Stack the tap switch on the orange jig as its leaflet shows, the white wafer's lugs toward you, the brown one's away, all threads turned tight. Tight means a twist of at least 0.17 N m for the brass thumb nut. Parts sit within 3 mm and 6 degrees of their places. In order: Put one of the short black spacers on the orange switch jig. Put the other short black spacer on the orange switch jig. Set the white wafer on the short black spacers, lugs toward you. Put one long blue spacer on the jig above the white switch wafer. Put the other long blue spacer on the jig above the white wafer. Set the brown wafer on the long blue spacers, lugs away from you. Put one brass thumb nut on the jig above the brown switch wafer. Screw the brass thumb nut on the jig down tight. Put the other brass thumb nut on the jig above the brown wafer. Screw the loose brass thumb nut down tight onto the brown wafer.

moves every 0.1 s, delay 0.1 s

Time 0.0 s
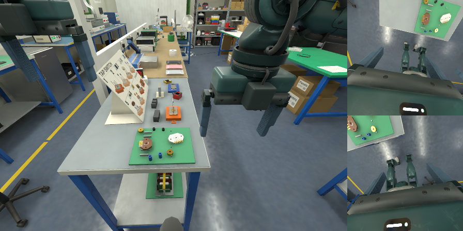C537 R533550305500600499600500501110e605506290 L445526322501600500600499501110e397486267

hold
B500499503
B501498512
B503495525
B504493538
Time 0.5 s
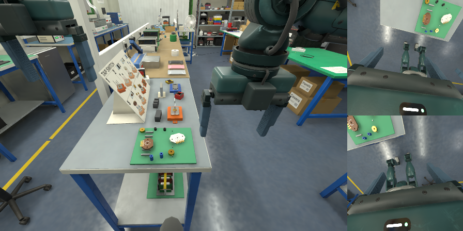C537 R531550306500600499600500503110e604506293 L444526321501600500600499503110e396486265

B505491549
B506489558
B507487566
B507486572
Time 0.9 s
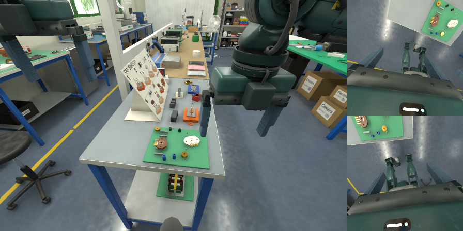C537 R528552308500600499600500506110e601509297 L440528321501600500600499506110e394489263

B508486576
B508486577
B508486577
B508486575
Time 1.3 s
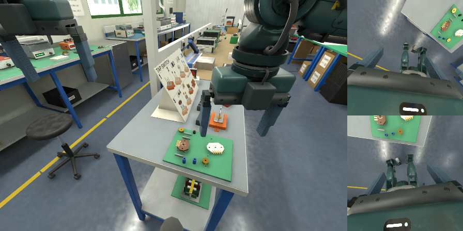C537 R524551304500600499600500506110e597507293 L436527317501600500600499506110e390488259

B507487570
B506488563
B506489555
B505491546
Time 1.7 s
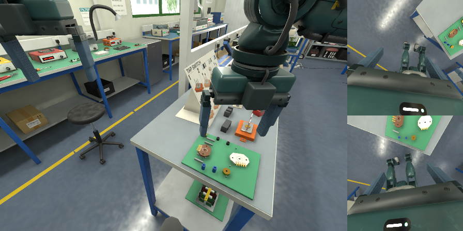C537 R531554304500600499600500505110e604511292 L443530318501600500600499505110e397491261

B503494535
B502496522
B501498510
hold
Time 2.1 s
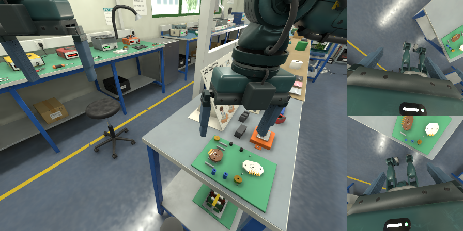C537 R533554303500600499600500501110e606511288 L446530319501600500600499501110e398491264

hold
hold
hold
hold
R505504505500501500460
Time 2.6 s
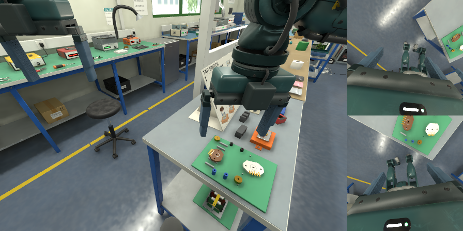C537 R533554303500600499600500501110e606511288 L446530320501600500600499501110e398491264

R510509510500502500460
R516515517500504500460
R521521524500505500460
R527526529500506500460
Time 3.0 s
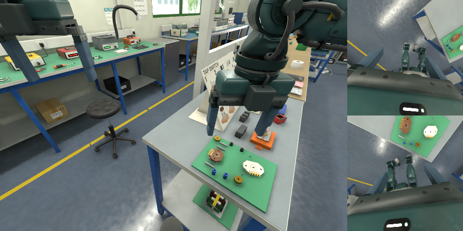C537 R538559308500600499600500497087e610516287 L446530320501600500600499501110e398491264

R531528532500507500463
R532529534501508499500
R532530534501508499500e511515494
R531530534501507500500e509513495
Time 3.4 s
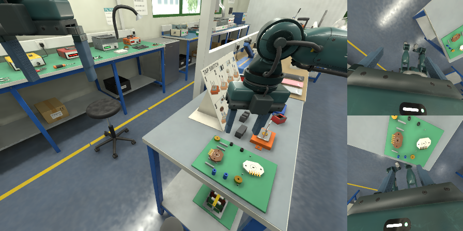C537 R551571322500600499599500486051e616525284 L446530320501600500600499501110e397491264

R531529534501507500500
R530529532500507500500
R528528530500507500500
R523526525501506499500
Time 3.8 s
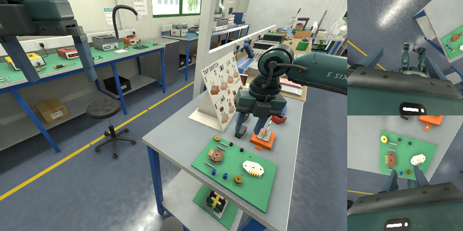C537 R564584336499600499597500476045e618531284 L446531320501600500600499501110e397491264

R518526520501506499500
R511525513501505500500
R506524508501504500500
R503521504
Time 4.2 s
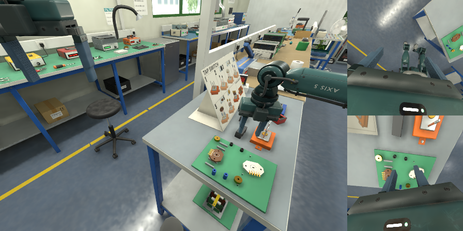C537 R571595343500600500595500468045e618535285 L446531320501600500600499501110e397491264

R501518501
R500514500
R499510500
R499507500
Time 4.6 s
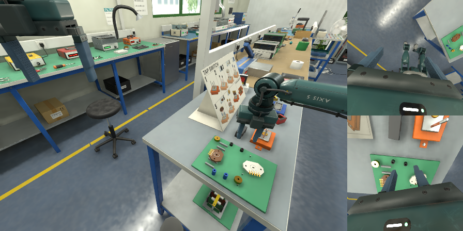C537 R572602344500600500594500467045e617538286 L446531320501600500600499501110e397491264

R500504500
R500502500
hold
R500500500
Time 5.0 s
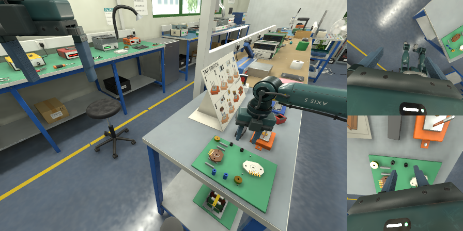C537 R572604344500600500594500467045e617538286 L446531320501600500600499501110e397491264

hold
R500501500500500500476
R500506499
R501512497
R501517497500501501500e501503499
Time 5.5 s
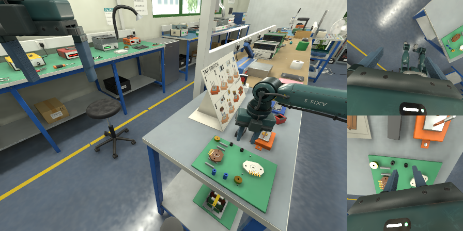C537 R572607343500600500594500467025e618539286 L446531320501600500600499501110e397491264

R500520498
R500517499
R500515499
R500511500
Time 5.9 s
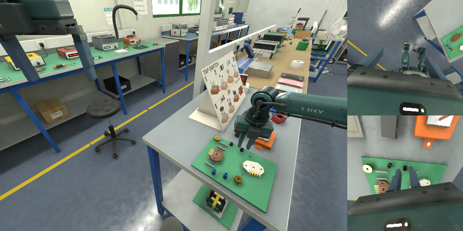C537 R572613342499600500594501466021e618541286 L446530320501600500600499501110e398491264

R500509500
R500505500
R500503500
hold
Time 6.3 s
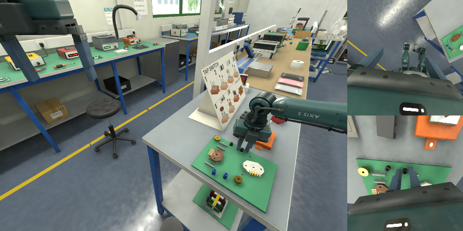C537 R572616342499600500594501466021e617542286 L446530320501600500600499501110e398491264

hold
hold
R500500500500500500479
hold
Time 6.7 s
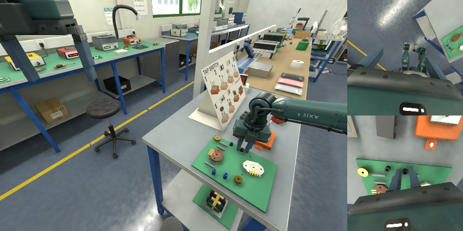C537 R572616342499600500594501466015e617542286 L446530320501600500600499501110e398491264

hold
hold
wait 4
R500493500
R500485500
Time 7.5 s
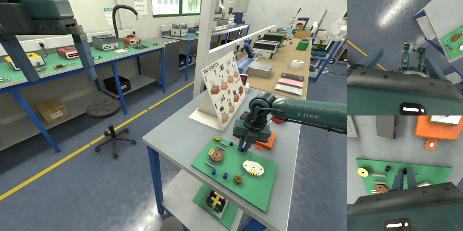C537 R572616342499600500594501466011e617542286 L446530320501600500600499501110e398491264

R500478500
R500474500
R501465500499501500500
R503458501499502500500
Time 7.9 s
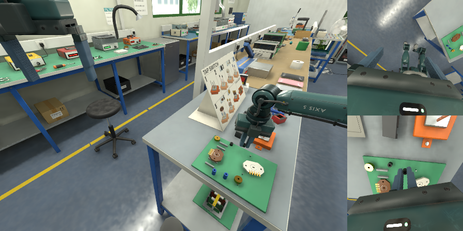C537 R572604342499600500594501466011e618538285 L446530320501600500600499501110e398491264

R510458507500502500500
R517463511500502500500
R520475513e499488499
R520487513500501499500e498493501
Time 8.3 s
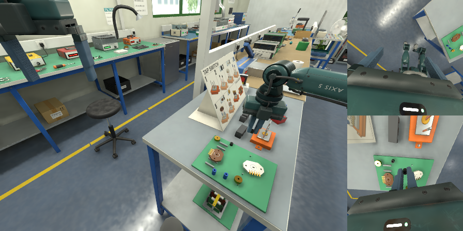C537 R577589346499600500593501463011e619532284 L446530320501600500600499501110e398491265

R520494514500501499500e498498502
R522495516500502500500
R527495519
R531494521500501500500
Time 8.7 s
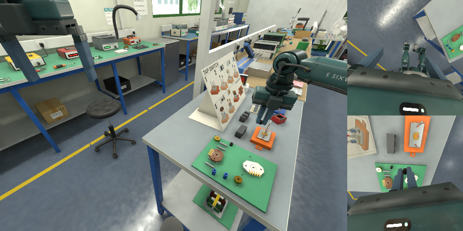C537 R586586352499600500592501461011e617532285 L446530320501600500600499501110e398491264

R529494520500501499500
R524495517500502499500
R520497515
R519497513
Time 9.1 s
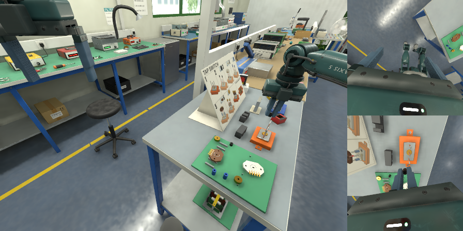C537 R598584360500600499591500459011e614532288 L446531320501600500600499501110e397491264

R519499513501501500500
R519502513
R512507509
R505512504
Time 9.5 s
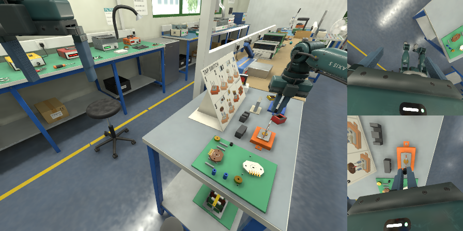C537 R606584366499600500591501458011e611533292 L446531320501600500600499501110e397491264

R501513501
R500511500
R500507500
R500504500
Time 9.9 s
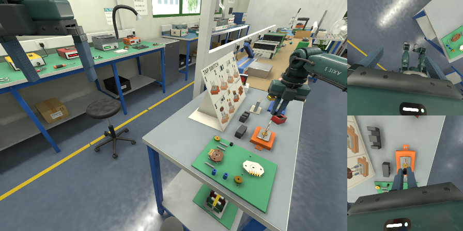C537 R606589366500600500591500458011e611535292 L446530320501600500600499501110e398491264

hold
hold
hold
R500503500
R501507500500501500500
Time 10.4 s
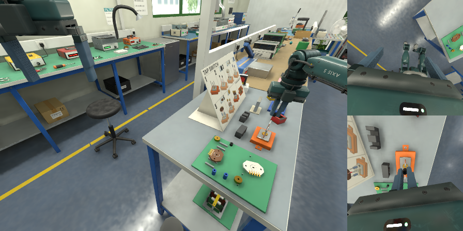C537 R607590366500600500591500458011e611535292 L446531320501600500600499501110e398491264

R501508500
R500507500
R500507500
R500508500
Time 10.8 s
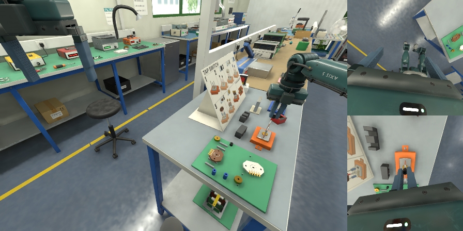C537 R607594366500600500591500458011e611537292 L446531320501600500600499501110e397491264

R500507500
R500506500
R500506500
R500505500
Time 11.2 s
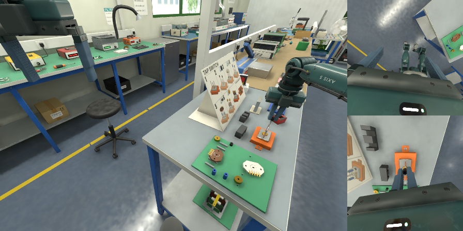C537 R607596366500600500591500458011e611538292 L446531320501600500600499501110e397491264

R500504500
R500504500
hold
hold
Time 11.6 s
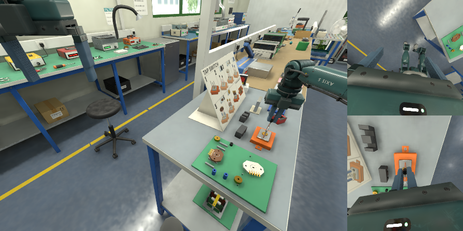C537 R607598366500600500591500458011e611539292 L446531320501600500600499501110e398491264

hold
R500504500
R500510500
R500516500
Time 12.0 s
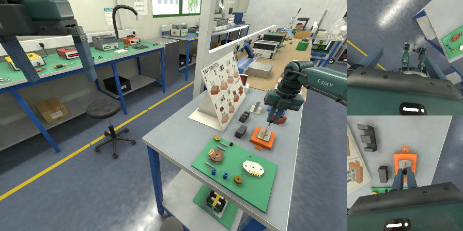C537 R607600366500600500591500458011e611540292 L446531320501600500600499501110e398491264

R500518500
R500520500
R500519500
R500516500
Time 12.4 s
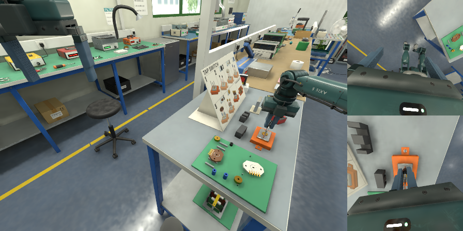C537 R607609366500600500591500458011e611543292 L446531320501600500600499501110e398491264

R500512500
R500508500
R500505501
hold
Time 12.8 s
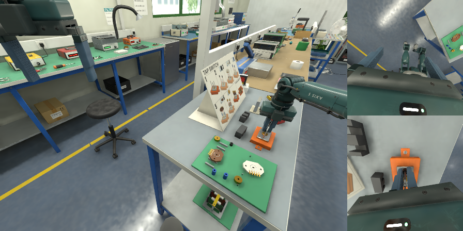C537 R607611366500600500591500458011e611545293 L446530320501600500600499501110e398491264

hold
hold
R500503500500500499511
hold
hold
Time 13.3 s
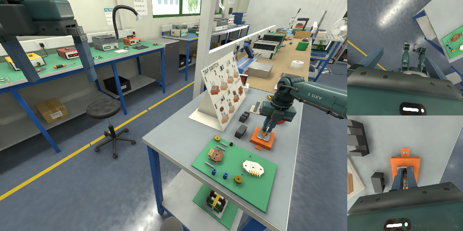C537 R607612367501600500591500458020e611545293 L446531320501600500600499501110e398491265

hold
R500496500
R500490500
R500480500
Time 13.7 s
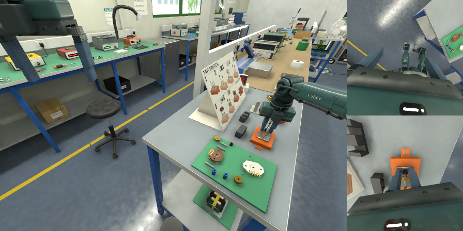C537 R607611366501600500591500458022e611544292 L446531320501600500600499501110e398491264

R500472500e501485499
R500469500
R500471500
R498475499499501501500
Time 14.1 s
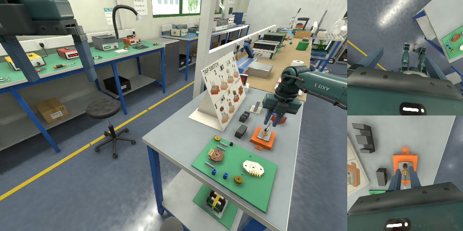C537 R607598367501600501591500458022e611538292 L446530320501600500600499501110e398491264

R495478497
R487482495500502500500
R478488492500503500500
R475493491500503500500
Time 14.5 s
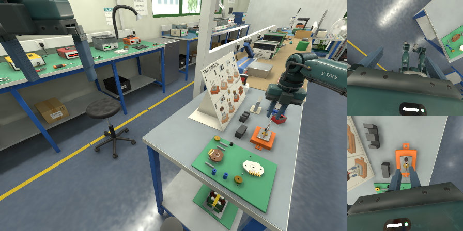C537 R603591365500600500590500456022e612535290 L446530320501600500600499501110e398491264

R478497491500502500500
R479499492500502500500
R476500491500503500500
R470500489499503500500
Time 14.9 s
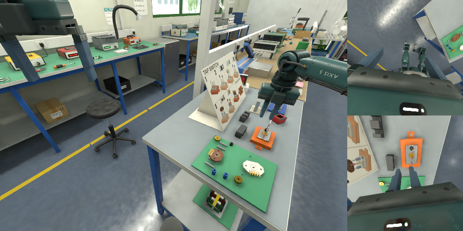C537 R593589361500600500588500452022e613534289 L446530320501600500600499501110e398491264

R464500486499503501500
R464500487500503501500e498495501
R470500489
R475500491500502500500
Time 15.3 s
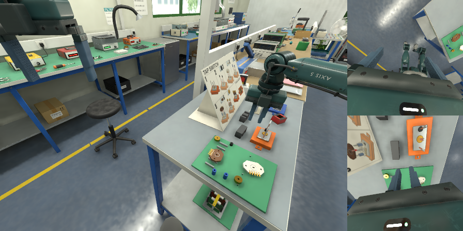C537 R578589356500600500586500448022e613532290 L446530320501600500600499501110e398491264

R478501492
R478504492500502500500
R477509491500503501500
R480514492500503501500
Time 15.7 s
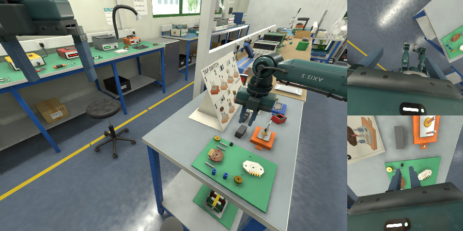C537 R567591351500600500584500445022e611533291 L446530320501600500600499501110e398491264

R487518495500502500500
R493520498499502500500
R497518500
R500515500
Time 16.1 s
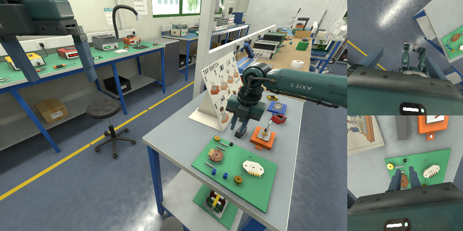C537 R563599350499600499582500443022e610536293 L446530320501600500600499501110e398491264

R501511500
R501508500
R500505500
R500502500
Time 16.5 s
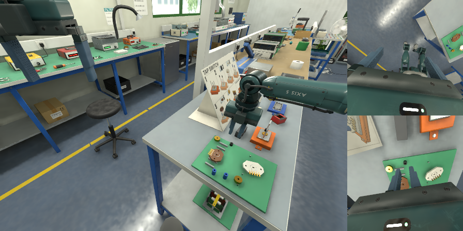C537 R563603350499600499582500443022e610537293 L446530320501600500600499501110e398491264

hold
R500500500
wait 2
R500507500
R500514500
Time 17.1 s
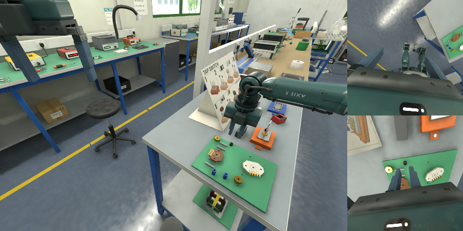C537 R563605350499600499582500443022e610538293 L446530320501600500600499501110e398491264

R501519500
R501520501501500500500
R500519501
R500516500
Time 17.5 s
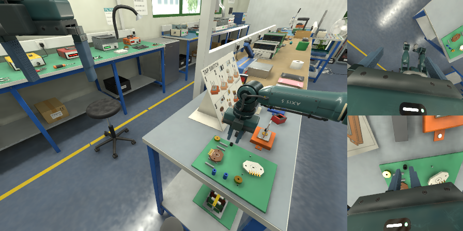C537 R564613350499600500582500443022e610541293 L446530320501600500600499501110e398491264

R500512500e498502502
R500509500
R500505500
R500504500
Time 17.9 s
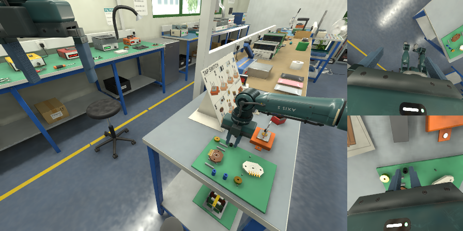C537 R564617350499600500582500443022e609543294 L446531320501600500600499501110e397491264

hold
hold
hold
R500500500500500500478
hold
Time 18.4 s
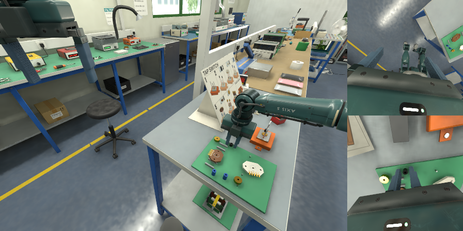C537 R564617350499600500582501443022e609543294 L446531320501600500600499501110e397491264

hold
hold
hold
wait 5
R500493500
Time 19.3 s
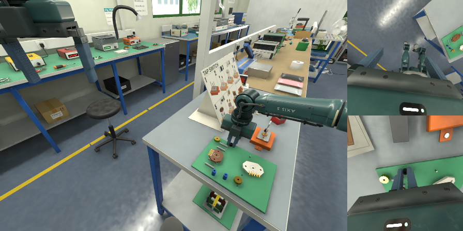C537 R564617350499600500582501443012e609543294 L446531320501600500600499501110e397491264

R500486500
R500480500
R500476500
R501468500
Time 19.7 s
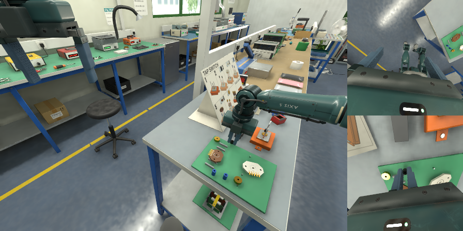C537 R564610350499600500582501443012e610540293 L446531320501600500600499501110e397491264

R502462500
R508460501
R514462502
R519473503
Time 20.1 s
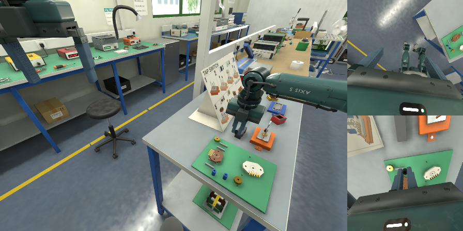C537 R566595351499600500582501443012e612534291 L446531320501600500600499501110e397491265

R521485503
R522493504
R523496504500500499500
R529497505e506498493
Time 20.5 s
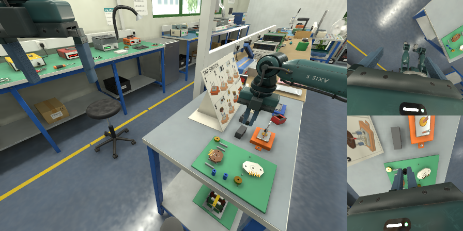C537 R576589352500600500582500443012e614533288 L446531320501600500600499501110e397491264

R533496506e507497491
R531496505
R527497504
R523498504
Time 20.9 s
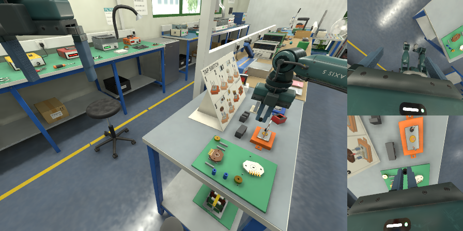C537 R588586354500600500582500443012e617532285 L446530320501600500600499501110e398491264

R521499504
R520501504
R518504504
R511510502
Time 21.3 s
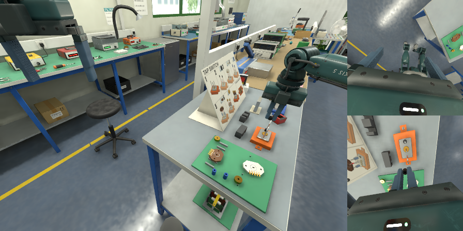C537 R597586356500600500582500443012e618533284 L446530320501600500600499501110e398491264

R504513501
R500512500
R500509500
R500507500
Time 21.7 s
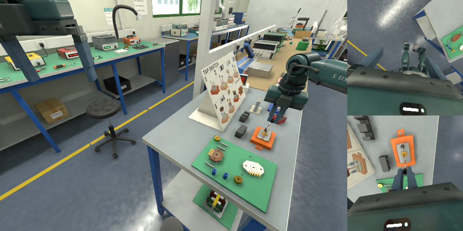C537 R599591356500600500582500443012e618535284 L446530320501600500600499501110e398491264

R500504500
hold
hold
R500503500
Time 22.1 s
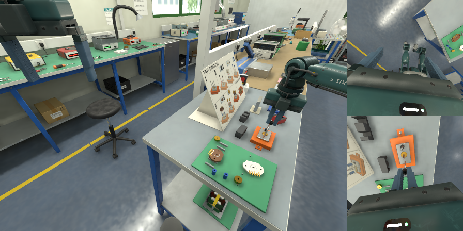C537 R599593356500600500582500443012e618535284 L446530320501600500600499501110e398491264

R499507499
R499508499
R500507500
R500506500
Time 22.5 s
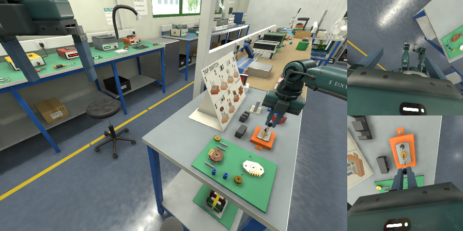C537 R598596356500600500582500443012e619536284 L446530320501600500600499501110e398491264

R500506500
R500505500
R500503500
R500502500
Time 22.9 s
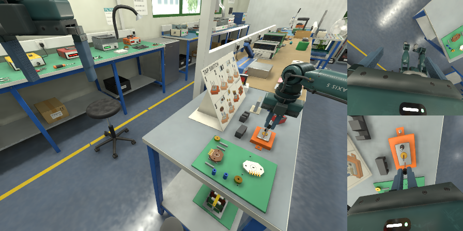C537 R598598356500600500582500443012e619537284 L446530320501600500600499501110e398491264

hold
hold
hold
R500504500
R500509500
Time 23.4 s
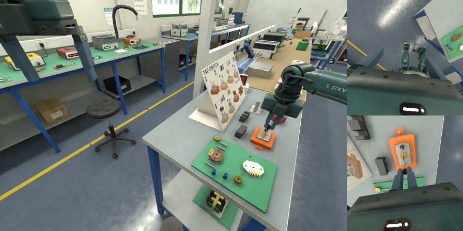C537 R598598356500600500582500443012e619537284 L446530320501600500600499501110e398491264

R500515500
R500519500
R500520500
R500520501
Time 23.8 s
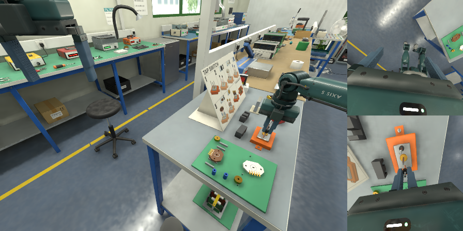C537 R598606356500600500582500443012e618540285 L446530320501600500600499501110e398491264

R500516500
R500513500
R500508500
R500505500
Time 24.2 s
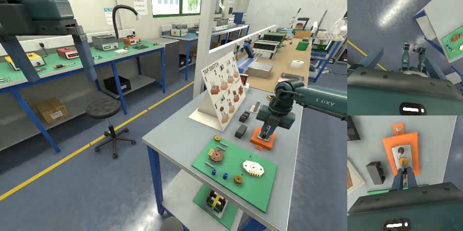C537 R598611356500600500582500443012e618542285 L446530320501600500600499501110e398491264

hold
hold
R500503500499500500540
R500503500499500500540
R500502500500500500540
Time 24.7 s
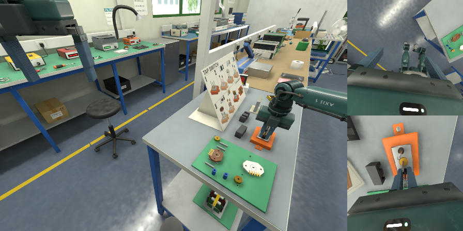C537 R599612356500600499582500443022e618543286 L446531320501600500600499501110e398491265

R500500500501500500540
R500499500500500500540
R500500500500500500540
hold
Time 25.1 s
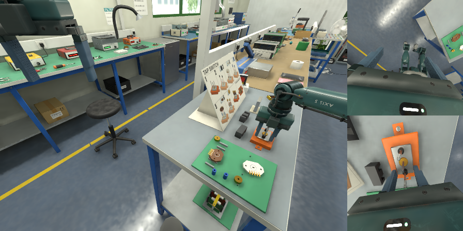C537 R599612356500600500582500443053e618543285 L446530320501600500600499501110e398491264

hold
hold
hold
R500498500
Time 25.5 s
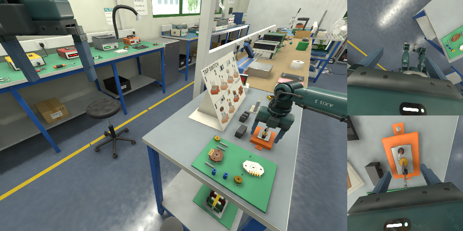C537 R598612356500600500582500443080e618543285 L446530320501600500600499501110e398491264

R500492500e499493501
R500485500
R500475500
R500469500
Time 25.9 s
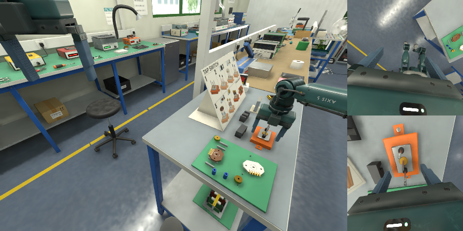C537 R598607356500600500582500443080e618539285 L446530320501600500600499501110e398491264

R500470500500501500500
R500475499500503500500
R499481499500511501500
R498486497500519501500
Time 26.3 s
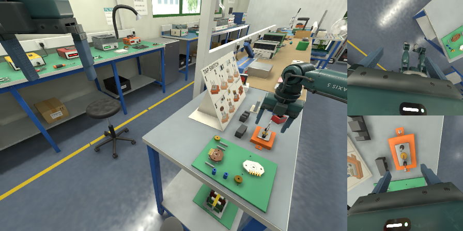C537 R598594356500600501578501437080e619535284 L446530320501600500600499501110e398491264

R496488494501528501500
R493489490501534502500
R490492486501536502500
R488494485501535502500
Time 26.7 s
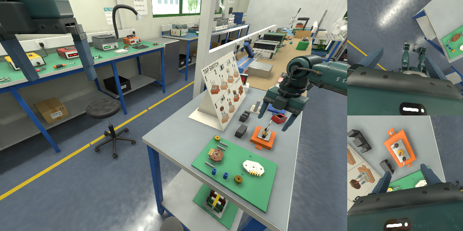C537 R596590353498600502547503412080e621534280 L446530320501600500600499501110e398491264

R488497485501531502500e508495488
R490499485501528502500
R489500484501530503500
R487500482500533503500
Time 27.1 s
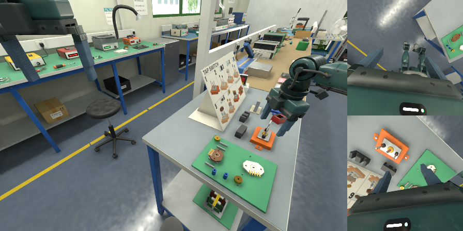C537 R591589346497600505503505400080e625533275 L446530320501600500600499501110e398491264

R485500480500536504500
R484500478500538504500
R484500478500539504500
R485500479500538504500
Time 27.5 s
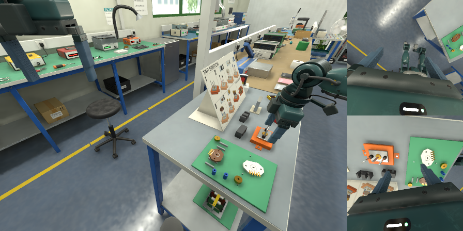C537 R584589336495600507445503417080e628534270 L446530320501600500600499501110e398491264

R487500482500533504500
R489500484500529504500e504497491
R489501485500529504500
R489503484499531505500
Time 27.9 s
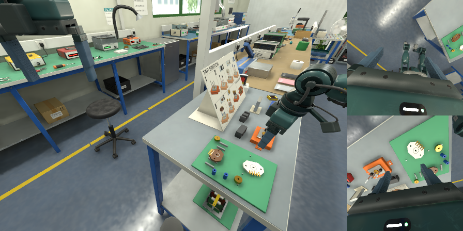C537 R579589329494599510416500445080e630534266 L446530320501600500600499501110e398491264

R489506485499532505500
R491508488499532505500
R493509491499529505500
R495510493499526504500
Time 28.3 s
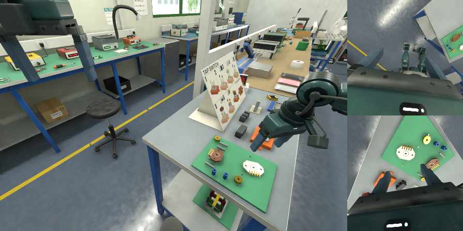C537 R575592324492599512401493489080e631536263 L446530320501600500600499501110e398491264

R497511496499523504500
R498512498499518503500
R500514499500510502500
R500515500
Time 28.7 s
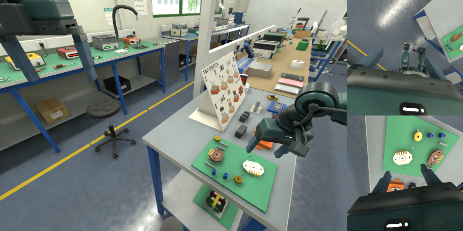C537 R573597322491599513403489519080e632537263 L446530320501600500600499501110e398491264

R500513500
R500510501500500500500
R500507500
R500504500
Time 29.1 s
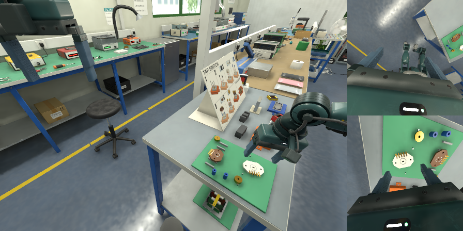C537 R574602322491599513403488521080e632539263 L446530320501600500600499501110e398491264

hold
hold
hold
R500506499
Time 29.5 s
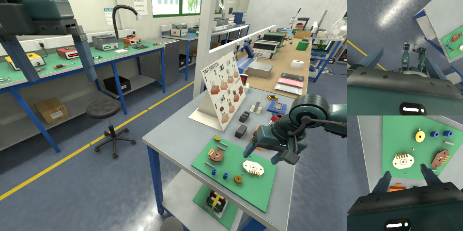C537 R574603322491599513403488521080e632539263 L446530320501600500600499501110e398491264

R500513498
R500519497e498502503
R500520498e498501503
R499518500
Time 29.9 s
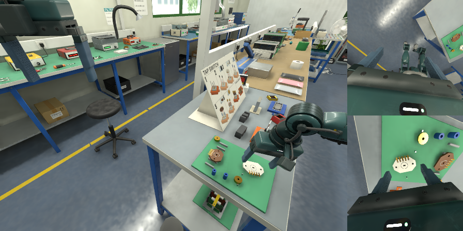C537 R573610321490599513403488521080e632540264 L446531320501600500600499501110e397491264

R499515502500500499500
R499511502
R500509501
R500506501
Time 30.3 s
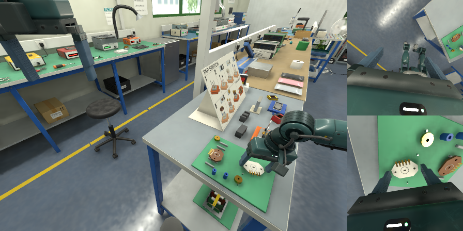C537 R573615322491599513403489521080e631541265 L446530320501600500600499501110e398491264

hold
R500501500
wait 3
R500500500500500500460
R500500500500500500460
R500500500500500500460
hold
hold
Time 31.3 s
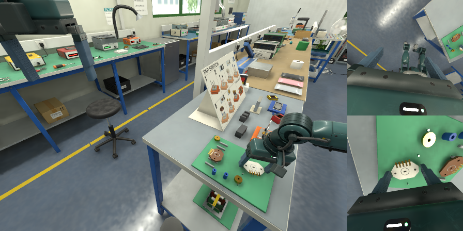C537 R573615322491599513403489521080e631541266 L446530320501600500600499501110e398491264

hold
R499500500500500500460
R499500500500500500490
R500500500500500500490
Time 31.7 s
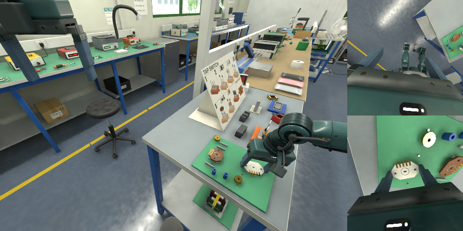C537 R573615322491599513403489521069e631541266 L446530320501600500600499501110e398491264

R500500500500500500490
hold
R500500500
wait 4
R500493500
R500486500
R500479500500497500500
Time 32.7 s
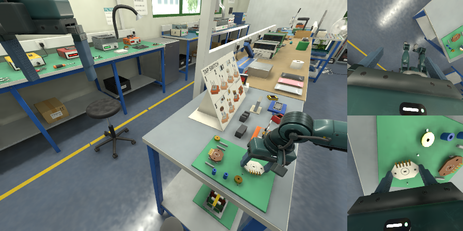C537 R573613322491599513403489521069e631540265 L446530320501600500600499501110e398491264

R500474500499494499500
R501467500499488498500
R502461502499482496500
R507460509499478495500
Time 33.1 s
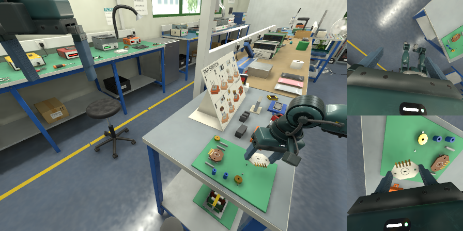C537 R573599322492599511400492504069e631537264 L446530320501600500600499501110e398491264

R513465517498476495500
R515478520498479497500e495488508
R515489520499484498500e495491508
R515495520499488498500e495496509
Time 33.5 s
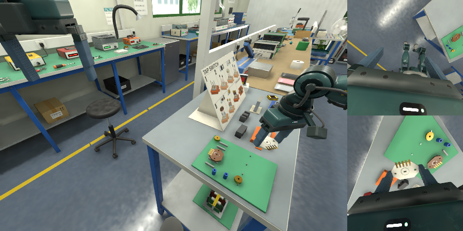C537 R579589330494600507404496474069e629533268 L446530320501600500600499501110e398491264

R515498520499489498500
R518498525499486497500
R522497530499483497500
R523497532499482498500
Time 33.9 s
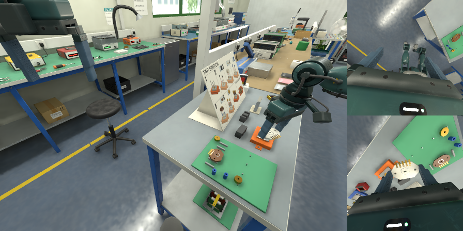C537 R587588341497600504411499454069e626532273 L446530320501600500600499501110e398491264

R522498531499483498500
R518499525499486498500
R514499519500489498500
R514498518500489498500
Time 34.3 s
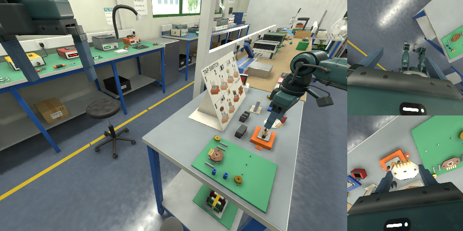C537 R596587353498600502424500435069e621532280 L446530320501600500600499501110e398491264

R515499520499488499500
R514502520499488499500
R512505518499488498500
R508509511499492499500
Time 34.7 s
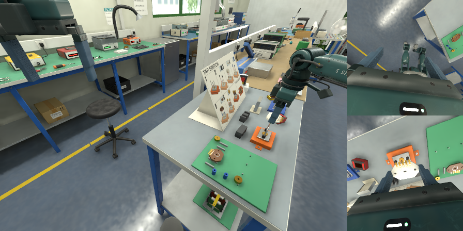C537 R602588361500600500437500423069e616532286 L446530320501600500600499501110e398491264

R503513504
R501512501500499500500
R500510500
R500507500
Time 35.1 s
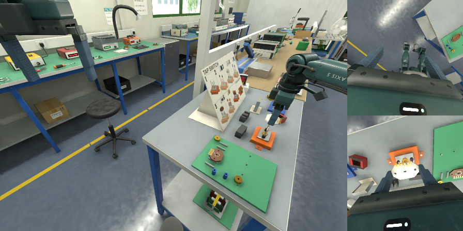C537 R602593361500600500438500422069e615535288 L446530320501600500600499501110e398491264

R500504500
hold
hold
hold
R500503500501500499500
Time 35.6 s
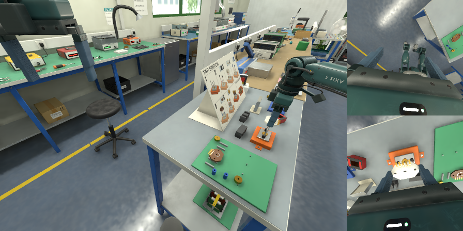C537 R602594361500600500438500422069e615535288 L446530320501600500600499501110e398491264

R501506499
R501507499
R501507500
R500506500
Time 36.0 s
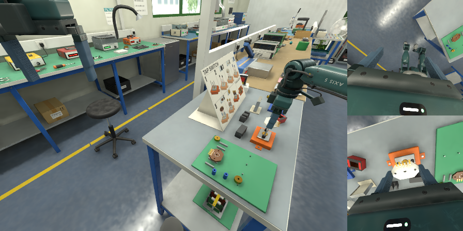C537 R603597361501600501438501422069e616536287 L446530320501600500600499501110e398491264

R499505500
R500504500
R500503500
hold
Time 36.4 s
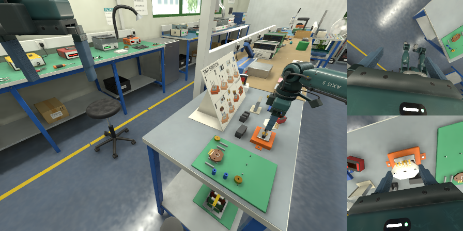C537 R603598361501600501438501422069e616537287 L446530320501600500600499501110e398491264

R500501500
hold
hold
R500502500
R500504500
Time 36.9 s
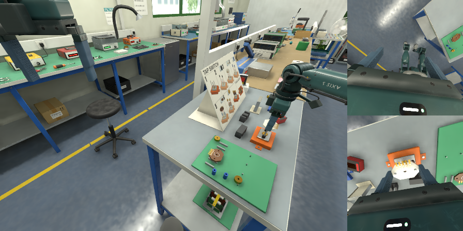C537 R603599361501600501438501422069e616537288 L446530320501600500600499501110e398491264

R500505500
R500505500
R500507500
R500509500
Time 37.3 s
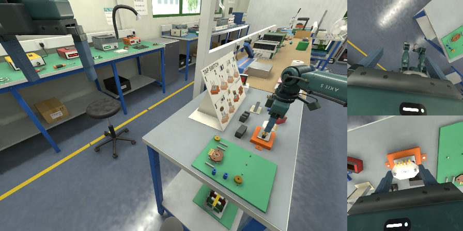C537 R603601361501600500438501422069e615538288 L446530320501600500600499501110e398491264

R500513500
R500515500
R500514500
R500511501
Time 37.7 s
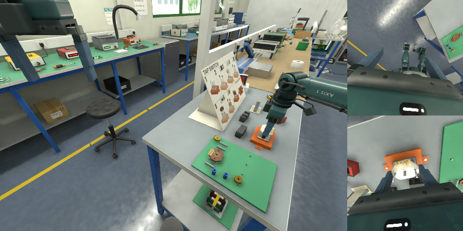C537 R602608361501600501438501422069e615540288 L446530320501600500600499501110e398491264

R500508500
R500505500
hold
hold
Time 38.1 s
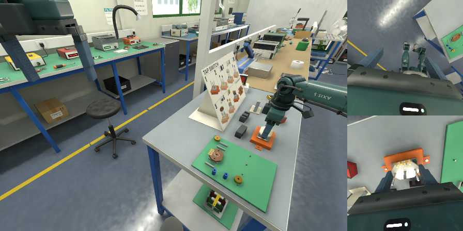C537 R603609361500600501438501422069e615541289 L446530320501600500600499501110e398491265

hold
R500504500500500500510
hold
hold
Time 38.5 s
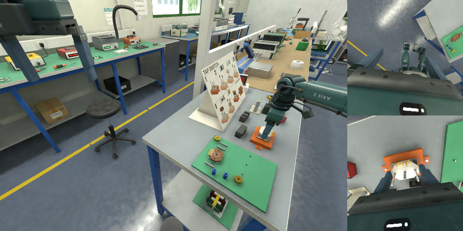C537 R603610361500600500438500422079e615542289 L446530320501600500600499501110e398491265

hold
R500495499
R501489500e501493498
R500481500e501489498
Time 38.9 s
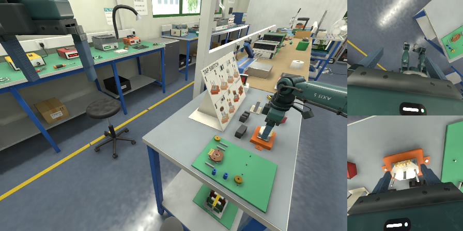C537 R603608361500600501438501422079e615540288 L446530320501600500600499501110e398491264

R500473499e501487498
R500471499
R500475499
R496478498500498500500
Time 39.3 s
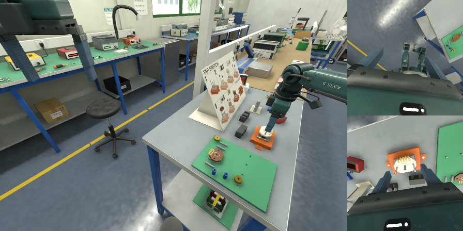C537 R603596361500600501438501422079e616535287 L446530320501600500600499501110e398491264

R489480493500496500500
R479484486500495500500
R469490479499494500500
R463495475499493500500
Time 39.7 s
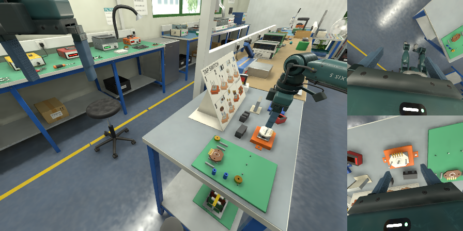C537 R592589354500600500445501417079e618532284 L446530320501600500600499501110e398491264

R459499473500493500500
R457500471500493500500
R456500471499493501500
R456500471499493501500e497493502
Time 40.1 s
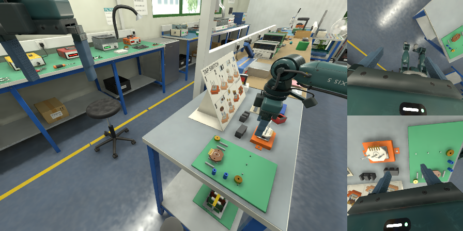C537 R576589343500600501453501412079e619532282 L446530320501600500600499501110e398491264

R456501471499492501500e495492504
R456500471500492500500e493495507
R456500471500493500500
R458501472499494501500
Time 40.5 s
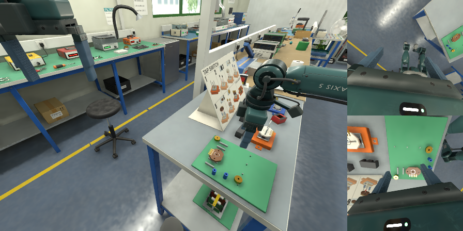C537 R557589330500600501463501407079e616529285 L446530320501600500600499501110e398491264

R462501475499494501500
R467501477499494501500
R470502480500494501500
R475506484500495501500
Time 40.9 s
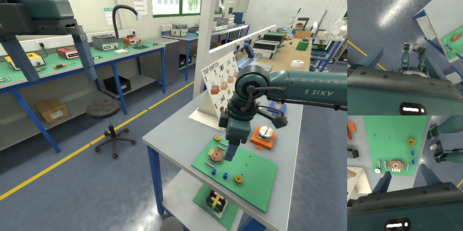C537 R542590320499600500471500404079e611528290 L446530320501600500600499501110e398491264

R482510489500496500500
R490513493
R496516497
R500515500
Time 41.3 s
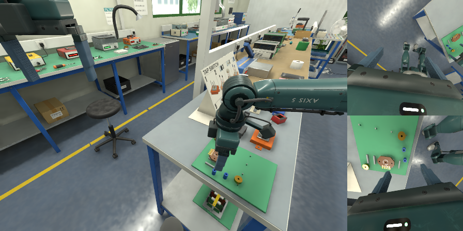C537 R537595317500600500474500403079e608530294 L446530320501600500600499501110e398491264

R501511501500499500500e499501501
R500508500
R499505500
R500503500
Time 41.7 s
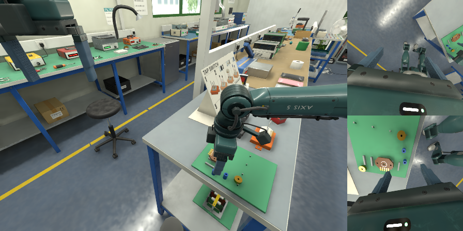C537 R537599317500600500475500403079e607531294 L446530320501600500600499501110e398491264

hold
hold
hold
R500503500500500500460
R501507500500500500460
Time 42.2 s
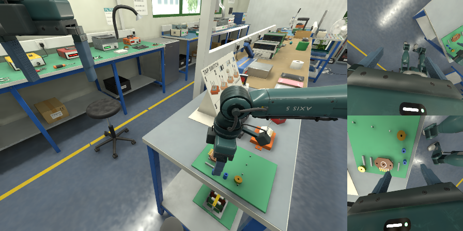C537 R537600317500600500475500403069e607531294 L446530320501600500600499501110e398491264

R501510500500500500460
R501510500500500501460
R501511500499501501465
R501512501
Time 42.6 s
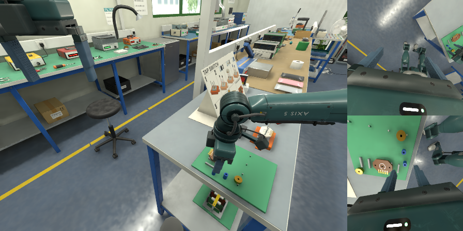C537 R538604317499600499475499403038e608534294 L446530320501600500600499501110e398491264

R501514501500500500500
R500516500
R500516500
R500514500
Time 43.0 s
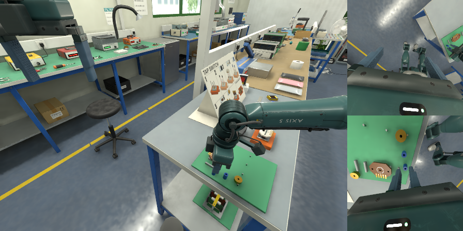C537 R538610317499600499475499403021e607537295 L446530320501600500600499501110e398491264

R500511500
R500508500
R500506500
R500504500
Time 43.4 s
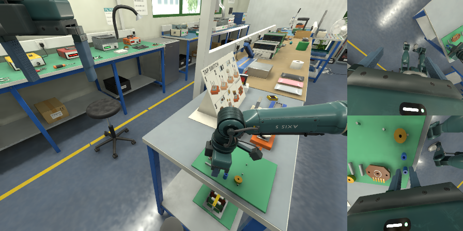C537 R538614317499600499475499403021e607539295 L446530320501600500600499501110e398491264

hold
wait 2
R500500500500500500479
hold
hold
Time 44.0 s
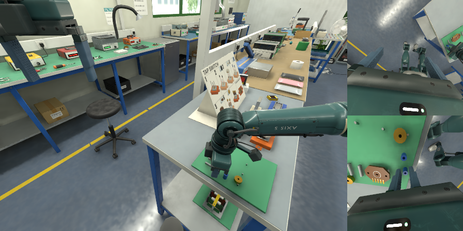C537 R538615317499600499475499403015e607539295 L446530320501600500600499501110e398491264

hold
hold
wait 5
R500493500
R500485500
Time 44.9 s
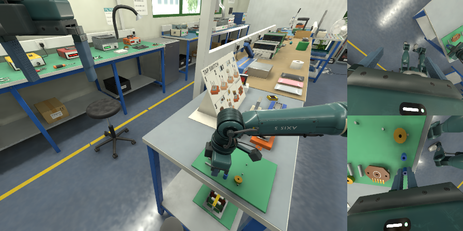C537 R538614317499600499475499403012e607539295 L446530320501600500600499501110e398491264

R501479500500499500500
R501476500
R501469501500497500500
R504462502500495499500e504480494
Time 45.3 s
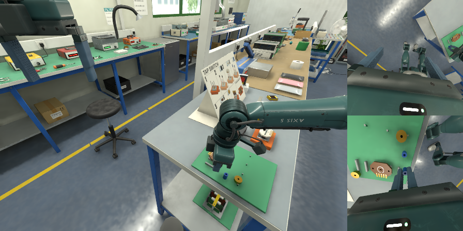C537 R538605317499600499476499403012e608534294 L446530320501600500600499501110e398491264

R512462508500494499500e507482491
R521467515500493500500e512488487
R532478522499493500500e515495485
R539488527500493500500e515500485
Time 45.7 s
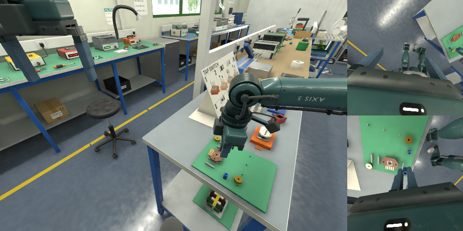C537 R545590322499600500486499401012e613529289 L446531320501600500600499501110e398491265

R542494530500493500500
R543496531500493499500
R543496531500494499500
R543496530501494499500
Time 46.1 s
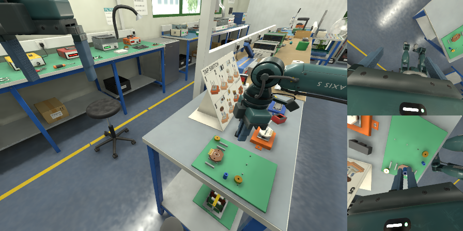C537 R563587335499600499496499400012e618530284 L446530320501600500600499501110e398491264

R543496530501493500500
R543496530500493500500
R542497530500494500500
R541497529501494499500
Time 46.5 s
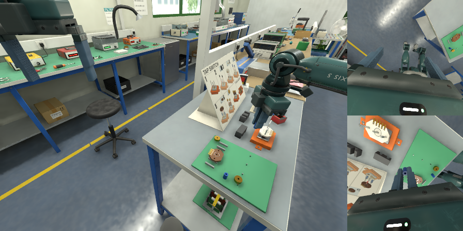C537 R581585348499600499505499400012e618532284 L446530320501600500600499501110e398491264

R538497527501494499500e493498508
R535497525500494500500e490496510
R531498523500495500500e489499511
R527499520501495499500
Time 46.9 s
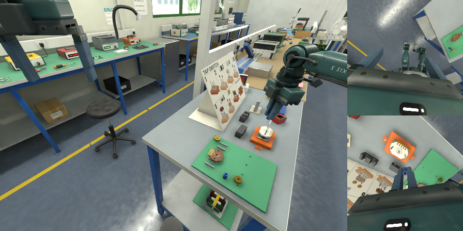C537 R599584361498600499514499401012e614531288 L446530320501600500600499501110e397491264

R522502517501496499500
R517505513500497500500
R509509508500498500500
R503512503
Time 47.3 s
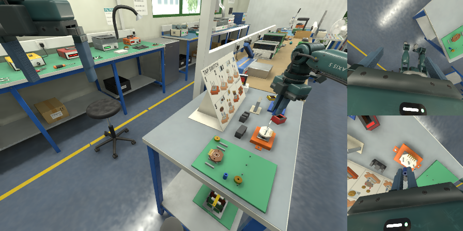C537 R607586366499600499519500402012e611533292 L446531320501600500600499501110e397491264

R500512500
R500510500
R500507500
R500504500
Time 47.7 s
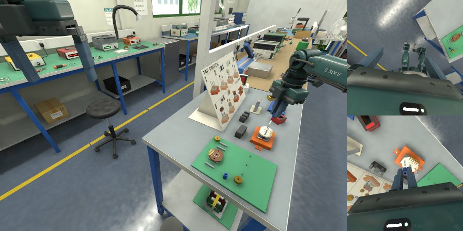C537 R607591366499600500519500402012e611535292 L446531320501600500600499501110e397491264

hold
hold
hold
R500503500
R500507501
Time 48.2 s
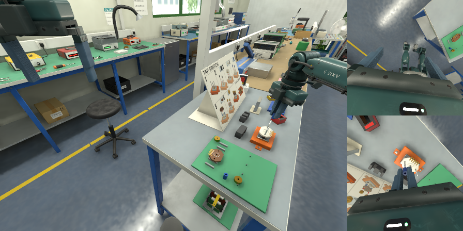C537 R607591366499600500519500402012e611535292 L446531320501600500600499501110e397491264

R500508501
R499507500
R500506500
R500505500
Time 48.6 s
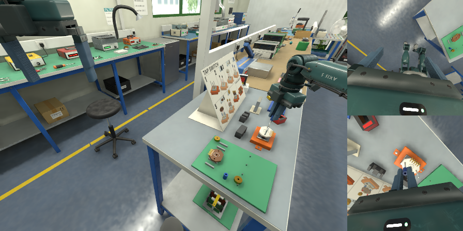C537 R607594366499600500519500402012e611537292 L446531320501600500600499501110e397491264

R500504500
R500504500
hold
hold
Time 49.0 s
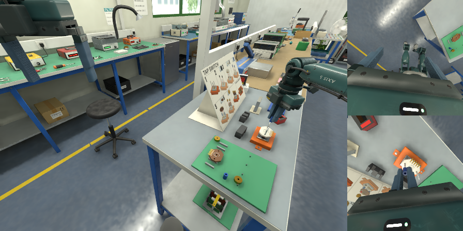C537 R607596366499600500519500402012e611537292 L446531320501600500600499501110e397491264

hold
R500504500
R500510500
R500515500
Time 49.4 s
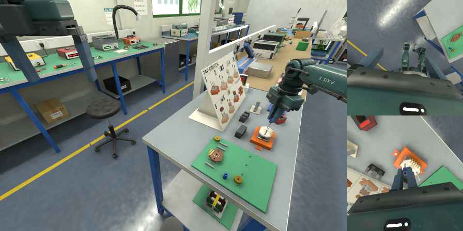C537 R607598366499600500519500402012e611538292 L446531320501600500600499501110e397491264

R500517500
R500515500
R500512500
R500508500
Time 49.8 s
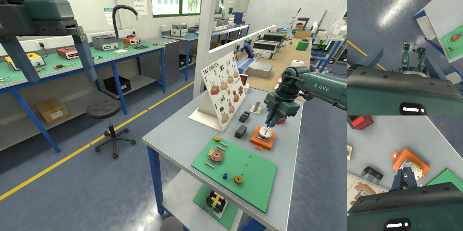C537 R607605366499600500519500402012e611541292 L446531320501600500600499501110e397491264

R500505500
hold
hold
hold
R500502500500500500510
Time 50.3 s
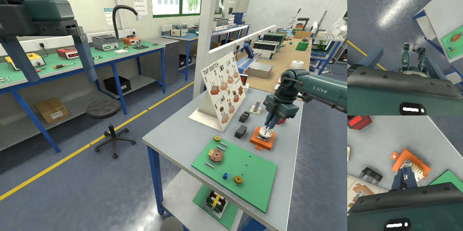C537 R607605366499600500519500402012e611541292 L446531320501600500600499501110e398491265

hold
hold
hold
R500496500
R500489500
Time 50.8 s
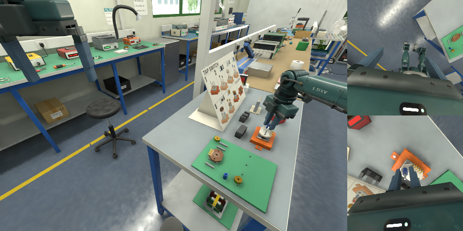C537 R607606366499600500519500402022e611541292 L446531320501600500600499501110e397491264

R500481500
R500476500
R498475499
R495477496
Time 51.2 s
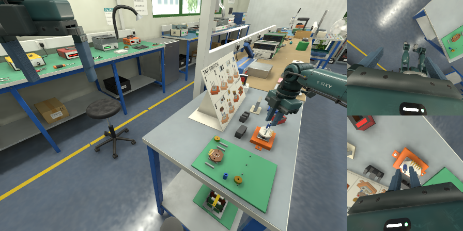C537 R606596366499600500519500402022e611538292 L446531320501600500600499501110e397491264

R488481489
R478486479
R468491472
R462496467500500500500e515492482
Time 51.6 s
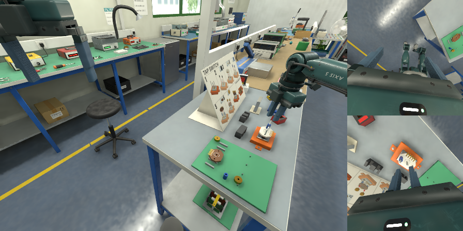C537 R600590360499600500519500402022e617535286 L446531320501600500600499501110e397491264

R460499465e512493485
R459501463e509498489
R459501463
R459501464
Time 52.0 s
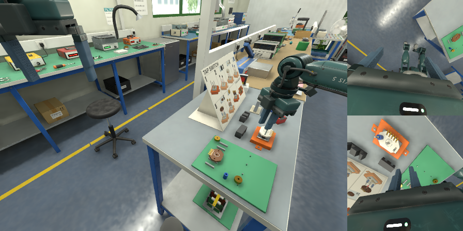C537 R582589345500600500519500402022e621533280 L446530320501600500600499501110e398491264

R458500464499501500500
R458500464
R459501465
R462501467
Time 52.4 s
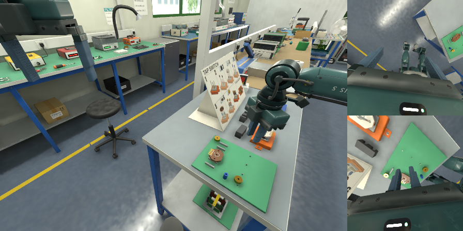C537 R565589329500600500518500402022e621532281 L446530320501600500600499501110e398491264

R465502470e493494508
R470503474
R475506479
R481510485
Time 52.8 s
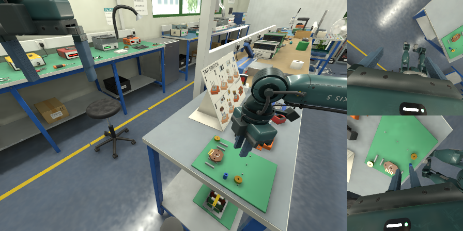C537 R550591316500600499518499402022e617530285 L446530320501600500600499501110e398491264

R489514491
R495517496
R499516499
R500512500
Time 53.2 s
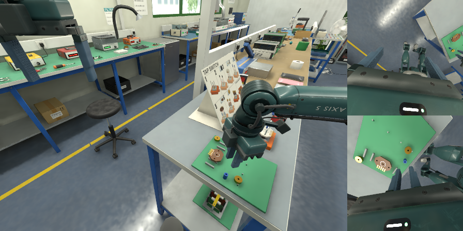C537 R547596313500600499518499402022e616533287 L446530320501600500600499501110e398491264

R500509500501500500500
R500506500
hold
hold
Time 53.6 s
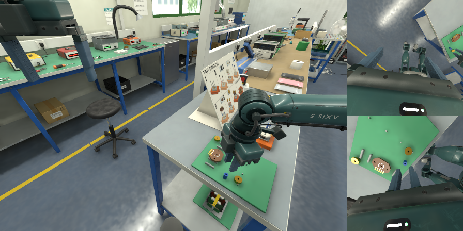C537 R547600313500600500518500402022e616534287 L446530320501600500600499501110e398491264

hold
R500507500
R500515500
R500521500
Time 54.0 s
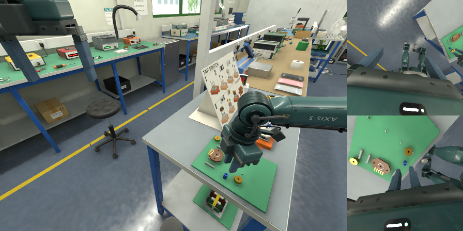C537 R547603313500600500518500402022e616535287 L446530320501600500600499501110e398491264

R500523500e498507503
R500522500
R500518500
R500514500
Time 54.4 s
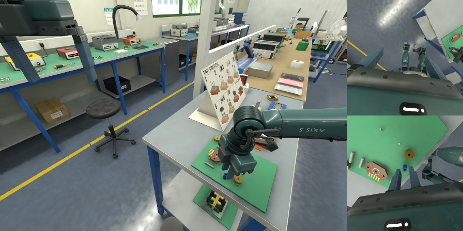C537 R547612313500600499518500402022e615539288 L446531320501600500600499501110e397491264

R500510500
R500507500
R500504500
hold
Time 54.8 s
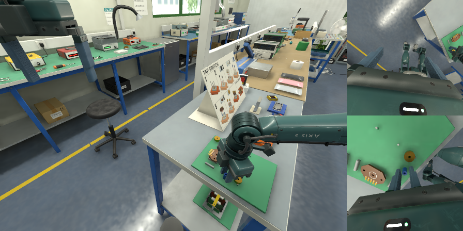C537 R547615313500600500518500402022e615541289 L446531320501600500600499501110e397491264

hold
hold
R500500500500500500478
hold
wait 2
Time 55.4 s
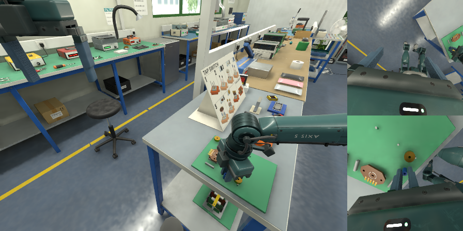C537 R547615313500600500518500402012e615541289 L446531320501600500600499501110e397491264

hold
hold
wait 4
R500493500
R500485500
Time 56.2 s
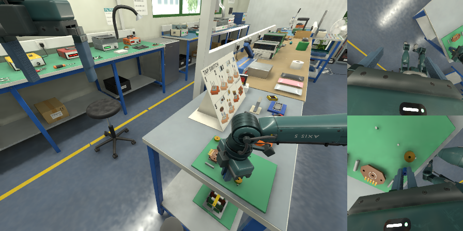C537 R547614313500600500518500402011e615540289 L446531320501600500600499501110e397491264

R500478500
R500474500
R501466501
R505459504
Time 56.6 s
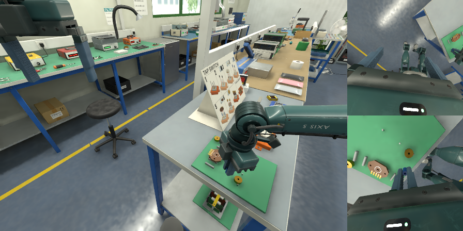C537 R547603313500600500518500402011e616536287 L446531320501600500600499501110e397491264

R513460510e507481489
R523467518
R533479527
R539489532
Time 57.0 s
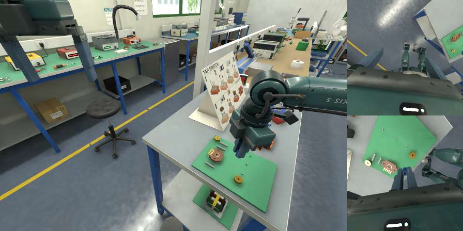C537 R556589321499600500518500402011e620530282 L446530320501600500600499501110e398491264

R542495534
R543496535500499499500
R542496535
R542495534
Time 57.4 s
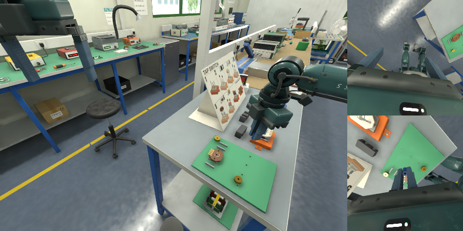C537 R574587336500600499519499402011e622532279 L446530320501600500600499501110e397491264

R540496533
R537497531
R532497527e494497507
R528498524
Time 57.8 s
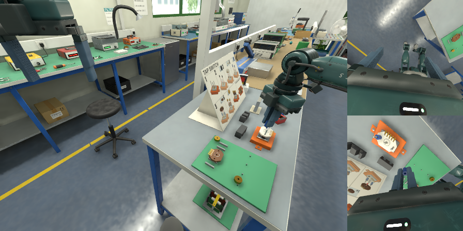C537 R590585349500600499519499402011e620532281 L446530320501600500600499501110e397491264

R524500520
R520504516
R511509510
R504513505500500500500
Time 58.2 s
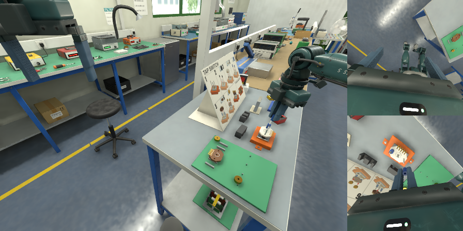C537 R598587356500600500519500402011e618533284 L446530320501600500600499501110e398491264

R501513501
R500510500
R500506500
R500504500
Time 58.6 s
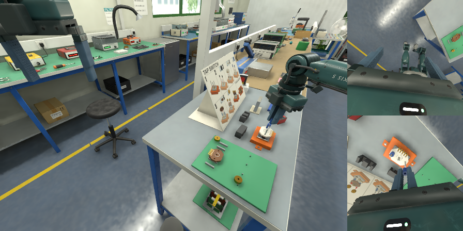C537 R599591356500600500519500402011e618534284 L446530320501600500600499501110e398491264

hold
R500501500
hold
hold
R499503499
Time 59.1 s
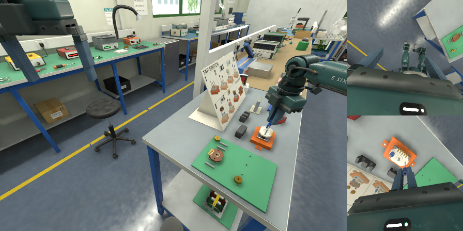C537 R599592356500600500519500402011e618534284 L446530320501600500600499501110e398491264

R499506499
R500508499
R500507500
R500506500
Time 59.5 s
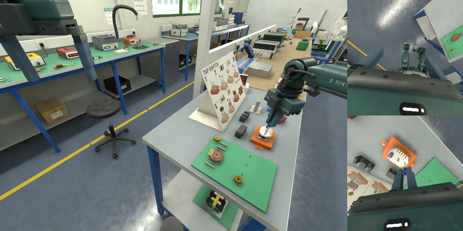C537 R598595356500600500519500402011e618536284 L446530320501600500600499501110e398491264

R500505500
R500505500
R500504500
hold
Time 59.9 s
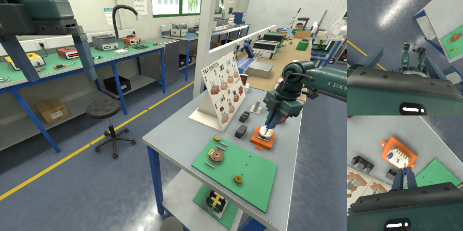C537 R598597356500600500519500402011e618536284 L446530320501600500600499501110e398491264

hold
R500500500
hold
R500501500
R500505500
R500510500
R500514500
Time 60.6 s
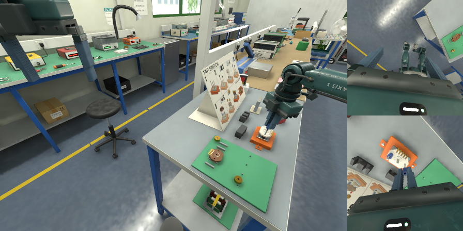C537 R598598356500600500519500402011e618537284 L446530320501600500600499501110e398491264

R500516500
R500516500
R500512500
R500508500
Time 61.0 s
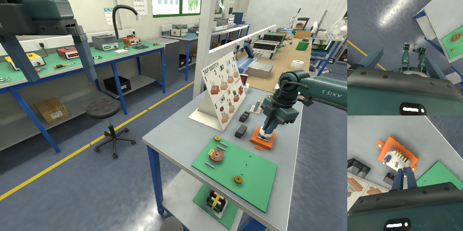C537 R598604356500600500519500402011e618540285 L446530320501600500600499501110e398491264

R500505500
hold
hold
hold
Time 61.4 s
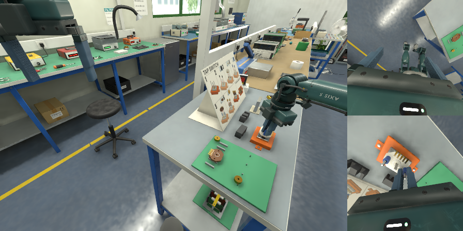C537 R598606356500600500519500402011e618540285 L446530320501600500600499501110e398491265

R500503500500499500540
R500503500500499500540
R500502500500500500540
R500499501500500500540
R500499500500500500540
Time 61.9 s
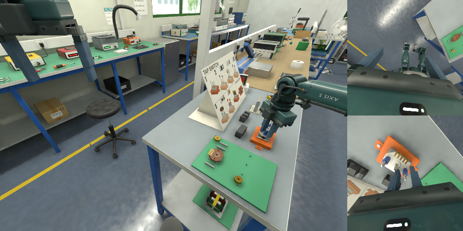C537 R598606356500600500520500402035e618540285 L446530320501600500600499501110e398491264

R500500500500500500540
hold
hold
hold
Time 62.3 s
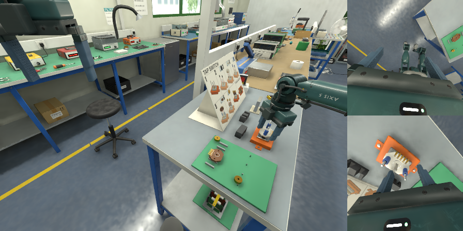C537 R598606356500600500520500402076e618540285 L446530320501600500600499501110e398491264

hold
R500496500
R500488500
R500480500
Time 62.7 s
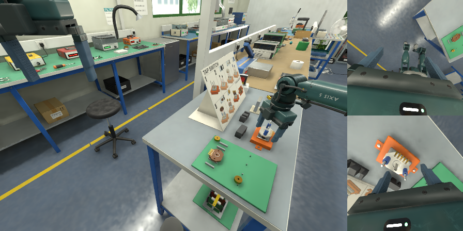C537 R598605356500600500520500402080e618539285 L446530320501600500600499501110e398491264

R500476500
R498475499e500487498
R494476498499500501500
R484480494498500502500
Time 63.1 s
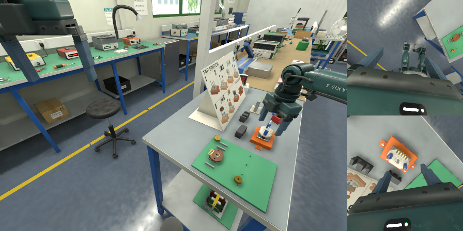C537 R598595356500600500520500402080e618535284 L446530320501600500600499501110e398491264

R471485489497500502500
R459491484497499502500
R451496481497499503500
R448499480497500503500
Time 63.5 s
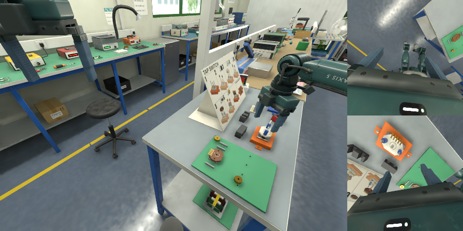C537 R584589350497600496520497402080e617533285 L446530320501600500600499501110e397491264

R447501480497500503500
R449501481497499503500e489495510
R452500482497499503500e487496512
R456502483497500502500e487499512
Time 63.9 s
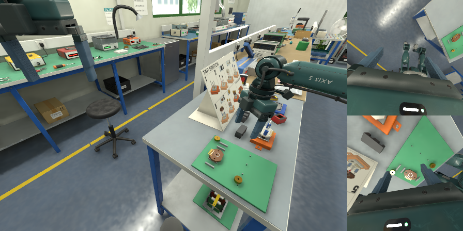C537 R562589342493599492521493403080e613532290 L446530320501600500600499501110e398491264

R461507485497500502500e487502512
R470512489498499503500e490504509
R481518492498499503500
R490520496
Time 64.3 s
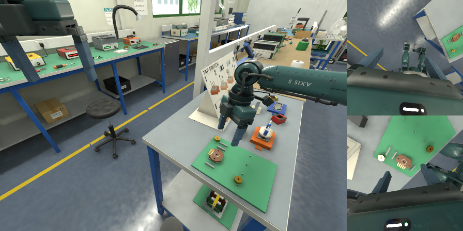C537 R547593336490599488522490403080e608534294 L446531320501600500600499501110e398491264

R496519499
R499517500
R500513500
R501509500
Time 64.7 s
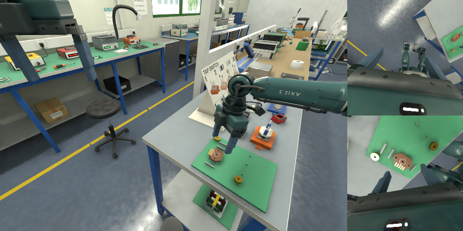C537 R545601335489599487522490403080e608537295 L446530320501600500600499501110e398491264

R501505500
R500503500
hold
hold
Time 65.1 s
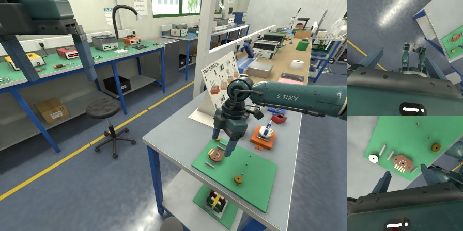C537 R545603335489599487522490403080e608537295 L446530320501600500600499501110e398491264

hold
R501506502499500500488
R502512503
R501518502500501500500
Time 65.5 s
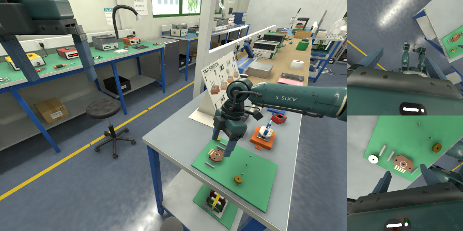C537 R546605336489598486522489403069e607539295 L446530320501600500600499501110e398491264

R500520501
R500518500
R500515499
R499511499
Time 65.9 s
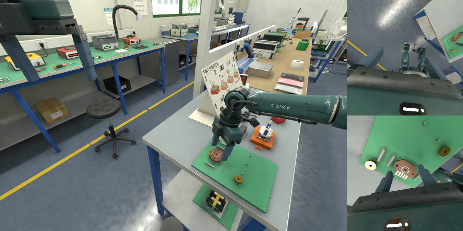C537 R546613336489598487522489403068e607542296 L446530320501600500600499501110e398491264

R499509499
R499505500
R499503500
hold
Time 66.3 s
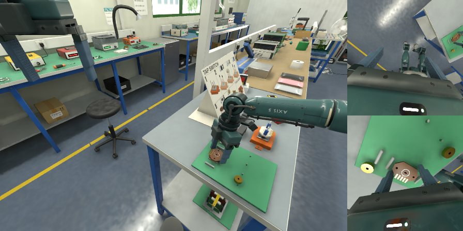C537 R545616336489598487522489403068e606543296 L446530320501600500600499501110e398491264

hold
hold
R500500500500500500460
R500500500500500500460
R500500500500500500460
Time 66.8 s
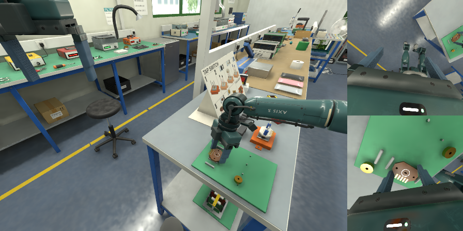C537 R545616336489598487522489403060e606543296 L446530320501600500600499501110e398491264

R500500500500500500490
R500500500500500500490
R500500500500500500490
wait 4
R500493500
R500485500
R501479500
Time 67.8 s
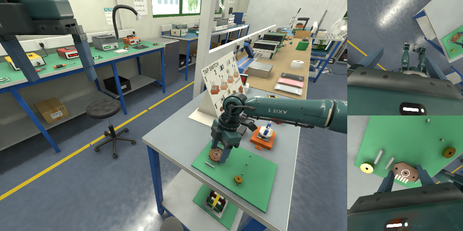C537 R545614336489598487522489403060e607542296 L446530320501600500600499501110e398491264

R501475499500500499500
R501467500501501499500e500482499
R503460502502502498500
R512460505502502498500
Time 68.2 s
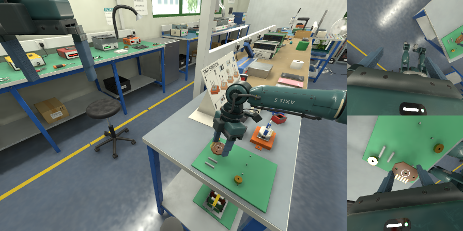C537 R546601336490599488520490403060e608535294 L446530320501600500600499501110e397491264

R523466510502502497500
R536478515502503497500
R544488519502503498500
R549494521502502498500
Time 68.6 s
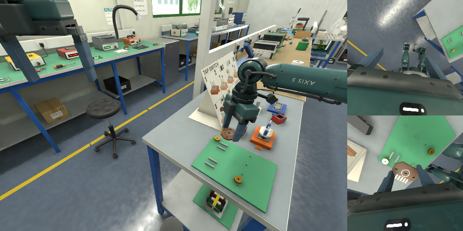C537 R557589341493599492516493402060e612532290 L446531320501600500600499501110e398491264

R550496522502502497500
R550497521502502497500
R549498521503502498500e506499494
R546498520503502498500e503498497
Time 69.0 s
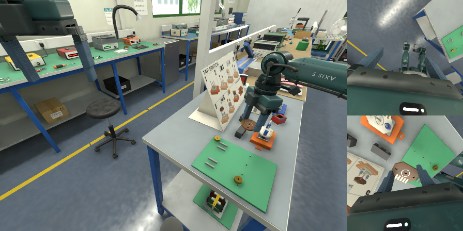C537 R578588350496600495514495401060e616532287 L446530320501600500600499501110e397491264

R542498518502503498500e501498498
R537499516502502498500
R532499514502501498500
R527502512501501498500
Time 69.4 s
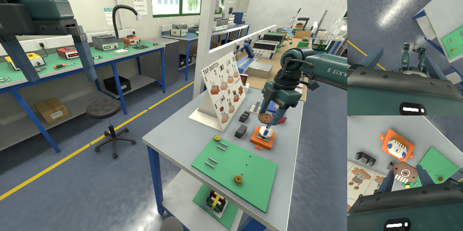C537 R596587358498600498510498401060e616532287 L446530320501600500600499501110e398491264

R522505509501502498500
R513510505
R504513502
R500512501
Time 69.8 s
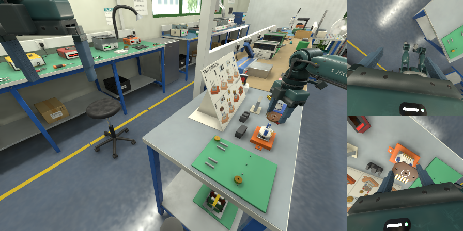C537 R604591361500600499508499400060e615534288 L446530320501600500600499501110e398491264

R500510500
R500507500
R500504500
hold
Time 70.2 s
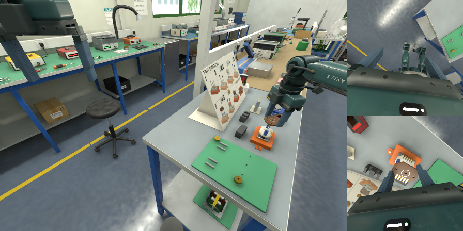C537 R604594361500600499509499400060e615535288 L446530320501600500600499501110e398491264

hold
R500500500
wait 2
R500503500
R500506500500499499500
R500507500
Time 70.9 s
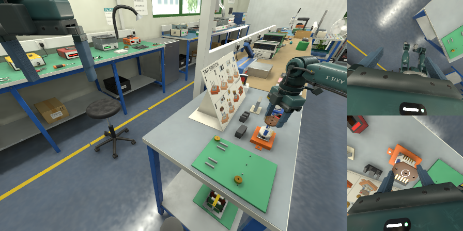C537 R604595361500600499509499400060e615536288 L446530320501600500600499501110e398491264

R500507500
R500506500
R500505500
R500504500
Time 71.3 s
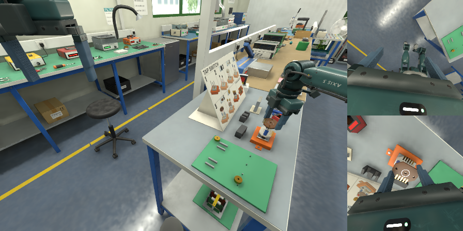C537 R604598361501600499509499400060e615537288 L446530320501600500600499501110e398491264

R500503500
hold
hold
hold
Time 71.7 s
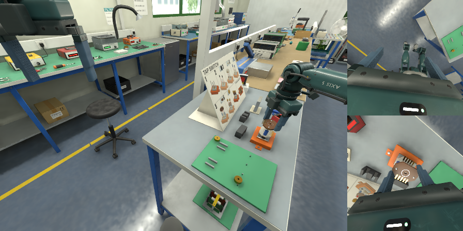C537 R604599361501600499509499400060e615537288 L446530320501600500600499501110e398491264

R500502500
R500505500
R500505500
R500505500
R500505500
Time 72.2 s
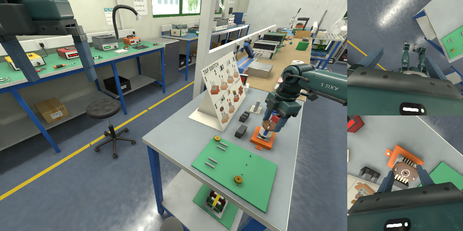C537 R604600361501600499509499400060e615538288 L446530320501600500600499501110e398491264

R500506500
R500505500
R500503500
R500503500
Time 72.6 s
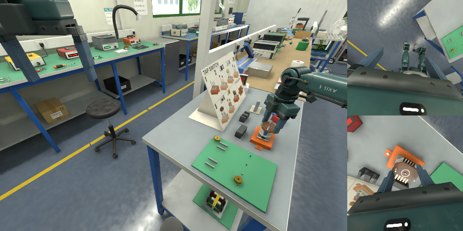C537 R604602361501600499509499400060e615539288 L446530320501600500600499501110e398491264

hold
hold
R500503500500500499510
hold
hold
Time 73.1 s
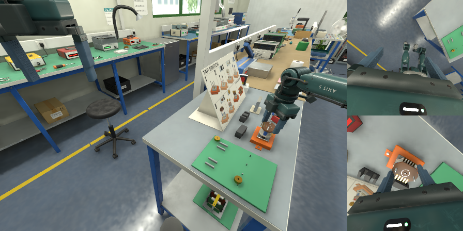C537 R604603361501600499509499400070e615539289 L446530320501600500600499501110e398491265

hold
R500496500
R500489500
R500483500
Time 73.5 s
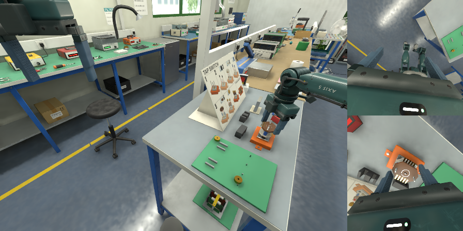C537 R604600361502600499509499400070e615538288 L446530320501600500600499501110e398491264

R499480500
R496479496
R490480490
R482484480
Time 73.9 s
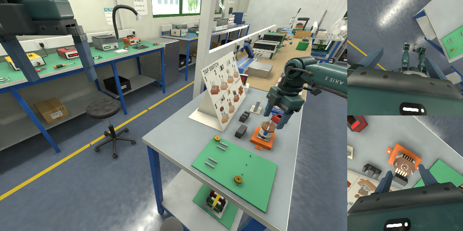C537 R602592359502600499509499400070e616535286 L446530320501600500600499501110e398491264

R473490471
R468495465
R465498462500500501500e512496484
R464500461e511496484
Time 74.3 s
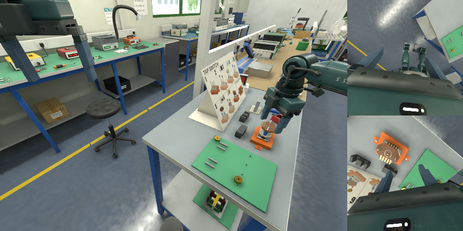C537 R588589345501600500509500400070e622533279 L446530320501600500600499501110e398491264

R464501460
R463501460
R463501461
R465501462499500501500
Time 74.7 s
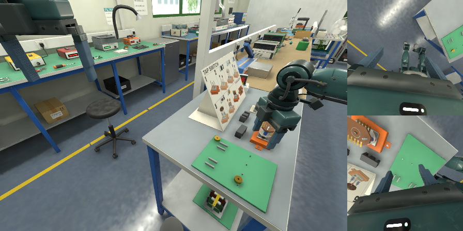C537 R571589326501600500509500400070e625532275 L446530320501600500600499501110e398491264

R467501465
R470503468500500501500
R473506472
R480510479
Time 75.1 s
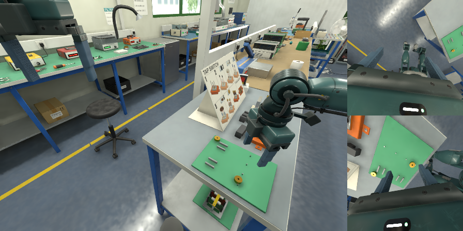C537 R560590314500600500509500400070e624532276 L446530320501600500600499501110e398491264

R487515486499500501500e498501504
R493519492e498501503
R497518497e500505502
R499515500e500507502
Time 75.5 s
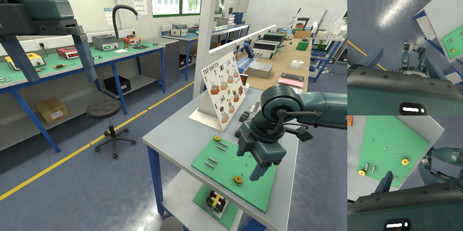C537 R556598310500600499509499400070e623534278 L446530320501600500600499501110e398491264

R500512501e499505502
R500509500
R500505500
R500502500
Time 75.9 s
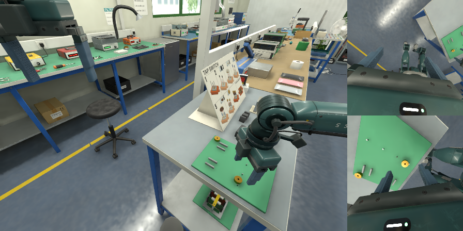C537 R556602310499600499509499400070e623535278 L446531320501600500600499501110e397491264

hold
hold
R500504500500500500464
R500509500
R500511500
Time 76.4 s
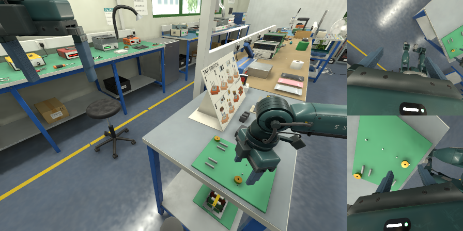C537 R556604310499600499509499400052e623536279 L446531320501600500600499501110e397491264

R499511500
R499513500
R500516501
R500517501
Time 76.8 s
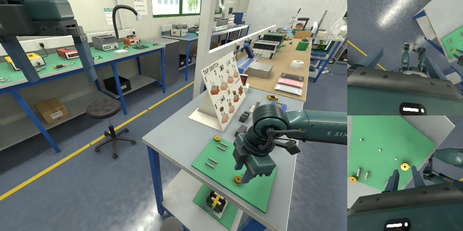C537 R556609310499600499509499400034e622539280 L446531320501600500600499501110e397491264

R500516500
R500514500
R500511500
R500507500
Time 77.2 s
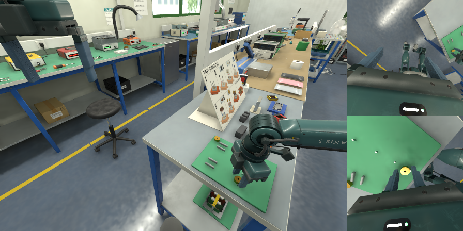C537 R556616310499600499509499400034e622541281 L446531320501600500600499501110e397491264

R500504500
hold
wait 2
R500500500500500500466
hold
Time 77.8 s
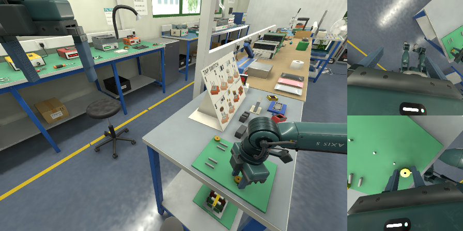C537 R556616310499600499509499400034e622542281 L446531320501600500600499501110e397491264

hold
hold
hold
hold
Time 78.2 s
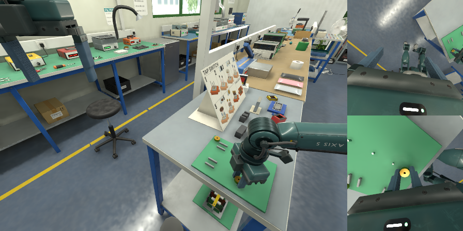C537 R556616310499600498510498400025e622542281 L446531320501600500600499501110e397491265

hold
hold
hold
hold
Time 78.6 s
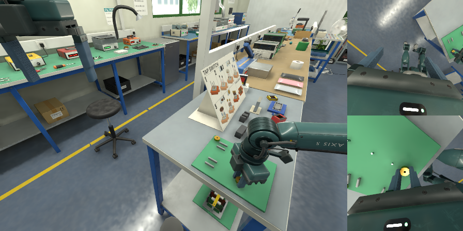C537 R556616310499600498510498400022e622542281 L446531320501600500600499501110e397491265

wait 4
R500493502
R500485502501499500500
R500478502501497500500
R500474500500495500500e501487497
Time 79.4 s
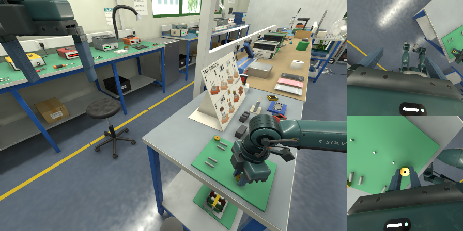C537 R556612310499600499511499401022e622540280 L446531320501600500600499501110e397491264

R500466500499490500500e502484496
R503460502498484500500e502484495
R509460509498479500500
R517465518498477500500
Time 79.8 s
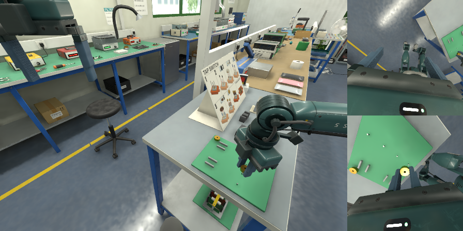C537 R557597311499600498529498404022e623533277 L446530320501600500600499501110e398491264

R526477528498477501500
R532488535499477501500
R535494538499478501500
R536496539499478500500
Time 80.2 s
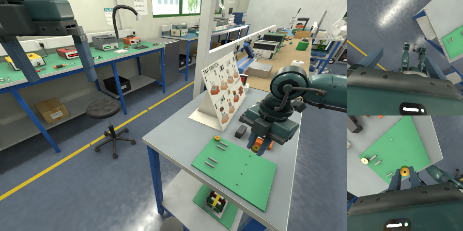C537 R569589324498600496559498419022e624533276 L446531320501600500600499501110e398491264

R536497539499478500500
R536497539499478500500
R536497539499478501500e490496512
R535498539499479501500
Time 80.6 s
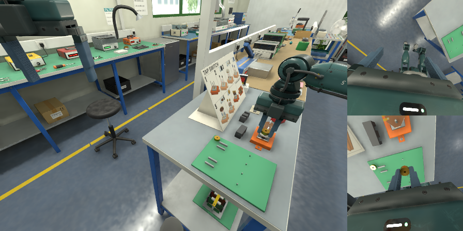C537 R584587341499600493582497442022e621533280 L446531320501600500600499501110e397491264

R533498537500480501500
R530498534500481501500
R527498530500483501500
R524500527500485500500
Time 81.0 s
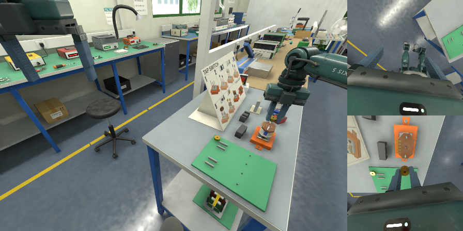C537 R598586356498600492595499468022e614533288 L446530320501600500600499501110e398491264

R520503523500487500500
R515506518500489500500
R509510511500492500500
R503513504
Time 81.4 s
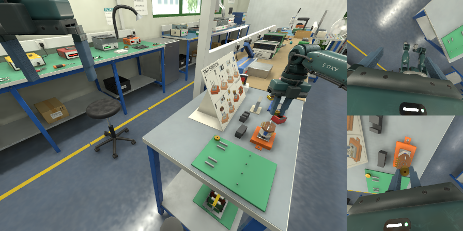C537 R606587365498600491599500485022e607534295 L446530320501600500600499501110e398491264

R500513501
R500510500
R500507500
R500504500
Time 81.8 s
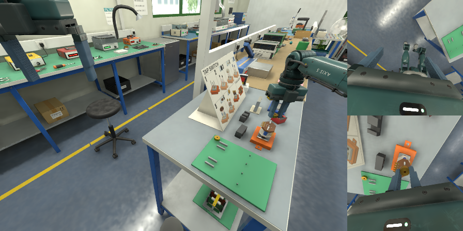C537 R606592365499600491599500487022e607536295 L446530320501600500600499501110e398491264

hold
hold
hold
R500503501
R501506501
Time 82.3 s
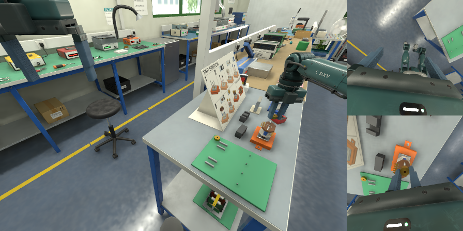C537 R606594365499600491599500487022e607537295 L446530320501600500600499501110e398491264

R501508501
R500507500
R500506500
R500505500
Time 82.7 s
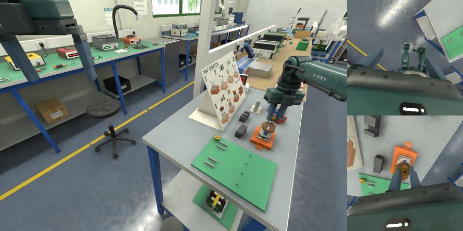C537 R607596365499600491599500487022e607538296 L446530320501600500600499501110e398491264

R500505500
R500503500
R500502500
hold
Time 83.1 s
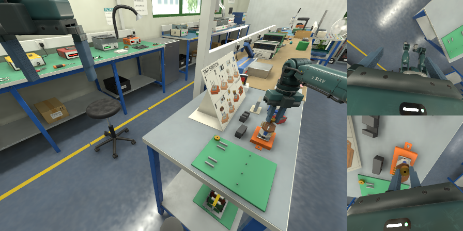C537 R607598365499600491599500487022e606539296 L446530320501600500600499501110e398491264

hold
hold
R500501500500499500500
R500503500
R500504500
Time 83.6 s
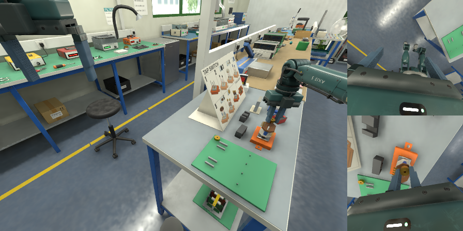C537 R607598365499600491599500488022e606539296 L446530320501600500600499501110e398491264

R500503500
R500502500
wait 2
R500502500500500500510
R500502500500500500509
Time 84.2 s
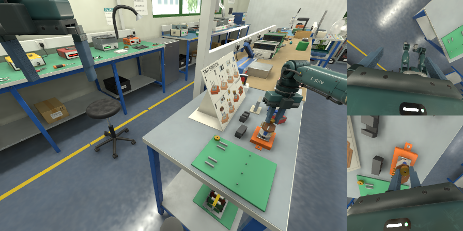C537 R607599366499600491599500488024e606539296 L446530320501600500600499501110e398491265

hold
hold
R500500500501500500500
R500500501503500499500
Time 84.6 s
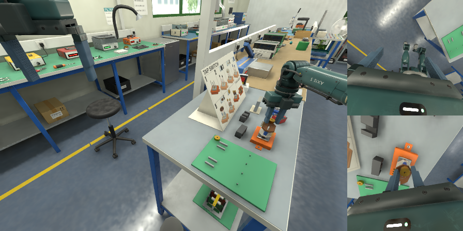C537 R607599365499600491599500488031e607540295 L446530320501600500600499501110e398491264

R500499502504500499500
R501499502505500500500
R501499502505500500500
R500499502504500500500
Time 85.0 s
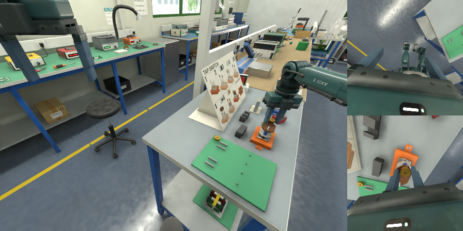C537 R607599366500600497599500488031e610539293 L446530320501600500600499501110e398491264

R500499501502500500500
hold
hold
R500500500500500500486
hold
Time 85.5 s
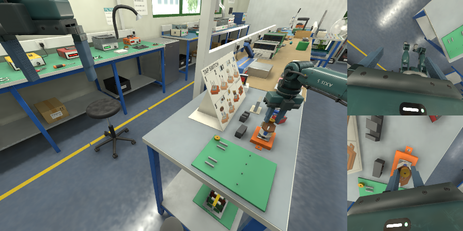C537 R607599366500600500599500488031e611539292 L446530320501600500600499501110e398491264

hold
hold
hold
R500500500500500500494
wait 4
R500501500
R500503500500503500500
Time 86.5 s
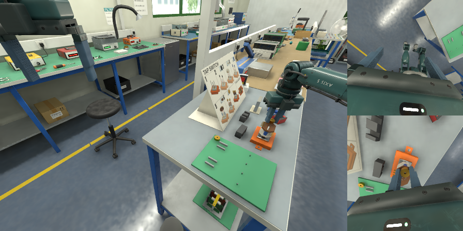C537 R607599366500600500599500488022e611539292 L446530320501600500600499501110e398491264

R500503500500523500500
R500503500500544500500
R500503500500554500500
R500503500500556500500
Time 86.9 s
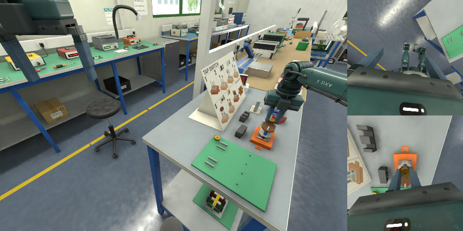C537 R607599367500600500580500440022e611539292 L446530320501600500600499501110e398491265

R500503500500557500500e500497499
R500503500500557500500
R500503500500556500500
R500503500500556500500
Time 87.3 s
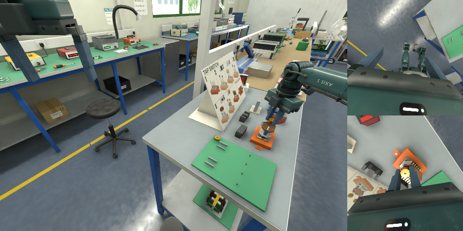C537 R607599367500600500510500400022e611538292 L446530320501600500600499501110e398491265

R500503500500557500500
R500503501500557500500
R500503501500557500500
R500503501500557500500
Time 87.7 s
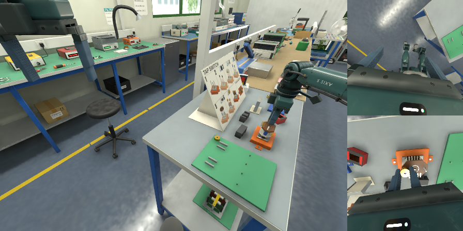C537 R607599366500600500433500426022e611538292 L446530320501600500600499501110e398491265

R500503501500557500500e499496500
R500502501501557500500
R500502501501556500500
R500502501500556500500
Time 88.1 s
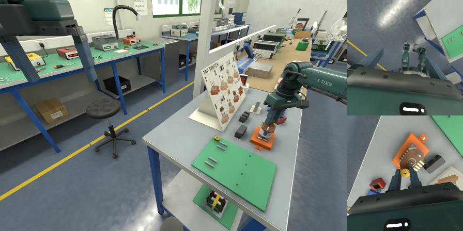C537 R607599366500600500400500509022e611537292 L446531320501600500600499501110e398491265

R500502501500557500500
R500502501501557500500
R501502501500557500500
R501502501500557500500
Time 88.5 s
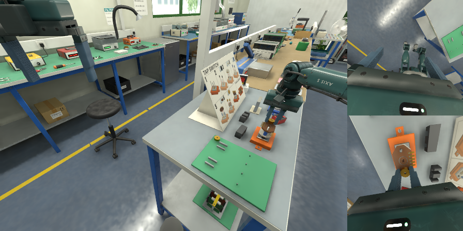C537 R607599366500600500432500573023e611537292 L446531320501600500600499501110e398491265

R501502501500557500500e499497499
R501502501500557500500
R501502501500557500500
R501502501501556500500
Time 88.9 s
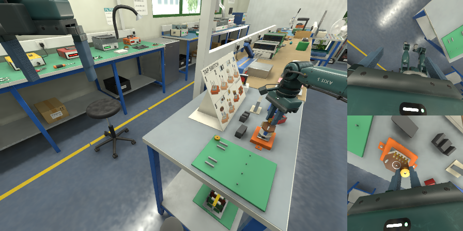C537 R607599366500600500519500598022e610536293 L446530320501600500600499501110e398491265

R501502501500556500500
R501502501500557500500
R501502501500557500500
R501502500500553500500e499495500
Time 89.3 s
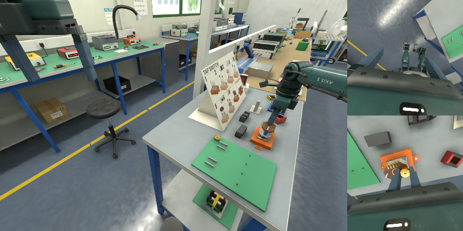C537 R607599367500600500579500561022e610535293 L446530320501600500600499501110e398491265

R501502500500534500500
hold
hold
hold
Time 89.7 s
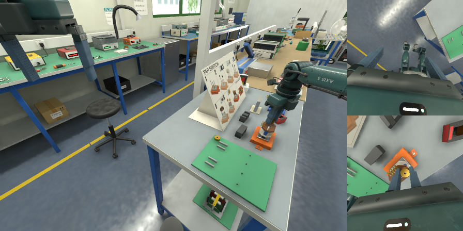C537 R607599366500600500594500535022e610534293 L446530320501600500600499501110e398491265

R500502500500477500510
R500502500500454500509
R501502500500444500500
R501500500500444500500
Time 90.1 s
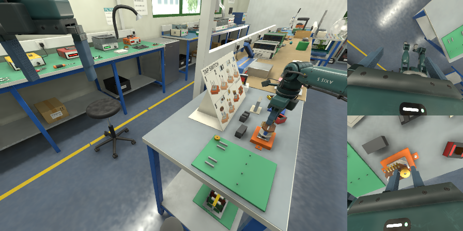C537 R607600366500600500555500584031e610535292 L446530320501600500600499501110e398491264

R500499500500445499500
R500500500500445500500
R500500500500444500500
R500500500500444500500
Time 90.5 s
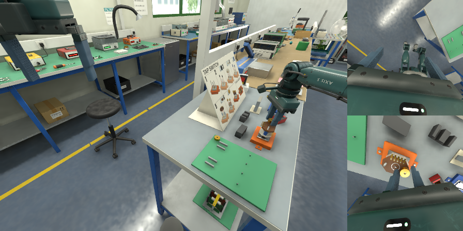C537 R607599366500600500476500597031e610536292 L446530320501600500600499501110e398491264

R499499500500445500500
R500500500500445500500
R500500500500445500500e500499500
R500500500500445500500
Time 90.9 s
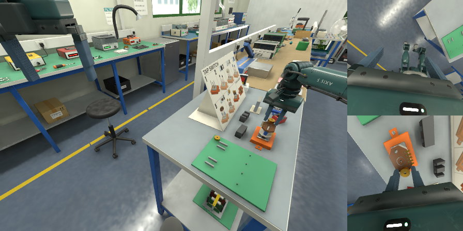C537 R607599366500600500413500549031e611537292 L446530320501600500600499501110e398491264

R500500501500444500500
R500501500500444500500
R500500500500445500500
R500499500500445500500
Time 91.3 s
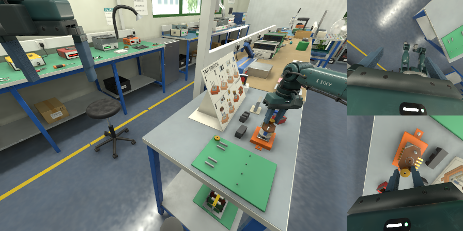C537 R607600366500600500402500479031e611538292 L446531320501600500600499501110e398491264

R500500500500444500500
R500500500500444500500
R500500500500445500500
R500500500500445500500
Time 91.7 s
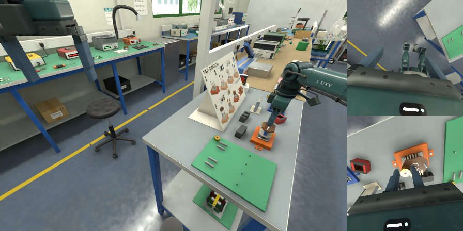C537 R607599366500600500457500410031e611539292 L446531320501600500600499501110e398491264

R500500500500445500500e500499500
R500500500500445500500
R500500500500444500500
R500500500500444500500
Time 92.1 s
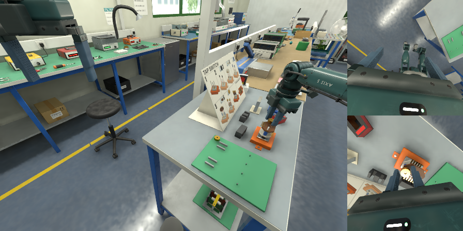C537 R607599366500600500537500407031e611539292 L446530320501600500600499501110e398491264

R500500500500445500500
R500500500500445500500
R500500500500445500500
R500500500500448500500
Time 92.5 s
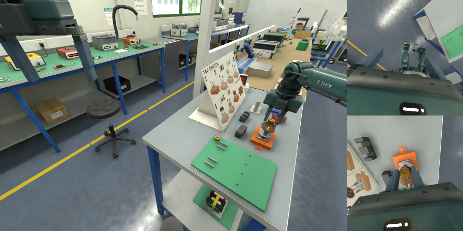C537 R607599367499600500593501463031e611540292 L446530320501600500600499501110e398491264

R500500500500467499500
R500500500500488499500
R500500500
hold
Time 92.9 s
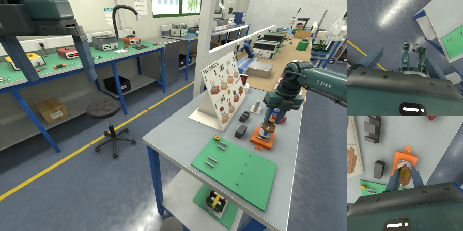C537 R607599367500600500598500482031e611540292 L446530320501600500600499501110e398491264

R500500500500504500486
R500500500500523500500e499496501
R500500500500543501500
R500500500500553501500
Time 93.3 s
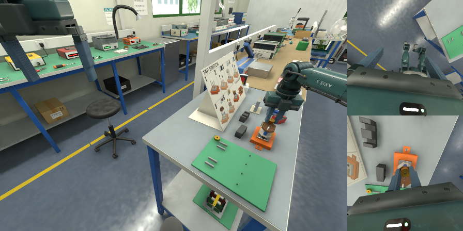C537 R607599366500600500588500452023e611539292 L446530320501600500600499501110e398491264

R500500500500555500500
R500500500500556500494
R500499500500556500500
R500499500500555500500
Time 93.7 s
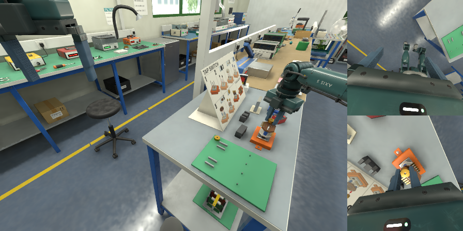C537 R607599366500600500514500401023e611539292 L446530320501600500600499501110e398491264

R500499500500555500500
R500499500500556500500e499495500
R500499501500556500500
R500499501500555500500
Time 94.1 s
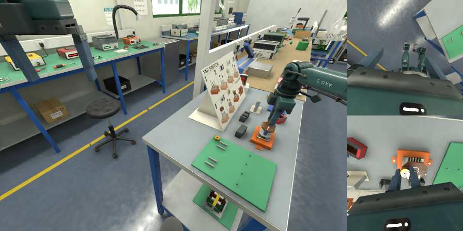C537 R607599366500600500446500416022e611538292 L446530320501600500600499501110e398491264

R500499501501555500500
R500499501501556500500
R500499501501556500500
R500499501501555500500
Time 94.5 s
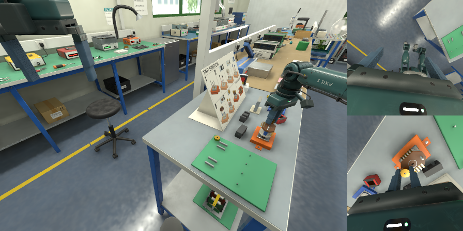C537 R607599366500600500402500482022e611537292 L446530320501600500600499501110e398491264

R500499501501555500500
R500499501501556500500
R500499501500556500500e498495501
R501499501500555500500
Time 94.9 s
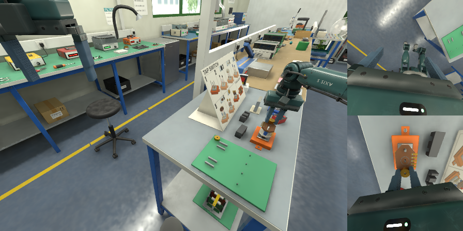C537 R607599366500600500420500560023e611537292 L446530320501600500600499501110e398491264

R501499501501555500500
R501499501500556500500
R501499501500556500500
R501499501500555500500
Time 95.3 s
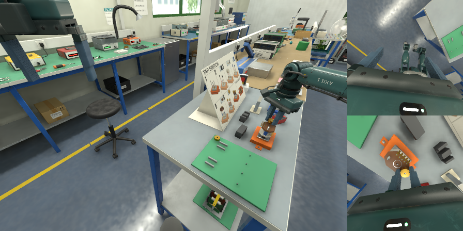C537 R607599366500600500489500599023e610536292 L446530320501600500600499501110e398491264

R501499501500555500500
R501499501500556500500
R501499501500556500500
R501499501500556500500e498493500
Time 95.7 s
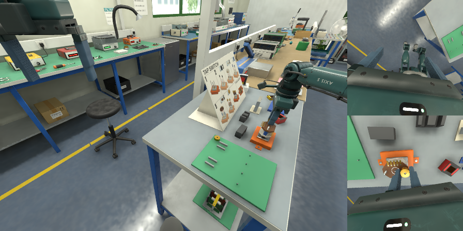C537 R607599366500600500565500576022e610536292 L446530320501600500600499501110e398491264

R501499500500552500500
R501499500500533500500
hold
hold
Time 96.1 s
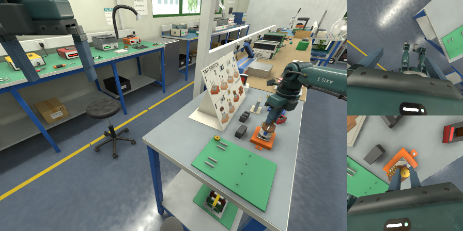C537 R607600366500600500594500535022e610534292 L446530320501600500600499501110e398491264

hold
R500499500500477499510
R500499500500454499509
R501499500500445500500
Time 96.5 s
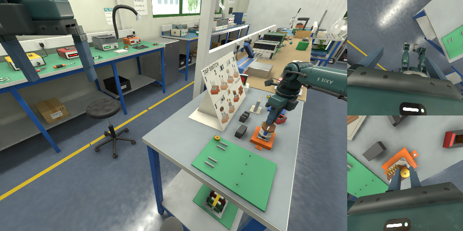C537 R607600366500600500577500563023e610534292 L446530320501600500600499501110e398491264

R501499500500445500500
R501499500500445500500
R500499500500444500500
R500501500500444500500
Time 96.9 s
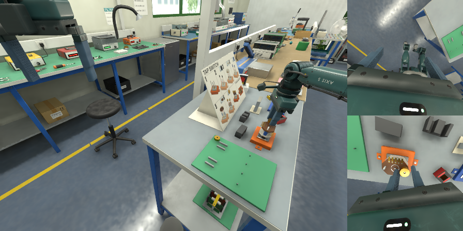C537 R607599367500600500507500600031e611536292 L446530320501600500600499501110e398491264

R500501500500444499500
R500500500500445499500
R499500500500445500500
R500500500500445500500
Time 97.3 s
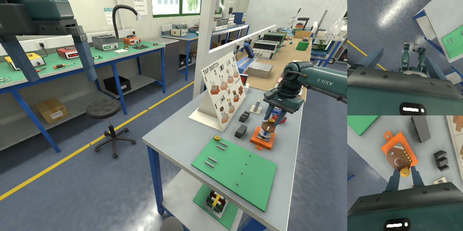C537 R607599367500600500424500566031e611537292 L446530320501600500600499501110e398491264

R500501500500444500500
R500501500500444500500
R500500500500445500500e499497501
R500499500500445499500
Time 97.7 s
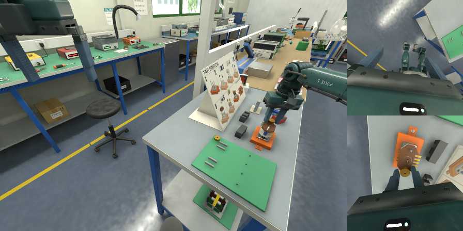C537 R607599367500600500401500490031e611537292 L446530320501600500600499501110e398491264

R499499500500444500500
R500500500500444500500
R501501500500445500500
R500500500500445500500
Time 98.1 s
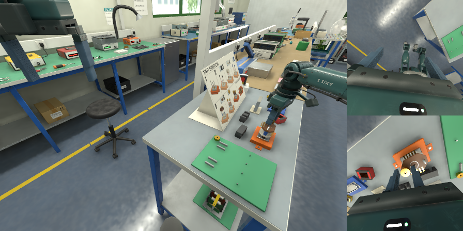C537 R607599367500600500432500426031e611538292 L446530320501600500600499501110e398491264

R500500500500445500500
R500500500500445500500
R500500500500444500500
R500500500500444500500
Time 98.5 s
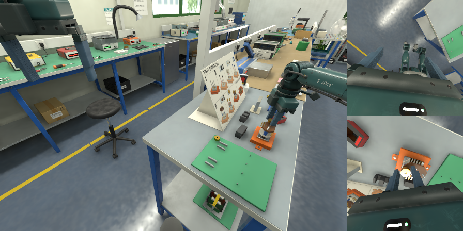C537 R607599367500600500518500402031e611539292 L446530320501600500600499501110e398491264

R500500500500445500500
R500500499500445499500
R500500499500445499500
R500500500500444500500
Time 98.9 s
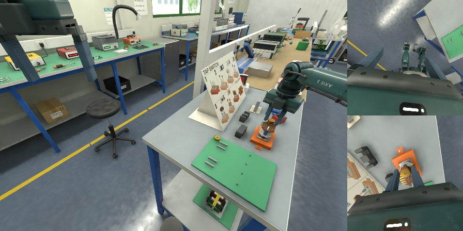C537 R607599366500600500578500437031e611539292 L446530320501600500600499501110e398491264

R500500501500448500500e499499501
R500500500500467500500
R500500500
hold
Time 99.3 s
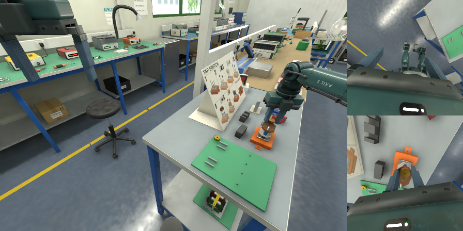C537 R607599366500600500598500483031e611539292 L446530320501600500600499501110e398491264

hold
R500500500500523500486
R500500500500545500500
R500500500500555500500
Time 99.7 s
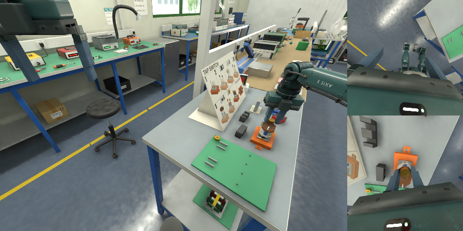C537 R607599366500600500583500444023e611539292 L446530320501600500600499501110e398491264

R500500500500556500500
R500500500500555500500
R500500500500555500494e499496501
R500500500500556500500
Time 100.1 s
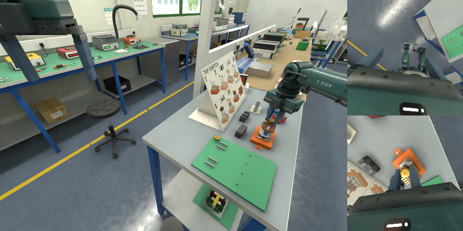C537 R607599366500600500525500403023e611539292 L446530320501600500600499501110e398491264

R500500500500556500500
R500500500500555500500
R500500501500555500500
R500500501500556500500
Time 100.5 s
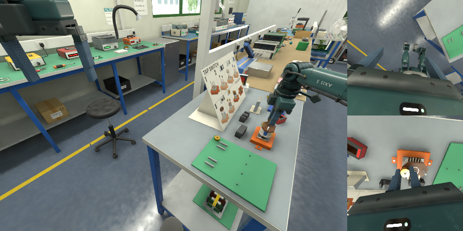C537 R607600366500600500446500416022e611538292 L446530320501600500600499501110e398491264

R500500501501556500500
R500500501501556500500e500495500
R500499501501556500500
R500499501501555500500
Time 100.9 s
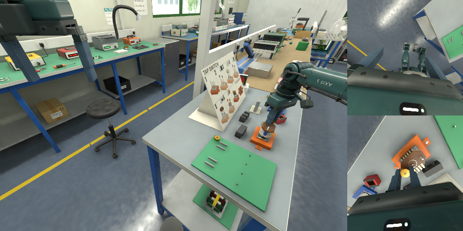C537 R607600366500600500402500483022e611537292 L446530320501600500600499501110e398491264

R500499501501555500500
R500499501501556500500
R500499501501556500500
R501499501501555500500
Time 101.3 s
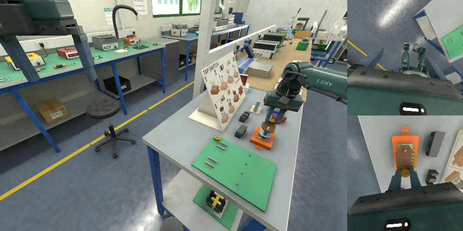C537 R607600366500600500420500560022e611537292 L446530320501600500600499501110e398491264

R501499501500555500500
R501499501500556500500
R501499501501556500500e500495500
R501499501500556500500
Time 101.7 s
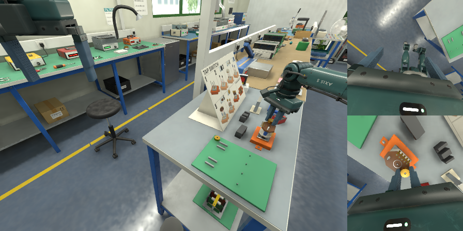C537 R607600366500600500500500600022e611536292 L446530320501600500600499501110e398491265

R501499501500556500500
R501499501500555500500
R501499501500555500500
R501499501500556500500
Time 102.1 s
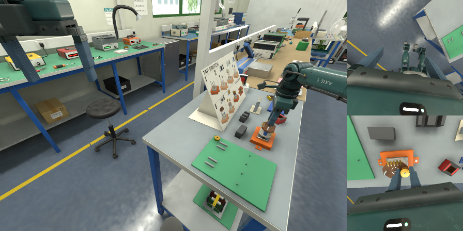C537 R607600366500600500573500569022e610536292 L446531320501600500600499501110e398491264

R501499500500552500500
R501499500500533500500
hold
R500499500500502500500
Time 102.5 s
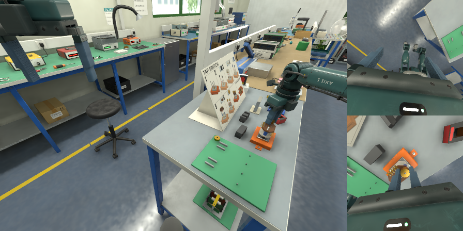C537 R607600366500600500594500535022e610535292 L446531320501600500600499501110e398491264

hold
hold
R501499500500477500510
R501499500500454500509
R500500500500445499500e500499499
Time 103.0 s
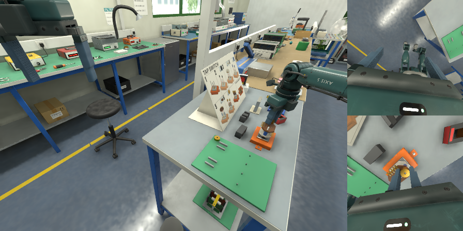C537 R607599366499600500578500563032e610536292 L446531320501600500600499501110e397491264

R500501500500445499500
R499500500500444500500
R500500500500444500500
R501501500500445500500
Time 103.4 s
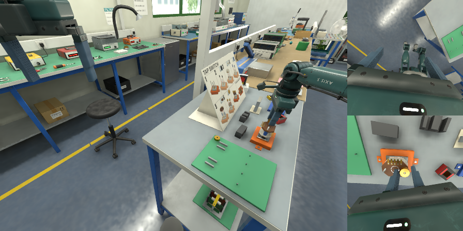C537 R607599367500600500517500599031e611536292 L446530320501600500600499501110e398491264

R500500500500445500500
R500500500500444500500
R500500500500444499500
R500500500500445499500
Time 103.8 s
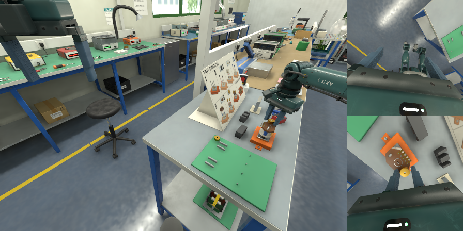C537 R607599367500600500439500579031e611537292 L446530320501600500600499501110e398491264

R499500500500445500500
R500500500500445500500e500500501
R500500500500445500500
R500500500500444500500
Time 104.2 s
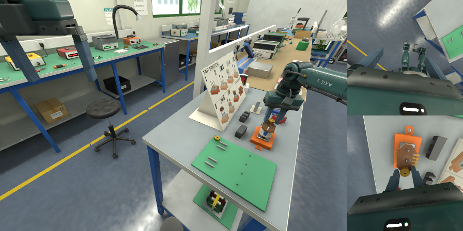C537 R607600366500600500401500510031e611537292 L446530320501600500600499501110e398491264

R500500500500444500500
R500500500500445500500
R500500500500445500500
R500500500500444500500
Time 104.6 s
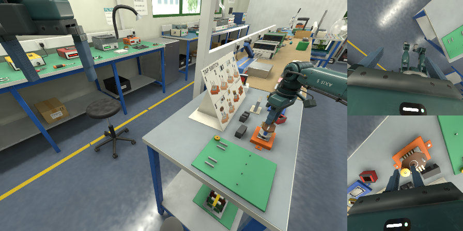C537 R607599367500600500425500434031e611538292 L446530320501600500600499501110e398491264

R500501500500444500500e500499499
R500500500500445500500
R500500500500445500500
R500500500500445500500
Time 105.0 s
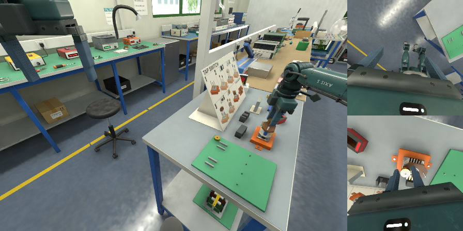C537 R607599367500600500507500400031e611539292 L446530320501600500600499501110e398491264

R500500500500445500500
R500500500500444500500
R500500500500444499500
R500500500500445499500
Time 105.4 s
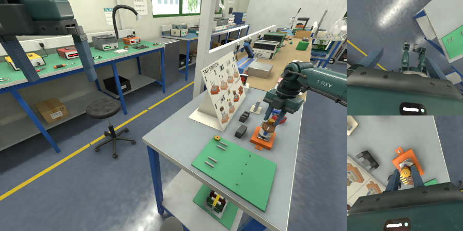C537 R607600367500600500571500430031e611539292 L446530320501600500600499501110e398491264

R500500500500449500500
R501500499500467500500
hold
R500500500
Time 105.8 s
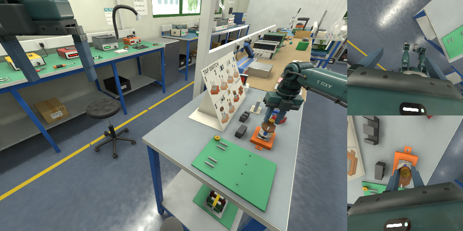C537 R607599366500600500598500482031e612540292 L446530320501600500600499501110e398491264

hold
R499500500500504500486
R500500500500522500500e499495501
R500500500500543500500
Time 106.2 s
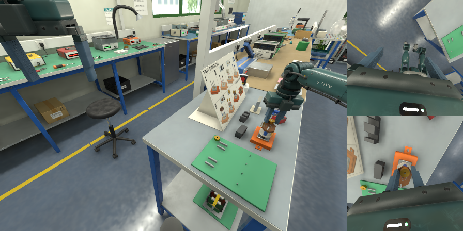C537 R607599366500600500597500476025e611539292 L446530320501600500600499501110e398491264

R500500500500554500500
R500500500500555501500
R500500500500555501500
R500500500500556500494
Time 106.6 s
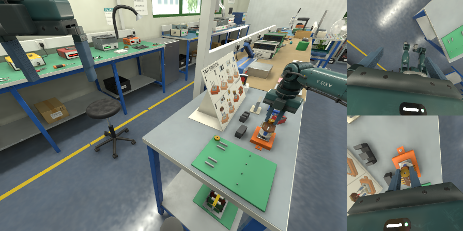C537 R607600366500600500553500415023e611539292 L446530320501600500600499501110e398491264

R500500500500556500500
R500500500500555500500
R500500500500555500500
R500500501500556500500
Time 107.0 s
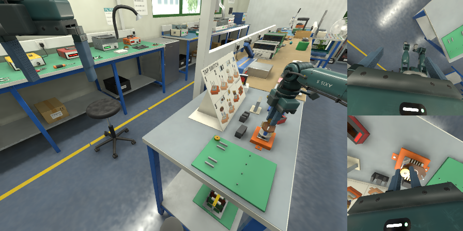C537 R607600366500600500474500403023e611539292 L446530320501600500600499501110e398491264

R500500501500556500500e498495501
R500500501500555500500
R500500501500555500500
R500500501500556500500
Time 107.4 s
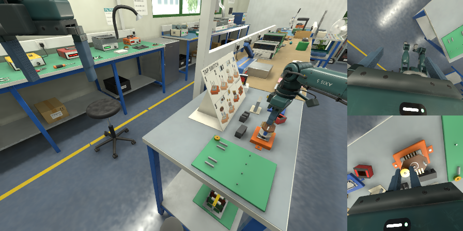C537 R607600366500600500412500453022e611537292 L446530320501600500600499501110e398491265

R500500501500556500500
R500500501500555500500
R500500501500555500500
R500500501500556500500
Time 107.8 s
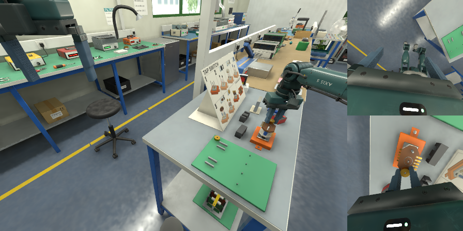C537 R607600366500600500405500533022e611537292 L446530320501600500600499501110e398491265

R500500501500556500500
R500499501500555500500
R500499501500555500500e499495499
R500499501500555500500
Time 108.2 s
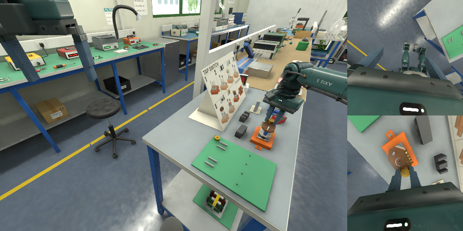C537 R607600366500600500459500591022e610536292 L446530320501600500600499501110e398491265

R500499501500556500500
R500499501500556500500
R500499501500555500500
R500499501500555500500
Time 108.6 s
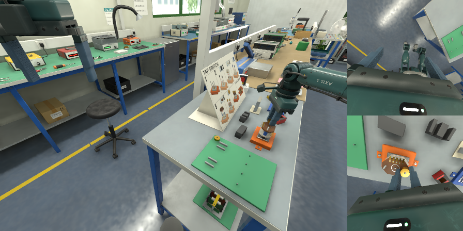C537 R607600366500600500539500592022e610536292 L446531320501600500600499501110e398491264

R500499501500556500500
R500499501500552500500
R500499501500533500500
hold
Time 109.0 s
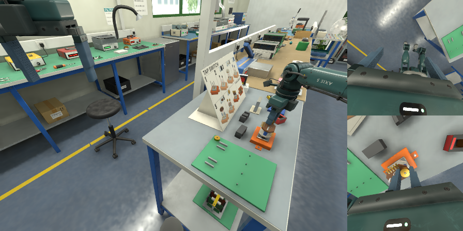C537 R607600366500600500592500539022e610536292 L446531320501600500600499501110e397491265

hold
hold
R500499501500477500510
R500499501500454500509e499499500
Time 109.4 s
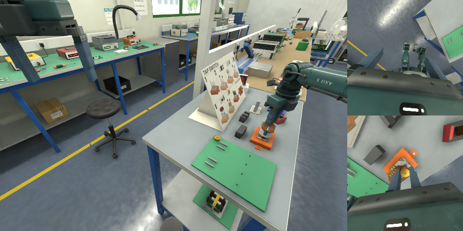C537 R607600366500600500592500538023e610536292 L446531320501600500600499501110e397491264

R500500500500444499500
R500500500500444499500
R501500499500445500500
R501501499500445500500
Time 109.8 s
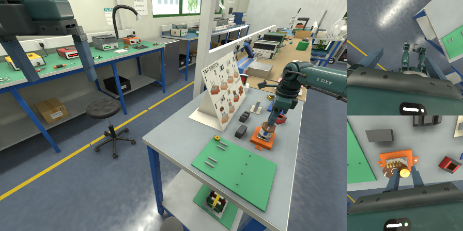C537 R607599367500600500536500593031e610536292 L446530320501600500600499501110e398491264

R500501500500445500500
R499500500500444500500
R500500500500444500500
R500500500500445500500
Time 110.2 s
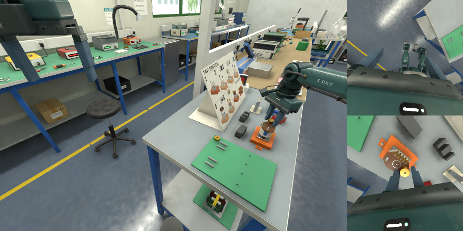C537 R607600366500600500456500590031e611537292 L446530320501600500600499501110e397491264

R500500500500445500500e499497501
R500500500500444500500
R500499500500444499500
R500500500500445500500
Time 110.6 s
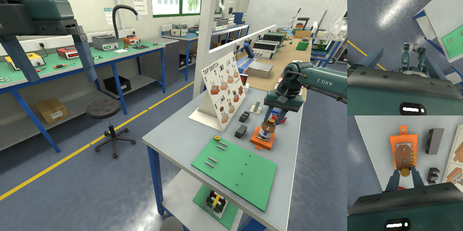C537 R607600366500600500404500529031e611537292 L446530320501600500600499501110e397491264

R500500500500445500500
R500501500500445500500
R500500500500444500500
R500500500500444500500
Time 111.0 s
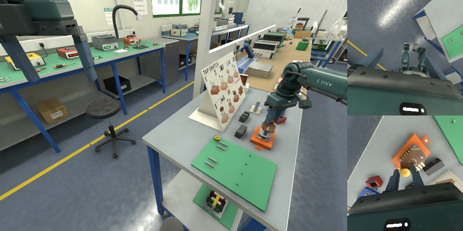C537 R607600366500600500413500451031e611538292 L446531320501600500600499501110e397491264

R500500500500445500500
R500500500500445500500
R500500500500445500500
R500500500500445500500
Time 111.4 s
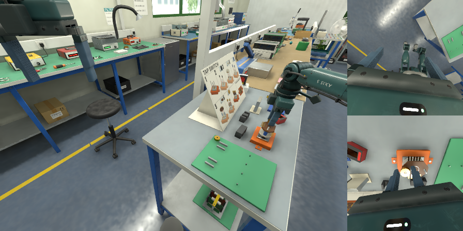C537 R607600366500600500477500403031e611539292 L446531320501600500600499501110e397491264

R500500500500444500500
R500500500500444500500
R500500500500445500500e500498499
R500500500500445500500
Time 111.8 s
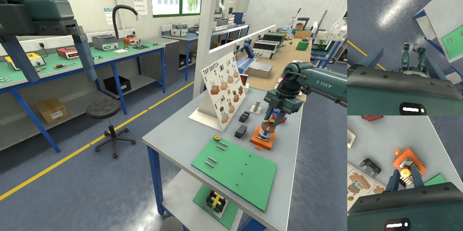C537 R607600366500600500564500423031e611539292 L446530320501600500600499501110e398491264

R500500500500445500500
R500500500500448500500
R500500500500467500500
R500500500500488499500
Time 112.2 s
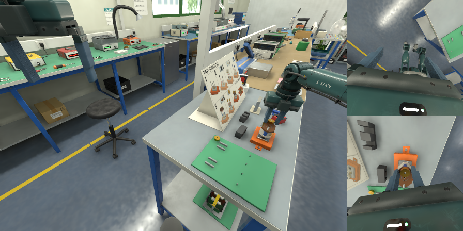C537 R607600367499600500598501478031e611540292 L446531320501600500600499501110e397491264

hold
R500500500500500500500
hold
hold
R500500500500521500486
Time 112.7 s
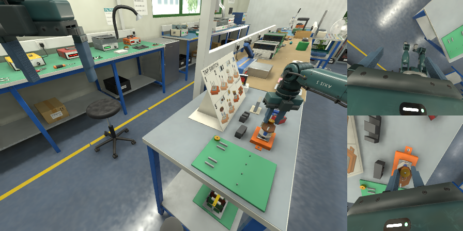C537 R607600366500600500598500483031e611540292 L446531320501600500600499501110e397491264

R500500500500541500500
R500500500500549500500
R500500500500550500500
R500500500500550500500
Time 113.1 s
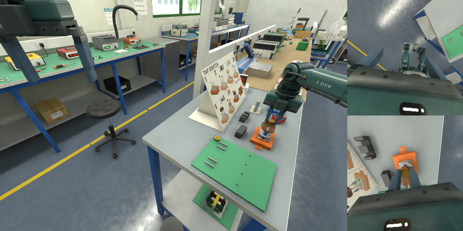C537 R607600366500600500567500426023e611540292 L446531320501600500600499501110e397491264

R500500500500550500494e499495500
R500500500500550500500
R500500500500550500500
R500500500500550500500
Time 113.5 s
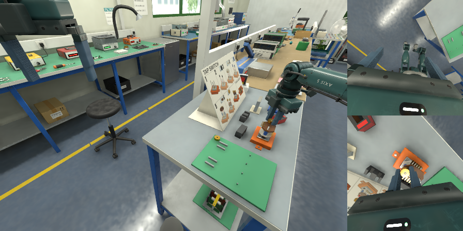C537 R607599366500600500499500400023e611538292 L446530320501600500600499501110e398491264

R500500500500550500500
R500500501500550500500
R500500501500550500500
R500500501501550500500
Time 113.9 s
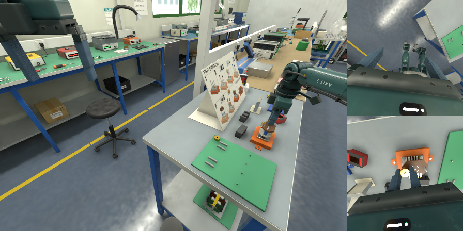C537 R607599366500600500426500433023e611538292 L446530320501600500600499501110e398491264

R500500501501550500500
R500500501501550500500
R500500501501546500500
R500500501500529500500
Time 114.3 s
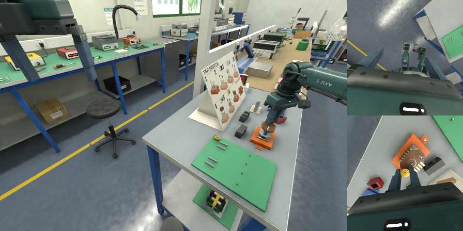C537 R607599366500600500401500489023e611538292 L446530320501600500600499501110e398491264

R500500501500511500500
hold
hold
R500500501501514500500e500496501
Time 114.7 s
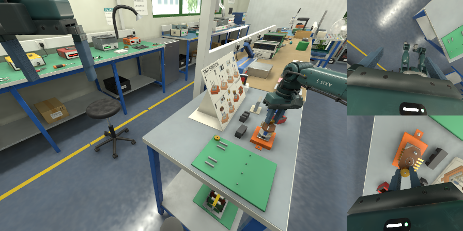C537 R607599366500600500400500502023e611538292 L446530320501600500600499501110e398491265

R500500501501529500500
R500500501500536500500
R500500501500537500500
R501500501501536500500
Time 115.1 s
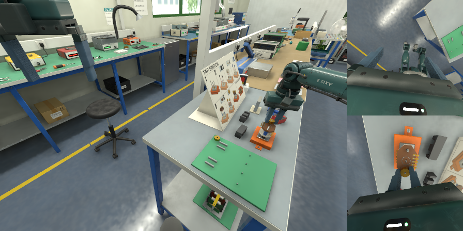C537 R607600366500600500414500552023e611537292 L446530320501600500600499501110e398491265

R501500501501536500500
R501500501500537500500
R501500501500537500500
R501500501500536500500
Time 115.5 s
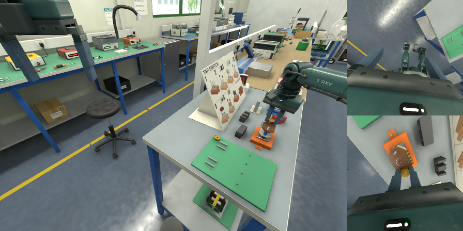C537 R607600366500600500447500585023e611537292 L446530320501600500600499501110e398491265

R501500501500536500500
R501500501500537500500
R501500501500535500500
R501500501500522500500
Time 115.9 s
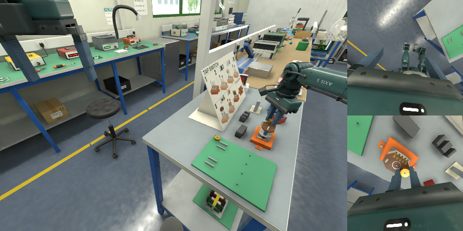C537 R607600366500600500496500600023e610537292 L446530320501600500600499501110e398491265

R501500501500509500500
hold
hold
R501499501501515500500e500494500
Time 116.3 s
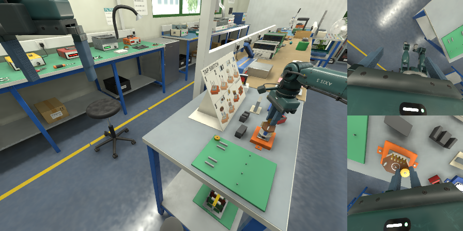C537 R607600366500600499503501600023e610537292 L446530320501600500600499501110e398491265

R501499501501530500500
R500499501500536500500
R500500501500534500500
R500500501500522500500
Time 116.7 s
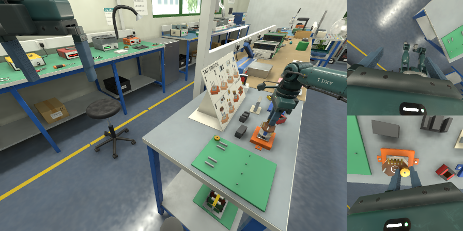C537 R607600366500600500547501588024e610535293 L446530320501600500600499501110e397491265

R501500501500509500492
hold
hold
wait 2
R501500501501500499510
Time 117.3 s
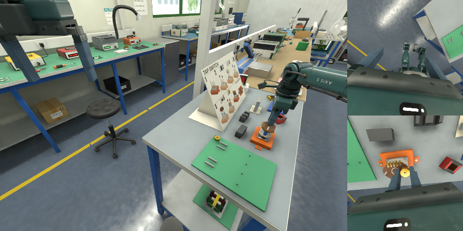C537 R607600366500600499553501585024e610535293 L446530320501600500600499501110e398491265

hold
R501500500500500500500
R500500499
R500496500
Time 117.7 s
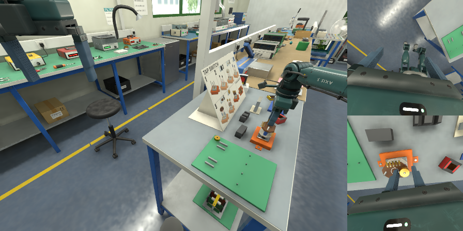C537 R607600366500600500554500584034e610535292 L446530320501600500600499501110e398491264

R500490500
R499486500500496500500
R498486499500489500500
R495487499500480500500
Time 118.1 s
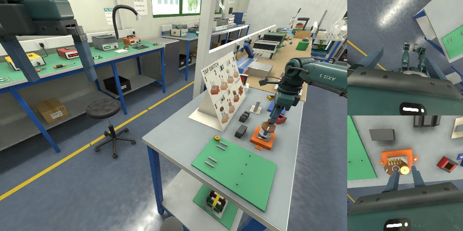C537 R606595366500600500547500588034e610533292 L446530320501600500600499501110e398491264

R490487498500472500500
R484489497500466500500
R478492496500463500500
R474495496500461500500
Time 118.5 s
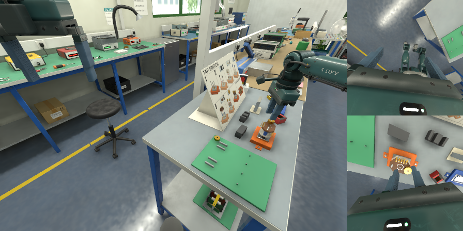C537 R598590365500600500494500600034e611531291 L446530320501600500600499501110e398491264

R471497496500461500500
R469499495500461500500
R468500495500460500500
R469501495500460500500
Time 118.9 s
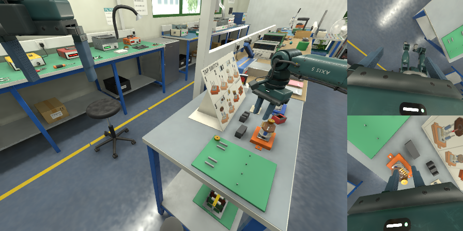C537 R587589363500600500446500584034e610531292 L446530320501600500600499501110e398491264

R469501495500461500500
R468500495500461500500
R468500495500460500500e492496505
R469500494500460500500
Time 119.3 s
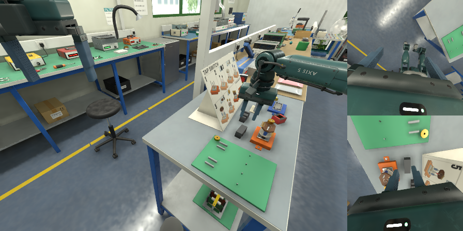C537 R573590361500600500408500539034e607530294 L446531320501600500600499501110e398491264

R469500494500461500500
R469500495500461500500
R470501495499461500500
R472503495499462500500
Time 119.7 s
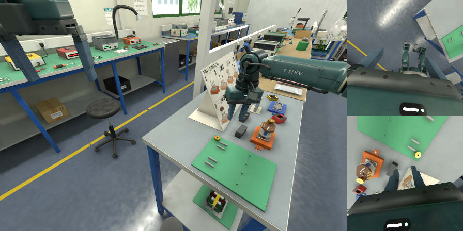C537 R560589359500600500402500482034e603530297 L446530320501600500600499501110e398491264

R476505496500465501500
R481507497500468501500
R486508498500472500500
R491510499500476500500
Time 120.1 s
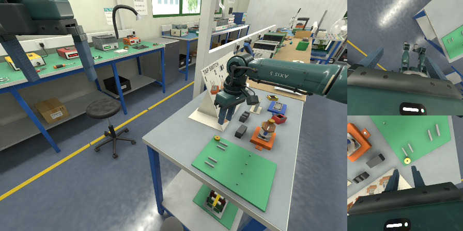C537 R552592357500600500421499438034e599532300 L446530320501600500600499501110e398491264

R494511499500479500500
R497513499500486500500
R499515500500494500500
R500515501
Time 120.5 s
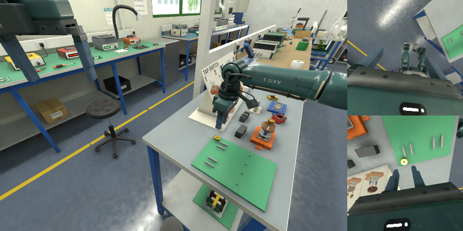C537 R550598357500600499436499423034e598535301 L446530320501600500600499501110e398491264

R501512500
R500508500
R500505500
R500503500
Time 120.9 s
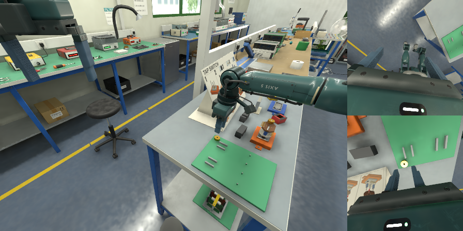C537 R550602357500600499436499423034e598537301 L446530320501600500600499501110e398491264

hold
hold
hold
R500507501
R501514502
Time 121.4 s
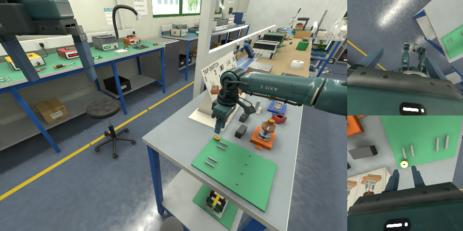C537 R550602357499600500436499423034e598537301 L446530320501600500600499501110e398491264

R501520501e498504501
R501522501501499500500e499506501
R500520501
R500517501
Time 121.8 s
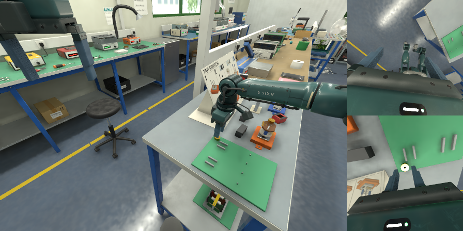C537 R550610357500600500437500422034e597540302 L446529320501600500600499501110e398490264

R500513500
R500509500
R500506500
R500504500
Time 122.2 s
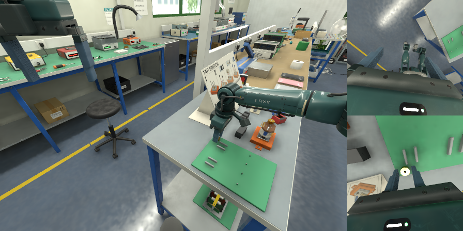C537 R550616357500600500437500422034e597543302 L446530320501600500600499501110e398491264

hold
hold
hold
R500500500500500500466
hold
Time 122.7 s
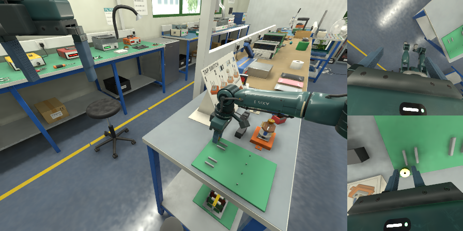C537 R550617357500600500437500422034e597543302 L446530320501600500600499501110e398491264

hold
hold
hold
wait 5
R500493500
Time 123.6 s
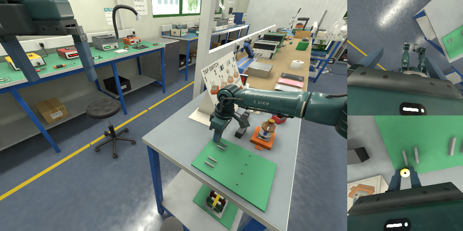C537 R550617357500600500437500422023e597543302 L446530320501600500600499501110e398491264

R500485500
R500479500500495500500
R501476500500488500500
R501470500500478500500
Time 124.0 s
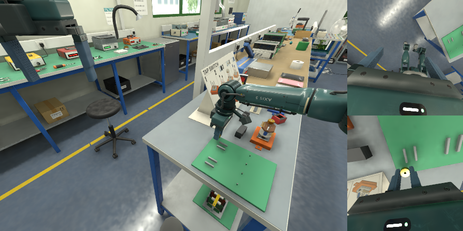C537 R550610357500600500441500419023e598539301 L446530320501600500600499501110e398491264

R502465500499469500500
R506464500499463499500
R511467499500460500500
R517475499500460500500
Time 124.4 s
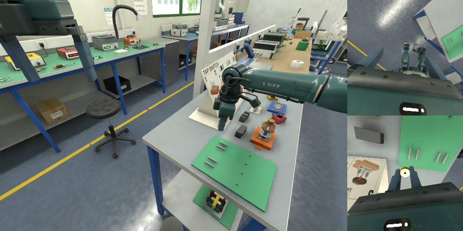C537 R552595358500600500484500401023e600534300 L446530320501600500600499501110e398491264

R523482499500463500500
R524490500499470500500
R522494500500476500500
R523497500500477499500
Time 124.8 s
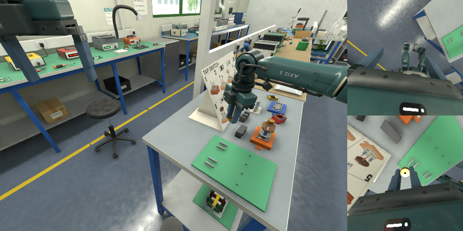C537 R561589357499600500534500406023e605533296 L446530320501600500600499501110e398491264

R527497499500474499500e512497490
R534497499500469500500
R538497499500464500500
R538498499499465500500
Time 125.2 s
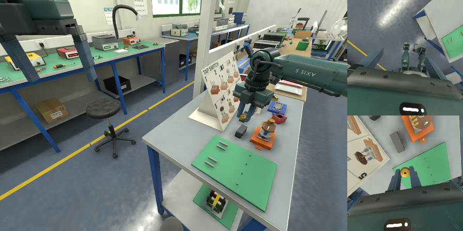C537 R574587357499600500569500428023e611533291 L446530320501600500600499501110e398491264

R534498499499468500500
R527497499500474499500
R522498500500478499500
R522498500500478500500
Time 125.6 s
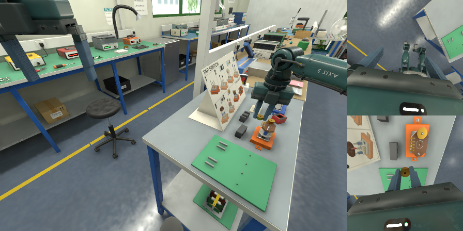C537 R587586357500600499593500464023e615534287 L446530320501600500600499501110e398491264

R524500499500476500500
R523501499500477500500
R518503500500479500500
R510508500500486500500
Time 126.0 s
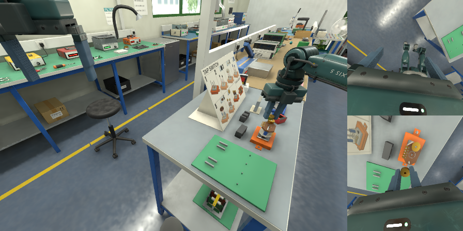C537 R597586356500600499600500497023e618535285 L446530320501600500600499501110e398491264

R504512500500493500500
R501513500
R500511500500499500500
R500507500
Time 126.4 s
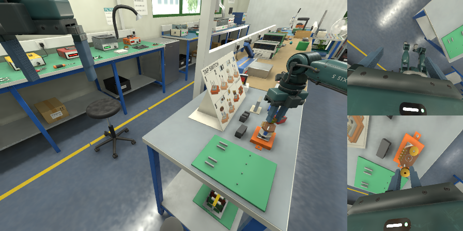C537 R599591356500600499600500507023e618537285 L446530320501600500600499501110e398491264

R500504500
R500502500
hold
hold
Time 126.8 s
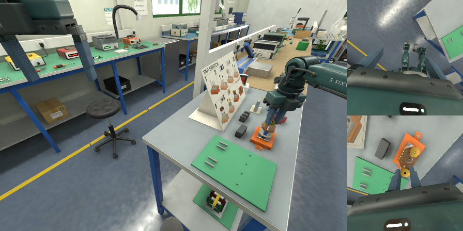C537 R599593356500600499600500507023e618537285 L446530320501600500600499501110e398491264

R499503500
R499506500
R499507500
R499507500
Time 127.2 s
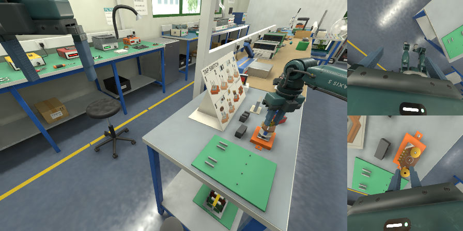C537 R599595356500600499600500507023e618538285 L446530320501600500600499501110e398491264

R500506500
R500505500
R500505500
R500504500
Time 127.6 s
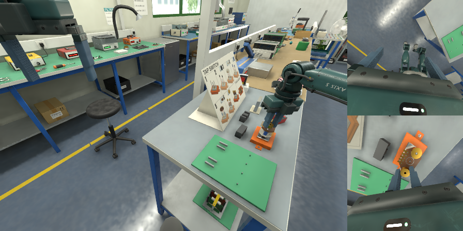C537 R598597356500600499600500507023e618539285 L446530320501600500600499501110e398491264

hold
hold
hold
R500503500
R500505500
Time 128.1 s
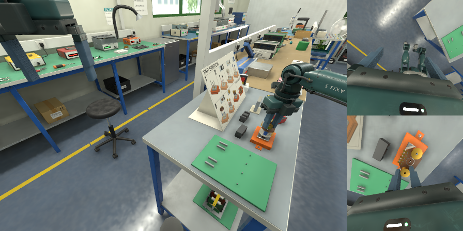C537 R598598356500600499600500507023e618539285 L446530320501600500600499501110e398491264

R501506500e500499500
R501505500501504500500e501498499
R501505500500523500500e500498500
R501505500500544500500
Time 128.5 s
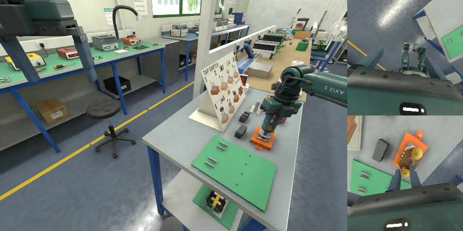C537 R599599357500600500600500494023e619539285 L446531320501600500600499501110e398492265

R501505500500554500500
R501505500500556500500
R501505500500557500500
R501505500500557500500
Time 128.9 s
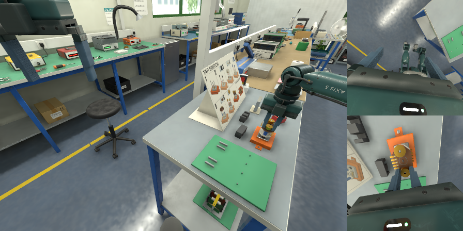C537 R599599356500600500564500424023e619538285 L446530320501600500600499501110e398491265

R500505500500556501500
R500505500500556501500
R500505500500557500500e500499500
R500505500500557500500e500497500
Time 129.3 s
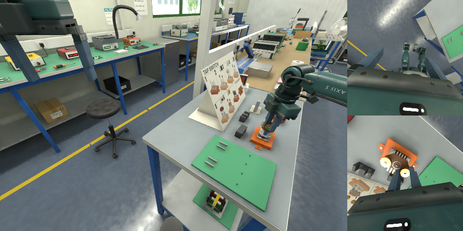C537 R599599356500600500477500403023e619538285 L446530320501600500600499501110e398491265

R500505501500557500500e500498499
R500505501500557500500e500499499
R500505501500556500500
R500505501500556500500
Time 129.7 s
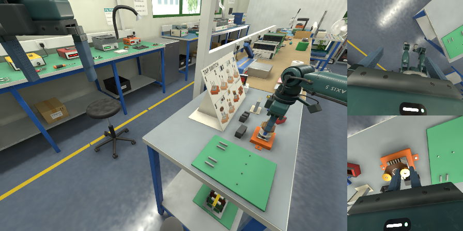C537 R599599356500600500419500442023e619537285 L446530320501600500600499501110e398491265

R500505501500557500500
R500505501501557500500
R500505501501557500500
R500504501500556500500e499499501
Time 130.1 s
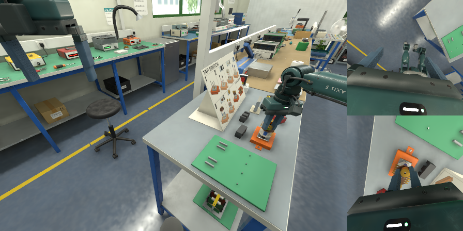C537 R599599356500600501402500521023e619538284 L446530320501600500600499501110e398491265

R500504501500556501500e499496501
R500504501500557500500
R501504501500557500500
R501504501500557500500
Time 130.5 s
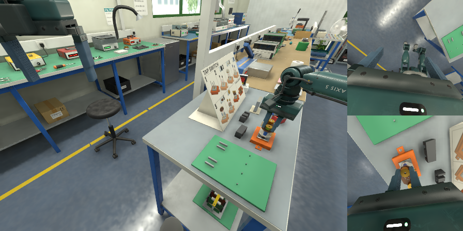C537 R598599356500600500449500586023e618536285 L446530320501600500600499501110e398491265

R501504501500557500500
R501504501500557500500
R501504501500556500500
R501504501500556500500e499497500
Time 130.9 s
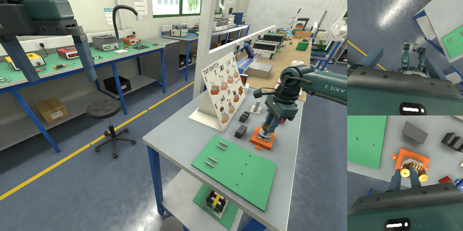C537 R598599356500600500529500596023e618537285 L446530320501600500600499501110e398491265

R501504501500557500500e499497500
R501504501500553500500e499499501
R501504501500534500500
hold
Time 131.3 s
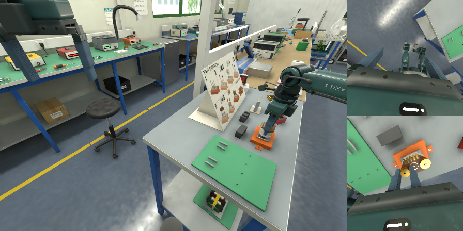C537 R599599356500600499584500554023e618535285 L446530320501600500600499501110e398491265

hold
hold
R501504501500478500510
R501504500500455500508
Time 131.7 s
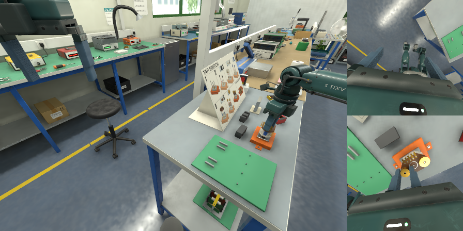C537 R598599356500600499577500563023e618535285 L446530320501600500600499501110e398491265

R501503500500445500500
R500500500501445500500
R499500500500445500500
R500500500500444500500e500499500
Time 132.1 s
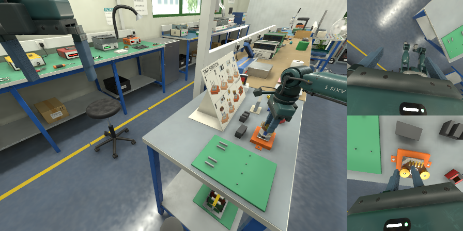C537 R598600356500600500507500600031e618537285 L446530320501600500600499501110e398491264

R500499500500444500500
R500499500500445500500
R500500500500445500500
R500500500500445500500
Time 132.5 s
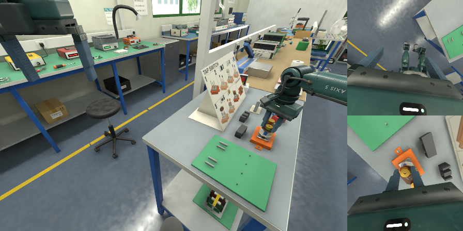C537 R599600356500600500432500573031e618537285 L446530320501600500600499501110e398491264

R500500500500444500500
R500500500500444499500e500500500
R500500500500445499500
R500499500500445500500
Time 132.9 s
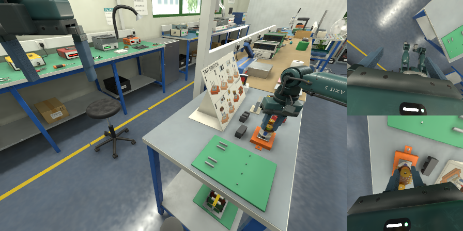C537 R599599356500600500400500500031e618538285 L446530320501600500600499501110e398491264

R500500500500444500500
R500500500500445500500
R500500500500445500500e500499500
R500499500500445500500
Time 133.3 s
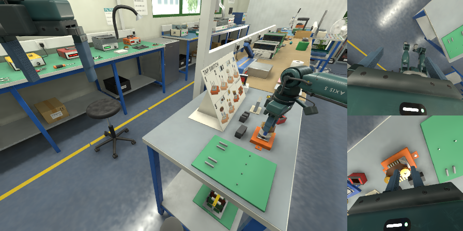C537 R599600356500600500432500427031e619538284 L446531320501600500600499501110e397491264

R500499500500444500500
R500500500500444500500
R500500500500445500500
R500500500500445500500
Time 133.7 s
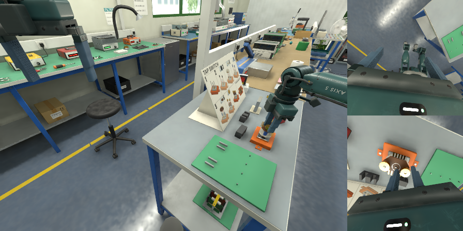C537 R598599356499600501517501401031e619539284 L446530320501600500600499501110e398491264

R500500500499444499500e499499500
R500500500500444499500
R500499500500445500500
R501500500500445500500
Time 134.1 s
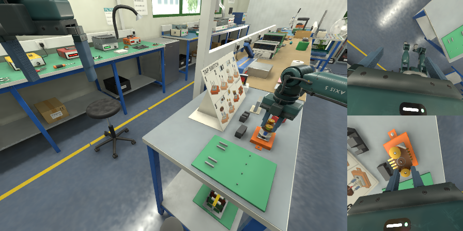C537 R599599356500600500584500445031e619539284 L446530320501600500600499501110e398491264

R501500500500445500500
R500500500500448500500e499498502
R499500500500467499500
R499499500500488499500
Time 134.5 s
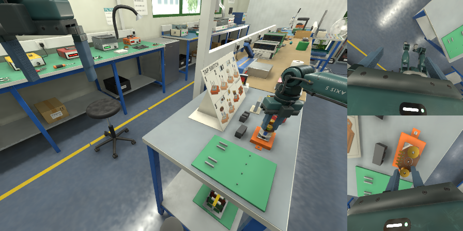C537 R598599356500600500600500502031e619539284 L446530320501600500600499501110e398491264

hold
hold
R500500500500523500486
R500500500500546501500
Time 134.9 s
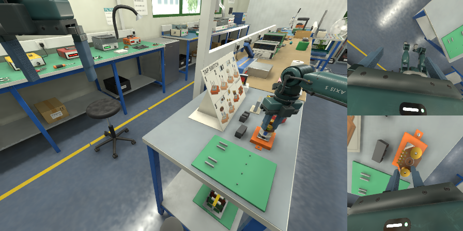C537 R598599356500600500599500490029e619539284 L446530320501600500600499501110e398491264

R500500500500555501500
R500501500500555500500
R500501500500555500500
R500500500500555500493e500496499
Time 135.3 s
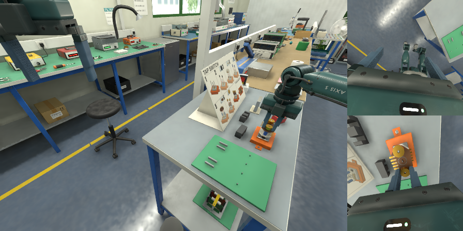C537 R598599356500600500561500421023e619539284 L446530320501600500600499501110e398491264

R500500500500556500504
R500500501500556500500
R500500501500555500500
R500500501500555500500
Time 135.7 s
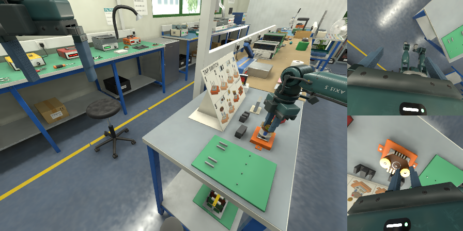C537 R599599356500600500484500401023e618538285 L446530320501600500600499501110e398491265

R500500501501555500500
R500500501501556500500e500497500
R500500501501556500500
R500500501500555500500
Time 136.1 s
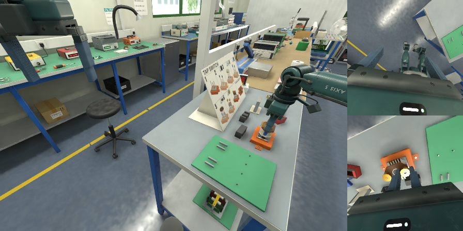C537 R598599356500600500417500445023e618538285 L446530320501600500600499501110e398491265

R500500501500555500500
R500500501501555500500
R500500501501556500500e500497500
R501500501501556500500
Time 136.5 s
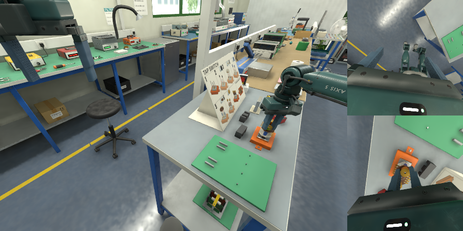C537 R598599356500600500403500523023e618537285 L446530320501600500600499501110e398491264

R501500501500555500500
R501500501500555500500
R501500501500556500500
R501500501501556500500e500496500
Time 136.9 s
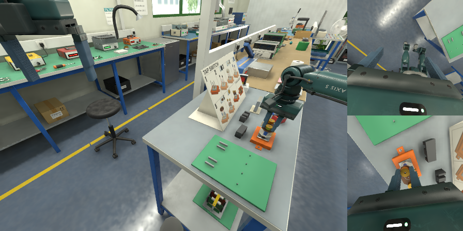C537 R598599356500600500460500591023e618537285 L446530320501600500600499501110e398491265

R501500501501555500500
R501500501500555500500
R501500501500556500500
R501500501500556500500
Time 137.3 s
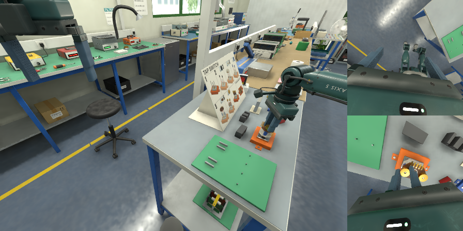C537 R598599356499600500530500596023e618536285 L446530320501600500600499501110e398491265

R501500501500555500500
R501500501500551500500
R501500501500533500500e499495500
hold
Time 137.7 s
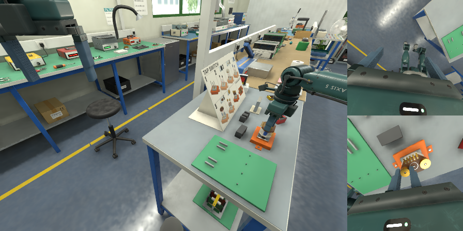C537 R598599356499600500584501554023e618535285 L446530320501600500600499501110e398491265

hold
hold
R501500501500477500510
R501500501500455500508
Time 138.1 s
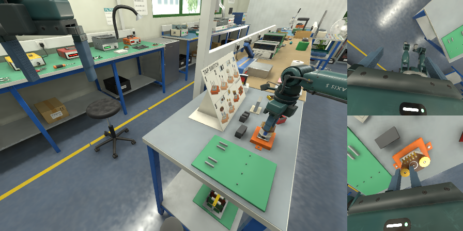C537 R599599356499600500577501564028e618535285 L446530320501600500600499501110e398491264

R500500500500445500500
R499500500500444500500
R500500499500444499500
R500500500500445499500
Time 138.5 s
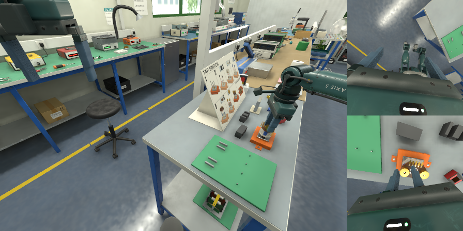C537 R598599356500600500506500600031e618536285 L446530320501600500600499501110e398491264

R500500500500445500500
R500500500500444500500
R500500500500444500500e500498500
R500500500500445500500
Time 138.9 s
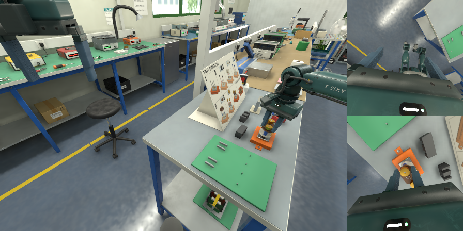C537 R599599356500600500431500572031e618537285 L446530320501600500600499501110e398491264

R500500500500445500500
R500500500500445500500
R500500500500445500500
R501500500500444500500
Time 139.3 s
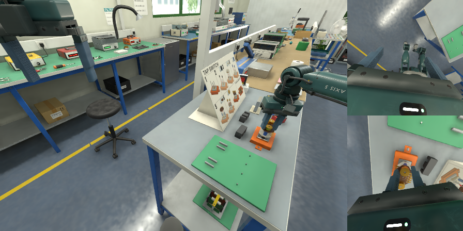C537 R598599356500600500400500500031e618538285 L446531320501600500600499501110e397491264

R500500500500444500500
R500500500500445500500
R500500500500445500500e500497499
R500500500500445500500
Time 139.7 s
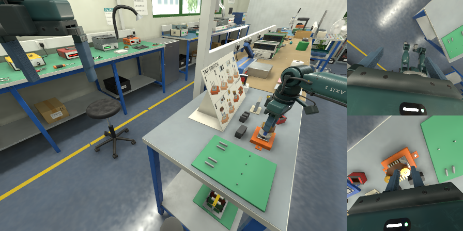C537 R599599356500600500432500427031e619538284 L446531320501600500600499501110e398491264

R500500500500444500500
R500501500500444500500
R500500500500445500500
R500500500500445499500
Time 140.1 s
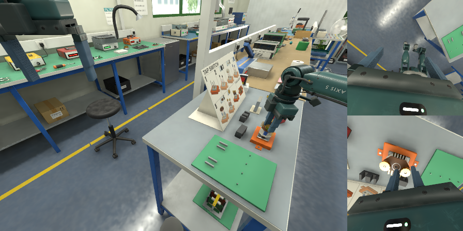C537 R599599356499600500508500400031e619538284 L446530320501600500600499501110e398491264

R500500500500445499500
R500500500500444500500
R500500500499444500500e499498501
R500500500499445500500
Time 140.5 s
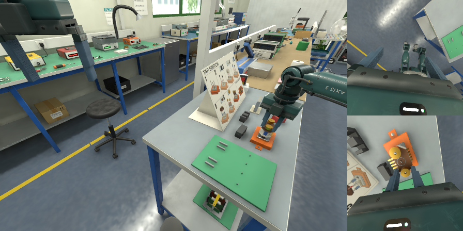C537 R599599356500600500584500446031e619539284 L446530320501600500600499501110e398491264

R500500500500445500500
R500501499500448500500
R500500500500467500500
R500499500500488500500
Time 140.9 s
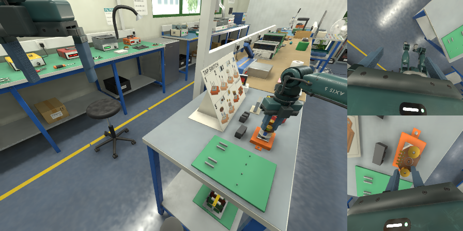C537 R599600356500600500600500501031e619540284 L446531320501600500600499501110e397491264

hold
R500500500
R500500500500504500486
R500500500500523500500
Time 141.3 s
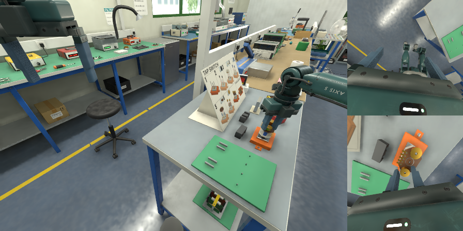C537 R598599356500600500600500497024e619540284 L446531320501600500600499501110e397491264

R500500500500543500500
R500500500500554500500
R500500500500556500500e500497499
R500500500500556500494
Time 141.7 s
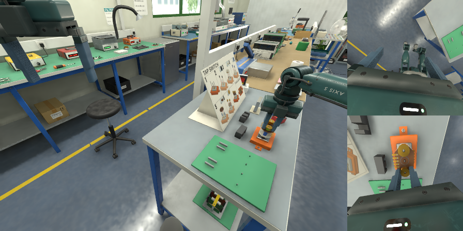C537 R598599356500600500569500428023e619539284 L446531320501600500600499501110e397491264

R500500500500555500500
R500500500500555500500
R500500501500556500500
R500500501500556500500e499495500
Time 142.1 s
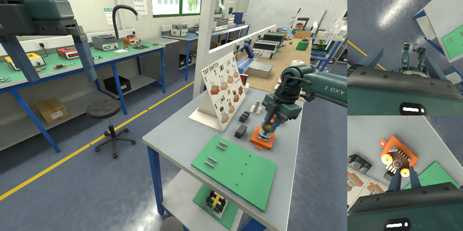C537 R598599356500600500504500400023e618539284 L446530320501600500600499501110e397491264

R500500501500555500500
R500500501500555500500
R500500501500556500500
R500500501500556500500
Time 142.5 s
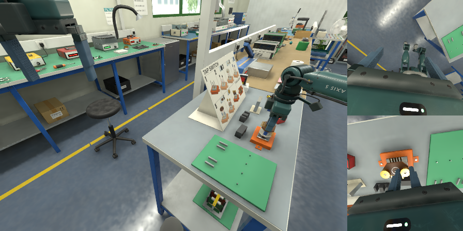C537 R598599356500600500430499429022e618537285 L446530320501600500600499501110e398491264

R500500501500556500500
R500500501501555500500
R500500501501555500500
R500500501500556500500e499497501
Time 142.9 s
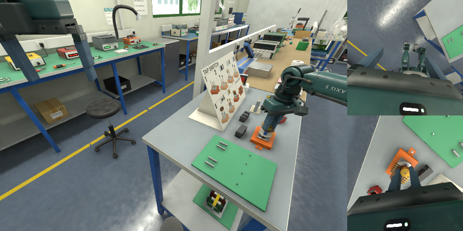C537 R598599356500600500400500503023e619538284 L446530320501600500600499501110e398491264

R500500501500556500500
R501500501500555500500
R501500501500555500500
R501500501500556500500
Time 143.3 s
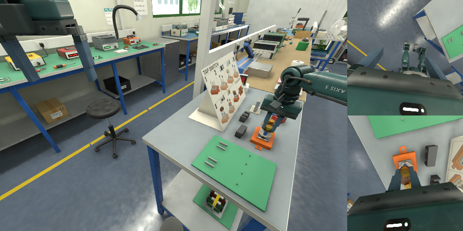C537 R598599356500600500442500581022e618537285 L446530320501600500600499501110e398491265

R501500501500556500500e499497501
R501500501500556500500
R501500501500556500500
R501500501500555500500
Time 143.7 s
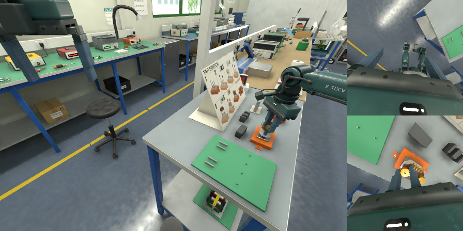C537 R598599356499600500520501598022e618536285 L446530320501600500600499501110e398491265

R501500501500555500500
R501500501500556500500e499494500
R501500501500552500500
R501500501500533500500
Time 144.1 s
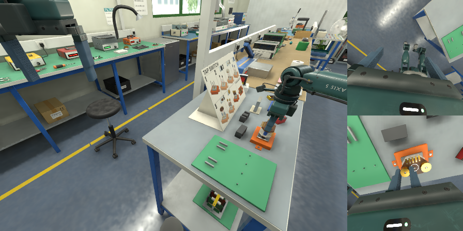C537 R598599356499600500578501562022e618535285 L446530320501600500600499501110e398491265

hold
R501500501500502500500
hold
R501500501500496500510
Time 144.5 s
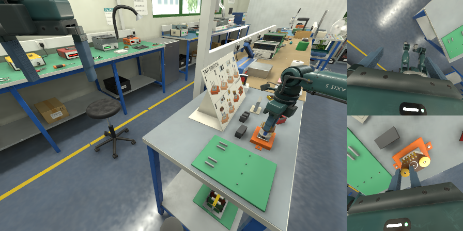C537 R598599356499600500585501553022e618535285 L446530320501600500600499501110e398491265

R501500501500477500509
R500500500500456500500
R499500499500446499500
R500499500500445500500
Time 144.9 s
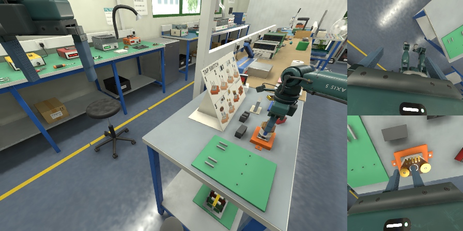C537 R598599356500600500546500589031e618536285 L446530320501600500600499501110e397491264

R500500500500445500500
R500501500500444500500
R500501500500444500500
R500500500500445500500
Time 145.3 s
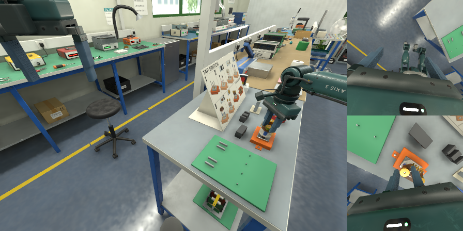C537 R598599356499600500457500590031e618537285 L446530320501600500600499501110e398491264

R500499500500445500500e500497499
R500500500500444499500
R500500500500444500500
R500500499500445500500
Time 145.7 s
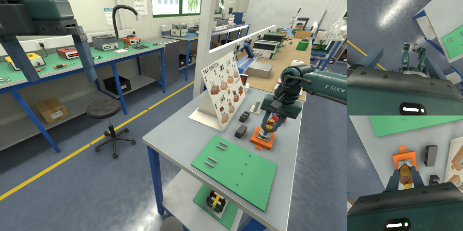C537 R599599356500600500405500530031e618537285 L446530320501600500600499501110e398491264

R500500500500445500500
R500500500500445500500
R500500500500445500500
R500500500500444500500
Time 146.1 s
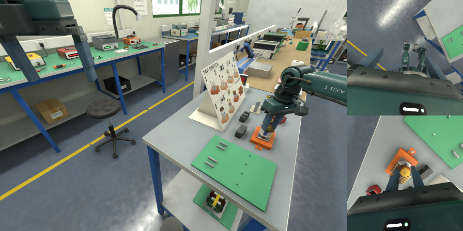C537 R598599356500600500408500461031e618538285 L446530320501600500600499501110e398491264

R500500500500444500500e500500500
R500500500500445500500
R500500500500445500500
R500500500500445500500
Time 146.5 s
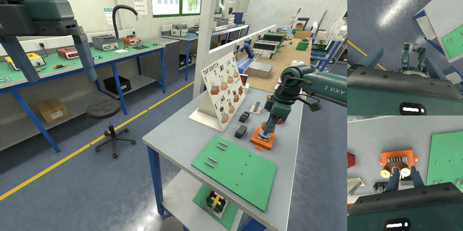C537 R598599356500600500466500406031e619539284 L446531320501600500600499501110e397491264

R500500500500444500500
R501501500500444500500e500497499
R500500500500445500500
R500499500500445500500
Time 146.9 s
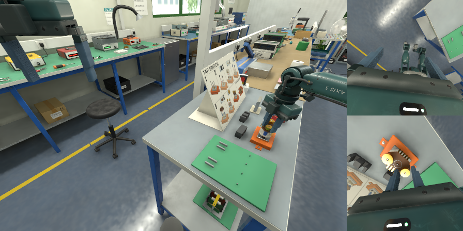C537 R599599356499600500546500411031e619538284 L446531320501600500600499501110e398491264

R500500500500444500500
R500501500500445499500
R500500500500445499500
R500500500500448500500
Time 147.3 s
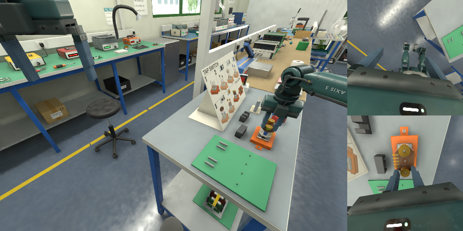C537 R598599356500600500598500483031e619539284 L446530320501600500600499501110e398491264

R500500500500467500500
R500500500500488500500
hold
hold
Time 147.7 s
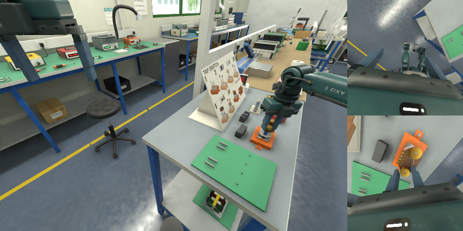C537 R599599356500600500600500502031e619539284 L446530320501600500600499501110e398491264

R500500500500523500486
R500500500500546500500
R500500500500555500500e499495501
R500500500500555500500
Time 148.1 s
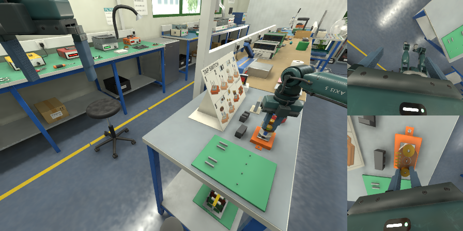C537 R598599356500600500587500451023e619539284 L446530320501600500600499501110e398491264

R500500500500555500500
R500500500500556500494
R500500500500556500500
R500500500500555500500
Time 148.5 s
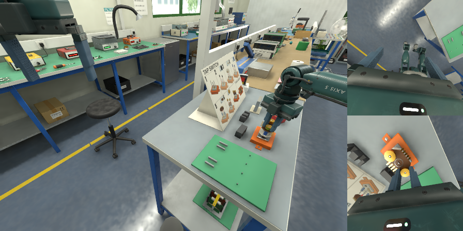C537 R598599356500600500514500401023e618538284 L446530320501600500600499501110e398491264

R500500501500555500500
R500500501501556500500
R500500501501556500500e500497500
R500500501501555500500
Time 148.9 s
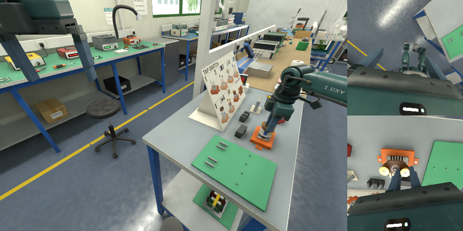C537 R598599356500600500437500422023e618538285 L446530320501600500600499501110e398491265

R500500501501555500500
R500500501501555500500
R500500501501556500500e500497500
R500500501501556500500
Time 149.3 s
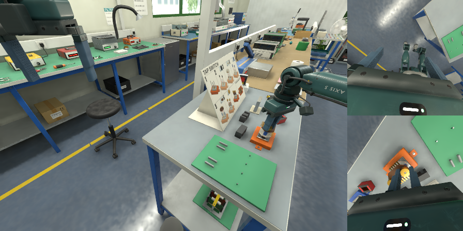C537 R598599356500600499400500493023e618538285 L446530320501600500600499501110e398491265

R500500501501555500500
R501500501501555500500
R501500501501556500500
R501500501501556500500e500496500
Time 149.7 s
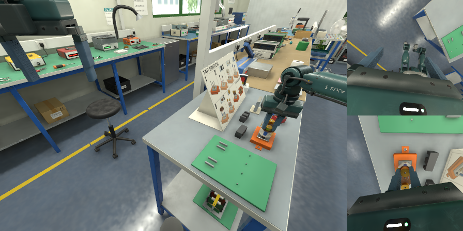C537 R598599356500600500420500560023e618537285 L446530320501600500600499501110e398491264

R501500501501555500500
R501500501500555500500
R501500501500556500500
R501500501500556500500
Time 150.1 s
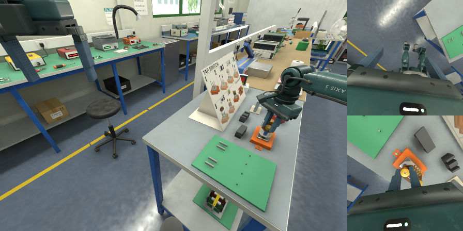C537 R598599356499600500489500599023e618537285 L446530320501600500600499501110e398491264

R501500501500555500500
R501499501500555500500
R501499501500556500500e499494500
R501499501500552500500
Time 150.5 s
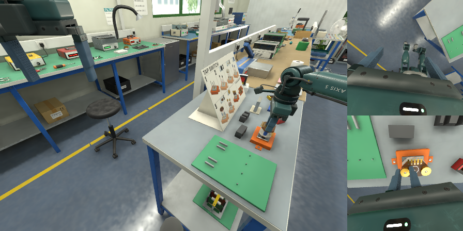C537 R598599356499600500572501569023e618536285 L446530320501600500600499501110e398491264

R501499501500533500500
hold
hold
hold
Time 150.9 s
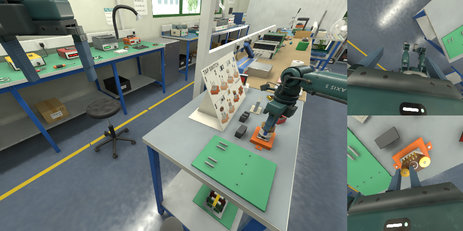C537 R598599356499600500584501554023e618535285 L446530320501600500600499501110e398491264

R501499501500477500510
R501499500500455500509
R501499500500445500500
R500501500500444499500
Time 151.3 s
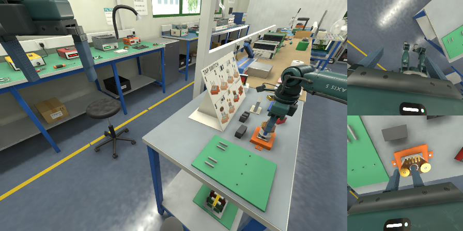C537 R599599356499600500546500589032e618536285 L446530320501600500600499501110e398491264

R500501500500444499500
R500500500500444500500
R500500500500444500500
R500500500500445500500e500500500
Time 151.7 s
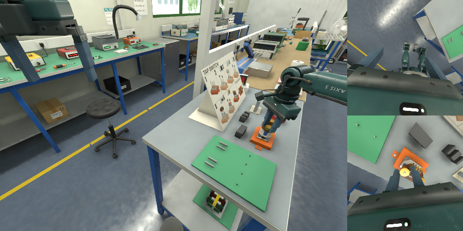C537 R599599356500600500457500590032e618537285 L446530320501600500600499501110e398491264

R500500500500445500500
R500500500500445500500
R500500500500444500500
R500500500500444499500
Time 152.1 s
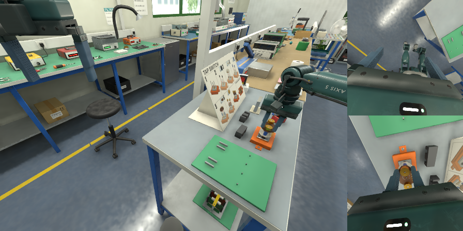C537 R599599356499600500408500540032e618538285 L446530320501600500600499501110e398491264

R500500500500445500500e500497499
R500500500500445500500
R500500500500445500500
R500500500500444500500
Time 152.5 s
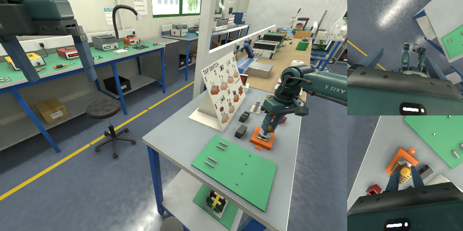C537 R598599356500600500408500460032e618537285 L446531320501600500600499501110e398491264

R500500500500444500500
R500500500500445500500
R500500500500445500500
R500500500500445500500
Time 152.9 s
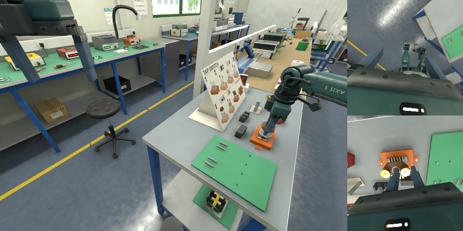C537 R599599356500600500467500406032e619539284 L446531320501600500600499501110e398491264

R500500500500445500500
R500501499500444500500e500498500
R500500500500444499500
R500499500500445499500
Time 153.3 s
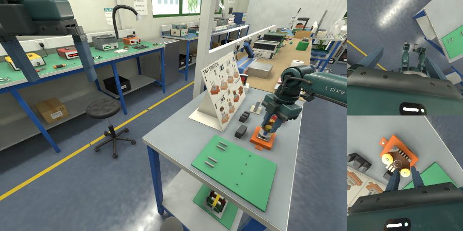C537 R599599356500600500547500411032e619538284 L446530320501600500600499501110e398491264

R500500500500445500500
R500501500500445500500
R500500500500444500500
R500500500499448500500
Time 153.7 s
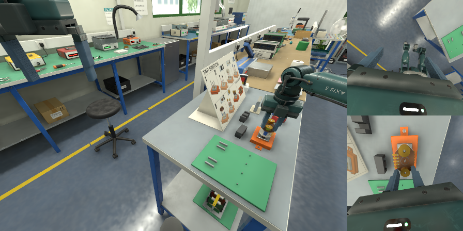C537 R598599356500600500596500474032e619539284 L446530320501600500600499501110e398491264

R500500500500467500500
hold
hold
hold
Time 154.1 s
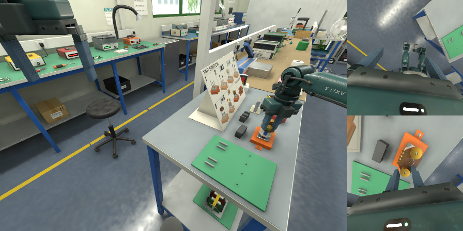C537 R598599356499600500600501502032e619540284 L446530320501600500600499501110e398491264

R500500500500521500486
R500500500500541500500e499497502
R500500500500550500500
R500500500500550500500
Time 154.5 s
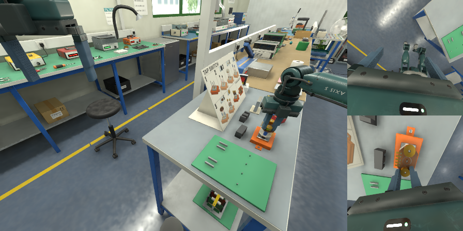C537 R598599356500600500590500456023e619539284 L446530320501600500600499501110e398491264

R500500500500550500500
R500500500500550500493
R500500500500550500504e499496501
R500500500500550501500
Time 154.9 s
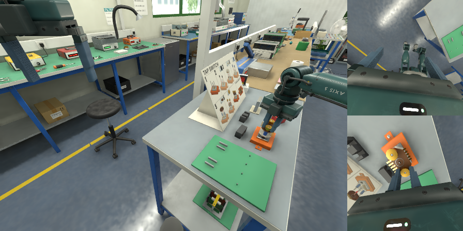C537 R599600356500600500537500407023e619539284 L446531320501600500600499501110e397491264

R500500501500551501500
R500500501500551500500
R500500501500550500500
R500500501501550500500
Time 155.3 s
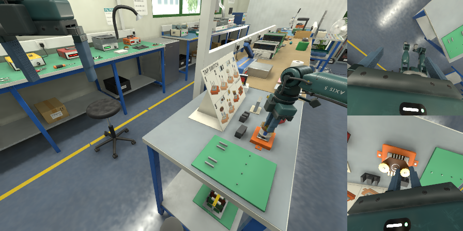C537 R598599356500600500455499411023e618539285 L446531320501600500600499501110e398491265

R501499501501550500500
R501499501500550500500e499496501
R501499501500550500500
R500499501500547500500
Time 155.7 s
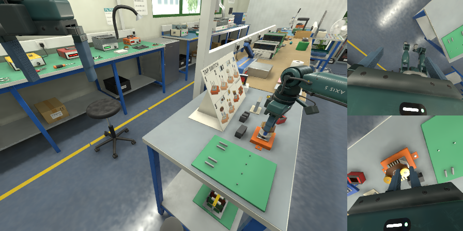C537 R598600356499600499410499456023e618538285 L446531320501600500600499501110e398491264

R500499501501530500500
hold
R501499501500502500500
hold
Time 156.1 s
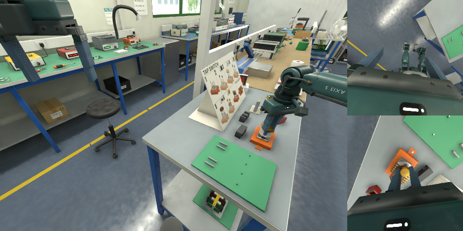C537 R598599356499600500402499481023e618538285 L446530320501600500600499501110e397491264

hold
R500499501501515500500
R500499501501530499500
R501499501500536500500
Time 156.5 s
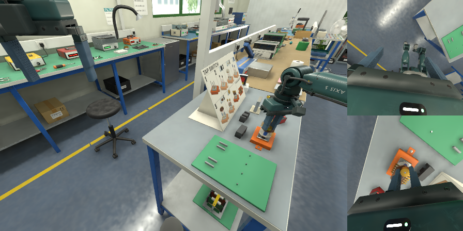C537 R598600356500600500400500502023e618538284 L446530320501600500600499501110e398491264

R501499501500537500500
R501499501500537500500
R500499501501537499500e500496499
R500499501501538499500
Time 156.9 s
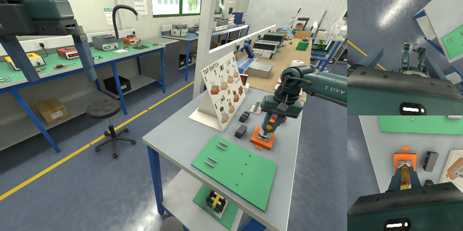C537 R598600356500600500415500552023e618537285 L446531320501600500600499501110e398491264

R500499500500538500500
R500499500500538501500
R500500500500537500500
R500500500500537500500
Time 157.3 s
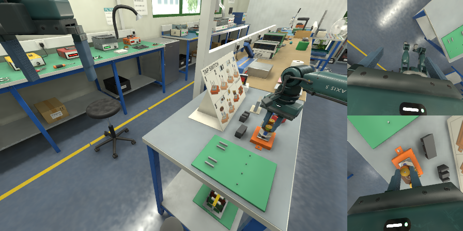C537 R599599356500600500455500589024e618537284 L446530320501600500600499501110e398491264

R499500500500534500500
R499500500500521500500
R499500500500509500500
hold
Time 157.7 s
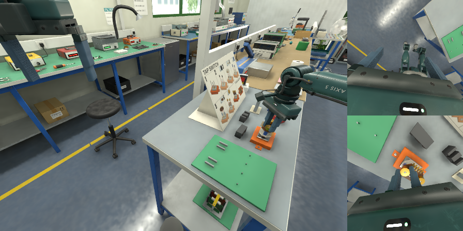C537 R599599356500600500485500599023e618537285 L446530320501600500600499501110e398491264

hold
R500500501500501501526
hold
R500500500
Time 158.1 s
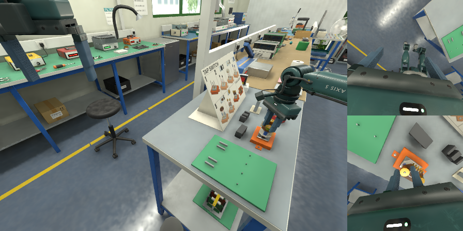C537 R599599356500600500486500599038e618537285 L446530320501600500600499501110e398491264

hold
hold
hold
R500499500
R500494500
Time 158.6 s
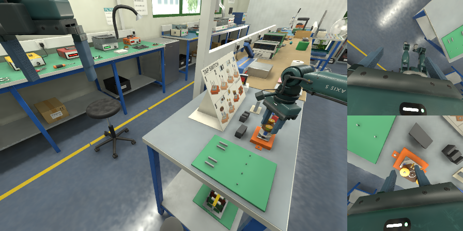C537 R599599356499600500486500599049e618537285 L446530320501600500600499501110e398491264

R500486500
R500477500e499487499
R500470498e500485497
R498463494
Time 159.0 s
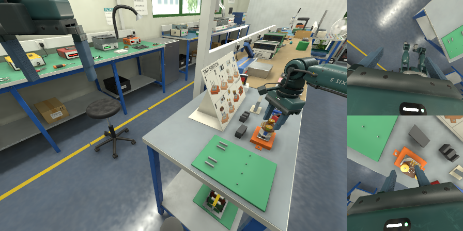C537 R599590356499600500486500599049e618533284 L446530320501600500600499501110e398491264

R495461488
R491465478
R487474468
R485484463
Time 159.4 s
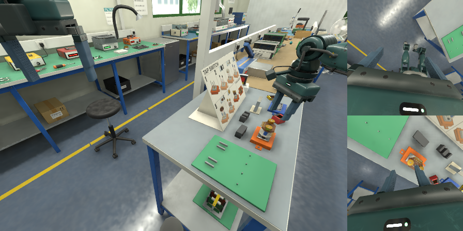C537 R595576347499600500486500599049e622528278 L446530320501600500600499501110e398491264

R484490462
R486493468
R489496475
R493498484500500500500
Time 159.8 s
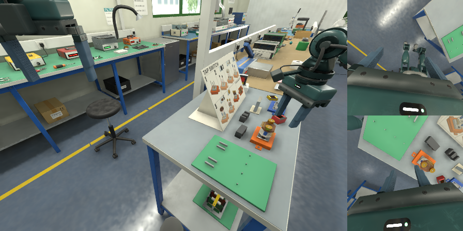C537 R589572334500600500486500599049e627529270 L446530320501600500600499501110e398491265

R496499490
hold
R499500499499500500500
R500500500
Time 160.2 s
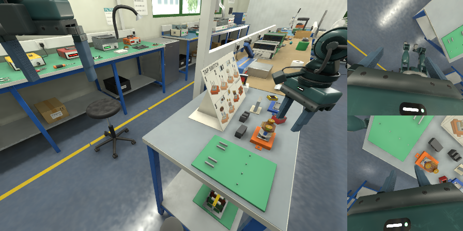C537 R588572331500600500486500599049e628529269 L446530320501600500600499501110e398491264

hold
hold
hold
hold
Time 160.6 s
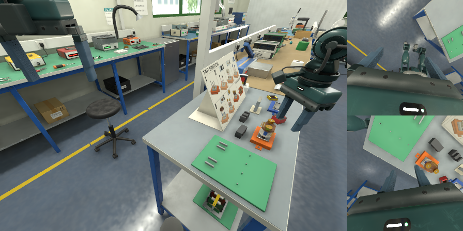C537 R588572331500600500486500599049e628529269 L446530320501600500600499501110e398491264

hold
hold
hold
hold
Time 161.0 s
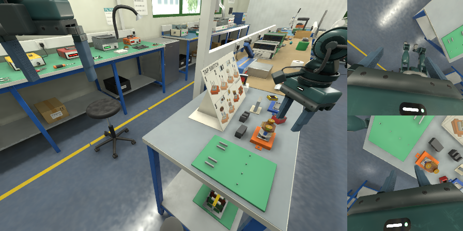C537 R588572331500600500486500599049e628529269 L446530320501600500600499501110e398491264

done
